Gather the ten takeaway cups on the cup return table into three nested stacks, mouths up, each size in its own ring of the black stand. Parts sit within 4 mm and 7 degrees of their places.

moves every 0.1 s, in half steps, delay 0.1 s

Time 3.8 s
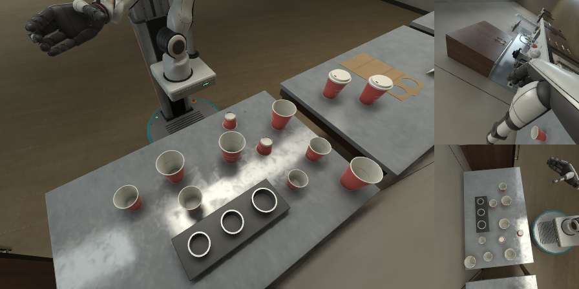C556 R408557389549482415413497450136t521485675i530648677m506649678r482650673l460647646e481550524

hold
Ri499500500m500497500
Ri497500500m500473498r500485502l500497502
Ri494500500m501437479r501441491l502469509
Ri493500499m502423446r502416458l509424494
Rm503444439r503429424l511413455
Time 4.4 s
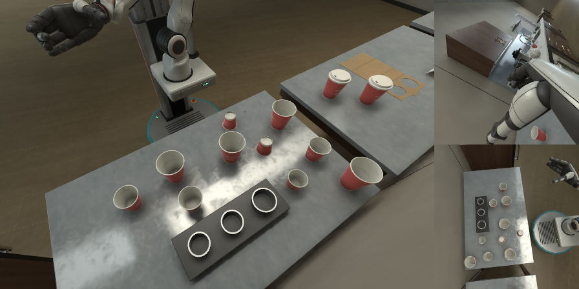C556 R408557389549482415413497450127t521485675i527648677m506618674r482627674l461639650e481550524

Rm502476456r501467433l506445432
Rm501495483r501494464l502484451
Rm500498491l501501481
Rm500500493r501500498l501502495
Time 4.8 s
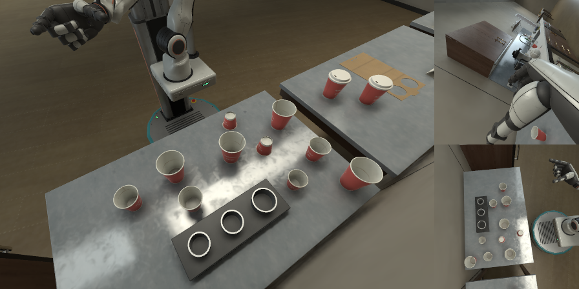C556 R408557389549482415413497450097t521484675i522643678m509562612r485557596l469554592e481550524

Rr501500499l500502495 B505500500
Rl500501496 B518500500
B534500500
B543500500
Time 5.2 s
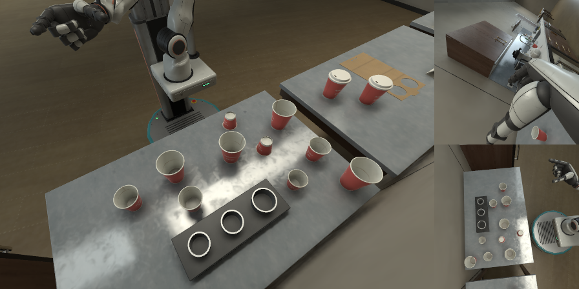C556 R409557388549482415413497450097t521484675i522643678m509562605r486557594l469556586e483550522

B540500501
B529500501
B513500500
hold
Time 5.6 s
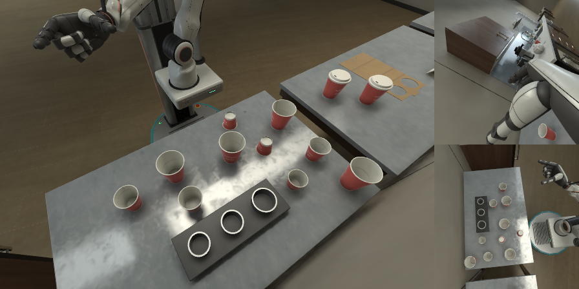C556 R419557372549482415413497450097t521484675i522643678m509562605r486557594l470556585e492550508

hold
hold
hold
hold
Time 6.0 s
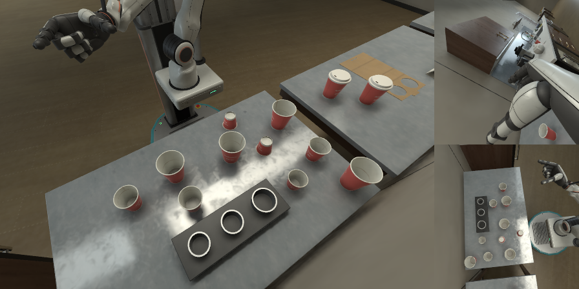C556 R418557373549482415413497450097t521484675i522643678m509562605r486557594l470556585e492550508

hold
hold
R494500481504496502500t500505501i499497500
R486500460509490504500t500511501
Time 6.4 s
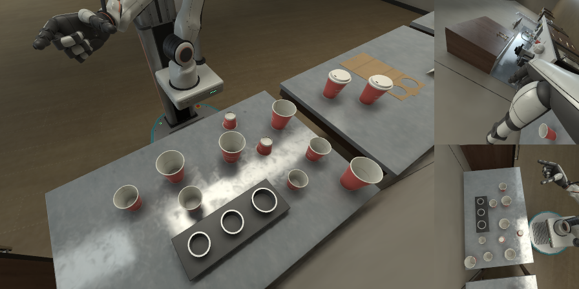C556 R418557372550482415413497450097t521484675i522643678m509562605r486557594l470556585e492550508

R480502432515484510500t500509501
R480502414518480513500t500506500i500502498
R486500397520480514500t500504500i500504498
R496498389520482514500i500504498
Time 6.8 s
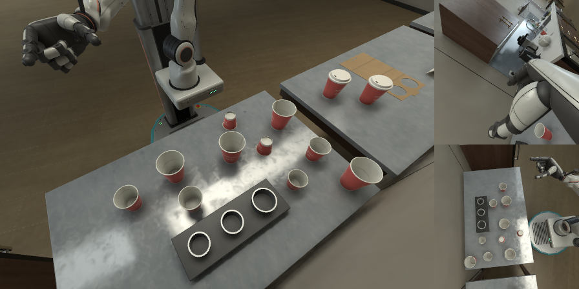C556 R415558356561496421421497439081t522495676i521633680m509562605r486557594l470556585e478542497

R514496389519486516500i500505497
R531496395519488516500
R550494402517490515500i500504498
R564494409514494516500i500502499
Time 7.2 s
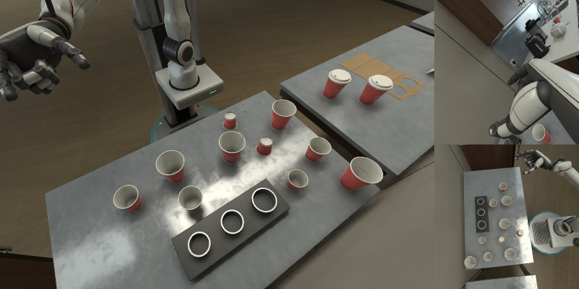C556 R420559333570515430430498429080t522498676i521637678m509562605r486557594l470556585e461538483

R579494421514496516500i500498500
R588496429514496516500
R593498441513496515500
R601500447513496515500
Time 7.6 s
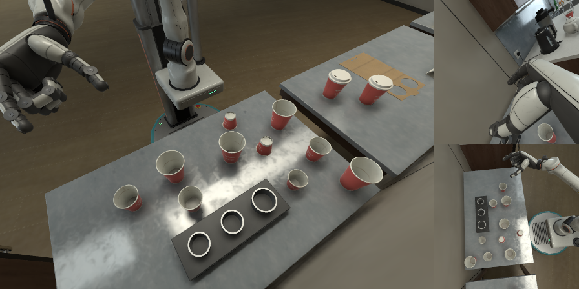C556 R436559316571530437434499425079t522498676i521635678m509562605r486557594l470556585e456538476

R608500457511498514500
R609504464511498514500
R611506474511498514500
R611510478509500513500
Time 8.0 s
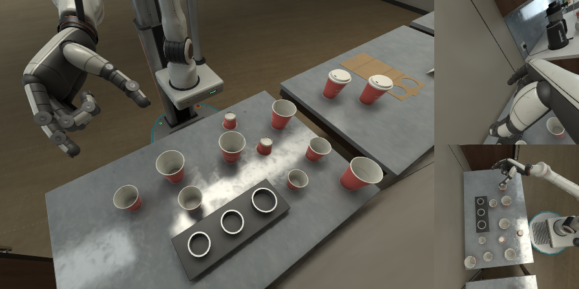C556 R459561307569544442436499423079t522498676i521635678m509562605r486557594l470556585e456538472

R610512485508500511500
R608516488508498511500
R607520495510498512500
R607526499510500512500
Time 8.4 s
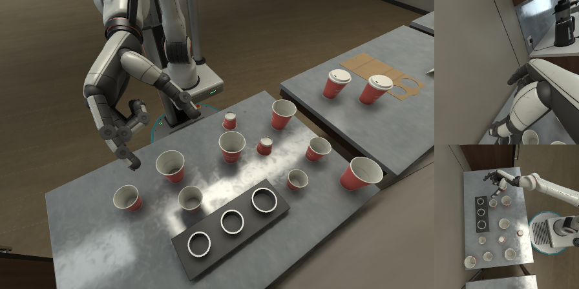C556 R483566303565554446437499423079t522498676i521635678m509562605r486557594l470556585e457538469

R608530502508500511500
R608534506507498508500
R602538510507498508500
R600540513509500509500
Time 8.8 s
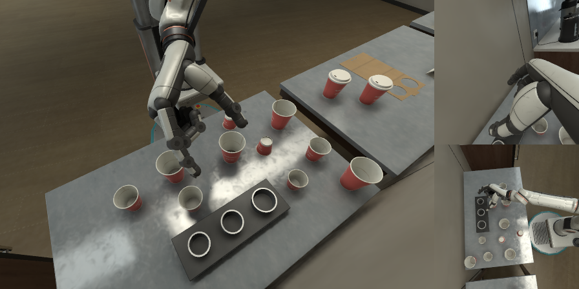C556 R506573304561562450437499423079t522498676i521635678m509562605r486557594l470556585e460539465

R601546516509500509500
R598550519507500508500
R593556523507498508500
R590560526507498508500
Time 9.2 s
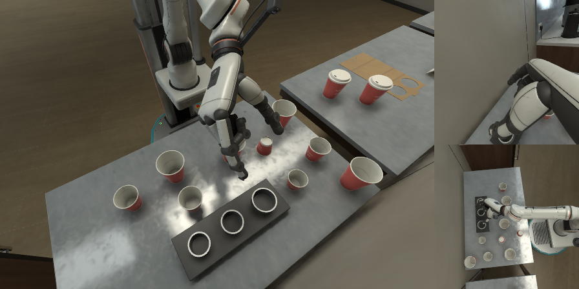C556 R528584308556569454436500423079t522498676i521635678m509562605r486557594l470556585e465540459

R583564527505500507500
R582570529505500507500
R577574529506498505500
R571576528506498505500
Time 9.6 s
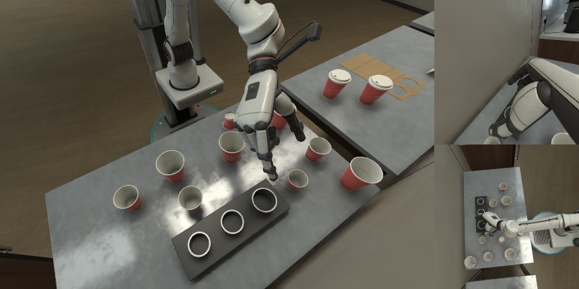C556 R546599313551574457436499423079t522498676i521635678m509562605r486557594l470556585e472542454

R565580527505500507500
R560586527505500507500
R554588522506498505500
R547588518506500505500
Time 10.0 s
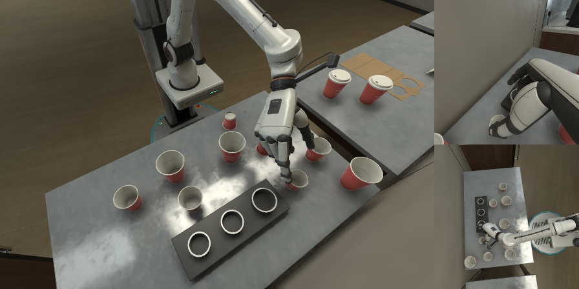C556 R560618319547579460436499423079t522498676i521635678m509562605r486557594l470556585e481546449

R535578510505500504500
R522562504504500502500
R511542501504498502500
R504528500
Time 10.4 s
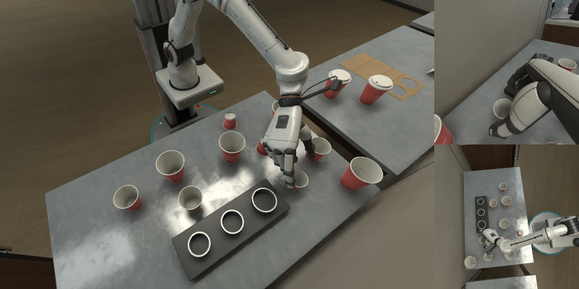C556 R567635321545581463436500423079t522498676i521635678m509562605r486557594l470556585e489551444

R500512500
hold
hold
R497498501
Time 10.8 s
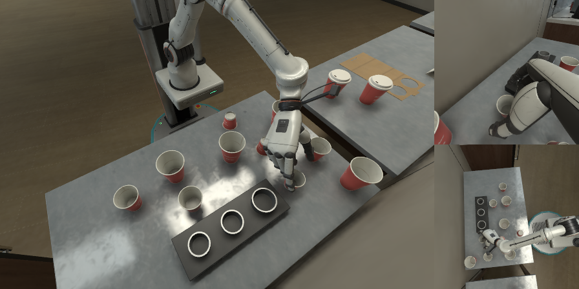C556 R568637321544582463437500423079t522498676i521635678m509562605r486557594l470556585e490552443

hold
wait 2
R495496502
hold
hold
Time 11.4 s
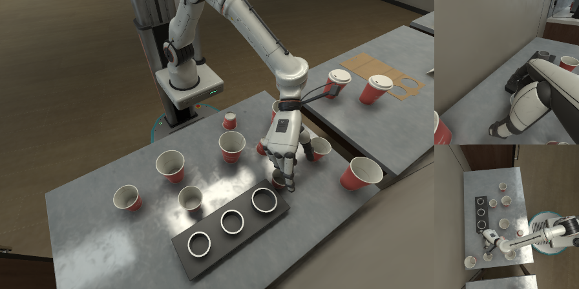C556 R568637321544582464437500423079t522498676i521635678m509562605r486557594l470556585e490552443

hold
R490498502500510500500t500503500i500497500
R482496505500520500500t500509500i500492500
R477494506500528500500t500513500i500488500
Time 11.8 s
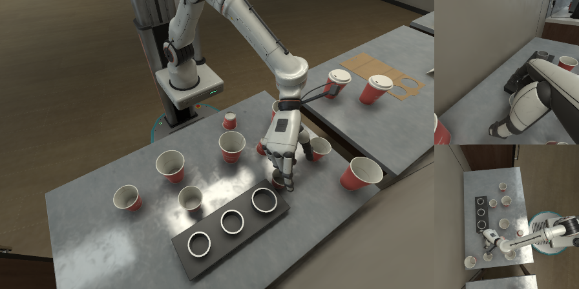C556 R566637321543582462434500425078t522498677i521635678m509562605r486557594l470556585e490552443

R475494506500534500500t500512500i500488500
R475496506500536500500t500504500i500495500r500500499l500500499
R475498506500538500500t500515500i501485500m500500497r500501497l501500497
R475500506500536500500t500503500i500497500m500500501r499500500l501500500
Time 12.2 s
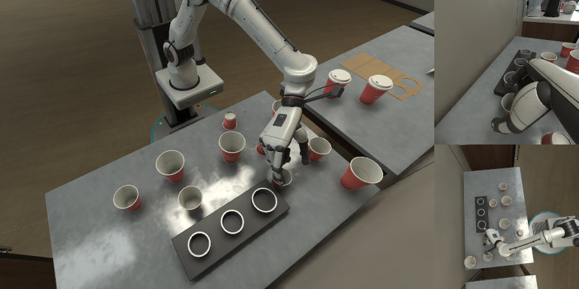C556 R561636322534582453418500442059t522511677i521621678m509562605r486557594l470556585e494554442

R478502505500532500500t500509500i500490500m500500499r500500499l501500499
R482506505501526503500t499495500i499505500m500500502r500500502l500500501
R488508503501518503500r500500501
R493506501500510500500
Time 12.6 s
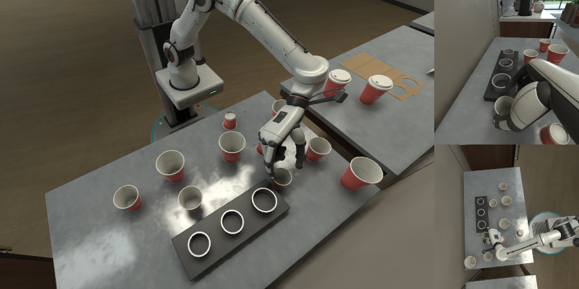C556 R556637322521582447407500463047t522519677i521613678m509562605r486557593l470556584e498558440

Ri500502500
hold
hold
R501514498
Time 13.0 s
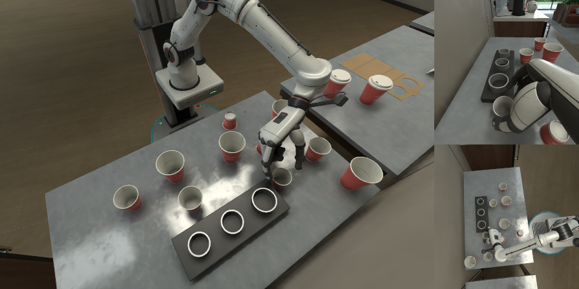C556 R555638322519582446406500467055t521514677i521619678m509562606r486557594l470556584e500559439

R502532496
R501538498
R499528502
R499516502
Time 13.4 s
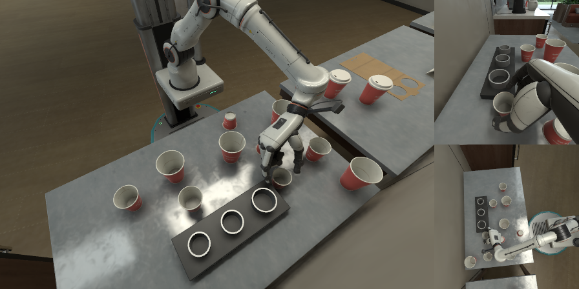C556 R556645322519582446406500467055t521514677i521619678m509562606r486557594l470556584e501561437

R497510501
hold
hold
hold
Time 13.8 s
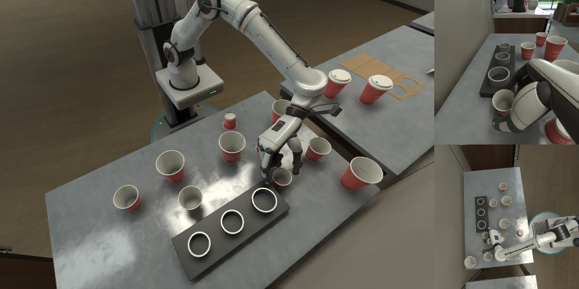C556 R556647322519582446406500467055t521514677i521619678m509562606r486557594l470556584e502561437

Rt500506500i500495500
Rt500512500i500489500
Rt500512500i500488500
Rt500511500i500488500
Rt500509500i500494500
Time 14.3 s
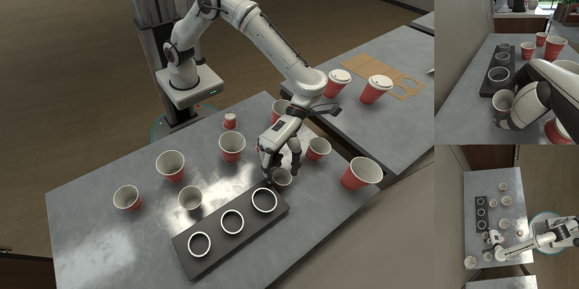C556 R556647322519582446406500467040t521524677i521609678m509562606r486557594l470556584e502561437

Rt500498500i500499500
Rt501501499i501495499m500500499r500500499
Rt501502499i501493499m500500495r500500496l501500496
R497488501t500505499i500493499
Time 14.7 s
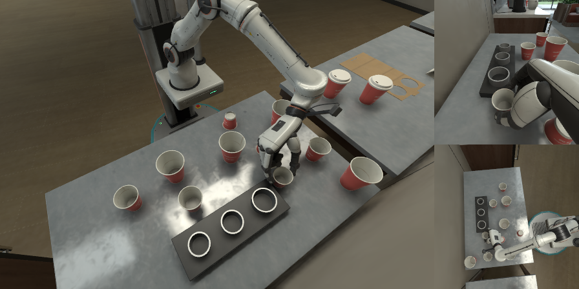C556 R556647322519582446406500467034t521527677i522604678m509562605r486557594l470556584e502561437

R497472501m500500495r500500496
R496450498500498500500t500505500m500500496r500500496l501501496
R494432495500496500500m500500496r500500496
R480422486500494500500m500500496r500501496l500501497
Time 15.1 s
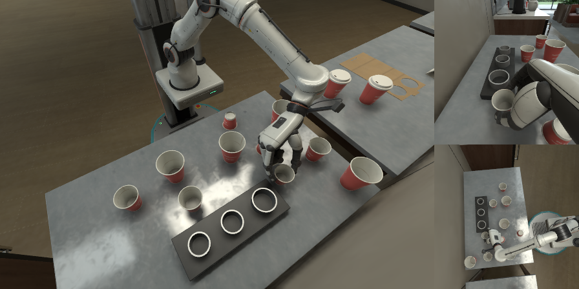C556 R555642322519582446406500466032t521528676i521601678m509562599r486557589l470556580e500560438

R461422474500494500500
R441432460500494500500m500501498r500502498l500501499
R431448451500492500500
R422464442498492499500t500505499i500495499
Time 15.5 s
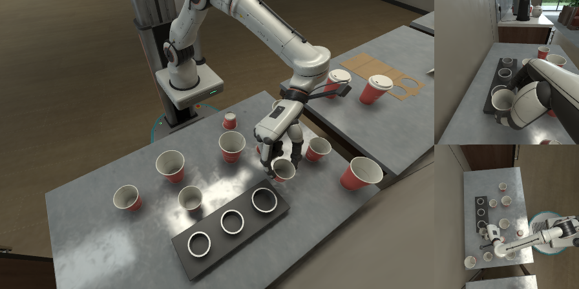C556 R548625316521582447407500462031t521529677i521601678m509562595r486558585l470557577e493555440

R418476440498492499500
R417486442498492499500
R415492441500492500500
R416496439500492500500
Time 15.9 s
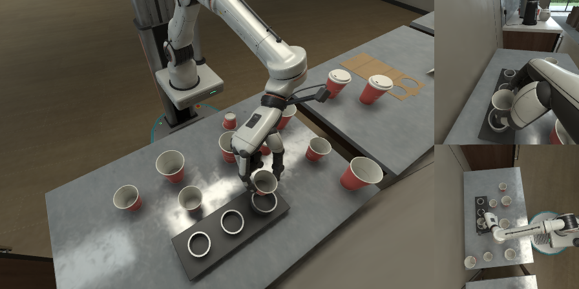C556 R531620303525582449410500456030t521530676i521600677m509563594r486559584l470558576e485552438

R416500439498492499500
R416504439498492499500
R415508441498494499500
R417512442497494501500
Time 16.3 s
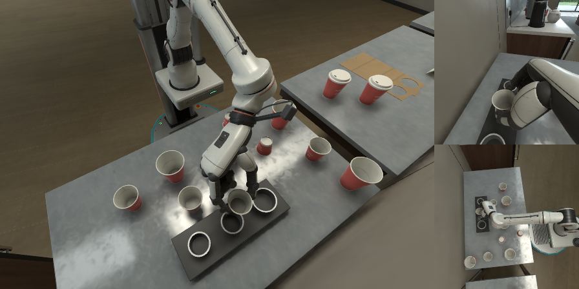C556 R513620290529582451413501450030t521530676i521600677m509563594r486559584l470558576e478552434

R420514441497494501500
R426520446498494499500
R436522453498496499500
R455524469497496501500
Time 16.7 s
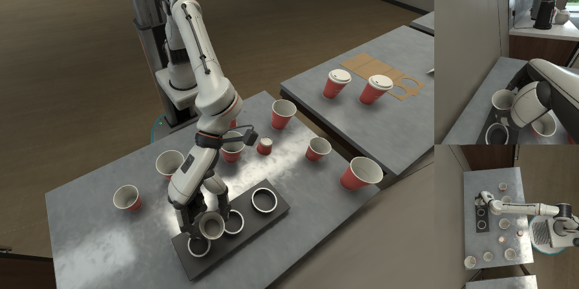C556 R496624277532582452416501445029t521531676i521600677m509563594r486559584l470558576e472555427

R473522482
R489518495500500500500
R498508499
hold
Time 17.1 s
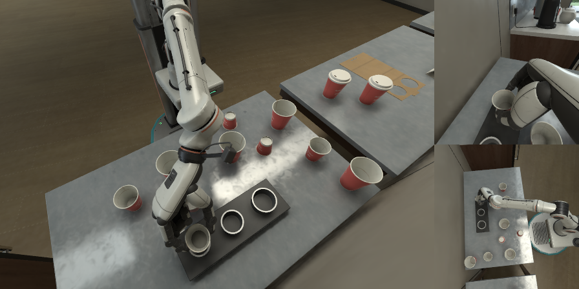C556 R490629272533582453417500444029t521531676i521600677m509563594r486559584l470558576e470557423

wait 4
R501498503
hold
Rt499503500i501496500r499501499
R501496503
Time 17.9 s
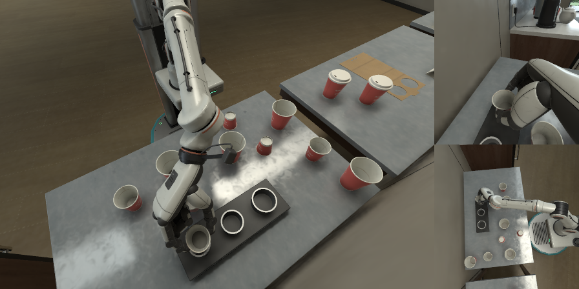C556 R490629272532582453417500444029t521531676i521599677m509563594r486559584l470558576e470558423

hold
R499500502498500499500t500504500i501495500
R496514500495500497500
R493528496492500494500t500505499
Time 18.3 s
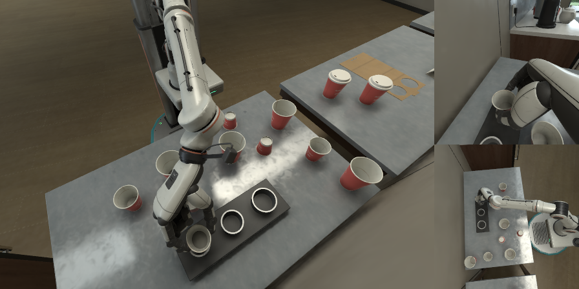C556 R490629272532582453417500444029t520531677i522599678m509563594r486559584l469558576e470557423

R494540499t500504499i500496499
R497542501t500503499i500498499m500500501r500500501l501499501
R499536502t501502500m500499503r500499503l501499502
R499524502t501501500i500499500m500499504r500499504l501499503
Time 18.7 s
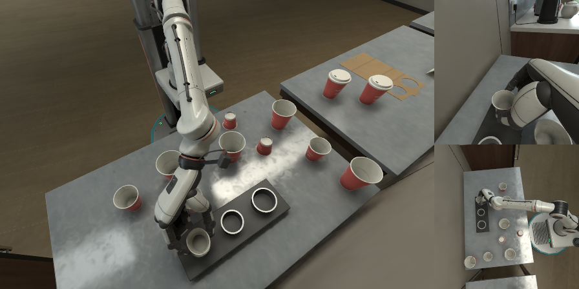C556 R489637271535579450417500444028t520531676i522599678m509563595r486559584l469558576e470558422

R498510504t501503500i500496500
Rt500505499m500501500r500501500l501500500
Ri500495499r500501498l500500499
R499498502t500503499i500496499
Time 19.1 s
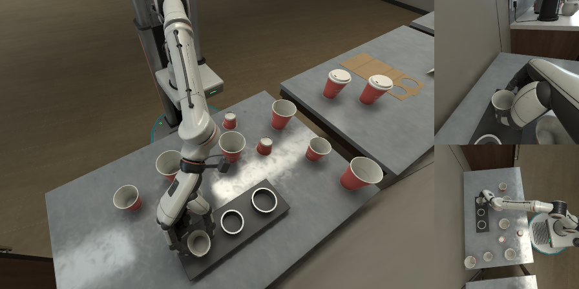C556 R489640272535579450417500444028t521531676i522599678m509562598r486558587l470557579e470559421

Rt500502500i500497500r500499500
Rt500501500i500499500r500500501
R500500500t500500501i500501500l501500501
Rt500499500i500501500
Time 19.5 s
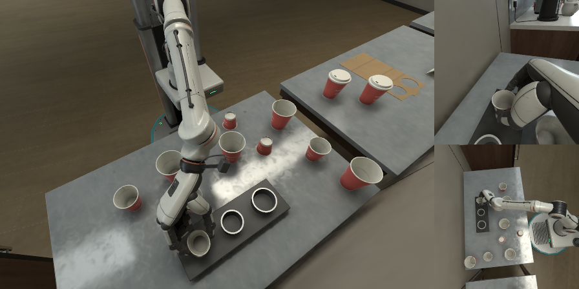C556 R489640271534579450417500444029t520531676i521599678m509563597r486558587l469557578e470559421

R499502502t500498500i500502500
Rt500497500i500503500
Rt500494500i500507500m500499502r500500501l500500501
Rt501490500i500512500m500499504r500500503l500500502
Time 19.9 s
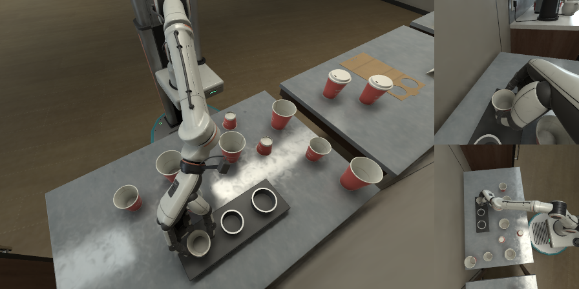C556 R489641271534579450417500444033t520528677i522602678m509563597r486559587l470557579e470559421

Rt501485500i500515500m500499506r500498504l500499503
Rt501483500i500517500m500500505r500498504l501499504
R501492503t500482500i500517500m500500504r500500503l500500502
R501478503t500485500i500514500r500500502l501500502
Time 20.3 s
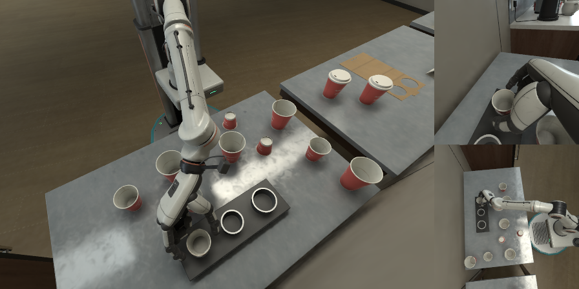C556 R489641271534579450417500444059t521511677i521621679m509561603r486557592l470556583e470559421

R499464502t500492500r500500502
R496454505500502500500
R483456512500506500500
R461470525498512499500
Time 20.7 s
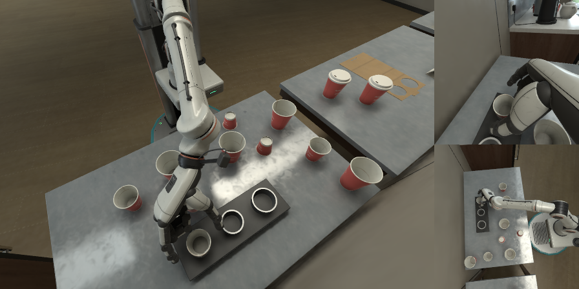C556 R488633272534579449417500445075t521500677i521632678m509561605r486557594l470556584e470558423

R439482539498520499500
R424490550498528499500
R418494554498532499500
R418500554498534499500
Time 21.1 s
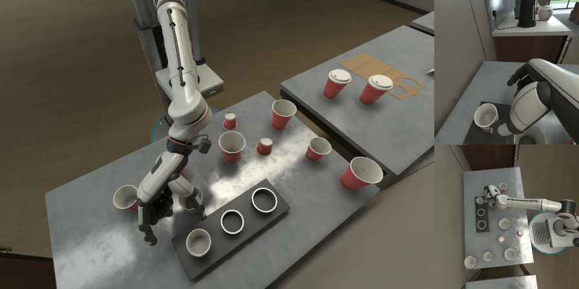C556 R474630280525578443408500460075t521500677i521632678m509561605r486557594l470556584e467552430

R418502554497536501500
R418502554499536502500
R416502553500536500500
R416504553498536499500
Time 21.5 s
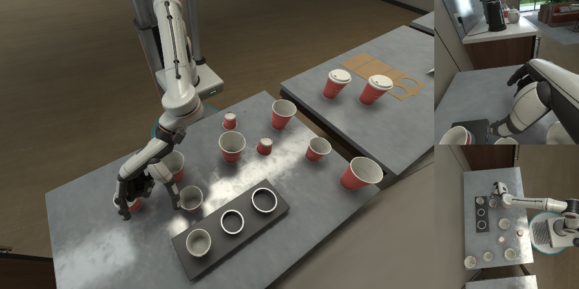C556 R455630291510577437401500485075t521500677i521632678m509561605r486557594l470556584e464548436

R419504552497534501500
R425506548499528502500
R439508539499524502500
R456508527499516502500
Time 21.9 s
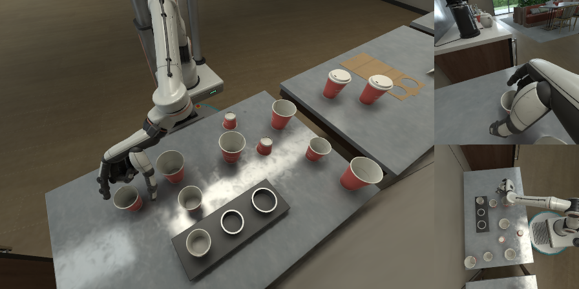C556 R438631302496576435400501507075t521500677i521632678m509561605r486557594l470556584e462546440

R472510517502510501500
R487504509
hold
hold
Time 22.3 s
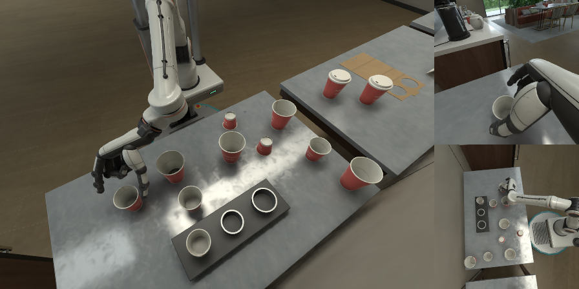C556 R433633305492576435401500513075t521500677i521632678m509561605r486557594l470556584e461546440

hold
R502518501t500504500i500497500
R503534499t500509500i500492500
R503538499t500511500i500490500
R500530500t500511500i500490500
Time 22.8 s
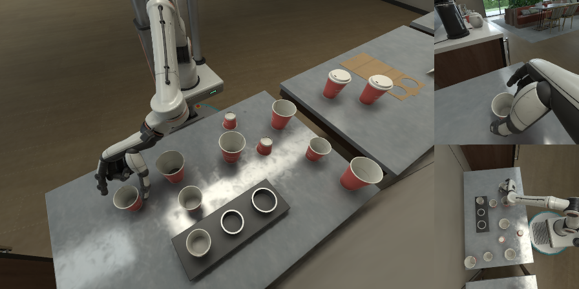C556 R433638304491576435401500513066t521506677i521626678m509561605r486557594l470556584e461547438

R499520502t500510500i500490500
R498510504t500510500i500490500
R500502504t500509500i500489500
Rt500509500i500490500
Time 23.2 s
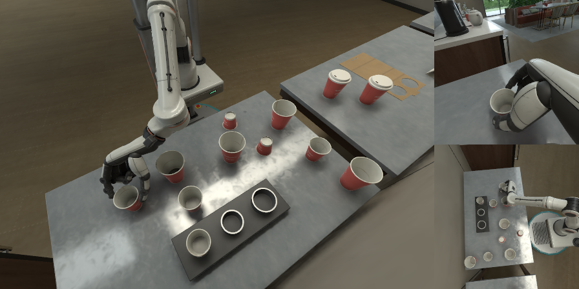C556 R433642305491576435401500513047t521519677i521614678m509561605r486557594l470556584e462548436

Rt500508500i500494500
Rt500503500i500501500
R500494500t500500499i500495499r500500499
R500478500t500501500i500492499m500500496r500500496l500500497
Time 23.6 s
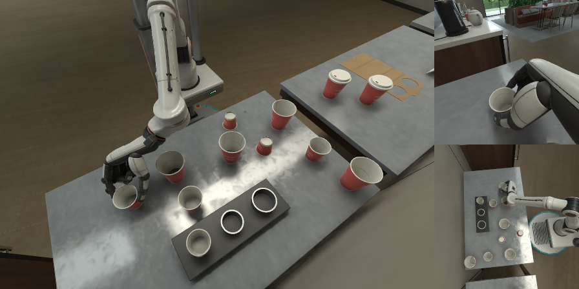C556 R433642305491576435401500513040t521524677i521609679m509561605r486557594l470556584e462548436

R502458501t500501500m500500495l500500496
R513436500t501506499i501494499r500500496
R531424495500498500500t501508499m500500495r500500496l501501496
R559428489500496500500m500500496r500500496
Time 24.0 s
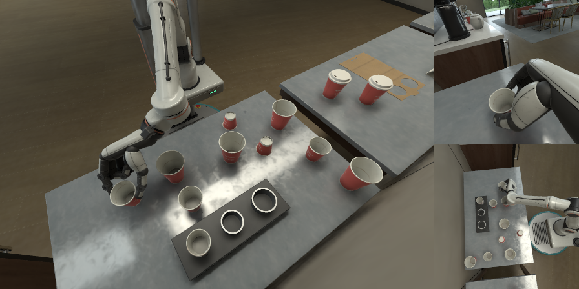C556 R435632304492576435401500513039t521523677i521605678m509561600r486557589l470556581e462547439

R581440484500494500500t500505500i500494500m500500496r499501496l500501497
R596456480500494500500t500505500m500501497l500501498
R600464478500494500500
R605472476500494500500r500502498
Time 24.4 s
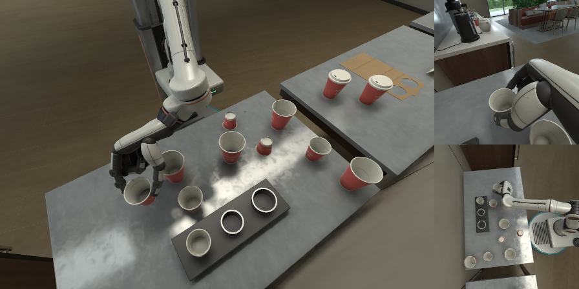C556 R453620300494576435400500509038t522524677i521604678m509562595r486557585l469557577e466546440

R604480478498494499500t500503499i501497499r500502499
R609484478498492499500t500502500m500500502r500501501l501499501
R604488478498492499500t500501500i500498500m500500503r500500503l501499502
R604492478498492499500t500504500i500497500m500499504r500499503l501499503
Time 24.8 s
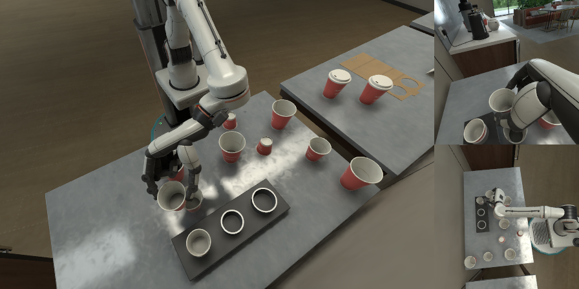C556 R477615295497576435400500505038t521524677i522604678m509562595r486559585l470557577e474551434

R604496478498492499500t500506500i500496500m500500501r500500501l500500501
R605502476t500504499i500497499m500500499r500500499l500500499
R600510478500494500500i500496500
R587524480500494500500t500503500m500500501r499500500l501500500
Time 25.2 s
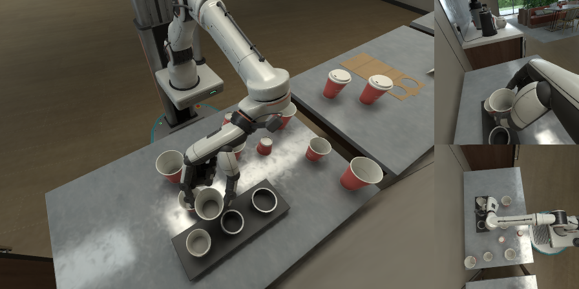C556 R500616289499576435400500501037t521525676i521604678m509562597r486558586l469557578e484559426

R567534486498494499500t500502500r500500502l501500501
R537536493i501497499m500500503l501500502
R512528497t500502500m500500503r500500503l500499502
R500514500i500498500m500500503l500499502
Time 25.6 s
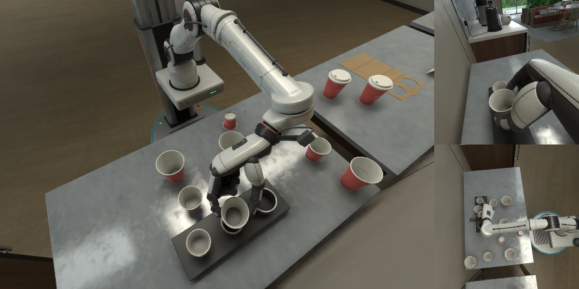C556 R513623287500576435400499499037t521524677i522603678m509562599r486558588l470557579e492567421

Rt500502500r500499502
Rm500500502r500499502l501500502
hold
Rt500501500i500498499m500500502
Rr500500501
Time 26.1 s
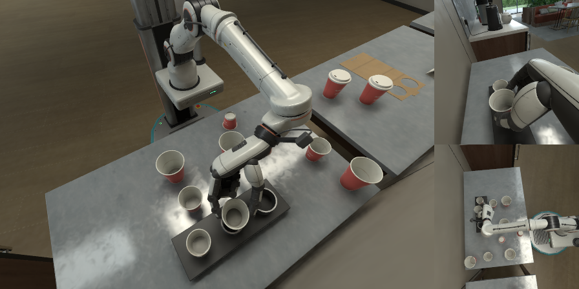C556 R513624287501576435400500498037t521524677i521603679m509562602r486557591l470556582e492567421

R497498501
hold
R497498501
Rl500500501
Rm500500501
hold
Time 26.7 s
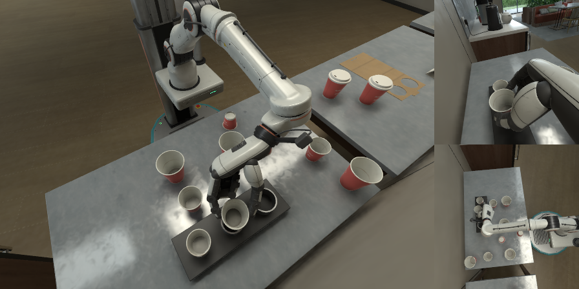C556 R513624286501576435400500498037t521524677i521603678m509562603r486557592l470556583e492567421

R496504503496500500500
R496514505487500500500
R497528505485498499500
R499540506489498499500
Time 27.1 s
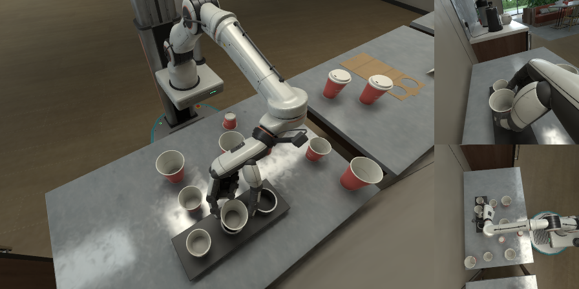C556 R512626287501572430400500498037t521524677i521603678m509562604r486557592l470556583e491566422

R498542504494500499500
R499534502l501500499
R499520502m500500499
R498510504
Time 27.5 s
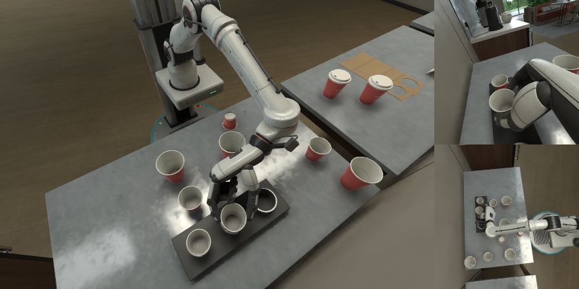C556 R512634287502569427400500497037t521524677i521603678m509562604r486557592l470556583e491566422

hold
hold
hold
Ri500499500
R500500500t500501500i500499500
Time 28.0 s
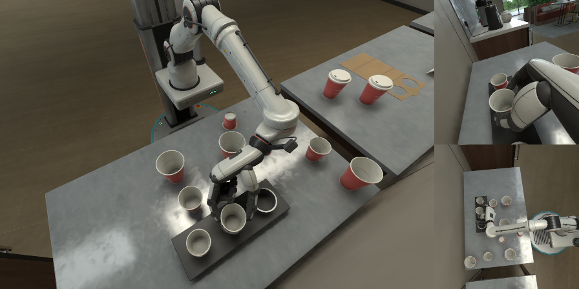C556 R512635287502569427400500497037t521524677i521603678m509562603r486557592l470556583e492566422

R500502500t500499500i500501500
R499502502t500498500i500502500
Rt500497500i500503500
Rt500496500i500503500
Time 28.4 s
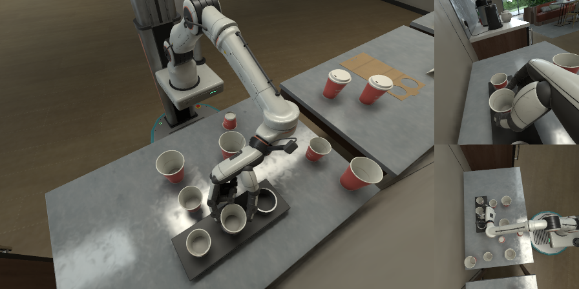C556 R512636287502569428400500497039t521523677i521605678m509562603r486557592l470556583e492566422

Rt500492500i500510500m500500501r500500501l500500501
Rt501488500i500514500m500500502
Rt501485500i500518500r500500502l500500502
R497494501t500483500i500518500
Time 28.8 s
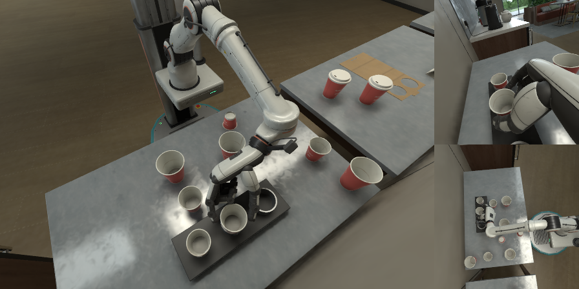C556 R512636287502569428400500497055t521513677i521617678m509562604r486557593l470556584e492566422

R497480501t500487500i500514500m500500501
R499464502t500493500
R503452504500498500500
R510454512500496500500
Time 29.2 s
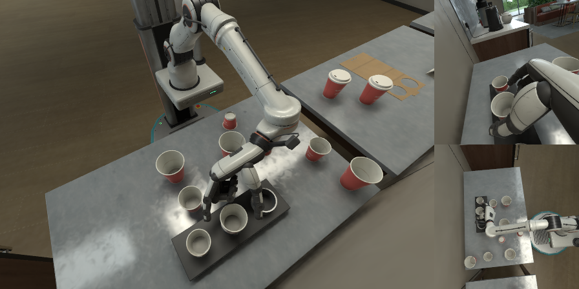C556 R512631287502569428400500497079t521498677i521634678m509562605r486557594l470556585e491565423

R529462527500490500500
R552474543502482501500
R568486556502478501500
R578494563503474499500
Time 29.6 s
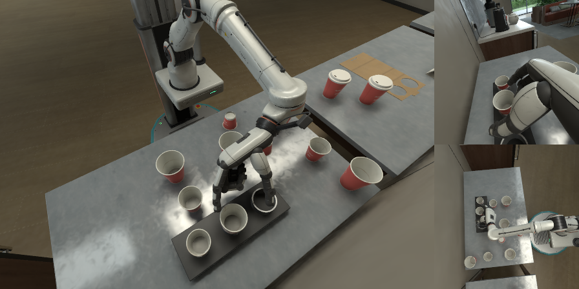C556 R521624294509570429401499487079t521498677i521634678m509562605r486557594l470556585e490560428

R579500565503472499500
R579504565503470499500
R578506563504468500500
R578506563504468500500
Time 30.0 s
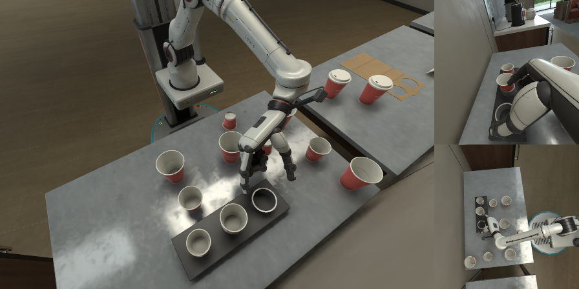C556 R540625308523570433406500467079t521498677i521634678m509562605r486557594l470556585e490554439

R580506564504466502500
R578506563504466502500
R577508562504468500500
R578510563503468499500
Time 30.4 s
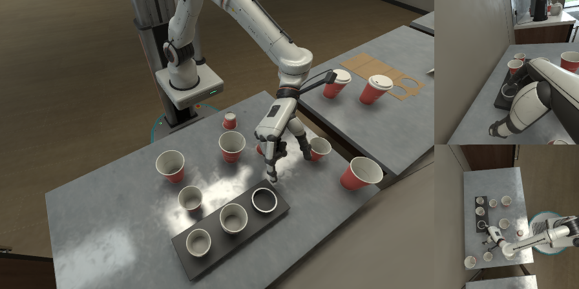C556 R558626321538572442417499445079t521498677i521634678m509562605r486557594l470556585e489550446

R578510563502468501500
R579510561504468502500
R577510560504470500500
R577510557503474499500
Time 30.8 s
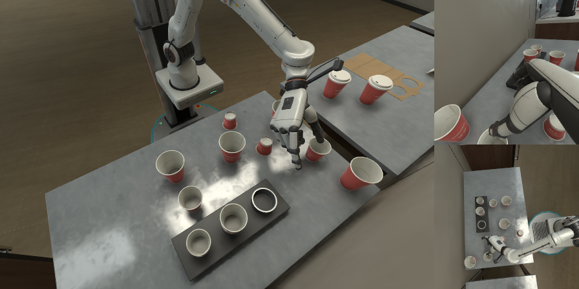C556 R577629336549574453432499427079t521498677i521634678m509562605r486557594l470556585e490548451

R566510552502478501500
R553510542502482501500
R533510527501488498500
R521508517501492498500
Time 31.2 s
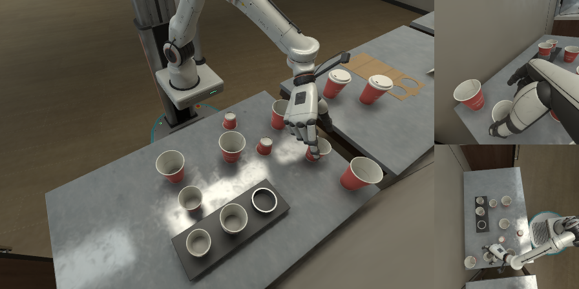C556 R591632346554575462443500418079t521498677i521634678m509562605r486557594l470556585e492548454

R505504507
hold
hold
R498498499
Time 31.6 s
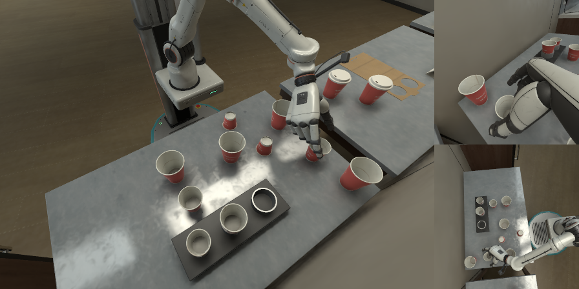C556 R593633348556574463445500417079t521498677i521634678m509562605r486557594l470556585e493549454

R497504501t500503500i500497500
R492518503t500508500i500492500
R489530504t500511500i500489500
R492534503500500500500t500510500i500489500
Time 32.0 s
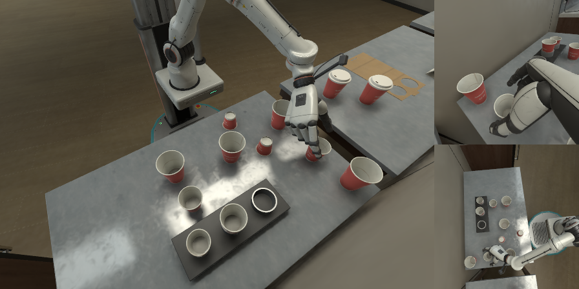C556 R592636348556575463445500417070t521503677i521629678m509562605r486557594l470556585e493549454

R495528502t500510500i500489500
R497516501t500509500i500489500
R497506501t500509500i500489500
Rt500509500i500489500
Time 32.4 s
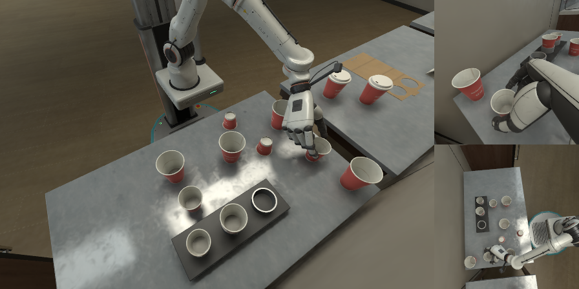C556 R592642348556575463445500417051t521515677i521614678m509562605r486557594l470556585e495550453

Rt500509500i500495500
Rt500498500i500499500
R498498499t500501499i501496499m500500498r500500498l500500498
Ri501494499m500499495r500500496l501500496
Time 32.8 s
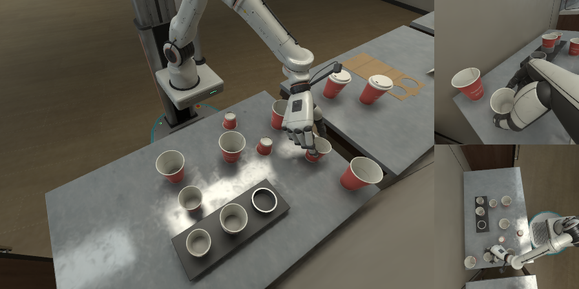C556 R592642348556575463445500417045t521519677i521609678m509562605r486557594l470556585e495550452

Rt500506499i500493499r500500496
R496484500i500495500m500500495r500500496l501501496
R494464499500502500500t500505500i500495500m500500496r500500496l500501496
R477452484500506500500t500505500i500495500m500500496r500500496
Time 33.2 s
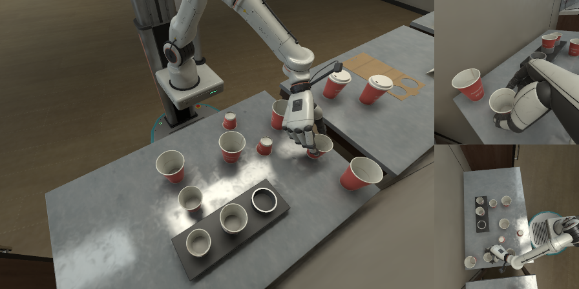C556 R592640348556575463445500417040t521522676i521604678m509561599r486557589l470556580e494550453

R456450467500510500500i500494499m500501496r499501497l500501497
R436454453500512500500t500506500
R424456445500514500500r499502498
R418460440500518500500i501495500
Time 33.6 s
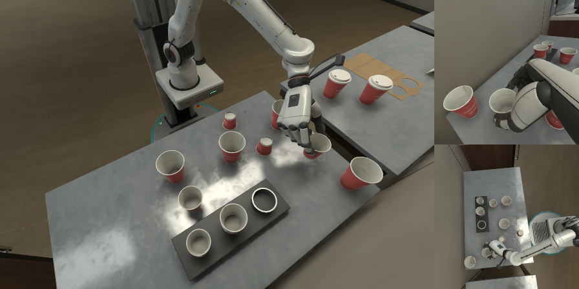C556 R581630340552575459438500421039t521522677i521603678m509562595r486558585l469558577e490547453

R417462437500520500500
R419464438498520499500
R414466438497520501500i501496499
R418470440499520502500t500503500i500497500m500500501r500500501l501500501
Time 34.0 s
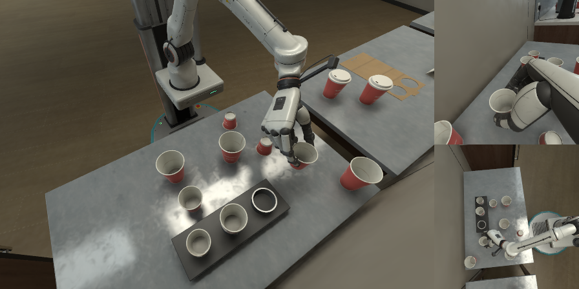C556 R563622326547575452428501430038t521523677i521602678m509562595r486559584l469558576e484546451

R417470437500522500500t501502500i500498500m500500502r500500502l501499502
R417472437500522500500m500500503r500500503
R415472436497522501500i500499500m500500504r500500503l500499503
R416472439497522501500t500501500r500500503
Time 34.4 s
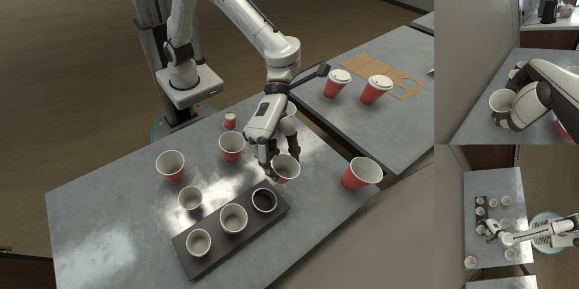C556 R545616312539575446418501442038t521523677i521602678m509562597r486558587l470557578e482547447

R417474437499520502500m500500503l501499502
R417476437500520500500m500500503r500499502l501499502
R417478437498518499500r500499502
R422482442497516501500m500500502l500500502
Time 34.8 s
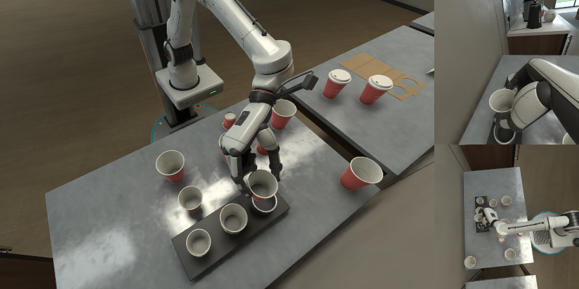C556 R526611298531575441411501455039t521522677i521603678m509562601r486558590l470556581e481549441

R432490449497514501500r500500502
R451500463497510501500m500500501
R472510480499506502500m500500501
R487510491
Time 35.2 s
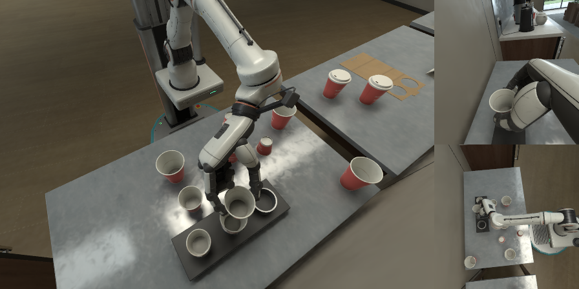C556 R513610288525575439407500462038t521522677i521603678m509562602r486557592l469556583e479552435

R495504497498502499500
R499498502498502499500m500500501
hold
R501500503i500499500
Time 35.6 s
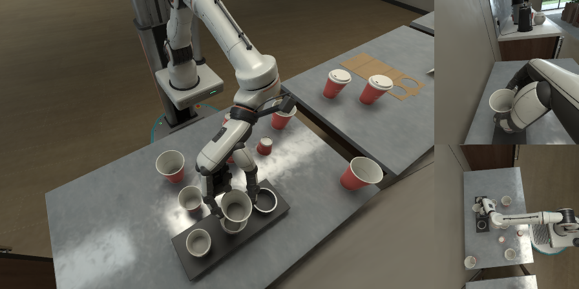C556 R512611287524574438407500463038t521522677i521603678m509562603r486557592l469556583e479553433

R497518501
R498540499
R496556498l501500501
R497562501498500499500
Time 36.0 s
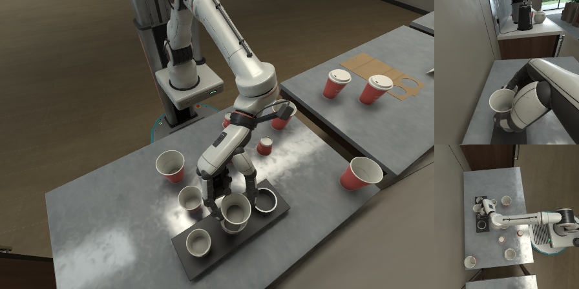C556 R512617286524575438407500464038t521522677i521603679m509562603r486557592l469556583e480553433

R499550502
R499536502
R499520502t500501500
hold
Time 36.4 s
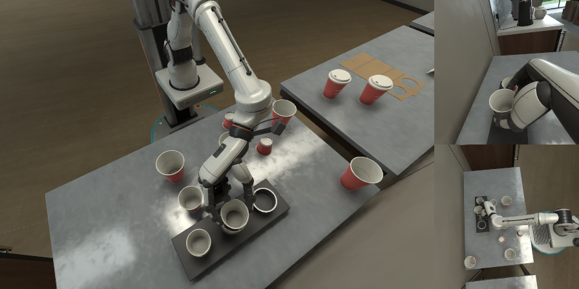C556 R512628286524574437407500464038t521522677i521603679m509562603r486557592l470556583e481555431

hold
hold
hold
R499500502i500499500
Rt500501500i500499500
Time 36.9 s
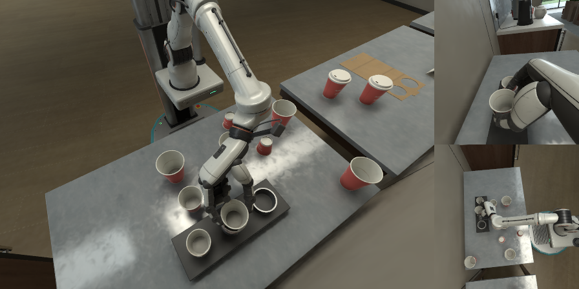C556 R512628286524574437407500464039t521522677i521603679m509562603r486557592l470556583e481555430

R499502502t500499500i500501500
Rt500498500i500502500
Rt500497500i500503500
Rt500497500i500503500
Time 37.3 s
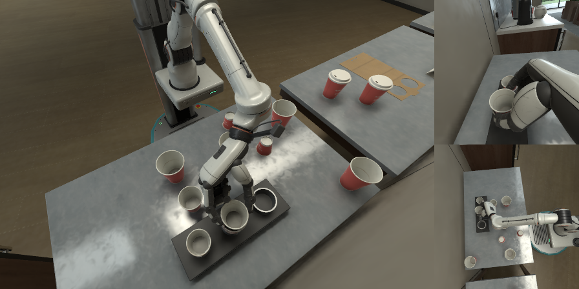C556 R512629286524574437407500464040t521521677i521604679m509562603r486557592l470556583e481555430

Rt500494500i500509500r500500501
Rt500490500i500513500m500500501l500500501
Rt500486500i500516500m500500502r500500501
R496494503t500484500i500517500r500500501
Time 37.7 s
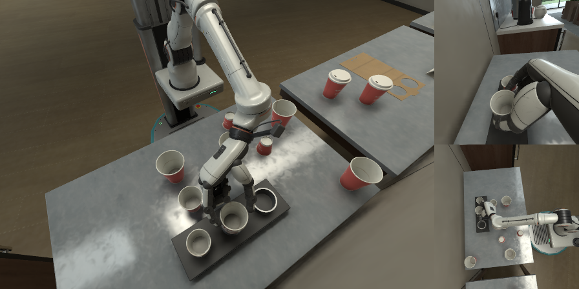C556 R512629286524574437407500464051t521515677i521613679m509562604r486557593l470556584e481555430

R496480505t500483499i500517499
R488468512500502500500t501486500i500517499
R467472531502506501500t500487499i500509500
R447484550502510501500t500494500i500507500
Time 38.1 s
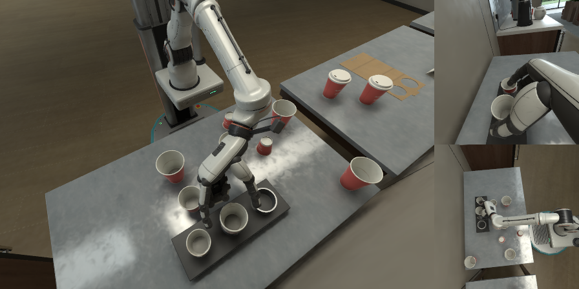C556 R511625287524574437407500464082t521495677i521636678m509562605r486557593l470556584e480554432

R434490561502512501500t500499500i500503500
R429494568504514500500
R427498567504514500500
R426500569504516502500
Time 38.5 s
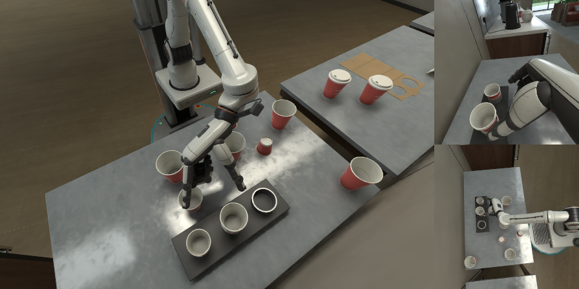C556 R498623300519575437404500472091t521490677i521643678m509562605r486557593l470556584e474547442

R427500567504516502500
R426502569504516502500
R424504570505516503500
R427504567506516501500
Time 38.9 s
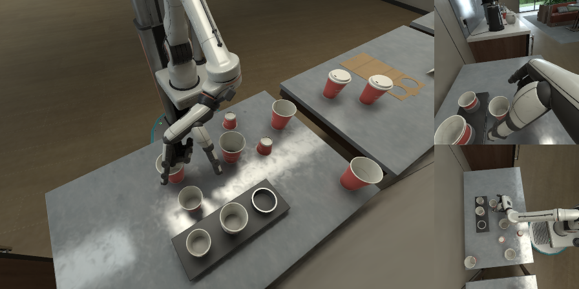C556 R482623314512576436402500482091t521490677i521643678m509562605r486557593l470556584e468542453

R435504560504514500500
R443506552504512502500
R460510536502508501500
R475510523502506501500
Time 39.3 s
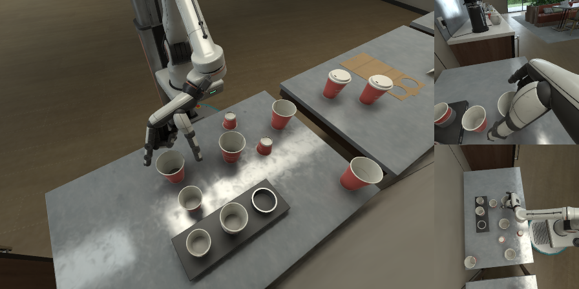C556 R468624327505578437400500492091t521490677i521643678m509562605r486557593l470556584e462539463

R488506510
hold
hold
R499498502
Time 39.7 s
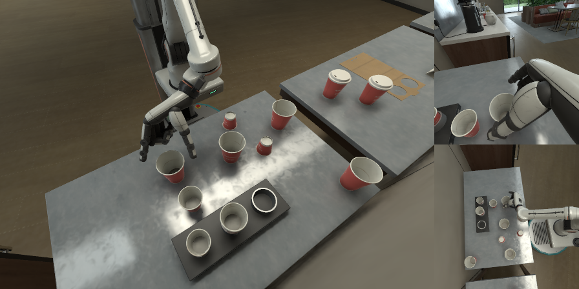C556 R464626330504578438400500494091t521490677i521643678m509562605r486557593l470556584e462539465

R499504502t500504500i500497500
R500520500t500510500i500491500
R500534500t500512500i500489500
R500534500t500511500i500489500
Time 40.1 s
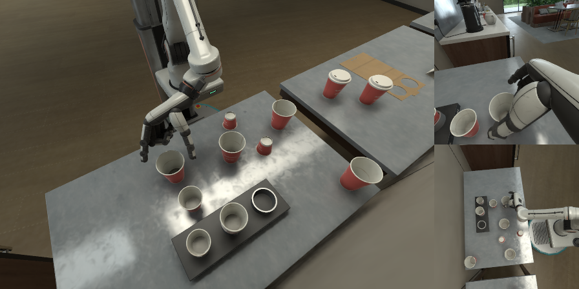C556 R464628330503578438400500495084t522494677i521638678m509562605r486557593l470556584e462539464

R501526503t500511500i500489500
R501516503t500511500i500489500
R499508502t500511500i500490500
Rt500510500i500490500
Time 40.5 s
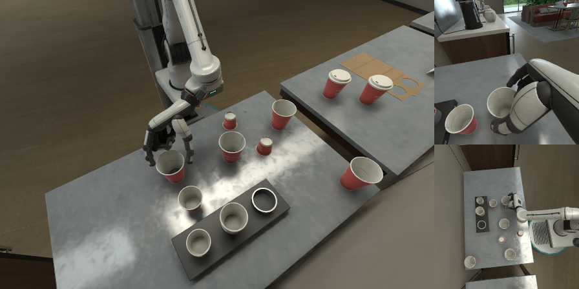C556 R464634330503578438400500495062t522509677i521623678m509562605r486557593l470556584e463539461

R499500502t499500500i500498500m500500499r500500499
Rt500501500i501497500m500500496r500500496l500500496
Rm500499495l501500496
Rt500505500i500496500m500500495r500500496
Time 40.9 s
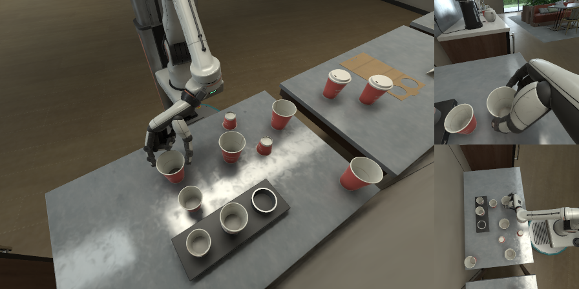C556 R464635330503578438400500495058t521511677i521620678m509562604r486557592l470556584e463539461

Rt500506500i500496500m500500495r500500496l501501496
R500486500m500500496r500500496
R500466500i500495500m500500496r500501496l500501497
R508442497m500501497l500501498
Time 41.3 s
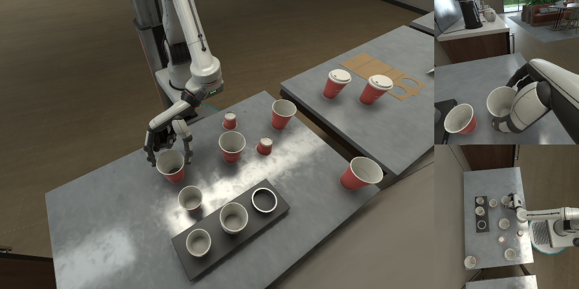C556 R464634330503578438400500495056t521513677i521619678m509562597r486557587l470557578e463539461

R519428494r499502498
R544426483
R568436475500502500500
R587448467
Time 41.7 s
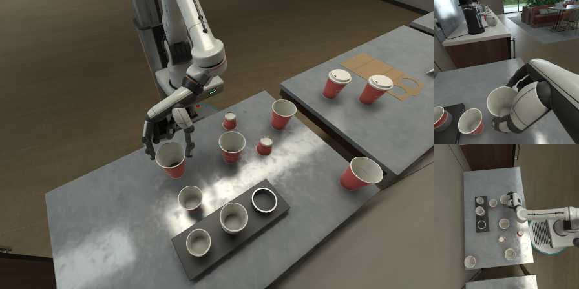C556 R469620328503578438400500495056t521513677i521618678m509563595r486559584l469558576e463539464

R595462464500502500500t500505500i500495500
R598472463
R600478464498502499500t500505500
R600482464t500506500
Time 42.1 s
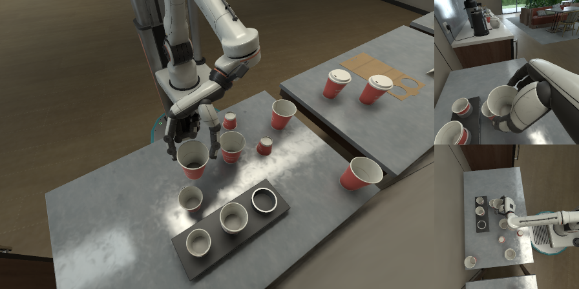C556 R489611321502579438400500497053t521515677i521617678m509563595r486559584l469558576e471542453

R600488464
R601492462498500499500
R603494463
R600502464498500499500
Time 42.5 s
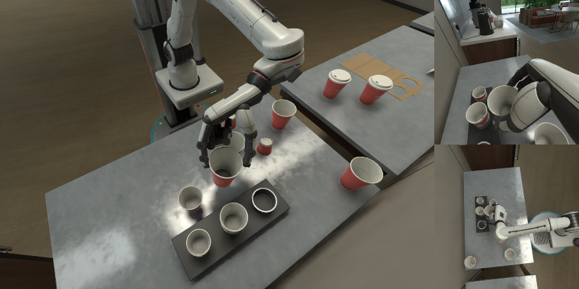C556 R511608313501579438400500499052t521516677i521616678m509563595r486559584l469558576e484550440

R596508462
R587520467498500499500i501495500
R566532474
R539534484
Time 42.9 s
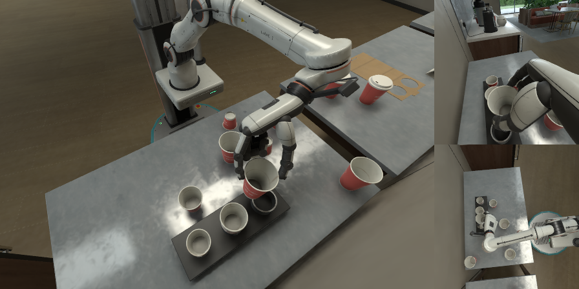C556 R532610305500579439400500500052t521516677i521616678m509563595r486559584l469558576e499566428

R517532493
R503518499
R498506499
hold
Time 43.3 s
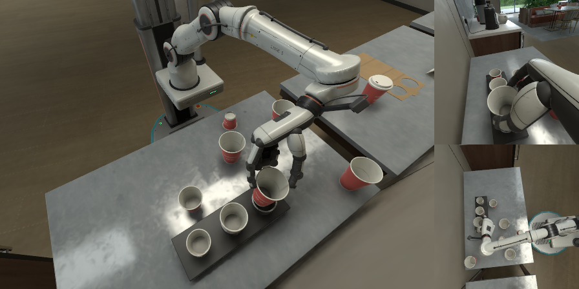C556 R538617303500578438400500500051t521516677i522615678m509563595r486559584l469558576e503572425

hold
R500516500t501505499i500495499
R503532499
R503540499
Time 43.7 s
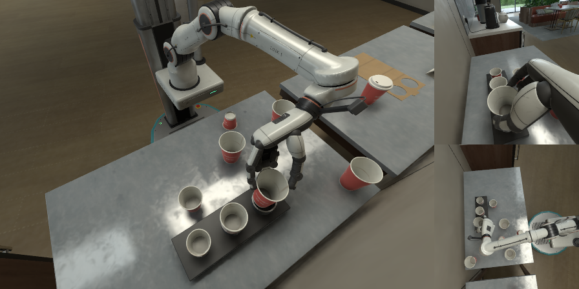C556 R538619303500578438400500499050t522517677i521615678m509563595r486559584l469558576e503572425

R500534500
R497528501
R496522503
hold
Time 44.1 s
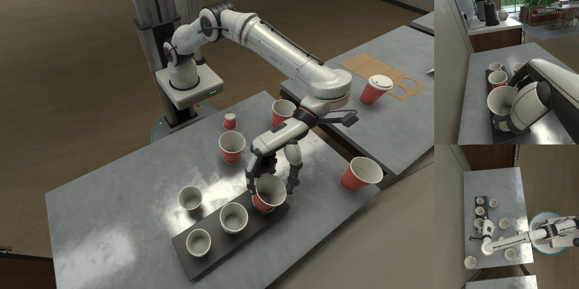C556 R539627302500578438400500499048t522519676i521613677m509563595r486559584l469558576e504573424

R499500502t499504500i500496500
Rt499503500i500497500m500500501r500500501l501500501
Ri500498500m500500502r500500502l501499502
Rt500502500i500499500
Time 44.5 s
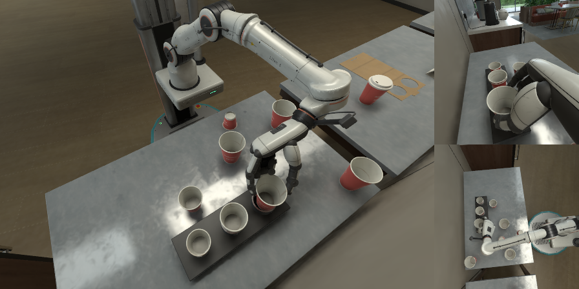C556 R539628302500578438400500499047t521519676i521612678m509563595r486559585l470558577e504573424

R497500501t500501500m500500499r500500499l500500499
R497502501t500499500i500501500
Ri500501500
R497500501t500498500i500502500
Rt500497500i500503500
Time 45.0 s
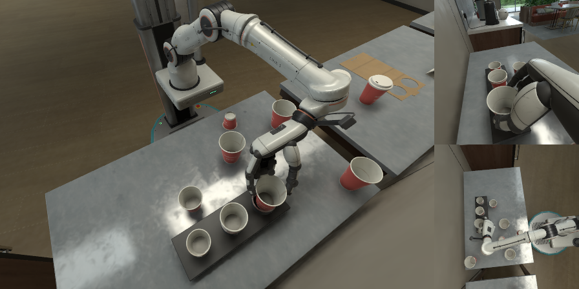C556 R539628302500578438400500499048t521518676i521614678m509563595r486559584l469558576e504573424

Rt500494500i500506500m500500502r500500501l500500501
Rt500490500i500511500m500499506r500498504l501498503
Rt500486500i500515500m500499508r500499506l501498504
Rt500483500i500517500m500500507r500499506l501498504
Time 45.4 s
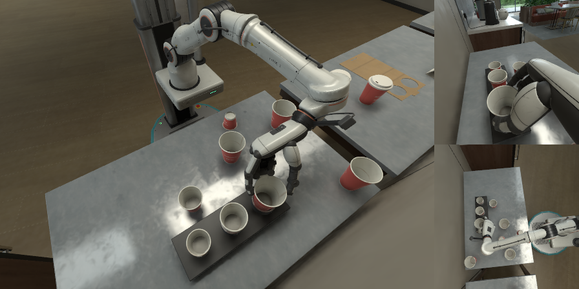C556 R539628302500578438400500499058t521512676i521620678m509562597r486558586l469557577e504573424

R499494502t500484500i500517500m500500505r500501505l501499503
R499480502t500488500r500500503l500500503
R496466503r500500502
R494458508l500500502
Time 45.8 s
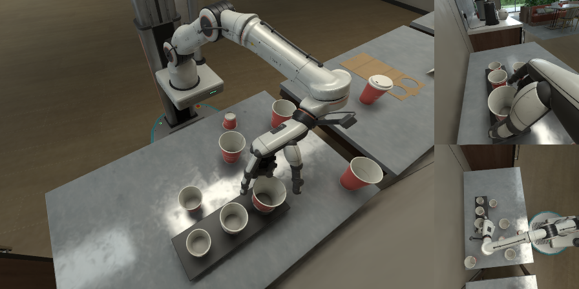C556 R539627302500578438400500499088t521492676i521642678m509561605r486557592l470555582e504573424

R489460519r500500501
R476476544l501500501
R464492569
R456502585
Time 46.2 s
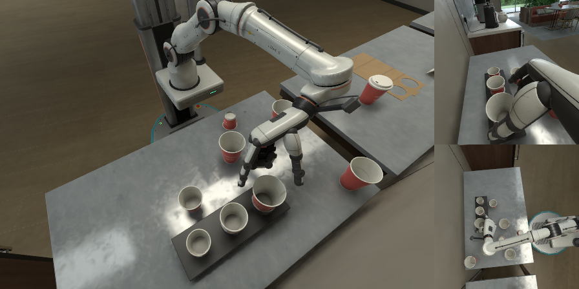C556 R537619307501578438400500499091t521490676i521643678m509561605r486557594l470555584e501566429

R453506586500496500500
R455508583502484501500
R456506576504474502500
R456508572504470500500
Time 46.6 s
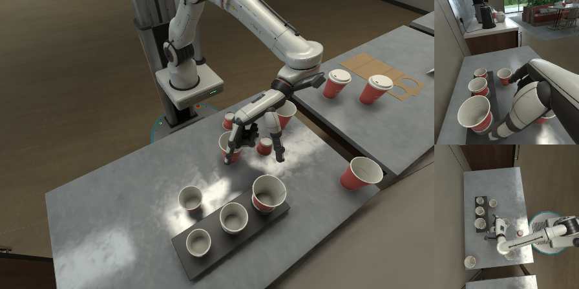C556 R528621325505577437400500493091t521490676i521643678m509561605r486557594l470555584e488550445

R456512572504468500500
R457514570502470501500
R461514566502474501500
R470514552504480502500
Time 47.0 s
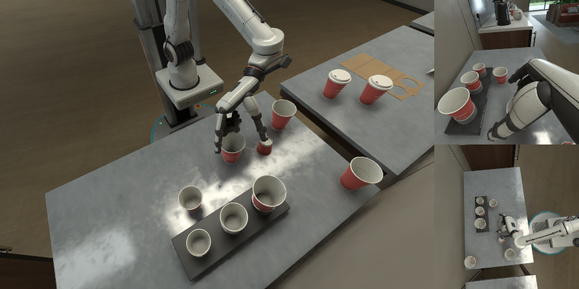C556 R520623341519578440405500469091t521490676i521643678m509561605r486557594l470555584e471540463

R478514536504486502500
R489510517
R496502505
hold
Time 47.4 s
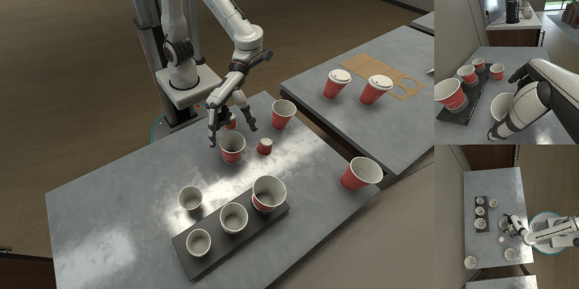C556 R515626349526578443409500459091t521490676i521643678m509561605r486557594l470555584e463538471

hold
hold
R496516503t500503500i500496500
R494534504501498498500t500509500i500491500
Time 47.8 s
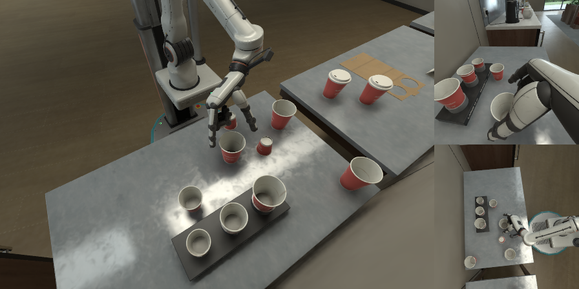C556 R515626349525579444409500459091t521490676i521643678m509561605r486557594l470555584e463538471

R494538504t500513500i500488500
R496528503t500512500i500488500
R499520502t500512500i500488500
R500512500t500512500i500487500
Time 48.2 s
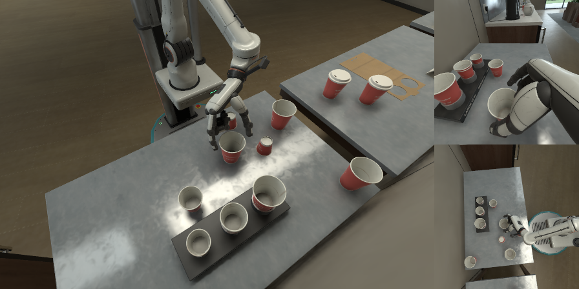C556 R515633349526579444409501458071t521503677i521630678m509561605r486557594l470555584e464538470

Rt500512500i500488500
R497500501t500510500i500495500
Rt501500500
Rt501501500i501496500m500500496r500500496l500501497
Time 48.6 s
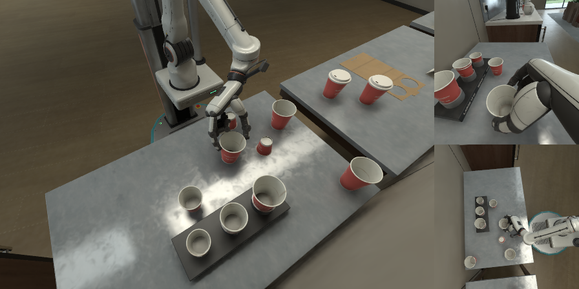C556 R515635349526579444409500458055t521513677i521619678m509561605r486557594l470555584e465538469

R500496500m500499495l501500496
R500478500t500505500i501494500r500500496l501501496
R500456500t499506500i500495500m500500495r500500496l501501496
R499432497i500495500m500500496r500500496
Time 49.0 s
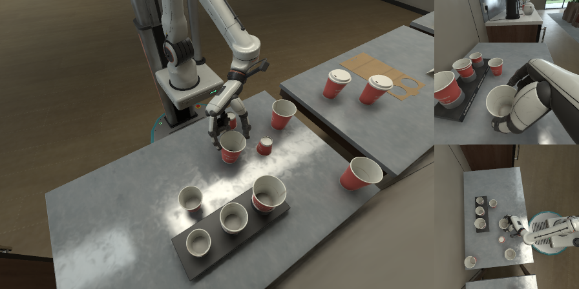C556 R515633349526579444409500458055t522512677i522617678m509561600r486557590l470556581e464538470

R503414490t500506500i500495500m500501496r499501496l500501497
R510404474m500501497
R521406457r499502498l500501498
R530420439
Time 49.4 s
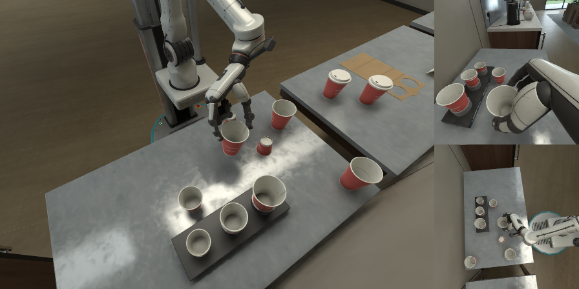C556 R516616347526579444409501458054t521514677i521616678m509562595r486558585l470557577e461538473

R535430424497500501500
R541442411
R544456410
R546466407t501505500i500494500r500501499
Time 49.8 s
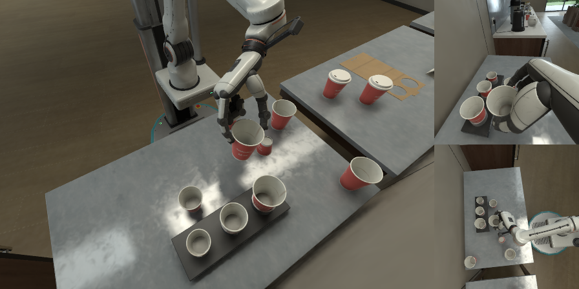C556 R524600331526579445409500458053t521514677i521616678m509562594r486559584l469558576e470540462

R544474406
R541486411
R537496425
R525510448
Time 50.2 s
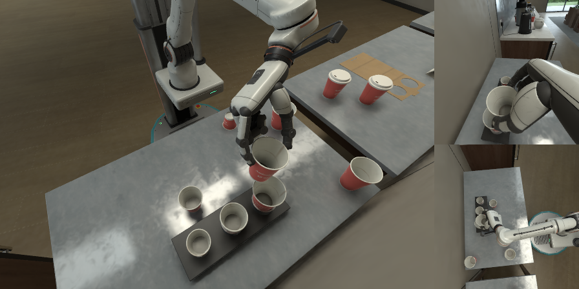C556 R534595311525580445409500458053t522514677i521615678m509562594r486560584l469558576e482548445

R513518473
R503512490
hold
Rt500506500
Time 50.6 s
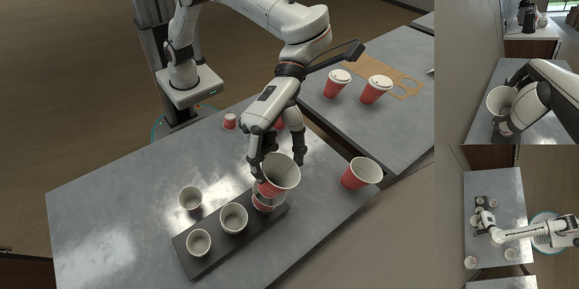C556 R537598303526579444409500458052t522515677i521614678m509562594r486560584l469558576e487552439

hold
R499502502
R499522502497500496500
R501544503496500494500
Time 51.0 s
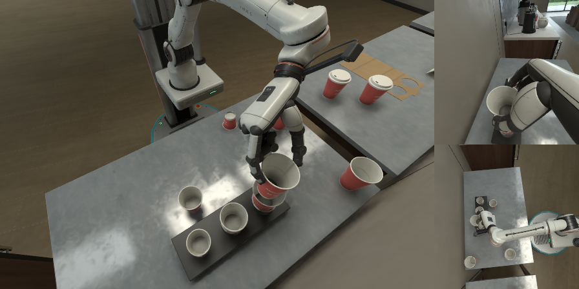C556 R537598303526579444409500458051t522516677i521614678m509562594r486560584l469558576e486552439

R498564504
R498570504497500496500
R499568502
R499556502t500505500i501494500
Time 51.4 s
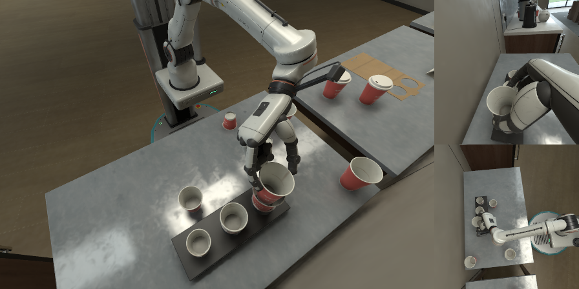C556 R538611303528576442409502458050t522516677i521614678m509562594r486560584l469558576e486552439

R496542503
R496528503
R497512501
hold
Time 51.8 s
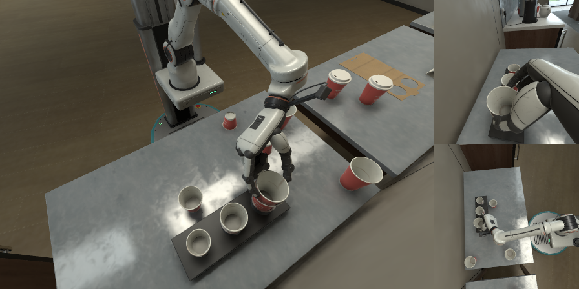C556 R538621303529576442409502458050t521516677i522613678m509562594r486560584l469558576e487552438

hold
hold
R499500502t500503500i500498500
R499502502t500499500i500501500
hold
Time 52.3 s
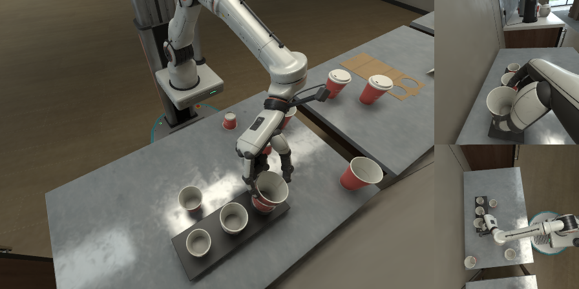C556 R538621303529576442409502458049t521517677i522613678m509562594r486560584l469558576e487552438

R497500501t500498500i500502500
R497500501t500497500i500502500
Rt500497500i500503500
Rt500492500i500509500m500500504r500499503l500499502
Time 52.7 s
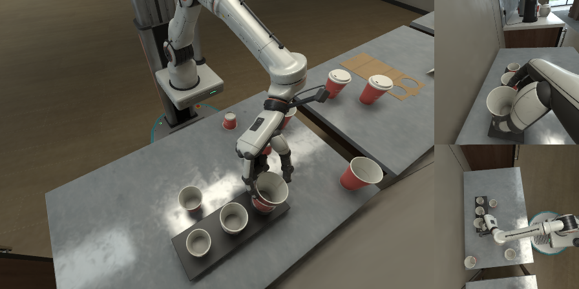C556 R538622303529576442409502458053t521515677i522615678m509562594r486560584l469558576e487553438

Rt500488500i500514500m500500507r500497505l500500504
Rt500484500i500517500m500500508r500497505l500500505
R499492502t500482500i500517500m500500506r500498505
R500476504500498500500i500509500m500500504r500500503l500500502
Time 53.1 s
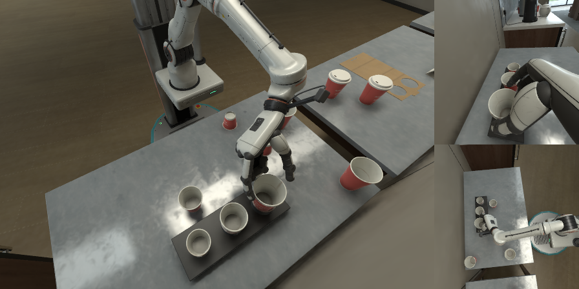C556 R538622303529576442409502458072t521502677i522630679m509562601r486557588l469558579e487553438

R502464514500496500500i500507499r500500503l500500502
R511466541500494500500r500500502l500499502
R521476570501490503500r500501502
R528488589501488503500r500501502l501499501
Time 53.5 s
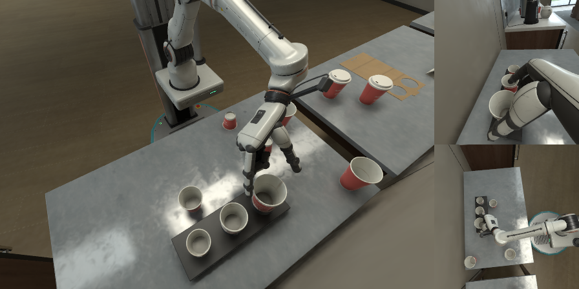C556 R539616307530576443410502455091t521489677i521642678m509562605r486556592l469557582e485550442

R530498595502486501500l501499501
R531506600502484501500
R531508600502484501500l501499501
R531510600502484501500
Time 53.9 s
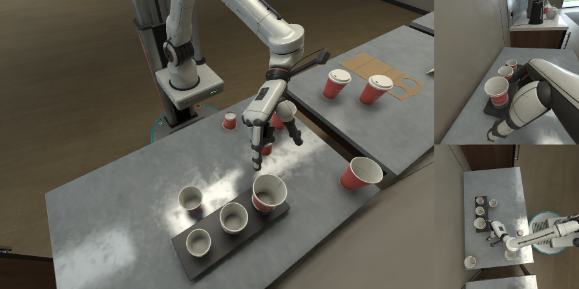C556 R546616328535577446416501446092t521489677i521643678m509562605r486557594l470556584e480544455

R530512599502482501500
R530514599504482502500
R531514600504482502500
R531514600502482501500
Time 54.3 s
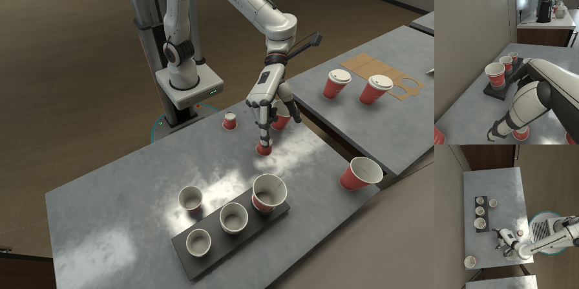C556 R554618349540577451423500436092t521489677i521643678m509562605r486557594l470555584e473540465

R531514600502482501500
R531516600504484502500
R530518593504486502500
R529518583503486499500
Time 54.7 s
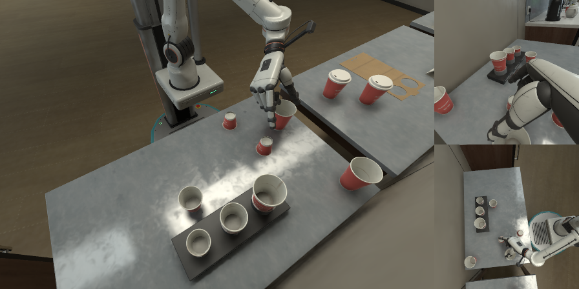C556 R561622371545578456431499428092t521489677i521643678m509562605r486557594l470555584e467538472

R522516569503488499500
R515514547
R508512529502496501500
R503508512
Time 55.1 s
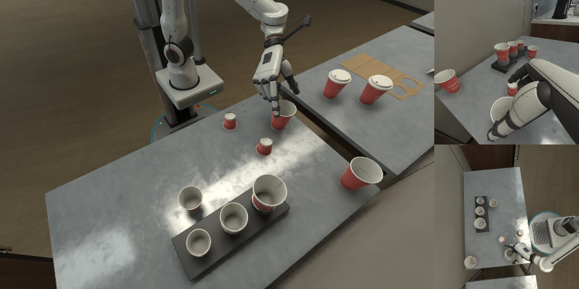C556 R566625386548578460436499423092t521489677i521643678m509562605r486557594l470555584e465538474

hold
hold
R497514501503498499500i500498500
R495532502t500506500i500492500
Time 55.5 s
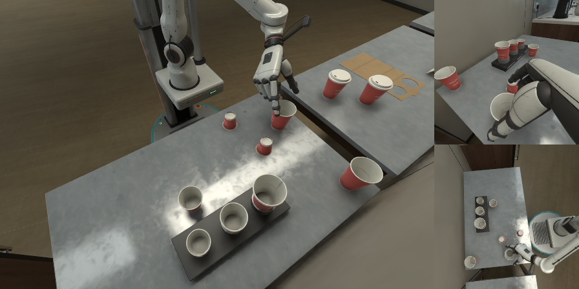C556 R567626388548578461437499422092t521489677i521643678m509562605r486557594l470555584e465538474

R495536502t500511500i500487500
R497528501t500511500i500488500
R498520499t500510499i500488500
R498512499t500510500i500487500
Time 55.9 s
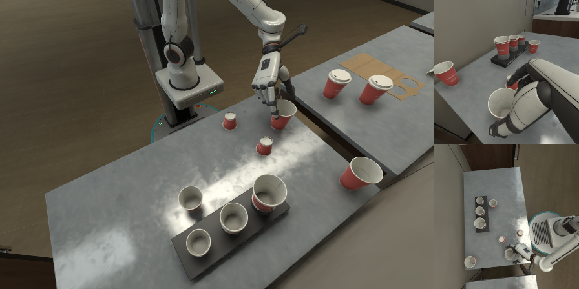C556 R567633389548579462438500422075t521500677i521630678m509562605r486557594l470555584e467538474

Rt500511500i500488500
Rt500512500i500495500
Rt500510500i500495500
Rt500499500r500500499
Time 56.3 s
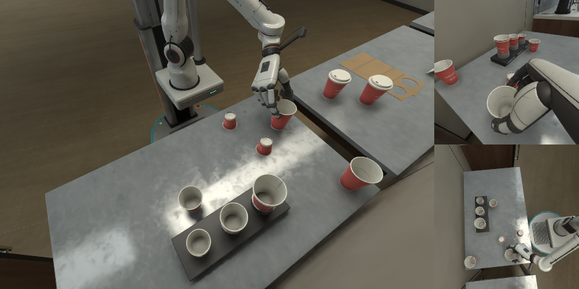C556 R567635388548579462438500422057t521511677i521617678m509562605r486557594l470555584e468538473

R497496501t500499500i500493500m500500496r500500496l500500497
R496480498l501500496
R495462493500502500500t500505500i500494500m500500495r500500496
R489448472500504500500t501507500m500500495r500500496l501501496
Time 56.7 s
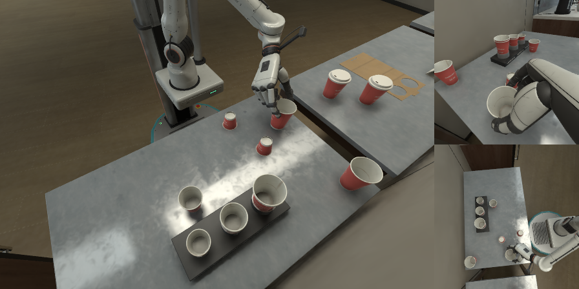C556 R567633388548579462438500422057t521510677i521615678m509562602r486557591l470556582e467538474

R483442449500506500500r500500496
R474442430500510500500m500500496r500501496l500501497
R471444417500510500500i501495500m500501497l500501498
R471448414500512500500
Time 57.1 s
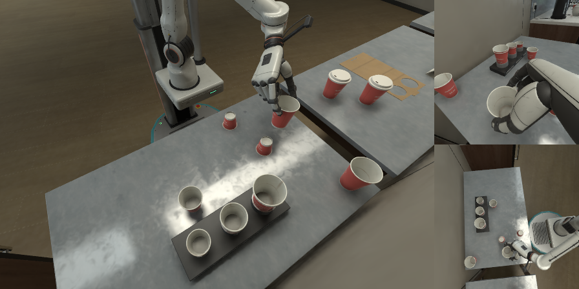C556 R563621378547579460434500425055t521512677i521614678m509562597r486557587l470557578e465538474

R468448411498512499500t500505500r499502498l500501499
R469448409498512499500
R469452409497514501500
R467454408497514501500
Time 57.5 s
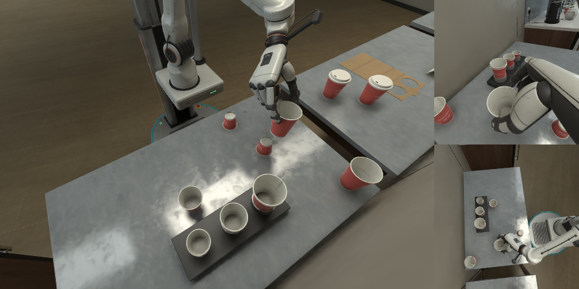C556 R557611359543579457429501430055t521512677i522613678m509563595r486559584l469558576e467538470

R467456408498514499500t500506500i500495500
R467456408498514499500
R469458409497514501500
R468460406497514501500
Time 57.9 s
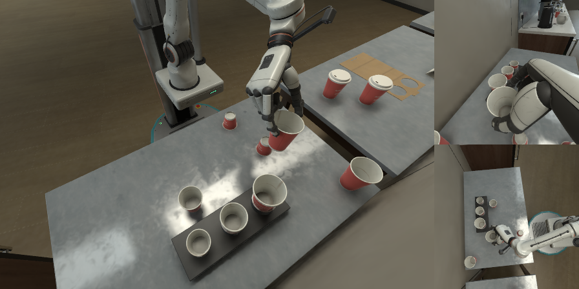C556 R550601339539579453422501437054t521513677i521613678m509563595r486559584l469558576e473540463

R468464406496512500500
R466468406496512498500
R467474408498510499500
R471490419497508501500
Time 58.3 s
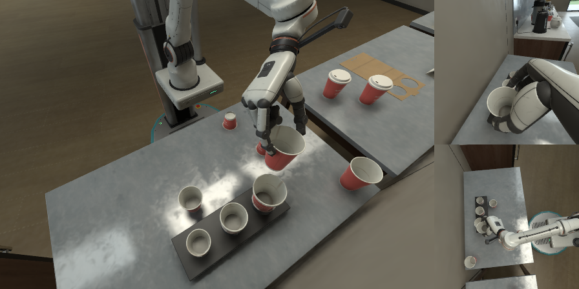C556 R542593318534579450417501445053t521513677i521612678m509563595r486559584l469558576e479545451

R476506435497508501500
R486518464t500506500i500494499
R494522486496504498500
R500514500
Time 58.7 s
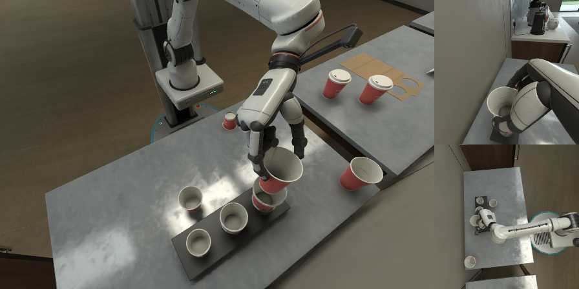C556 R537594303531580448414500449052t521514677i521612678m509563595r486559584l469558576e483550441

hold
hold
hold
R498522499
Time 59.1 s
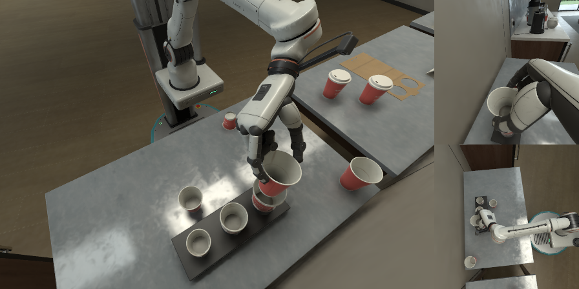C556 R537596303531579447414500450051t521514677i521611678m509563595r486559584l469558576e483550441

R497546496498500499500
R497566496
R496570498
R497568501
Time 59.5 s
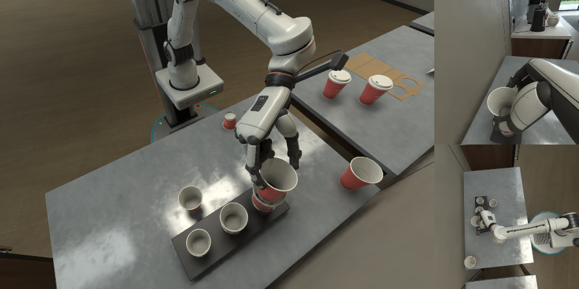C556 R537604302531578446414500450051t521515677i521611678m509563595r486559584l469558576e484550441

R498558504
R498540504
R499528502
R497512501
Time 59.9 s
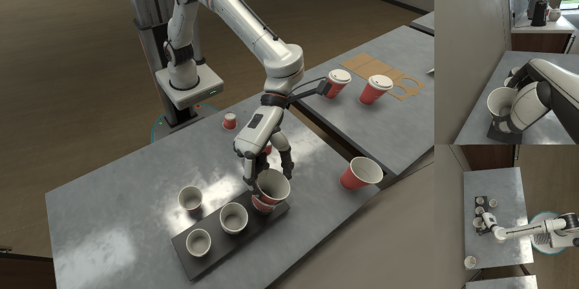C556 R537618302531578446414500450050t521515677i521611678m509563595r486559584l469558576e484551439

Ri501496500
Ri501496500m500499501l501499501
R499498502t499503500r500500501
Rt500502500i500498500m500500501
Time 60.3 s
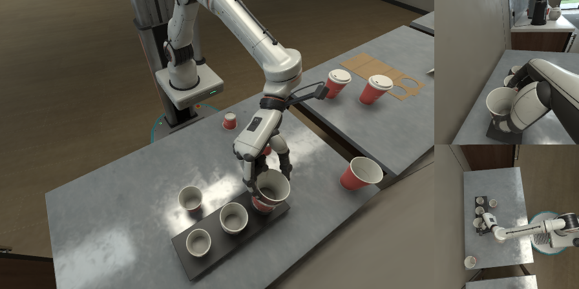C556 R537619302531578446414500450048t521517677i522609678m509563595r486559584l469558576e485551439

R499500502t500501500i500499500m500501500l500501500
R497502501t501500500i500501500m500501499r500500499l500501499
Rt501499500i500502500
R497502501t500498500i500502500
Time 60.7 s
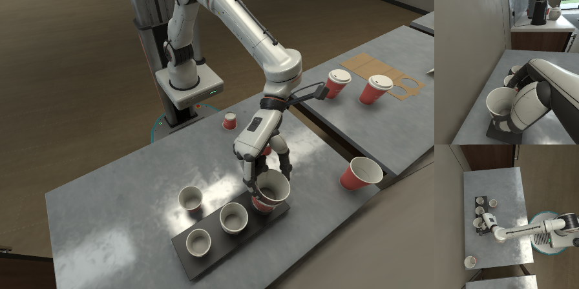C556 R537620302531578446414500450048t521516677i522609678m509563595r486559585l469558577e485551439

Rt500497500i500503500
Rt500494500i500507500m500499502r500500501l500499501
Rt500489500i500514500m500499506r500499503l501498504
Rt500485500i500518500m500499508r500500505l501498505
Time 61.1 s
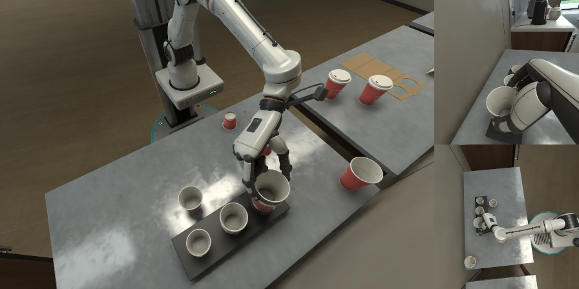C556 R537620302531578446414500450054t521513677i522613678m509563595r486559584l469558576e485551439

Rt500483500i500519500m500500507r500500505l501499506
R499492502t501486500i500517500m499500505r500501504l501499503
R502474501t500490500i500508501r500500503l500500503
R513462504498498499500t500496500i500505500r500499502l500500502
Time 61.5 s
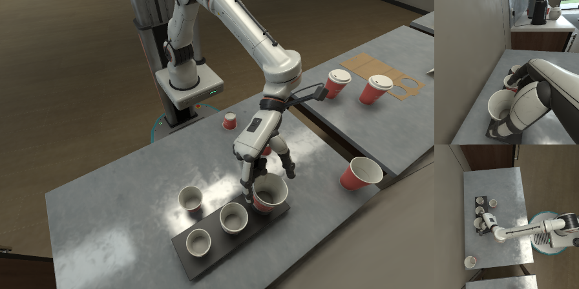C556 R537620302531578446413500450085t521493677i521637678m509562604r486559590l470556583e485551439

R545466513498494499500i500502500m500500501r500499502
R574476521498492499500t500501500
R595490524499492497500r500499501
R601500525497492496500
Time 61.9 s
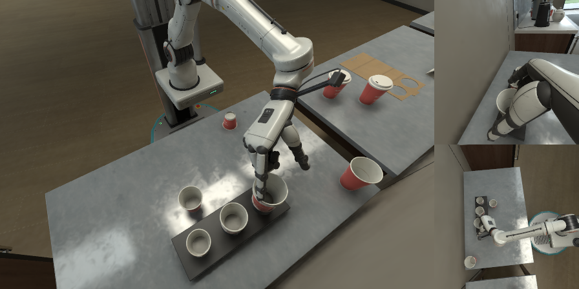C556 R547613304534578447415500447091t521490677i521643678m508562605r486558593l469556584e487552440

R605506527495490497500
R602508528495488497500
R607510528497486496500
R605514527497486496500
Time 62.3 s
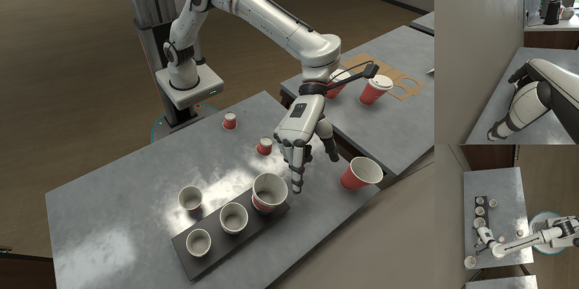C556 R570614310538576447419500441091t521490676i521643678m509562606r486557593l470556584e496557439

R600516527497488496500
R602516528495488496500
R601518525495488496500
R598522523497490496500
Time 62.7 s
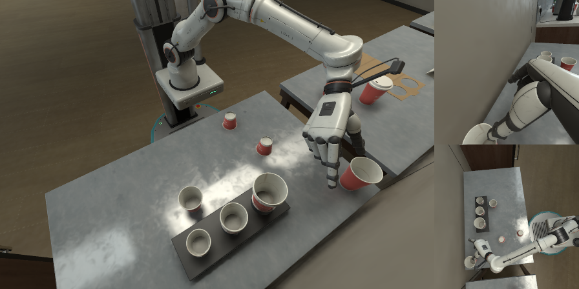C556 R593618316544574449425500434091t521490676i521643678m509562606r486557593l470556584e507565437

R588524521497490496500
R571526519497492496500
R543524512497494496500
R520520505
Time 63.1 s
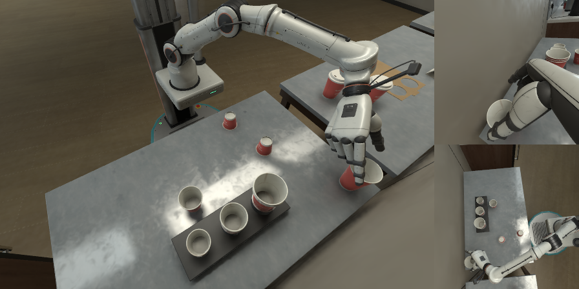C556 R613624320548573451429500430091t521490676i521643678m509562606r486557593l470556584e518577436

R504510500
hold
hold
hold
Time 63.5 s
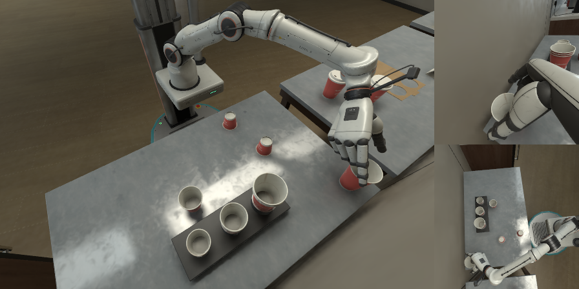C556 R617627321549572451430500429091t521490676i521643678m509562606r486557593l470556584e519579436

hold
hold
R496496500
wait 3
R497514501t500505500i500496500
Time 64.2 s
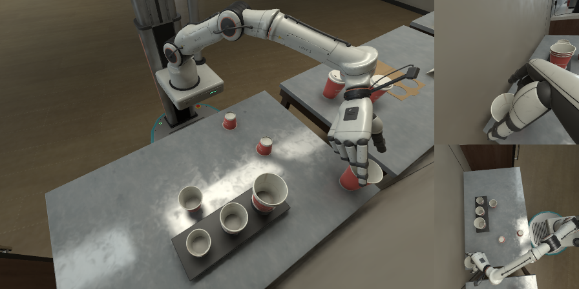C556 R616627321550572451430500428091t521490676i521643678m509562606r486557593l470556584e519578436

R498530504t500510500i500490500
R498534504t500512500i500488500
R496526503t500511500i500489500
R496516503t500512500i500489500
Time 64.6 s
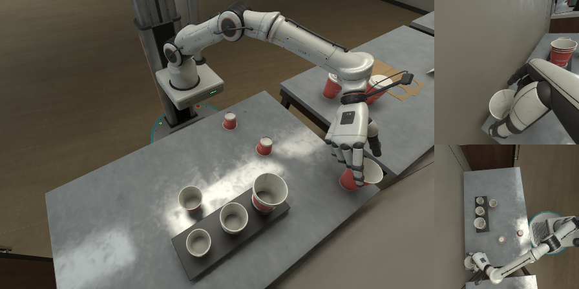C556 R616632321550572451430500428077t522499677i521633678m509562606r486557593l470556584e519579436

R497510501t500512500i500489500
Rt500511500i500489500
Rt500499500i499500500
Rt500502500i500498500m500500498r500500499l501500499
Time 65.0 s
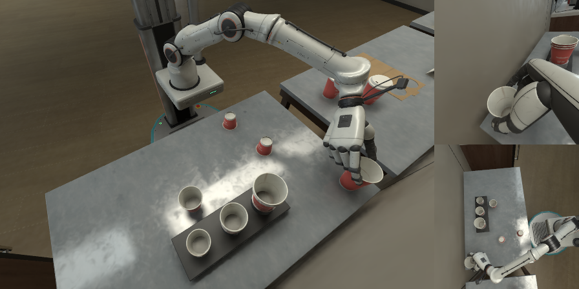C556 R616635321550572451430500428057t521512677i521620678m509562606r486557593l470556584e520579436

Rt500502500i500498500m500499495r500500496l501500496
R496494500t500505500i501495500
R496480500t500505500i500495500m500500495r500500496l501500496
R493460501i500495500m501500495r500500496l500501496
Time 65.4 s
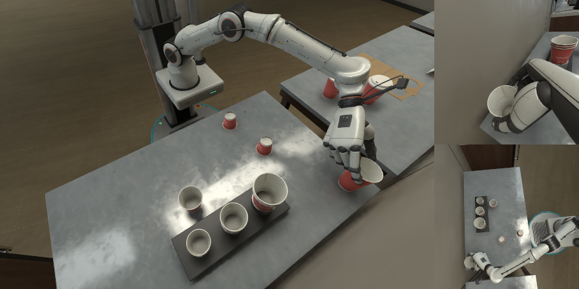C556 R616635321550572451430500428056t521513677i521619678m509561601r486557590l470556581e519579436

R483442498500502500500t500505500i500495500r500501496
R468432493500504500500m500501496l500501497
R445428489500506500500t501505500r499502498l500501498
R429432485500508500500m500501498r499502498
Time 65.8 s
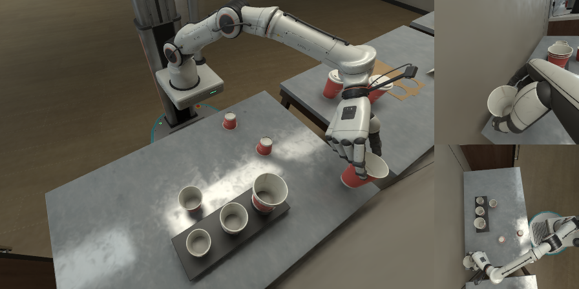C556 R613624320549572450429500430054t521514677i521618678m509562596r486557586l470557577e517575437

R418436482501508498500
R412442479501508498500
R411446481500510500500t500505500i501495500
R411450481501510503500
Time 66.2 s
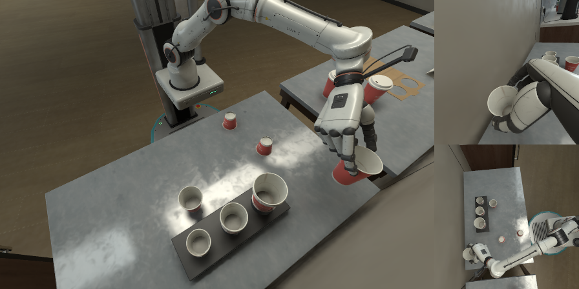C556 R596610317547571448425501434054t522514677i521617678m509563594r486559584l469558576e507564438

R409452480501510503500
R408452479500510500500
R408454479500510500500
R406458479500510500500
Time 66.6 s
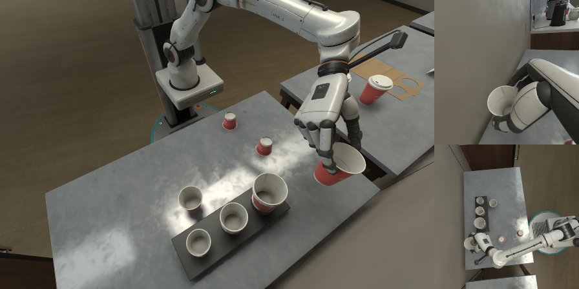C556 R577600312543572445421500439053t522515677i522617678m509563594r486559584l469558576e497556441

R406462479502510501500
R408464479502510501500t500505500i500495500
R403468479499510502500
R405478480499510502500
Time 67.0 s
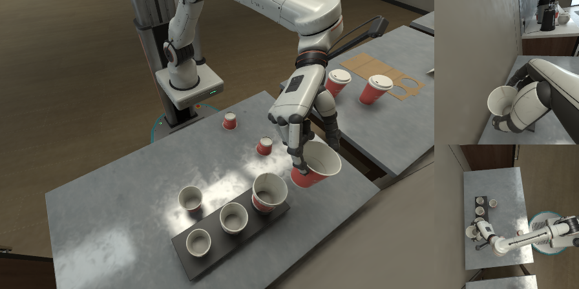C556 R556592307539572443417501444052t522516677i522616678m509563594r486559584l469558576e488551443

R419494483500508500500
R437510487500506500500
R463522493t501506500
R486520497
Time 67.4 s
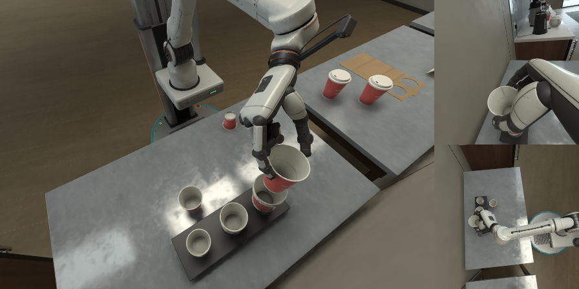C556 R539591303536572441414501449051t522516677i522615678m509563594r486559584l469558576e481547445

R497514501
hold
R499498502500502500500
hold
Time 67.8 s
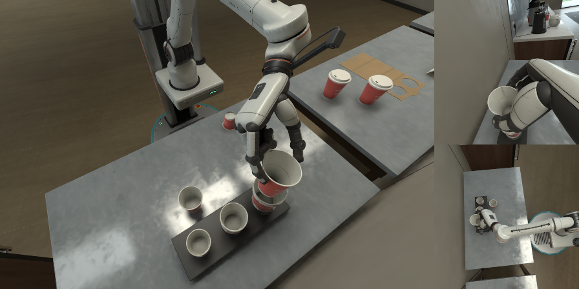C556 R537594303536572440414500449050t522517677i522615678m509563594r486559584l469558576e481547445

Ri500494499
hold
hold
hold
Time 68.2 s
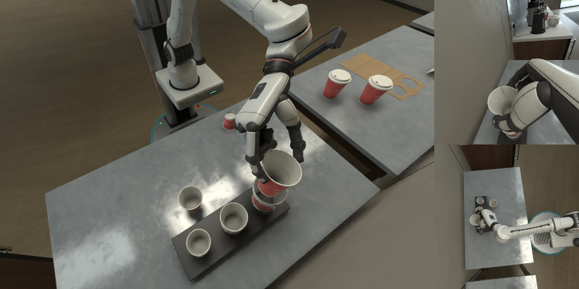C556 R537594303535572440413500450049t522517677i521614678m509563594r486559584l469558576e481547445

R499498502
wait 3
R499520502
R499546502499500497500t499506499
R499566502500500496500
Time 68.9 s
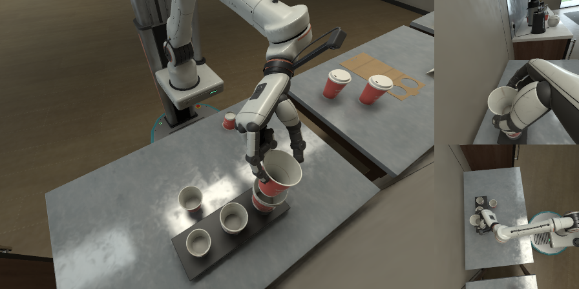C556 R537595303535572440413500450049t522518677i521613678m509563594r486559584l469558576e481547445

R499570502
R499566502t500504500i500496500
R499556502t501502500i500497500m500500501r500500501l501500501
R496542503i500498500m500500503r500500502l501499502
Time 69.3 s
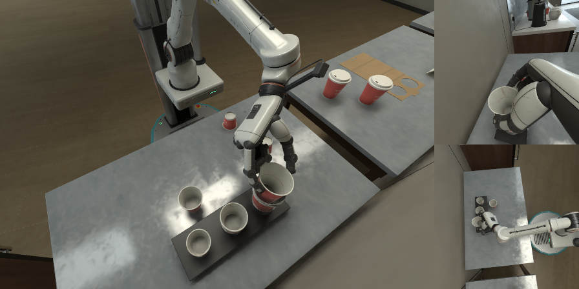C556 R538610303536571440413502450048t521519676i521614678m509563594r486559584l469558576e482548443

R496530503t500501500m500500504r500499503l501499503
Rm500499504r500499503l501499503
R499502502i500499500m500499504r500499503l500499503
Rr500500503
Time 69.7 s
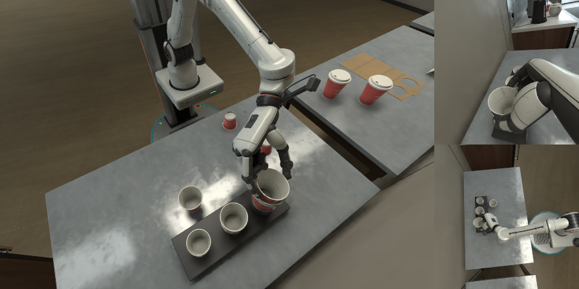C556 R538617303536571440413502450048t522518677i521614678m509562598r486558587l470557579e482549442

Ri500498500r500500502l500500502
Ri500498500l501500501
R497500501t500501500i500499500r500500499l500500499
Rt500499500i500501500m500500499
R497502501t500498500
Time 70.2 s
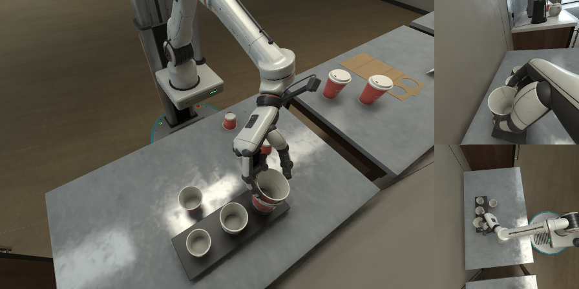C556 R538618303536571440413502450049t521518677i521614678m509561601r486558589l469556581e483549442

Rt500498500i500502500
R499500502t500497500i500503500
Rt500495500i500506500m500500501r500500501l501500501
Rt500490500i500510500m500500503r500500503l501500502
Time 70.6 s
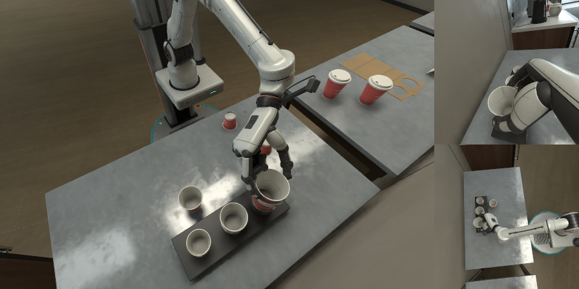C556 R538618303536571440413502450053t521515677i521617678m509561600r486558589l469556580e483549442

Rt500486500i500514500m500500504
Rt500487500i500513500m500500504r500500503l500500503
R497494501r500499502
R493478501r500499502
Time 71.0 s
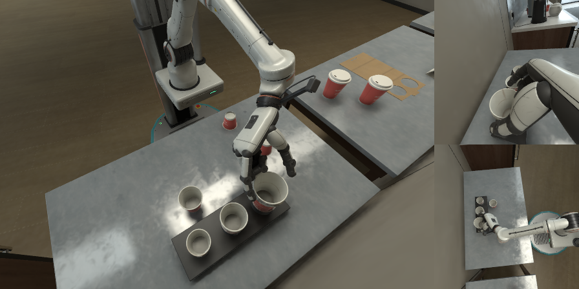C556 R538618303536571440413502450076t521500677i521633678m509561604r486558592l469556583e483549442

R482466500502502501500l501500501
R454468502504508502500
R426482502505512503500
R408488502505514504500
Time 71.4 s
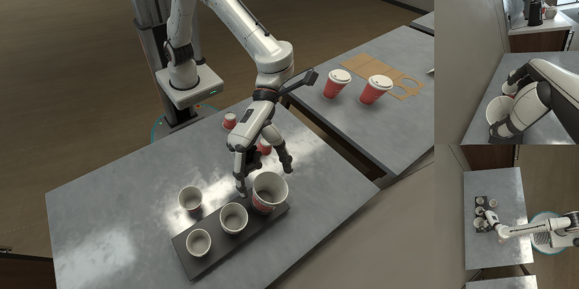C556 R531613303533573440412502453078t521498677i521634678m509561605r486557594l470556584e481548444

R399496502506516505500
R397502501507518504500
R395508500509520504500
R402512501509518504500
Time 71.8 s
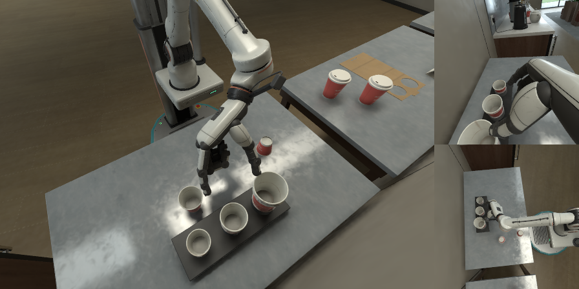C556 R509613303524576440407502464078t521498677i521634678m509561605r486557594l470556584e475545446

R402522501509520504500
R408538502509518504500
R421552502507518504500
R445562500506516505500
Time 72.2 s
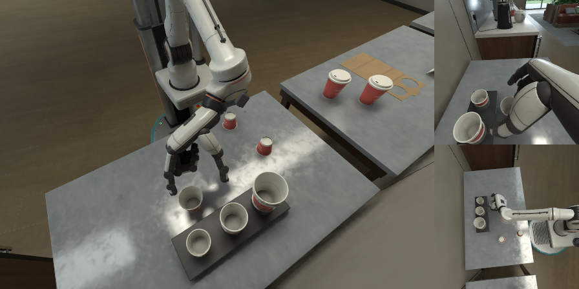C556 R488619303515581443403501477078t521498677i521634678m509561605r486557594l470556584e471545445

R469564500505512504500
R488554501504508502500
R496532503502504501500
R499514502
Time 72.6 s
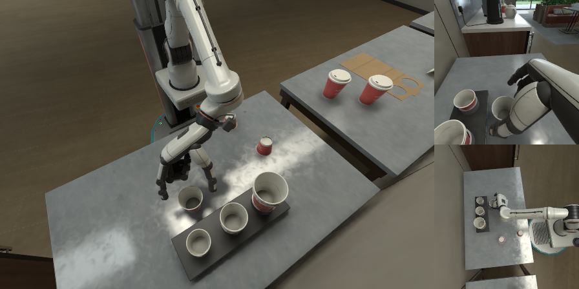C556 R481632303509583445401501485078t521498677i521634678m509561605r486557594l470556584e472548439

R499500502500502500500
hold
R501498503
hold
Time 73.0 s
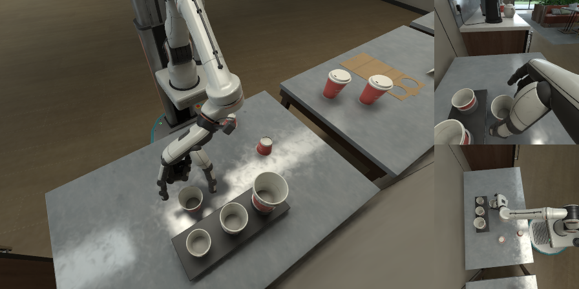C556 R481633303508583445401500486078t521498677i521634678m509561605r486557594l470556584e472548438

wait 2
R499500502
hold
R499498502
hold
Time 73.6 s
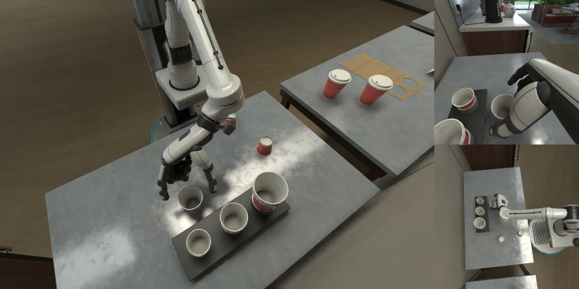C556 R482633303508583445401500486078t521498677i521634678m509561605r486557594l470556584e473548438

Rt500501500i500498500
R500510500t500507500i500493500
R503526499t500512500i500487500
R502534501t500512500i500487500
R499530502t500511500i500487500
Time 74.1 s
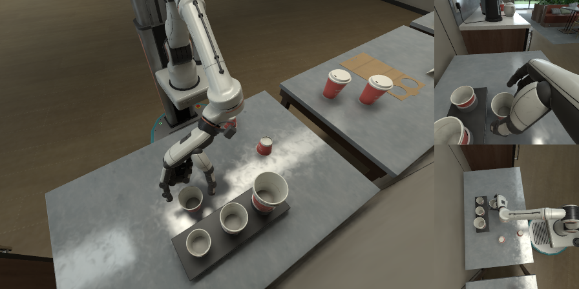C556 R482637303508583445401500486065t521507677i521624678m509561605r486557594l470556584e473549437

R499520502t500511500i500487500
R499512502t500510500i501488500
R499506502t500510500i500495500
Rt500509500i500495500
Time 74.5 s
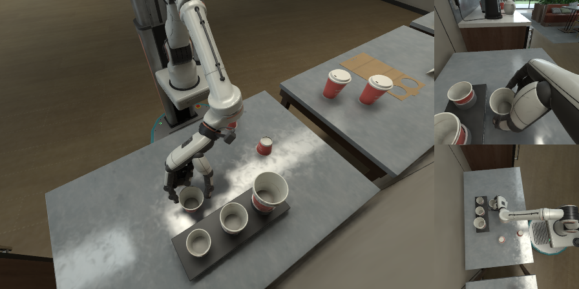C556 R482642303508583445401500486045t521519677i521609678m509561605r486557594l470556584e474550436

Rt500499500i500497500
Rt500499500i501493500m500500496r500501496l500500497
Rt500500499m500499495r500500496
R499484502500498500500t500506499i501494499r500500496l501500496
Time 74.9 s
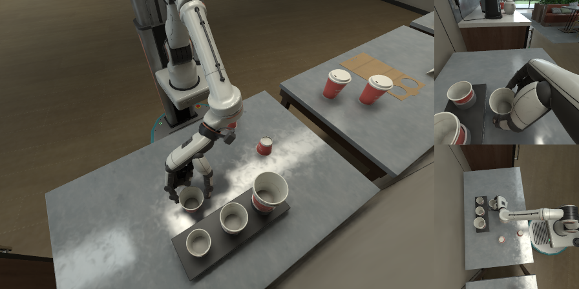C556 R482642303508583445401500486044t522519677i521607678m509561603r486557592l470556583e474550435

R499466502500494500500t500508499m500500495r500500496l501501496
R497446501500488500500r500500496
R498432499500478500500i500495500m500501496r500501496l500501497
R504426497500470500500m500501497r499501497l500501497
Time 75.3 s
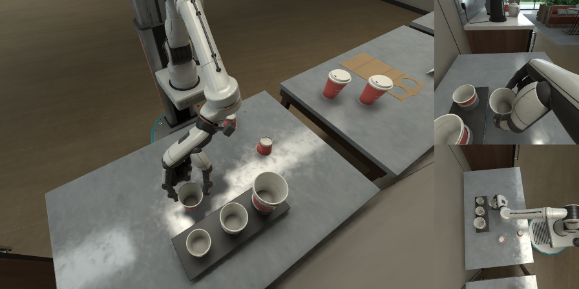C556 R482634303512583446402500479042t521521676i522607678m509561597r486557587l470557578e472548439

R507424495500468500500
R514430489500466500500i500494499r499502498
R526434484498464499500
R532444480498466499500
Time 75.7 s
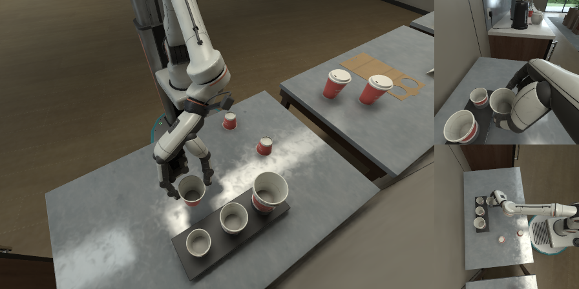C556 R485618301525583451411500455041t521521676i521606678m509562595r486558584l469558576e467544447

R538450476498466499500
R544458475500466500500
R547466472501466498500
R553474468499466497500
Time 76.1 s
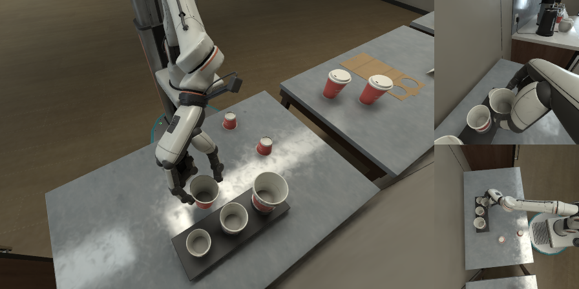C556 R495608296536584459425500434041t521522676i521605678m509562595r486559583l469558576e466544447

R560480465498466499500
R561490465498468499500
R558502468499470497500t501506500i501495500
R544514475499476497500
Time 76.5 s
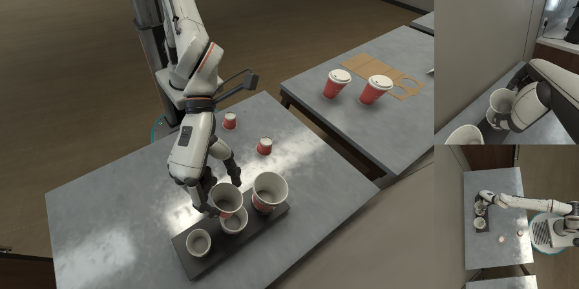C556 R508605289545584469443500418040t521522676i521605678m509562594r486559583l469558576e467547439

R523522485499484497500
R509520495499492497500
hold
hold
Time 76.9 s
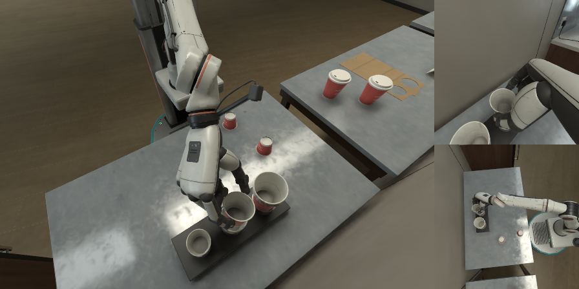C556 R513609286549583474453500412039t522523676i521605678m509562595r486559583l469558576e468550434

hold
R494524504499500497500
R491548505
R492562503501500498500
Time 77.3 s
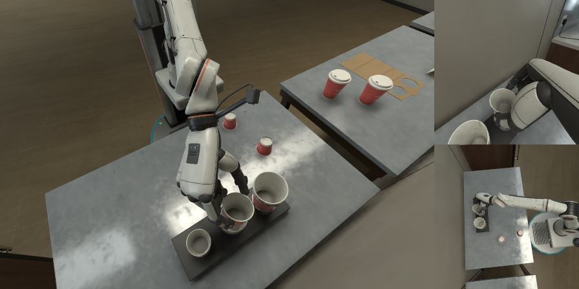C556 R513613286549583474452500412038t522523676i522604678m509562594r486559583l469558576e468550434

R496560503
R496548503
R498530504
R498514504
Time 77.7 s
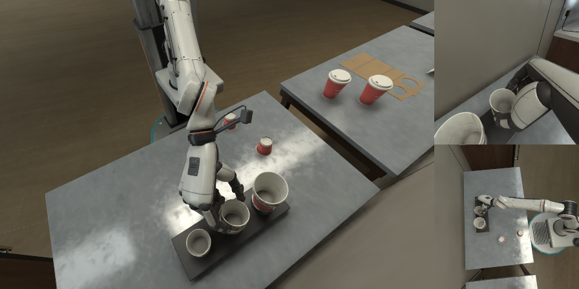C556 R512624286550583474453501412038t522524676i522604678m509562594r486559583l469558576e468551432

hold
Rt499505500i500493499
hold
hold
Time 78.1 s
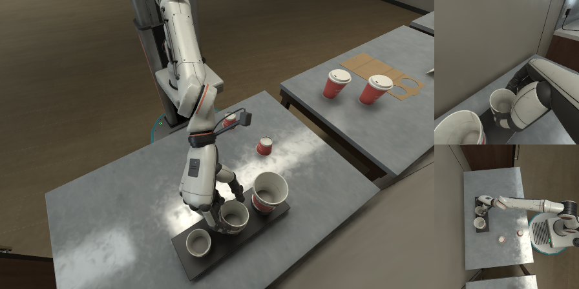C556 R512626286550583474452501412038t521524677i521604678m509562594r486559583l469558576e468551432

Rt501504500i501495500r500500501
Rt500502500i500498500
R499500502t501500500i500501500r500500499l500501500
Rt500499500r500500499l500500499
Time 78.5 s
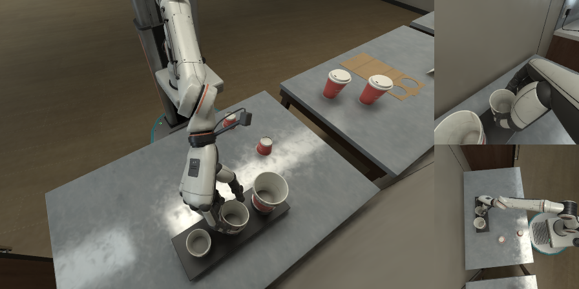C556 R512626286550583474452501412038t521523677i521603678m509562594r486559584l469558576e468551432

R499502502t500498500i500502500l500499500
Rt500498500i500502500l500499500
Rt500497500i500503500
Rt500493500i500510500m500500504r500499503l501500502
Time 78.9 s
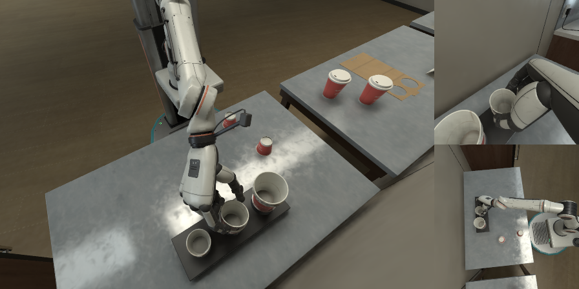C556 R512627286550583474452501412042t521521677i521606678m509562594r486559583l469557576e468551432

Rt500488500i500515500m500500507l501499506
Rt500485500i500518500m500500508
Rt500490500m500500506r500500503l501499506
R501486503t500496500m499500504r500500503
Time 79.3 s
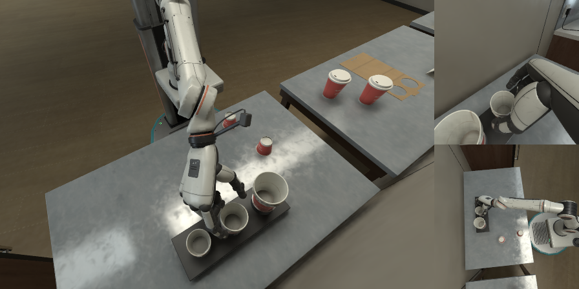C556 R512627286550583474452501412064t521507677i521623678m509562602r486558586l469556581e468551432

R501468503501500503500
R503454517505498509500r500500503l500500502
R504450538509494518500m500500501r500500503
R507462563512492526500r500500503
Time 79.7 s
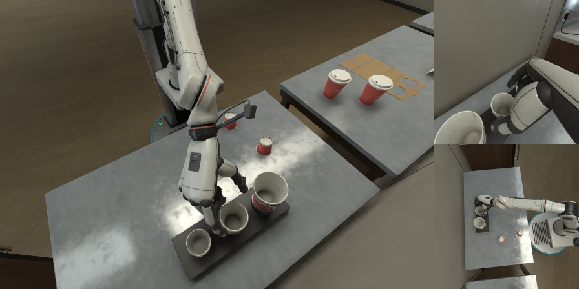C556 R512620289546585476453501412067t521506677i521627678m508562605r486558591l469556584e468550433

R509480587516490532500r500500503
R512498599518490536500
R513506602519488538500
R511514601518488540500
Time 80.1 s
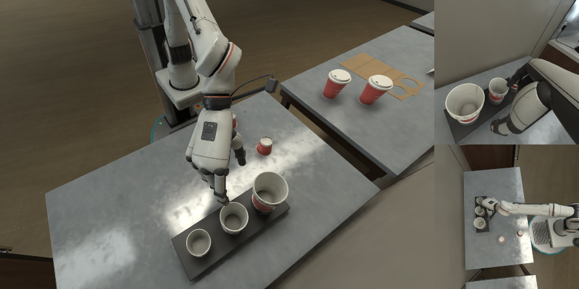C556 R513617308526596488459500409067t521506677i521627678m509562606r486558594l469556585e469546443

R513516602518488545500
R514518603517486546500
R513522600517486546500
R512524599517488546500
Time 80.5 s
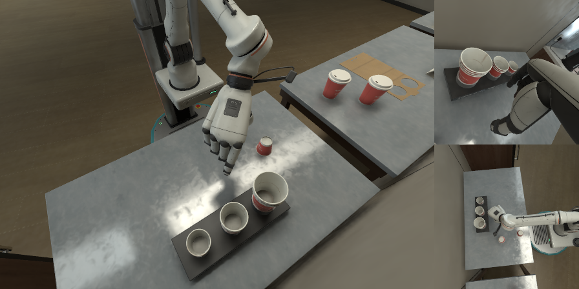C556 R515621330495600500468499405067t521506677i521627678m509562606r486558594l469556585e472543451

R513526600517488546500
R513528600516488545500
R513532602515488547500
R512532604513488546500
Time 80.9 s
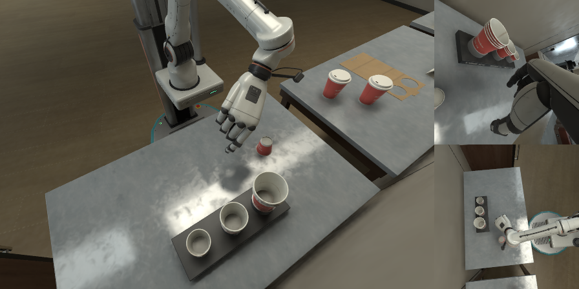C556 R516626352461592508477499403067t521506677i521627678m509562606r486558594l469556585e476543455

R513534602512488544500
R510536603510490543500
R509536600509492540500
R507532590507492535500
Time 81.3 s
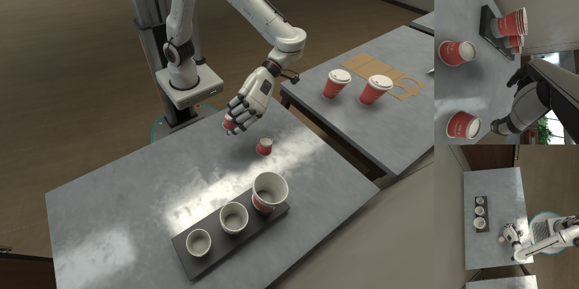C556 R517633374434575508486498401067t521506677i521627678m509562606r486558594l469556585e482543458

R504530578507494528500
R500524555506496521500
R499520538505498513500
R499514520504500506500
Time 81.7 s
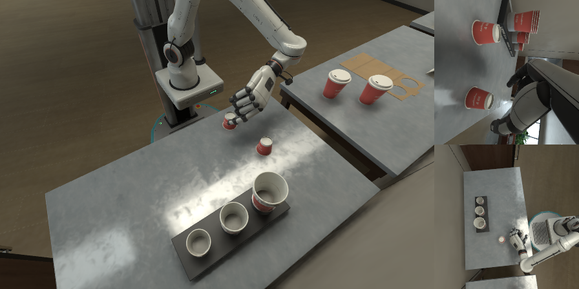C556 R518637388421561507491499400067t521506677i521627678m509562606r486558594l469556585e488545460

hold
hold
hold
hold
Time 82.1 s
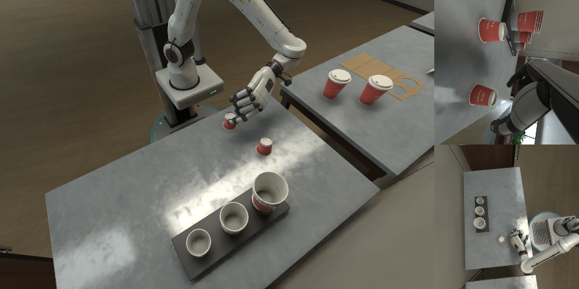C556 R518639390420559507491500400067t521506677i521627678m509562606r486558594l469556585e490546460

hold
R496500498
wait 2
R504512502
R510526503t500505500i500495500
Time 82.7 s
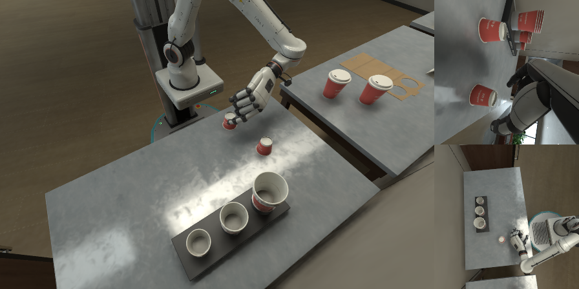C556 R518639389420559508491500400067t521506677i521627678m509562606r486558594l469556585e490546460

R508538502t500510500i500490500
R502540501t500510500i500490500
R497536501t500510500i500489500
R497526501t500509500i500489500
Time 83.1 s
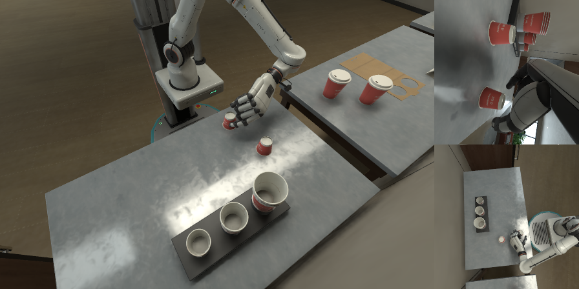C556 R519646390420559508490500400054t521514677i521618678m509562606r486558594l469556585e494548458

R498516499t500509500i500488500
R498508499t500509500i500487500
Rt500509500i500494500
Rt500510500i500494500
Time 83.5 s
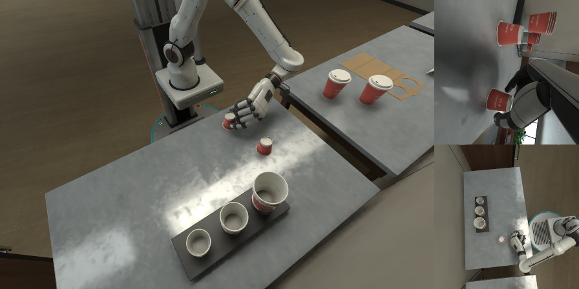C556 R519651390420559508490500400037t521525677i521604678m509562605r486558594l469556585e496549457

Rt500502499i500494499m500500499r500500499l501500499
Rt500501500i500497500m500501500r500499500l501500500
Rt500501500i500498500m500500501
Rt500506499i500496499m500500499r500500499l500500499
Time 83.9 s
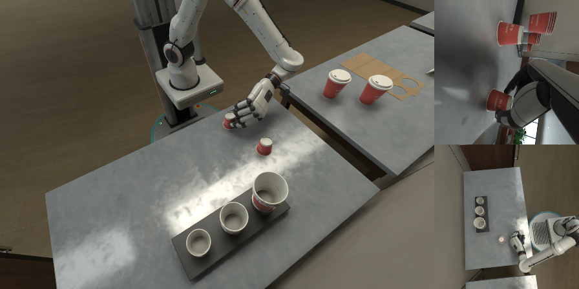C556 R519651390420559508491500400028t521531677i521599678m509562605r486557594l470556585e496549457

R498488499t500507499i500494499m500500495r500500496l500500496
R497474496500500496500i500494499m500500495
R494464481500498487500m500500495r500500496l501501496
R488466465498496477500m500500496r500500496l501501496
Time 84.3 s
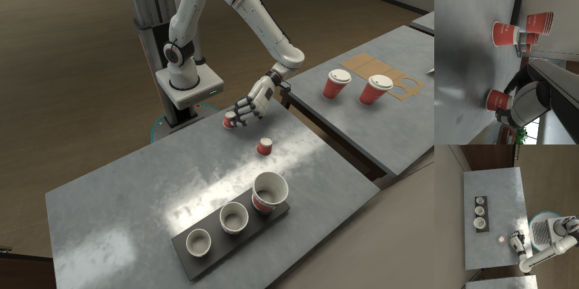C556 R520648389421561507491500400025t521533676i521597678m509562601r486557590l470556581e494548458

R486466455497494470500t500503499i500497499m500500496r500501496
R485466453499492466500l500500498
R484468455498492463500t500502500i500498500m500500501r499501500l500500501
R483470456498492463500t500503500
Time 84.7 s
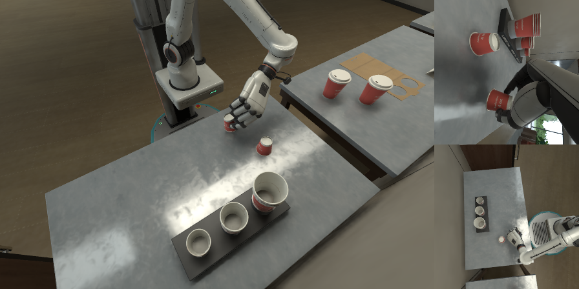C556 R518641379437577504496501400025t521533676i521597678m509562596r486557586l470557578e481543461

R485472457498492463500t501505499i501495499m500500501l500500501
R484474459498494463500t501503500i501496499m500501499r500501499l500500499
R484476459498494463500t500503500
R484478459500492464500m500500501r500501500l501500500
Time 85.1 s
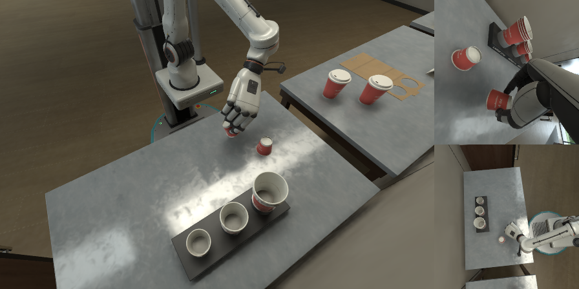C556 R516637369460591500501501400024t522534677i522597678m509562597r486558586l469557578e468539467

R486480460500492464500t500503500i500498500r500500501
R486480460501492462500t500502500m500500503r500500502l501499502
R484484461502492463500r500499502
R483484458502494463500m500500503r500499503l500499502
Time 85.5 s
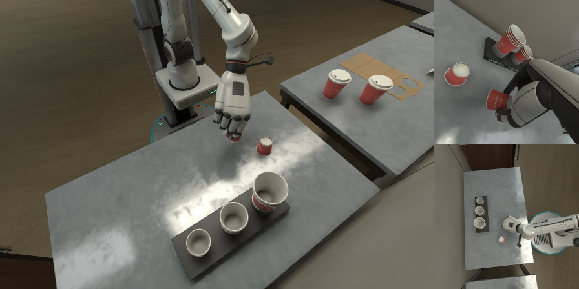C556 R515633360485599500507501400024t521534677i522597678m509562599r486558588l470556579e461538473

R484488459501494465500l500500502
R484488459501494465500t500501500i500498500m500500503r500500502
R484492459502494468500l501500502
R486496460502494470500r500500501
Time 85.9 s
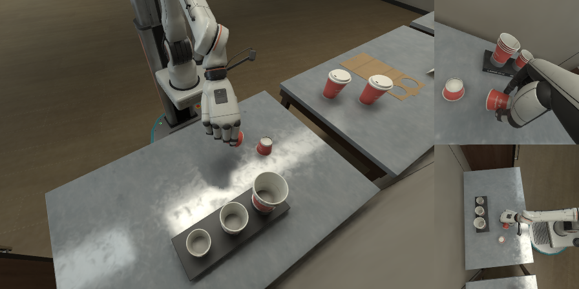C556 R513630351510599502513501401024t521534677i522597678m509562602r486557590l469556582e459538473

R485502462503496470500r500500501
R487504463503496470500t500501499m500500501
R488510461505494467500r500500501
R487520458506494465500
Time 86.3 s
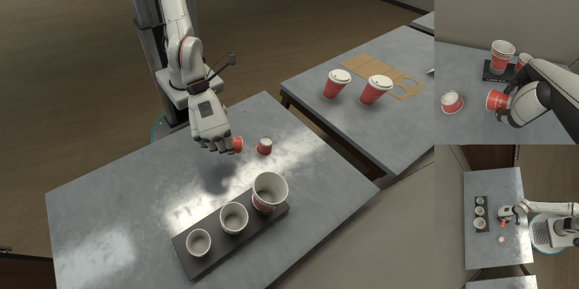C556 R512630343531595506517501401024t521534677i522597679m509562603r486557591l470556583e459538467

R488532461507494463500
R489544468507492463500i500499499
R491554478507492463500
R493560488509494464500
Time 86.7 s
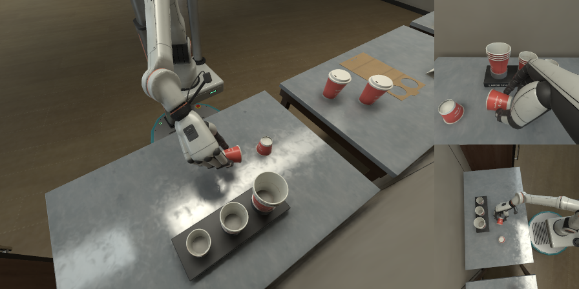C556 R510637335554583513523501403024t521533676i522597678m509562603r486557592l470556583e459541453

R496560494507496468500t500502500i499498500
R496552498506496474500t500505500i500495500m500500498r500500498l500500498
R497542501503498484500t500506499i500495499m500500496r500500496l500500497
R499534502t501505499m500500495l500500496
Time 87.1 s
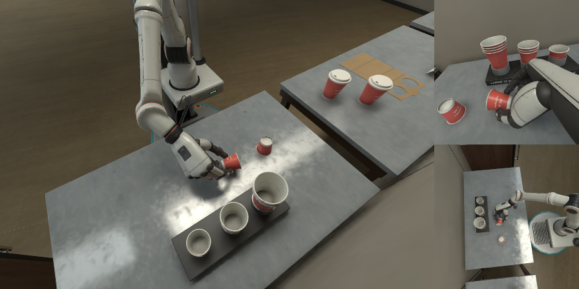C556 R510648333569569520527500404023t521534677i521596678m509562602r486557591l470556582e456547437

R501520503t500504499i500496499r500501497l500501497
R500508504t500503500i500497500l501501499
Rt500502500i500498500m499500501r499501500l501500501
Rm499500502r499500502
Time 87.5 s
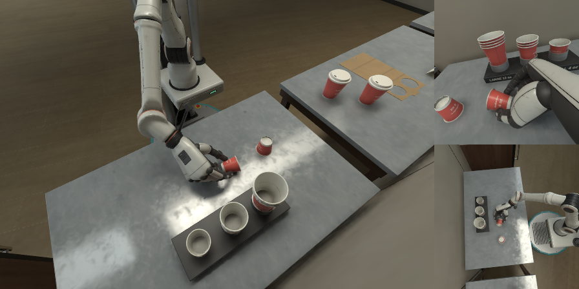C556 R510652333571568519527500404023t521535677i521596678m509562598r486558587l470557579e455549434

Rt500501500m500500503l500499502
Rm500500503r500500502l500500502
R501498503i500498500r500500502
R503498504m500500502l501500501
Rl501500501
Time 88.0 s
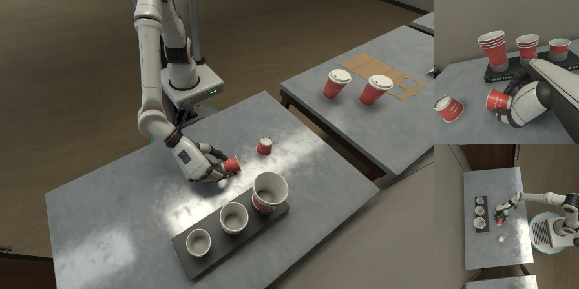C556 R510652334570568519527500404023t521534677i521597678m509561601r486558590l469556582e455549434

Rr500500501
Rm500501501
Rl500500501
Rt500501500i500499500m500500501
Rt500501500m500499500l501500500
R500500500t500499500i500501500l500500499
R500502500t500498500i500501500m500500499
R501502503t500497500i500503500
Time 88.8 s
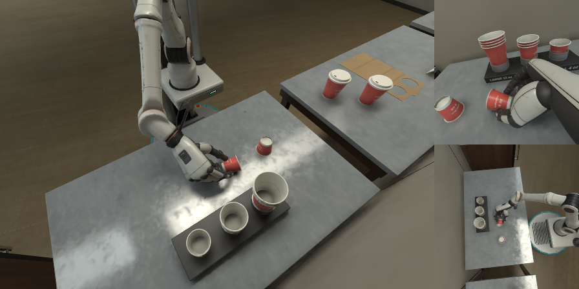C556 R510652334570568519527500404023t521534677i521597679m509561603r486558591l470556583e455549434

Rt500497500i500503500
Rt500494500i500507500m500500501l501500501
Rt500490500i500511500m500500502r500500501
Rt500486500i500514500m499500503r500499502l501500502
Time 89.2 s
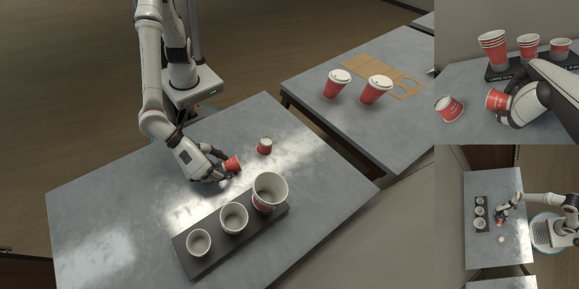C556 R511653334570568519527500404030t521530677i522601679m509561602r486558591l469556582e456549434

Rt500487499i500513499
Rt500493499
R499494502499500506500t500497500m500501501
R502492501497500512500
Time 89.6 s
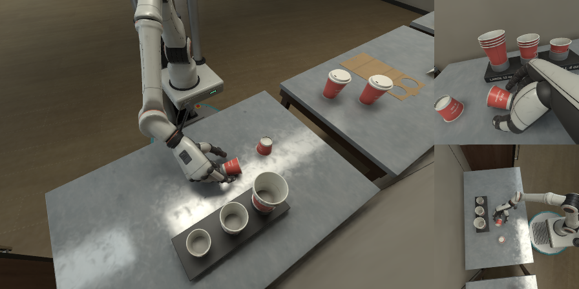C556 R511653334570568519527500404052t521515676i521617678m508561605r486557593l470556584e456549434

R505488503494500517500
R506490505494500522500
R511488505492498530500
R513488506490498533500
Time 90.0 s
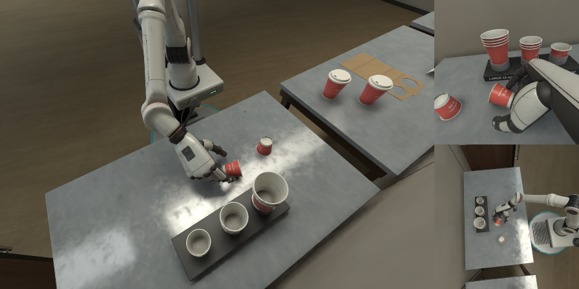C556 R511652334562577517527500404054t521515677i521618678m509562606r486557593l470556584e457547439

R515486505490500535500
R516488508489500537500
R517488506489500537500
R517490506490500535500
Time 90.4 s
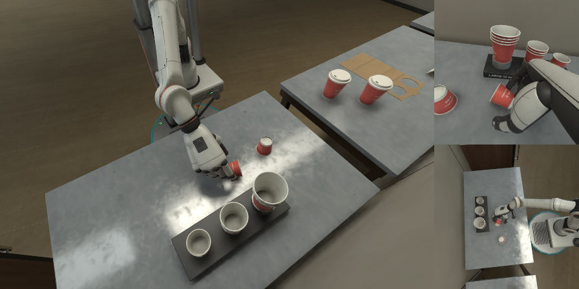C556 R513651335540591512527501404054t521515677i521618678m509562606r486557593l470556584e461543447

R517490506490498531500
R517492506490498529500
R515494505493500528500
R514496507493500528500
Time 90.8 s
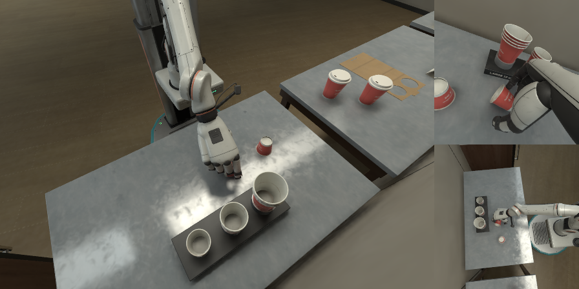C556 R515649336517598505527500404054t521515677i521618678m509562606r486557593l470556584e464542452

R513498506491498527500
R513500506490498529500
R513500506491500531500
R513500506490500533500
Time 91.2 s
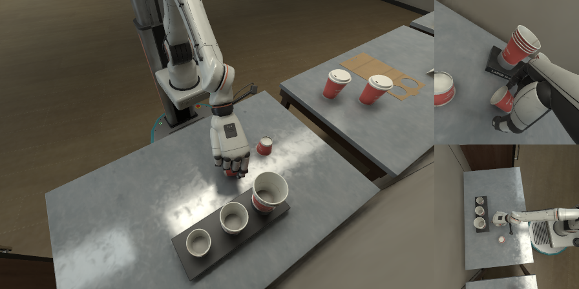C556 R517649336497600499528500404054t521515677i521618678m509562606r486557593l470556584e468542453

R511502505490500535500
R507506504491500538500
R507506504491500538500
R507508504490500535500
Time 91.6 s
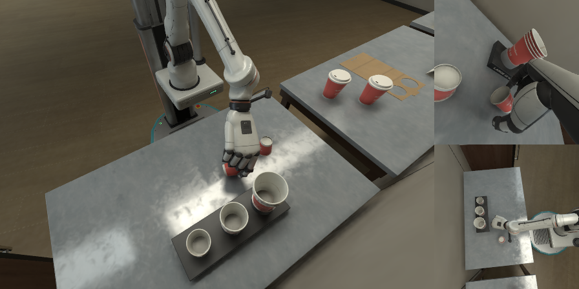C556 R519649337471595492527500404054t521515677i521618678m509562606r486557593l470556584e473543451

R505508503490498535500
R505506503492498530500
R503506504495500520500
R501504503496500513500
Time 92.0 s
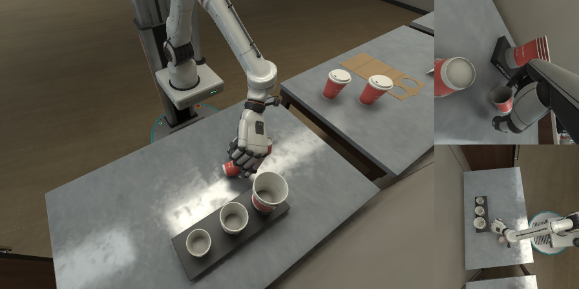C556 R519651336449585486528500404054t521515677i521618678m509562606r486557593l470556584e481546448

R499504502497500512500
R499504502498500508500
hold
R499498502499500502500
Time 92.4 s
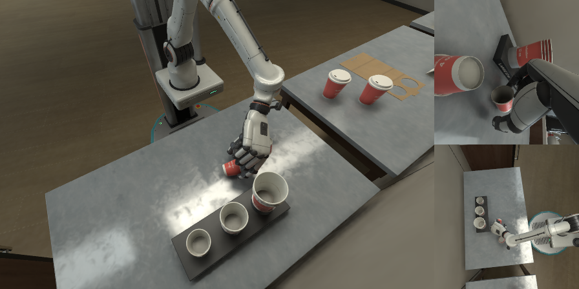C556 R519652337442580484527500404054t521515677i521618678m509562606r486557593l470556584e484548446

hold
hold
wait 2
R496500500
hold
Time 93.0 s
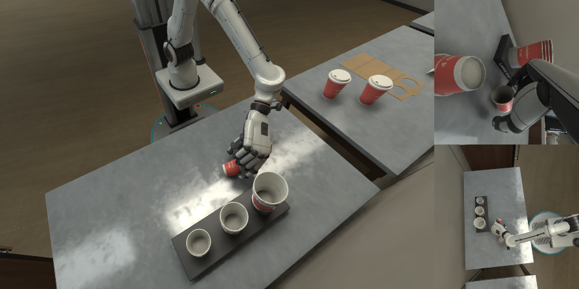C556 R519651337441579483527500404054t521515677i521618678m509562606r486557593l470556584e484548446

hold
hold
R504500497500504500500t500505500i500496500
R511500492500508500500t500510500i500490500
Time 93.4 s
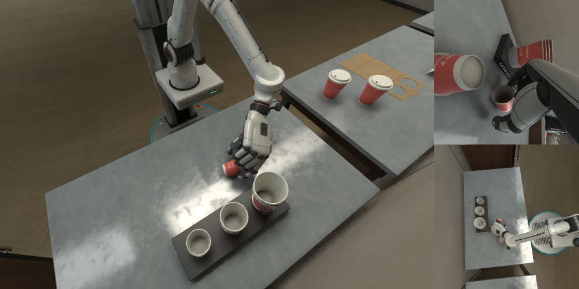C556 R519652337441579483527500404054t521515677i521618678m509562606r486557593l470556584e484548446

R516502490500508500500t500513500i500488500
R515502492500508500500t500511500i500488500
Rt500499500i500499500
Rt500502500i500496500m500500498r500500499l500500499
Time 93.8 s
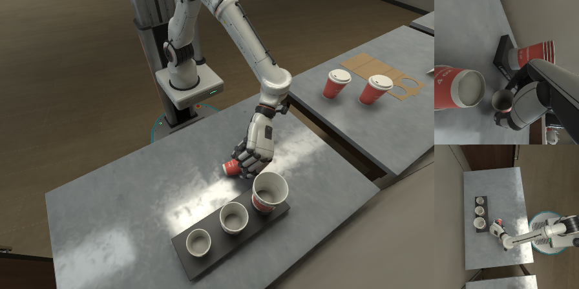C556 R522652335440579487522500402036t521527677i522606678m509562606r486557593l470556584e488551443

R497498501t500504499i500495499m500499495r500500496l500500496
Rl501500496
Rt500501500i499501500m500500502r500500502l501499502
Rt500503500i500498500m500500502r500501502l501500502
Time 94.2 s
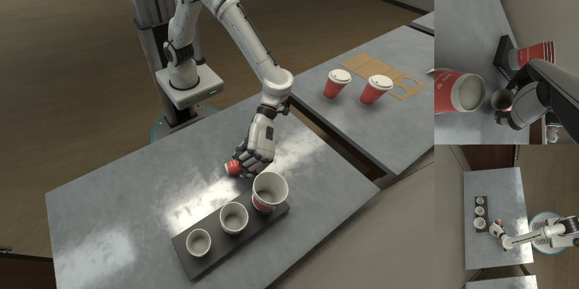C556 R522652335440579487521500402032t521529676i522602677m509561602r486557590l470556581e488551443

R497482501500502496500t501504500i501496500m500501498r500501498l500501499
R497460501501502494500m500500495r500500496l501500496
R495432497503506484500t500504499i500495499r500500496l501500496
R490412493504512473500t500505499m500500496r500500496l500501497
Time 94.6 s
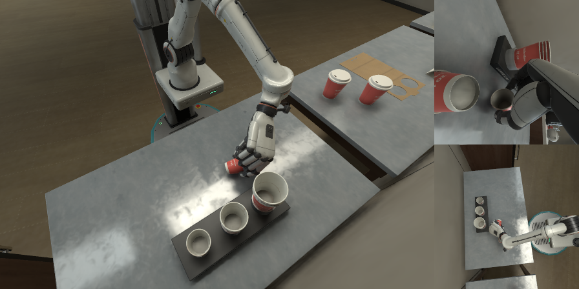C556 R522649335442581488520500402031t522529677i522602678m509562600r486557590l470556581e486550444

R483398480504516464500m500500496l500501497
R474394467506518456500m500501496r500501497
R464404447506520452500
R454418431504520451500i501496500r499502498l500501499
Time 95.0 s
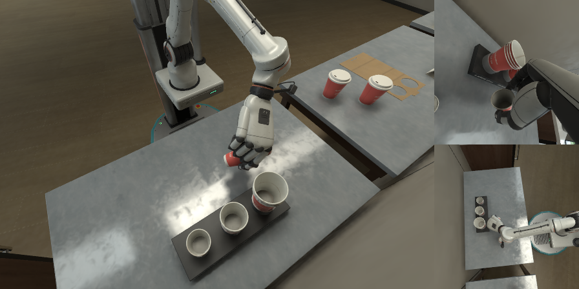C556 R520629331463593496510500400030t521530676i521602677m509562596r486557586l470557577e477545448

R446442418502520450500
R441458411499522448500
R440476408494522448500
R440486408491522449500
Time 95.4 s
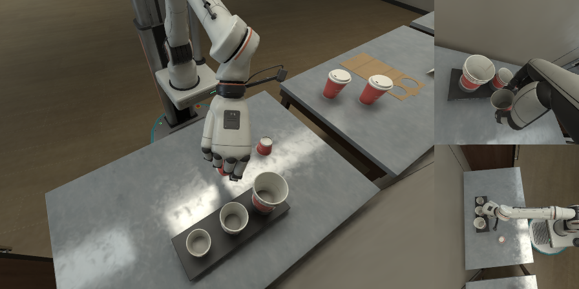C556 R512616314500600501494501400030t521531676i522601678m509563595r486559584l469558576e471546443

R439498406491522449500
R437506405489522450500
R437516405486522451500
R444522410486522455500
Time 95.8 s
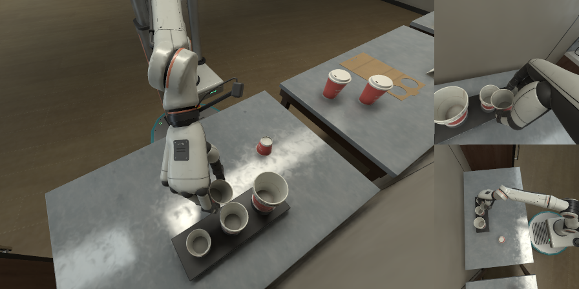C556 R501614293537593494479501402029t521531676i522601678m509563595r486559584l469558576e464550433

R448530419487520463500
R460534436488514470500
R475534461490510480500
R488528483495508488500
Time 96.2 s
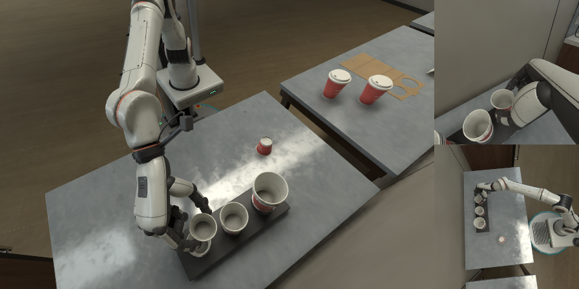C556 R492619275559578481468501405029t521531676i522601678m509563595r486559584l469558576e458557422

R499516497
R501508503498502499500
hold
hold
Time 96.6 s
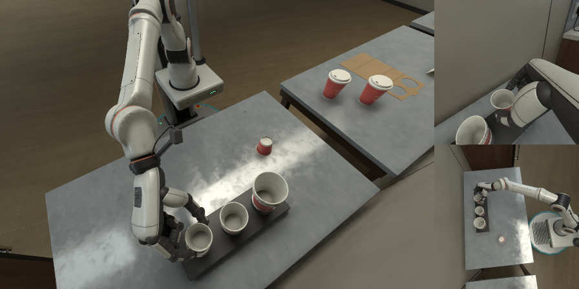C556 R490622272563574477465501406029t521531676i522600678m509563595r486559584l469558576e457558421

hold
hold
hold
R503498504
hold
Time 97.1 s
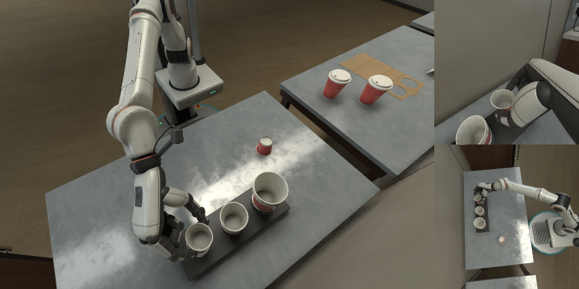C556 R490623272563574477465500406028t521531676i522600678m509563595r486559584l469558576e457558421

hold
Rt500504500i500496500
hold
R497504501i500496499
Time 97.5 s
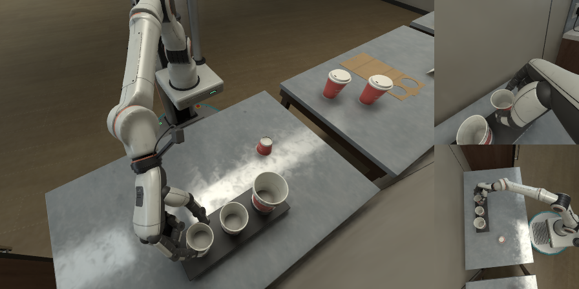C556 R491623272563574477465500406028t521532676i522600678m509563595r486559584l469558576e457558421

R489516499t499505499i500495499
R485528499t499504499i500496499
R488534501m500500501r500500501l501499501
R496534503t501504500
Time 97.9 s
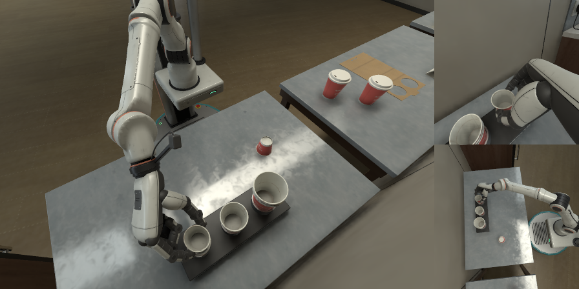C556 R488627272563574477465501406027t520532676i521600678m509562595r486559584l469558576e457559420

R501528503499502502500i501495500
R501520503t501505500r500501499l501500500
Rt500504499i500496499m500500499
R501500503t500503499i500497499m500500501r500501500
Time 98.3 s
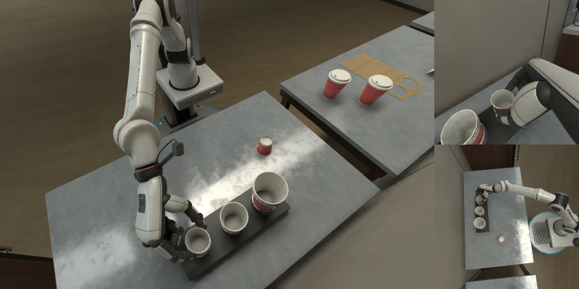C556 R488633272562575476464500407027t521532677i522599678m509562595r486559585l470557577e457560419

Rt500502499i500498499r500500501l500500501
Rt500501500m500500503r500499503l500499502
R499498502i500499500m500500501r500499501
Rt500501500m500500499r500500499l500500499
R499500502t500499500i500501500r500501498
R501500503i500501500
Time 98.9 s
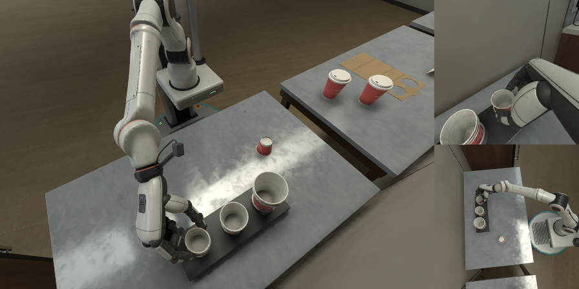C556 R488633272562575476464500407028t521532676i521600678m509562596r486558586l469557578e457560419

R501502503t500498500i500502500
Rt500497500i500503500
Rt500493500i500508500m500500503r500499502l501500502
Rt501488500i500513500m500500506r500498504l501498504
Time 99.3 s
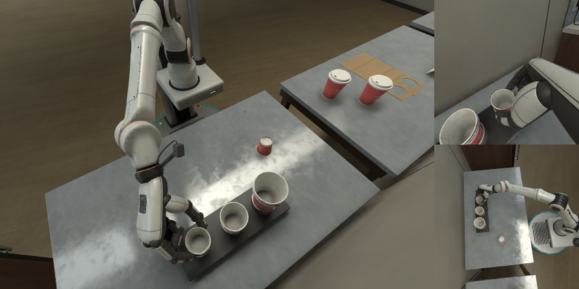C556 R488634272562575476464500407032t520529676i521603678m509562596r486559585l469557577e457560418

Rt501484500i500516500m500500507r500497505l501499506
Rt501482500i500517500m500500506r500498504
Ri500512500m500500504r500500503l500500503
R499496502r500500503l500500502
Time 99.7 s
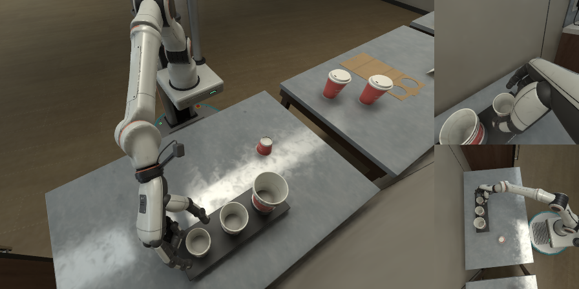C556 R488634272562575476464500407061t521510677i521623678m509562603r486556590l470556583e457560418

Rt500498500
Rm500500501r500501502
hold
hold
R502478505501498503500
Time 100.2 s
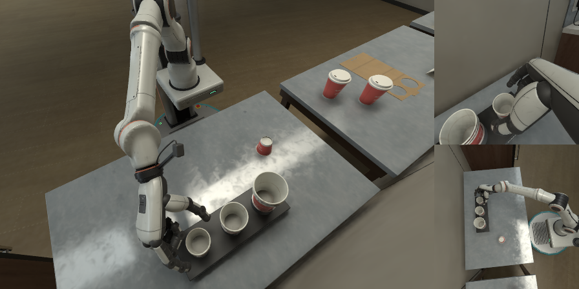C556 R488634271562575476464500407067t521506677i521626678m509562605r486557593l469556584e457560418

R506458510502498505500
R522446528505496513500
R540448551509494522500
R555448569510492529500
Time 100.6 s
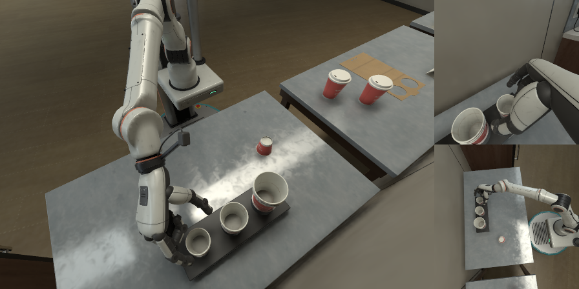C556 R491626276557579480466500406067t521506677i521626678m509562606r486557594l469556584e458557422

R563454580512490535500
R568458584512488539500
R568464584511488541500
R570468585512488544500
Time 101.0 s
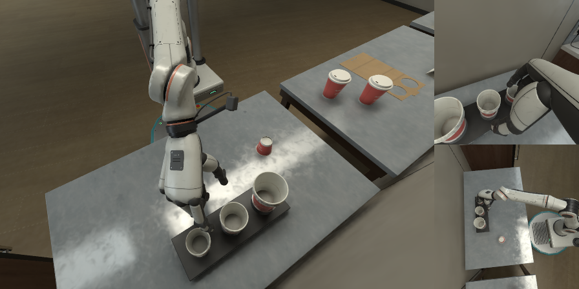C556 R504617293536593489473499404067t521506677i521626678m509562606r486557594l469556584e464550433

R571472588514488545500
R571474588511488546500
R571478586511488546500
R573484587511488546500
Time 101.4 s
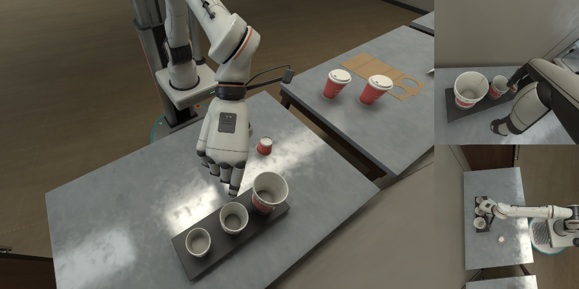C556 R517612312505600498480498402067t521506677i521626678m509562606r486557594l469556584e472547441

R575490592510488547500
R573496591510488547500
R575502592509486549500
R573512591508488548500
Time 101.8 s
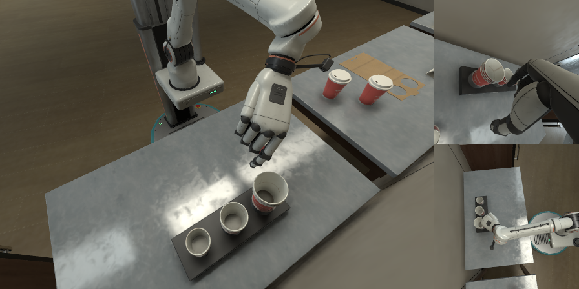C556 R531610331471596502489499401067t521506677i521626678m509562606r486557594l469556584e482548444

R569522591505488545500
R566538588506488543500
R559556580506490543500
R547580563505492540500
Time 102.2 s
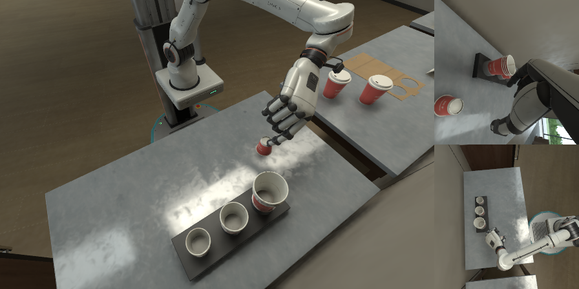C556 R544615349442581500498498400067t521506677i521626678m509562606r486557594l469556584e495553446

R535594546502492537500
R516588526501494530500
R507574512503494521500
R500552504502496514500
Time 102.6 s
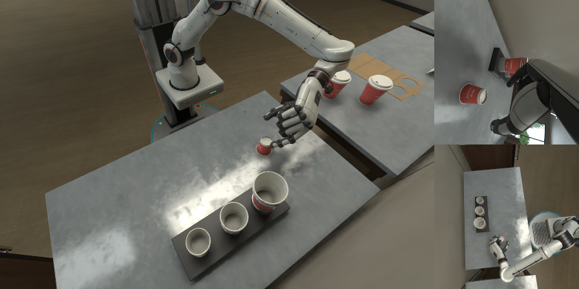C556 R550632357423564497503499400067t521506677i521626678m509562606r486557594l469556584e508561445

R499534502500498509500
R499516502
hold
hold
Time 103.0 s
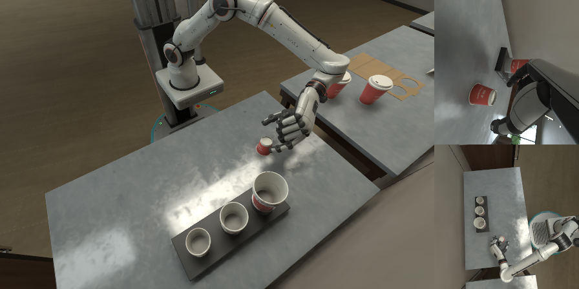C556 R550639357419559496505499400067t521506677i521626678m509562606r486557594l469556584e512565444

hold
R496498500
hold
R496500498
hold
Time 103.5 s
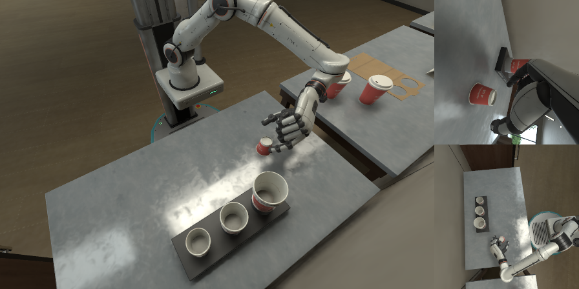C556 R550639357420559496505500400067t521506677i521626678m509562606r486557594l469556584e512565444

hold
hold
R504512502t500506500i500494500
R511526501t500511500i500488500
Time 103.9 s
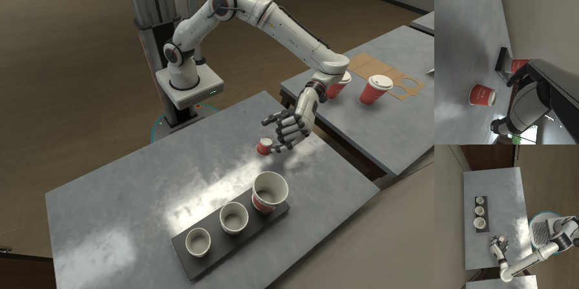C556 R550639357420560496505500400067t521506677i521626678m509562606r486557594l469556584e512565444

R508540502502500501500t500512500i500488500
R502542501t500511500i500488500
R497536501t500510500i500488500
R497526501t500509500i500488500
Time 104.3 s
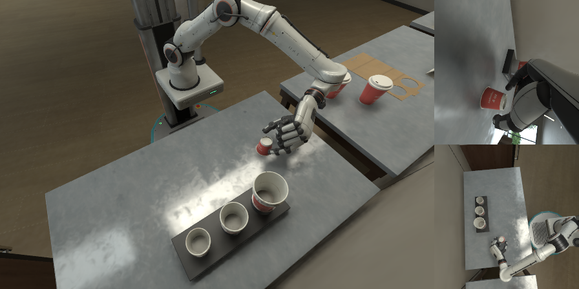C556 R552648357419559496505500400045t522520677i521611678m509562606r486557594l469556584e515569443

R497514501t500509500i500489500
R497508501t500509500i500495500
Rt500499500i500499500
Rt500503499i500494499m500500497r499500498l501500498
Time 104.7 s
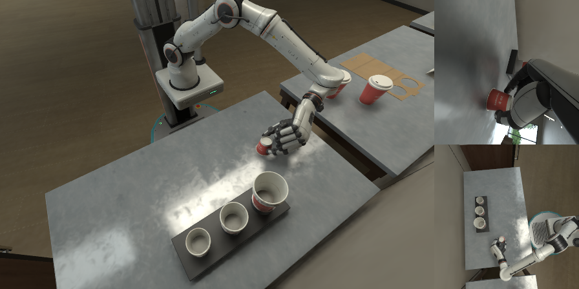C556 R552651357419559496505500400029t522531677i522600678m509562605r486557594l469556584e516570442

Rt500501500i500498500m499500500r499500500l501500500
Rt500505500m500500501
R497496501t500501500m500500502r500500501
R497484501499498497500t500503499i500495499m500500498r500500498l500500498
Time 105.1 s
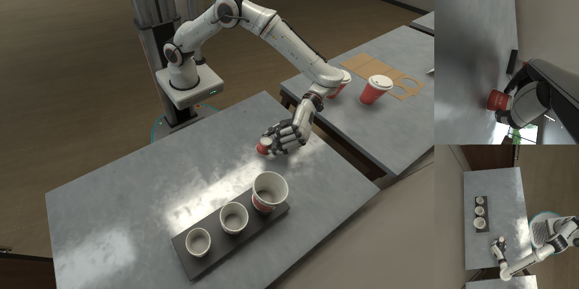C556 R552651357420559496505500400027t522532677i522599678m509562605r486557593l470556584e516570442

R496472498499498493500m500499495r500500496l500500496
R497470496502496483500t500504499i500494499r500500496
R496478494504492473500t500505500m500500495r500500496l501501496
R495480496503490466500m500500495r500501496l501501497
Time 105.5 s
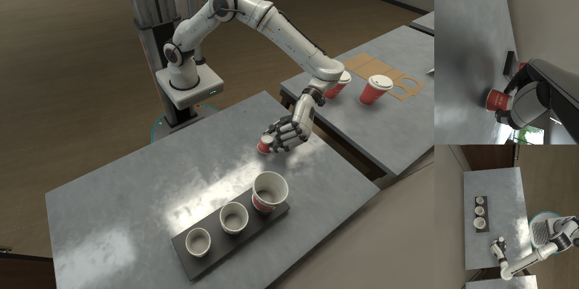C556 R552647357425566495508500400025t522532676i522597678m509561601r486557589l470556581e512566444

R494480495502490463500r500501496l501501497
R494480495505490462500t500505499m500501497r500501497l500501497
R494484495507490463500
R495484493505490462500i500495499m500501498r500502498
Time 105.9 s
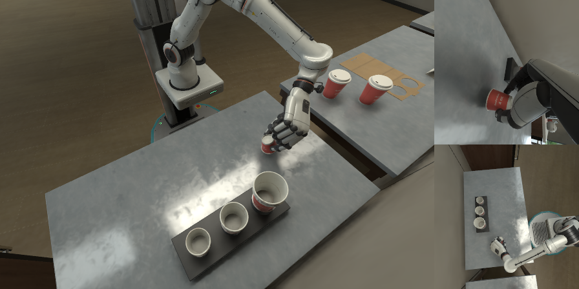C556 R552644355445583492516501401025t522533676i521597678m509562596r486558585l470558577e500554448

R493484492505490462500
R492484494507490463500
R493486492509490462500
R493488492511490463500
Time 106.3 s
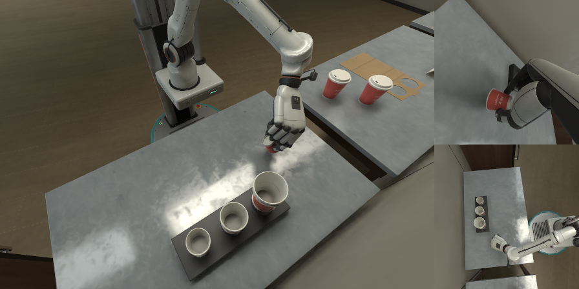C556 R553642354469595493523500403024t522533676i521596678m509562594r486559584l469558576e487547452

R491490491510490465500
R492492489510490465500i501496500m500500501
R493494488511490463500r500500501l501500501
R495496488510490465500t500503500i501497500
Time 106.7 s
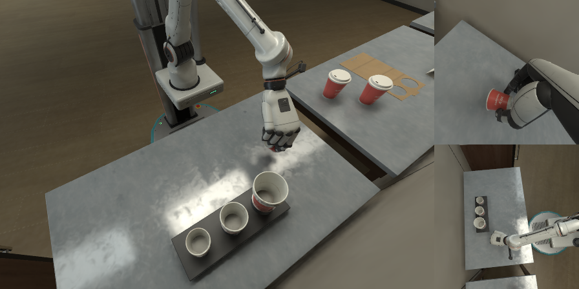C556 R553641352495600500531501405024t521534676i521596678m509562594r486559584l469558576e477543455

R494502490511492468500t500501500i500498499m500500502r500499502
R493504492510492471500m500500503r499499502l500499502
R492508494509492473500t500501500i500499500m500500504r499499503l500499503
R492508494510494476500m500500504r500499503l500499503
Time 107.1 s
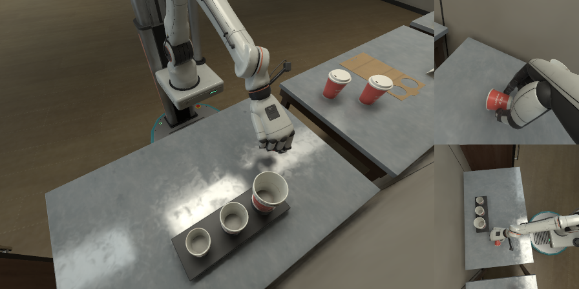C556 R554641350517598507538500407024t521533676i522596678m509562597r486558586l470557578e472542455

R491512496511494477500i500498500
R493512496513492473500
R493514496514490471500r500500501l501500501
R493514496515490469500m500500501
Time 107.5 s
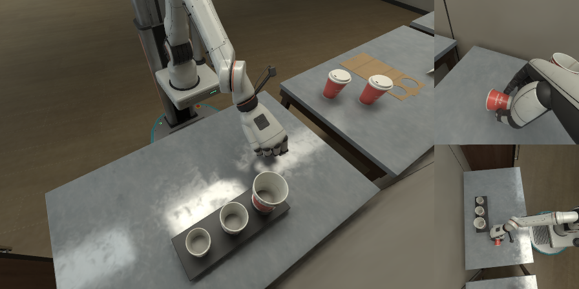C556 R554643349535592517543500410024t521533677i522596678m509562600r486558589l469556580e471543451

R495518497518490467500m500500502r500500502l501500501
R495518497518490467500l500500501
R495518497518490467500t500501500m500500502
R495518497517490470500r500500501l500499501
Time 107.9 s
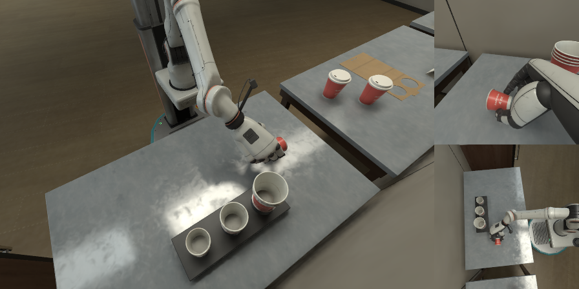C556 R554646349553579531550501413024t521533677i522596678m509562601r486558590l470556581e470546442

R496518498513492478500
R498522499509496487500m499500501l501500501
R499526502r500500501
R501518503501500498500
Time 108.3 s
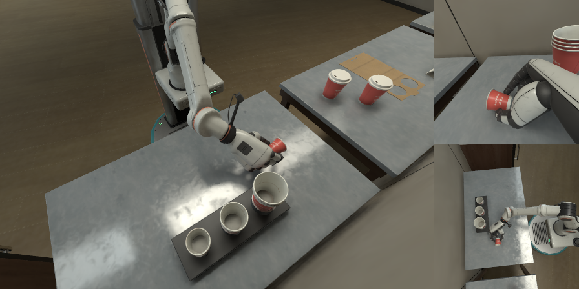C556 R553651349561568540554500416024t521533677i522596678m509561602r486558591l470556583e470551432

hold
hold
Ri500499500m500501501
hold
hold
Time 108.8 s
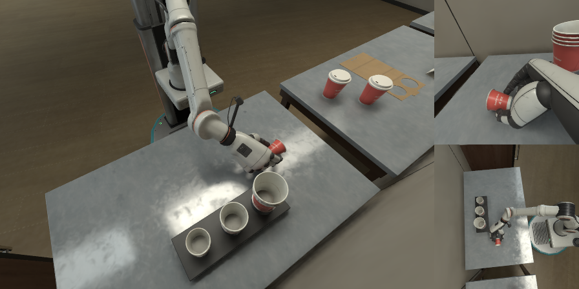C556 R554652349562568540554500416024t521533677i522596678m509561603r486558592l470556583e470552430

hold
hold
R499500502t500501500
R499502502t500501500i500499500
Rt500499500i500501500
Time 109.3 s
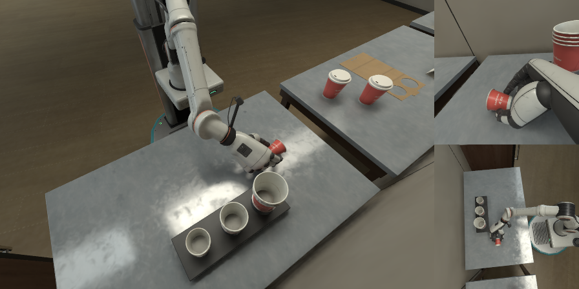C556 R554653349562568540554500416025t521533677i522597678m509562603r486558592l470556583e470552430

R499502502t500498500i500502500
Rt500497500i500503500
Rt500497500i500503500
Rt500494500i500508500
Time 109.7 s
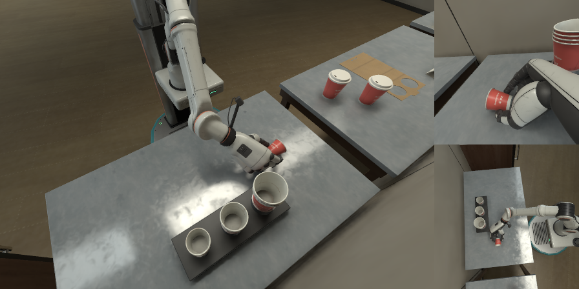C556 R554653349562568540554500416028t521531677i522599678m509562604r486558592l470556583e470552430

Rt500489500i499512500m500500501r500500501l500500501
R499498502t500485500i499516500
Rt500489500r500499502l500500501
R501494503496500505500m500500501
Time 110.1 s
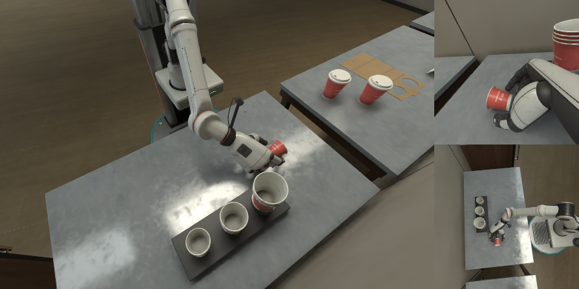C556 R554653349562568540554500416049t521518677i521614679m509562605r486558593l470556584e470552430

R501492503493500510500t500499500
R503488504491500513500l500499501
R505490504489500517500
R509490509484500523500
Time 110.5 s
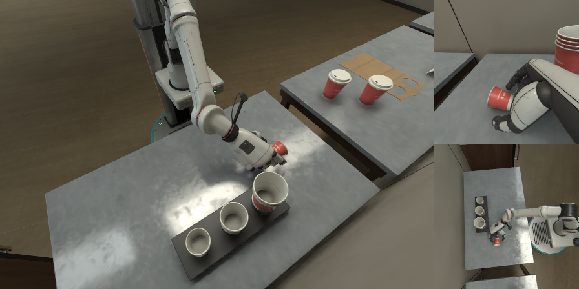C556 R554652349556575536554500416053t521515677i521617679m509562605r486557594l470555584e471551433

R513490511481500529500
R514488511481498531500
R514488511478498532500
R516490512478500532500
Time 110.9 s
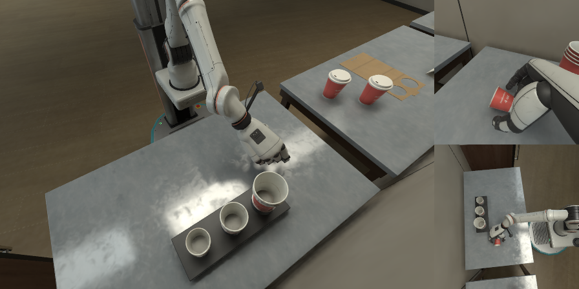C556 R556651351539589526554501416053t521515677i521617679m509562605r486557594l469555585e472547441

R518490513479500530500
R519492511481498529500
R518492513482498527500
R516494512483500525500
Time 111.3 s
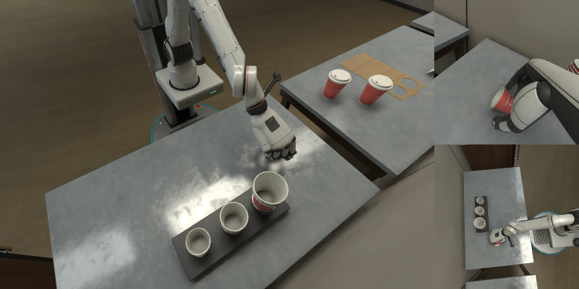C556 R559651352518598512554501416053t521515677i521617679m509562605r486557594l469555585e475544448

R514496511483500525500
R513498511482500527500
R513500511482498527500
R513502511481498529500
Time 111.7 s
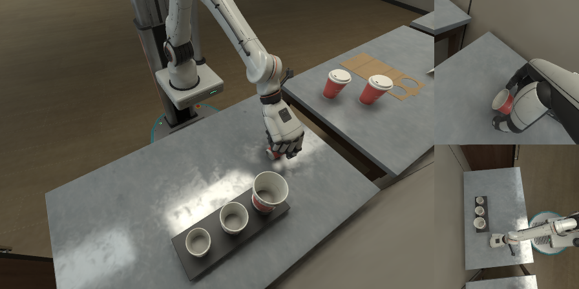C556 R561650354499600500554500416053t521515677i521617679m509562605r486557594l469555585e478544451

R511502510481500531500
R509502509479500530500
R505504507478500532500
R504506506480500532500
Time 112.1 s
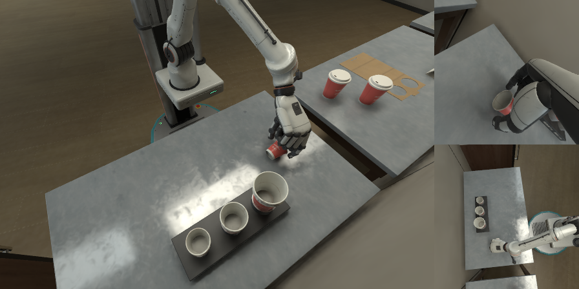C556 R563651355478596485554500416053t521515677i521617679m509562605r486557594l469555585e484545453

R506508505481500531500
R505508504481500529500
R502508505483498525500
R500504504489498519500
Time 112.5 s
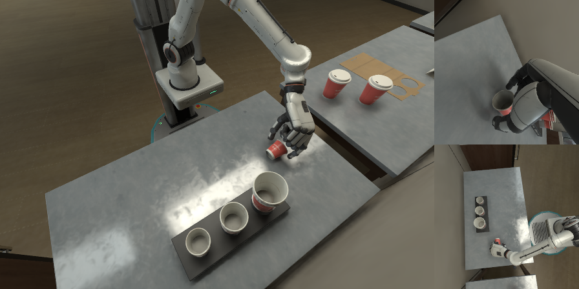C556 R563652355458586472554500416053t521515677i521617679m509562605r486557594l469555585e491549452

R499504502492500512500
R499504502494500508500
R499504502496500507500
R499500502497500505500
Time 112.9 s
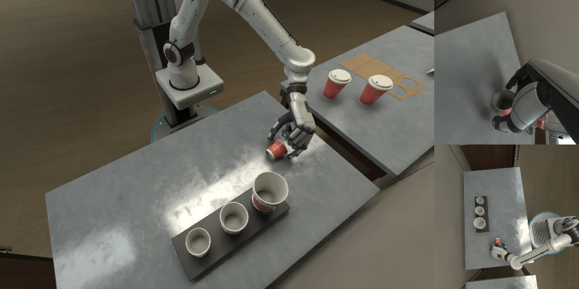C556 R563653355450580467555500416053t521515677i521617679m509562605r486557594l469555585e496551452

hold
hold
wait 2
R496498500
hold
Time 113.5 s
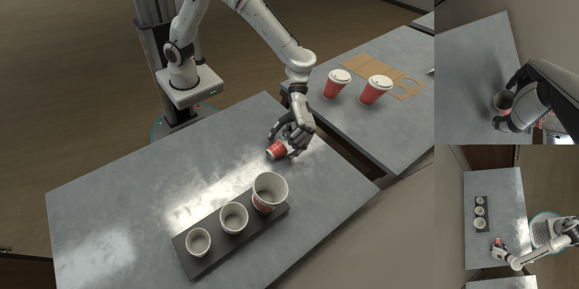C556 R563653355449579467555500416053t521515677i521617679m509562605r486557594l469555585e497551452

R496498498
hold
hold
hold
R498498499501502498500t500506500i500495500
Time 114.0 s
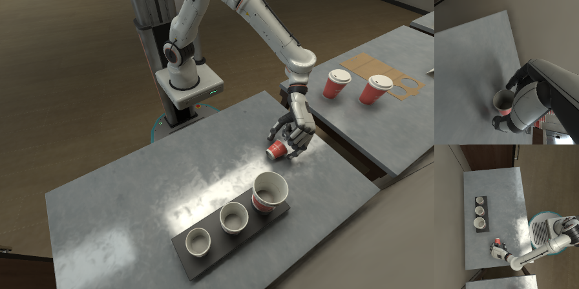C556 R563653355449579467555500416053t521515677i521617679m509562605r486557594l469555585e497551452

R498498495501504498500t500512500i500489500
R498498495500504500500i500489500
R498498499t500511500i500488500
Rt500503500i500493500
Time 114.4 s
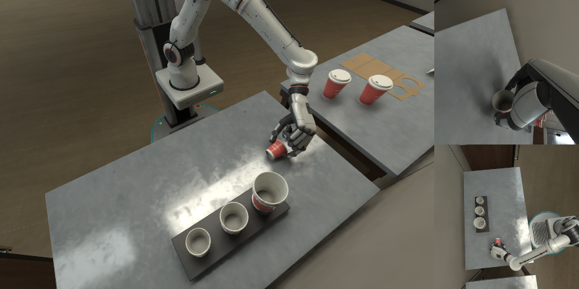C556 R563653354448580468553500415037t521526677i521607679m509562605r486557594l469555585e498552451

Rt500503500i500495500
R497494501t500500499i500496499
R497478501501500498500t501505499i501493499m500500497r499501497l501501497
R496456498503502495500m500499495r500500496l501501496
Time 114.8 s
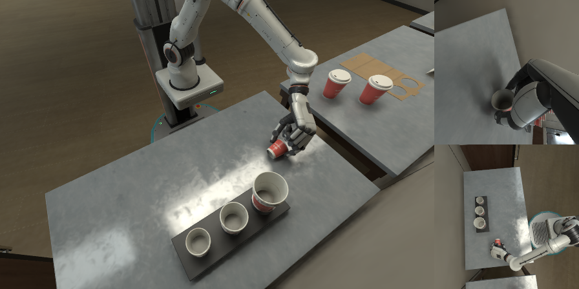C556 R563652354448580468553500415033t521528677i521602678m509562605r486557594l469555585e497552451

R494434495505508489500t500506499r500500496
R489420490509512487500i500495499m500500495r500500496l501501496
R479404479511516481500m500500495r500500496
R467398466511518477500r500501496l500501497
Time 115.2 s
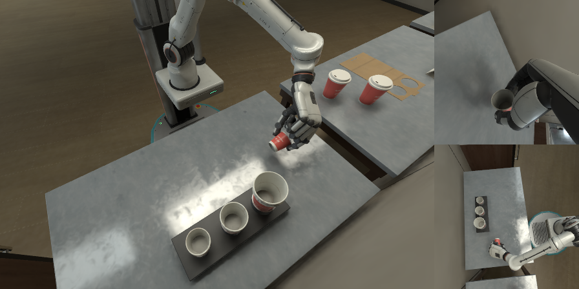C556 R562638353454585475547500412030t521529676i522601678m509562599r486557589l470557580e493549453

R452408452513520473500m500501497r500501497l500501497
R443420439511520472500
R433430427510522469500m500501498r499502498
R429444427510522469500
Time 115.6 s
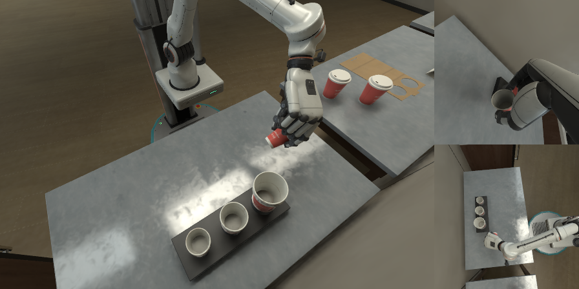C556 R553619342470595489534500406030t521530676i522600678m509563595r486558585l470558576e484546452

R422452422509522469500
R421458419505522467500
R421466421504524464500
R421472421504524464500
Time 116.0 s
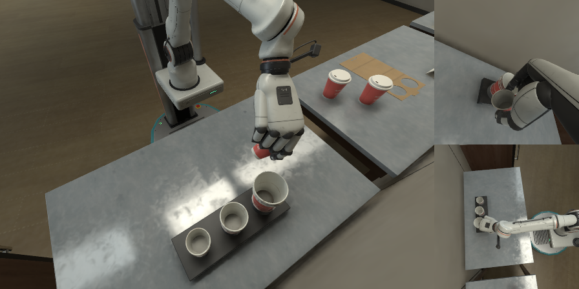C556 R538610326493600499518500402029t521530676i522600678m509563594r486559584l470558576e477546447

R417478419501524465500
R419484420499524466500
R419488420499524466500
R419492420497524465500
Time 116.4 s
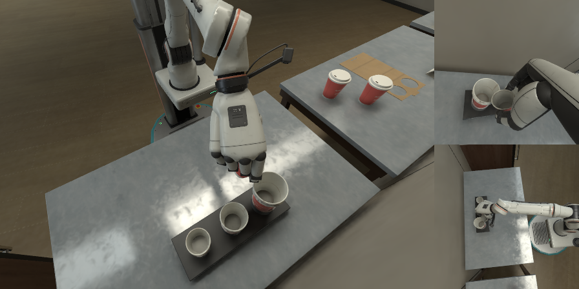C556 R522606308520598500500500400029t521530676i522599678m509563594r486559584l470558576e471547440

R419498420496524467500
R419502420494524466500
R423510425493522468500
R422518426493522470500
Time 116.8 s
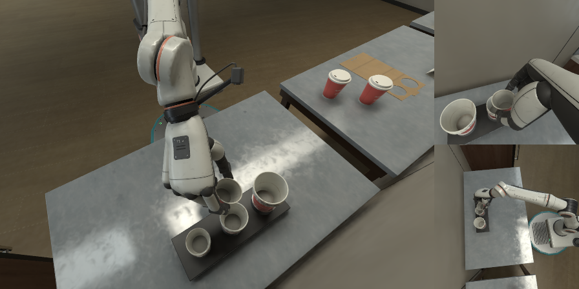C556 R506605290543590493483501401029t521531676i522599678m509563594r486559584l470558576e465551431

R426532428491520473500
R435544437490518475500
R457554457492516480500
R476556477494514486500
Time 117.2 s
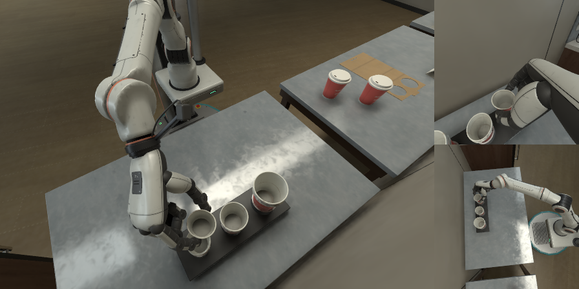C556 R491612274559579482470501405029t521531676i522599678m509563594r486559584l470558576e458556423

R492546494494508490500
R499532502496506494500
R503516504
R505504504t501504500i500496499
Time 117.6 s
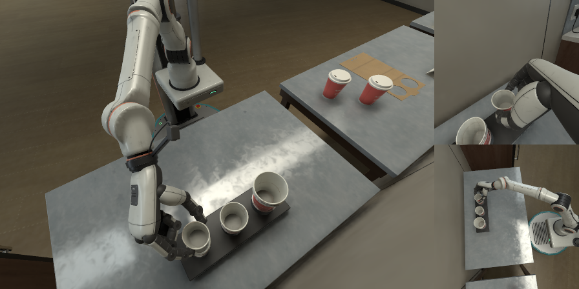C556 R489621272563574476464500407029t521531676i522599678m509563594r486559584l470558576e457558421

hold
hold
hold
hold
hold
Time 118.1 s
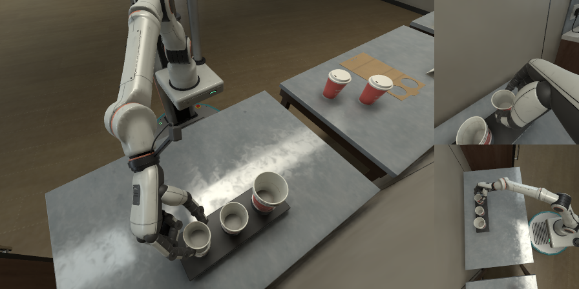C556 R490621272563574476464500407028t522531676i521599678m509563594r486559584l470558576e457557421

R503496504
hold
hold
hold
R496514500
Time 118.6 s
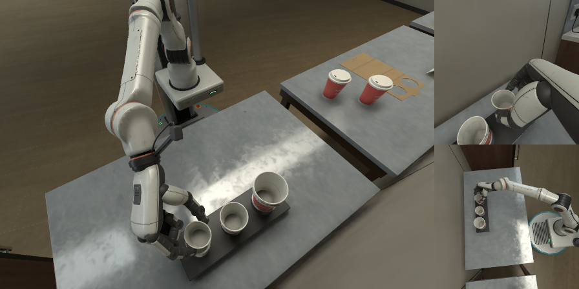C556 R490621272562574476464500407028t522531676i521598677m509563594r486559584l470558576e457557422

R492528498
R494538499
R497534501
R499528502
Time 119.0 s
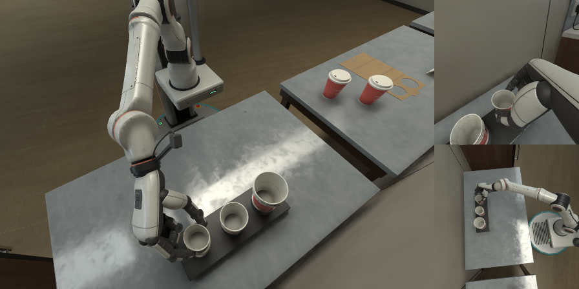C556 R489627272563574477465500407028t522531676i521598677m509563594r486559584l470558576e457559420

R499518502
R501508503
hold
R501498503
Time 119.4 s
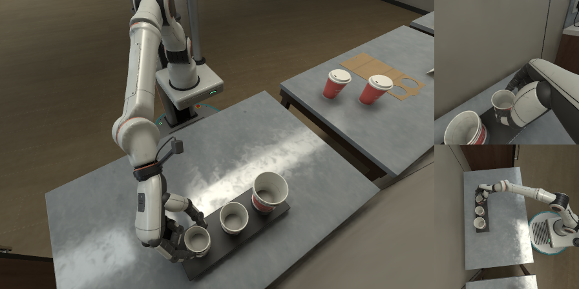C556 R489631272563574476464500407028t522531676i521598677m509563594r486559584l470558576e457559419

hold
Rt500503500
R499498502t500501500i500499500
R499500502t500499500i500501500
Rt500499500i500502500
R501502503t500498500i500502500
Rt500497500i500503500
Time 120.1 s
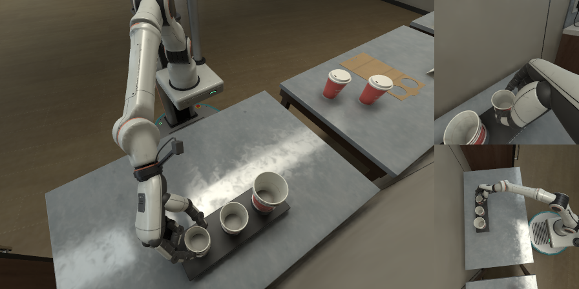C556 R489631272562574476464500407030t521530676i521600678m509563594r486559584l470558576e457560419

Rt500494500i500506500m500500502r500500502l500499501
Rt500489500i500512500m500499506r500498504l500499502
Rt500485500i500516500m500500508r500498507l500500504
Rt500487500i500515500m500500508r500499507l500500504
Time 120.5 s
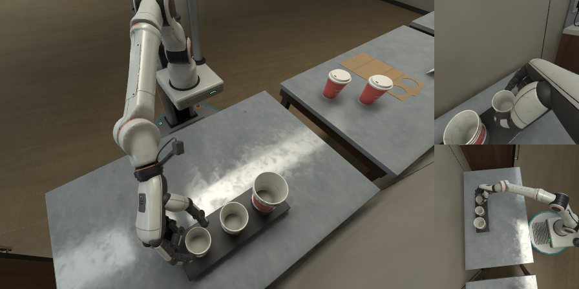C556 R489632272563574476464500407042t521522677i521610678m509562598r486558587l469557578e457560419

R498492504m500500505r500501504l500500504
R499476506m500500503r500500503
R498460513m500500502l501500502
R495446529t500499500
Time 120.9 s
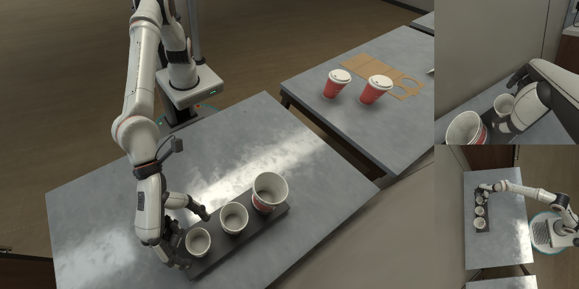C556 R489629272563574476464500407059t521511676i521622678m509562604r486557593l469557582e457559420

R492440547l501499501
R489430564l500499501
R490430571
R489430573l501499501
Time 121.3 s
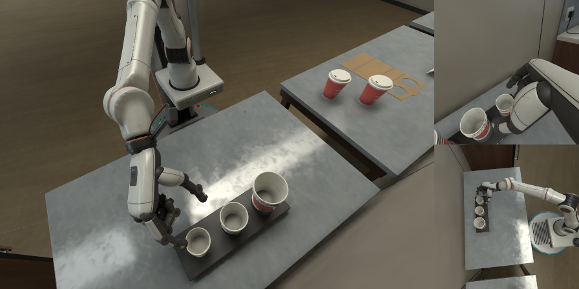C556 R487616283563574475464500407060t521511676i521622678m509562605r486557594l469556583e456551430

R488432574
R487432576
R488434574
R488440570
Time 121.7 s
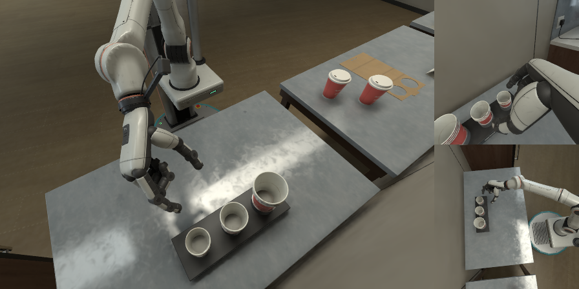C556 R484601298562574475463499407060t521511676i521622678m509562605r486557594l470555584e456543447

R491450560
R492466547
R495480533
R496492518
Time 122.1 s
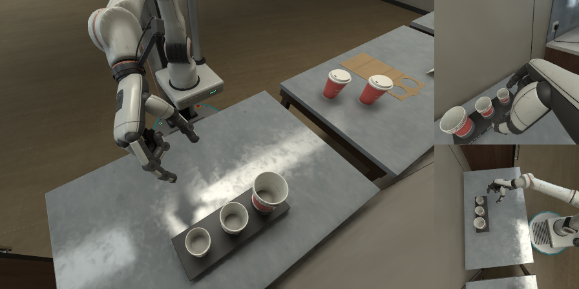C556 R483592310562574475464500407060t521510676i521622678m509562605r486557594l470555584e456539460

hold
hold
hold
hold
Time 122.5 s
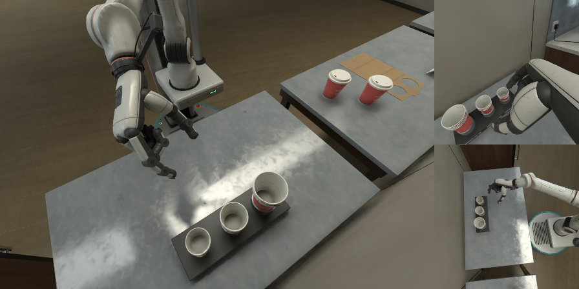C556 R482592311562574476464500407060t521510676i521622678m509562605r486557594l470555584e456539462

hold
hold
hold
hold
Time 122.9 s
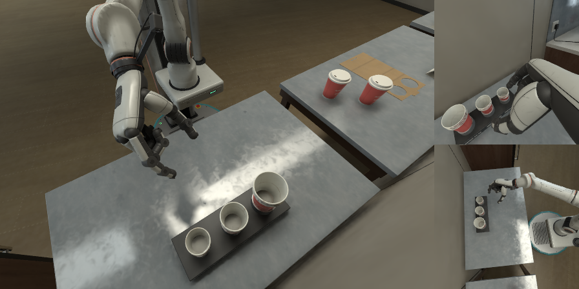C556 R482592311562574476464500407060t521510676i521622678m509562605r486557594l470555584e456539462

hold
hold
hold
hold
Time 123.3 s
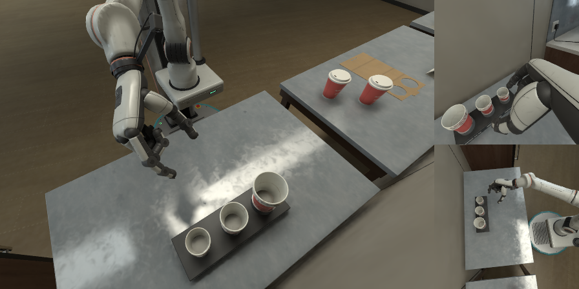C556 R482592311562574476464500407060t521510676i521622678m509562605r486557594l470555584e456539462

done
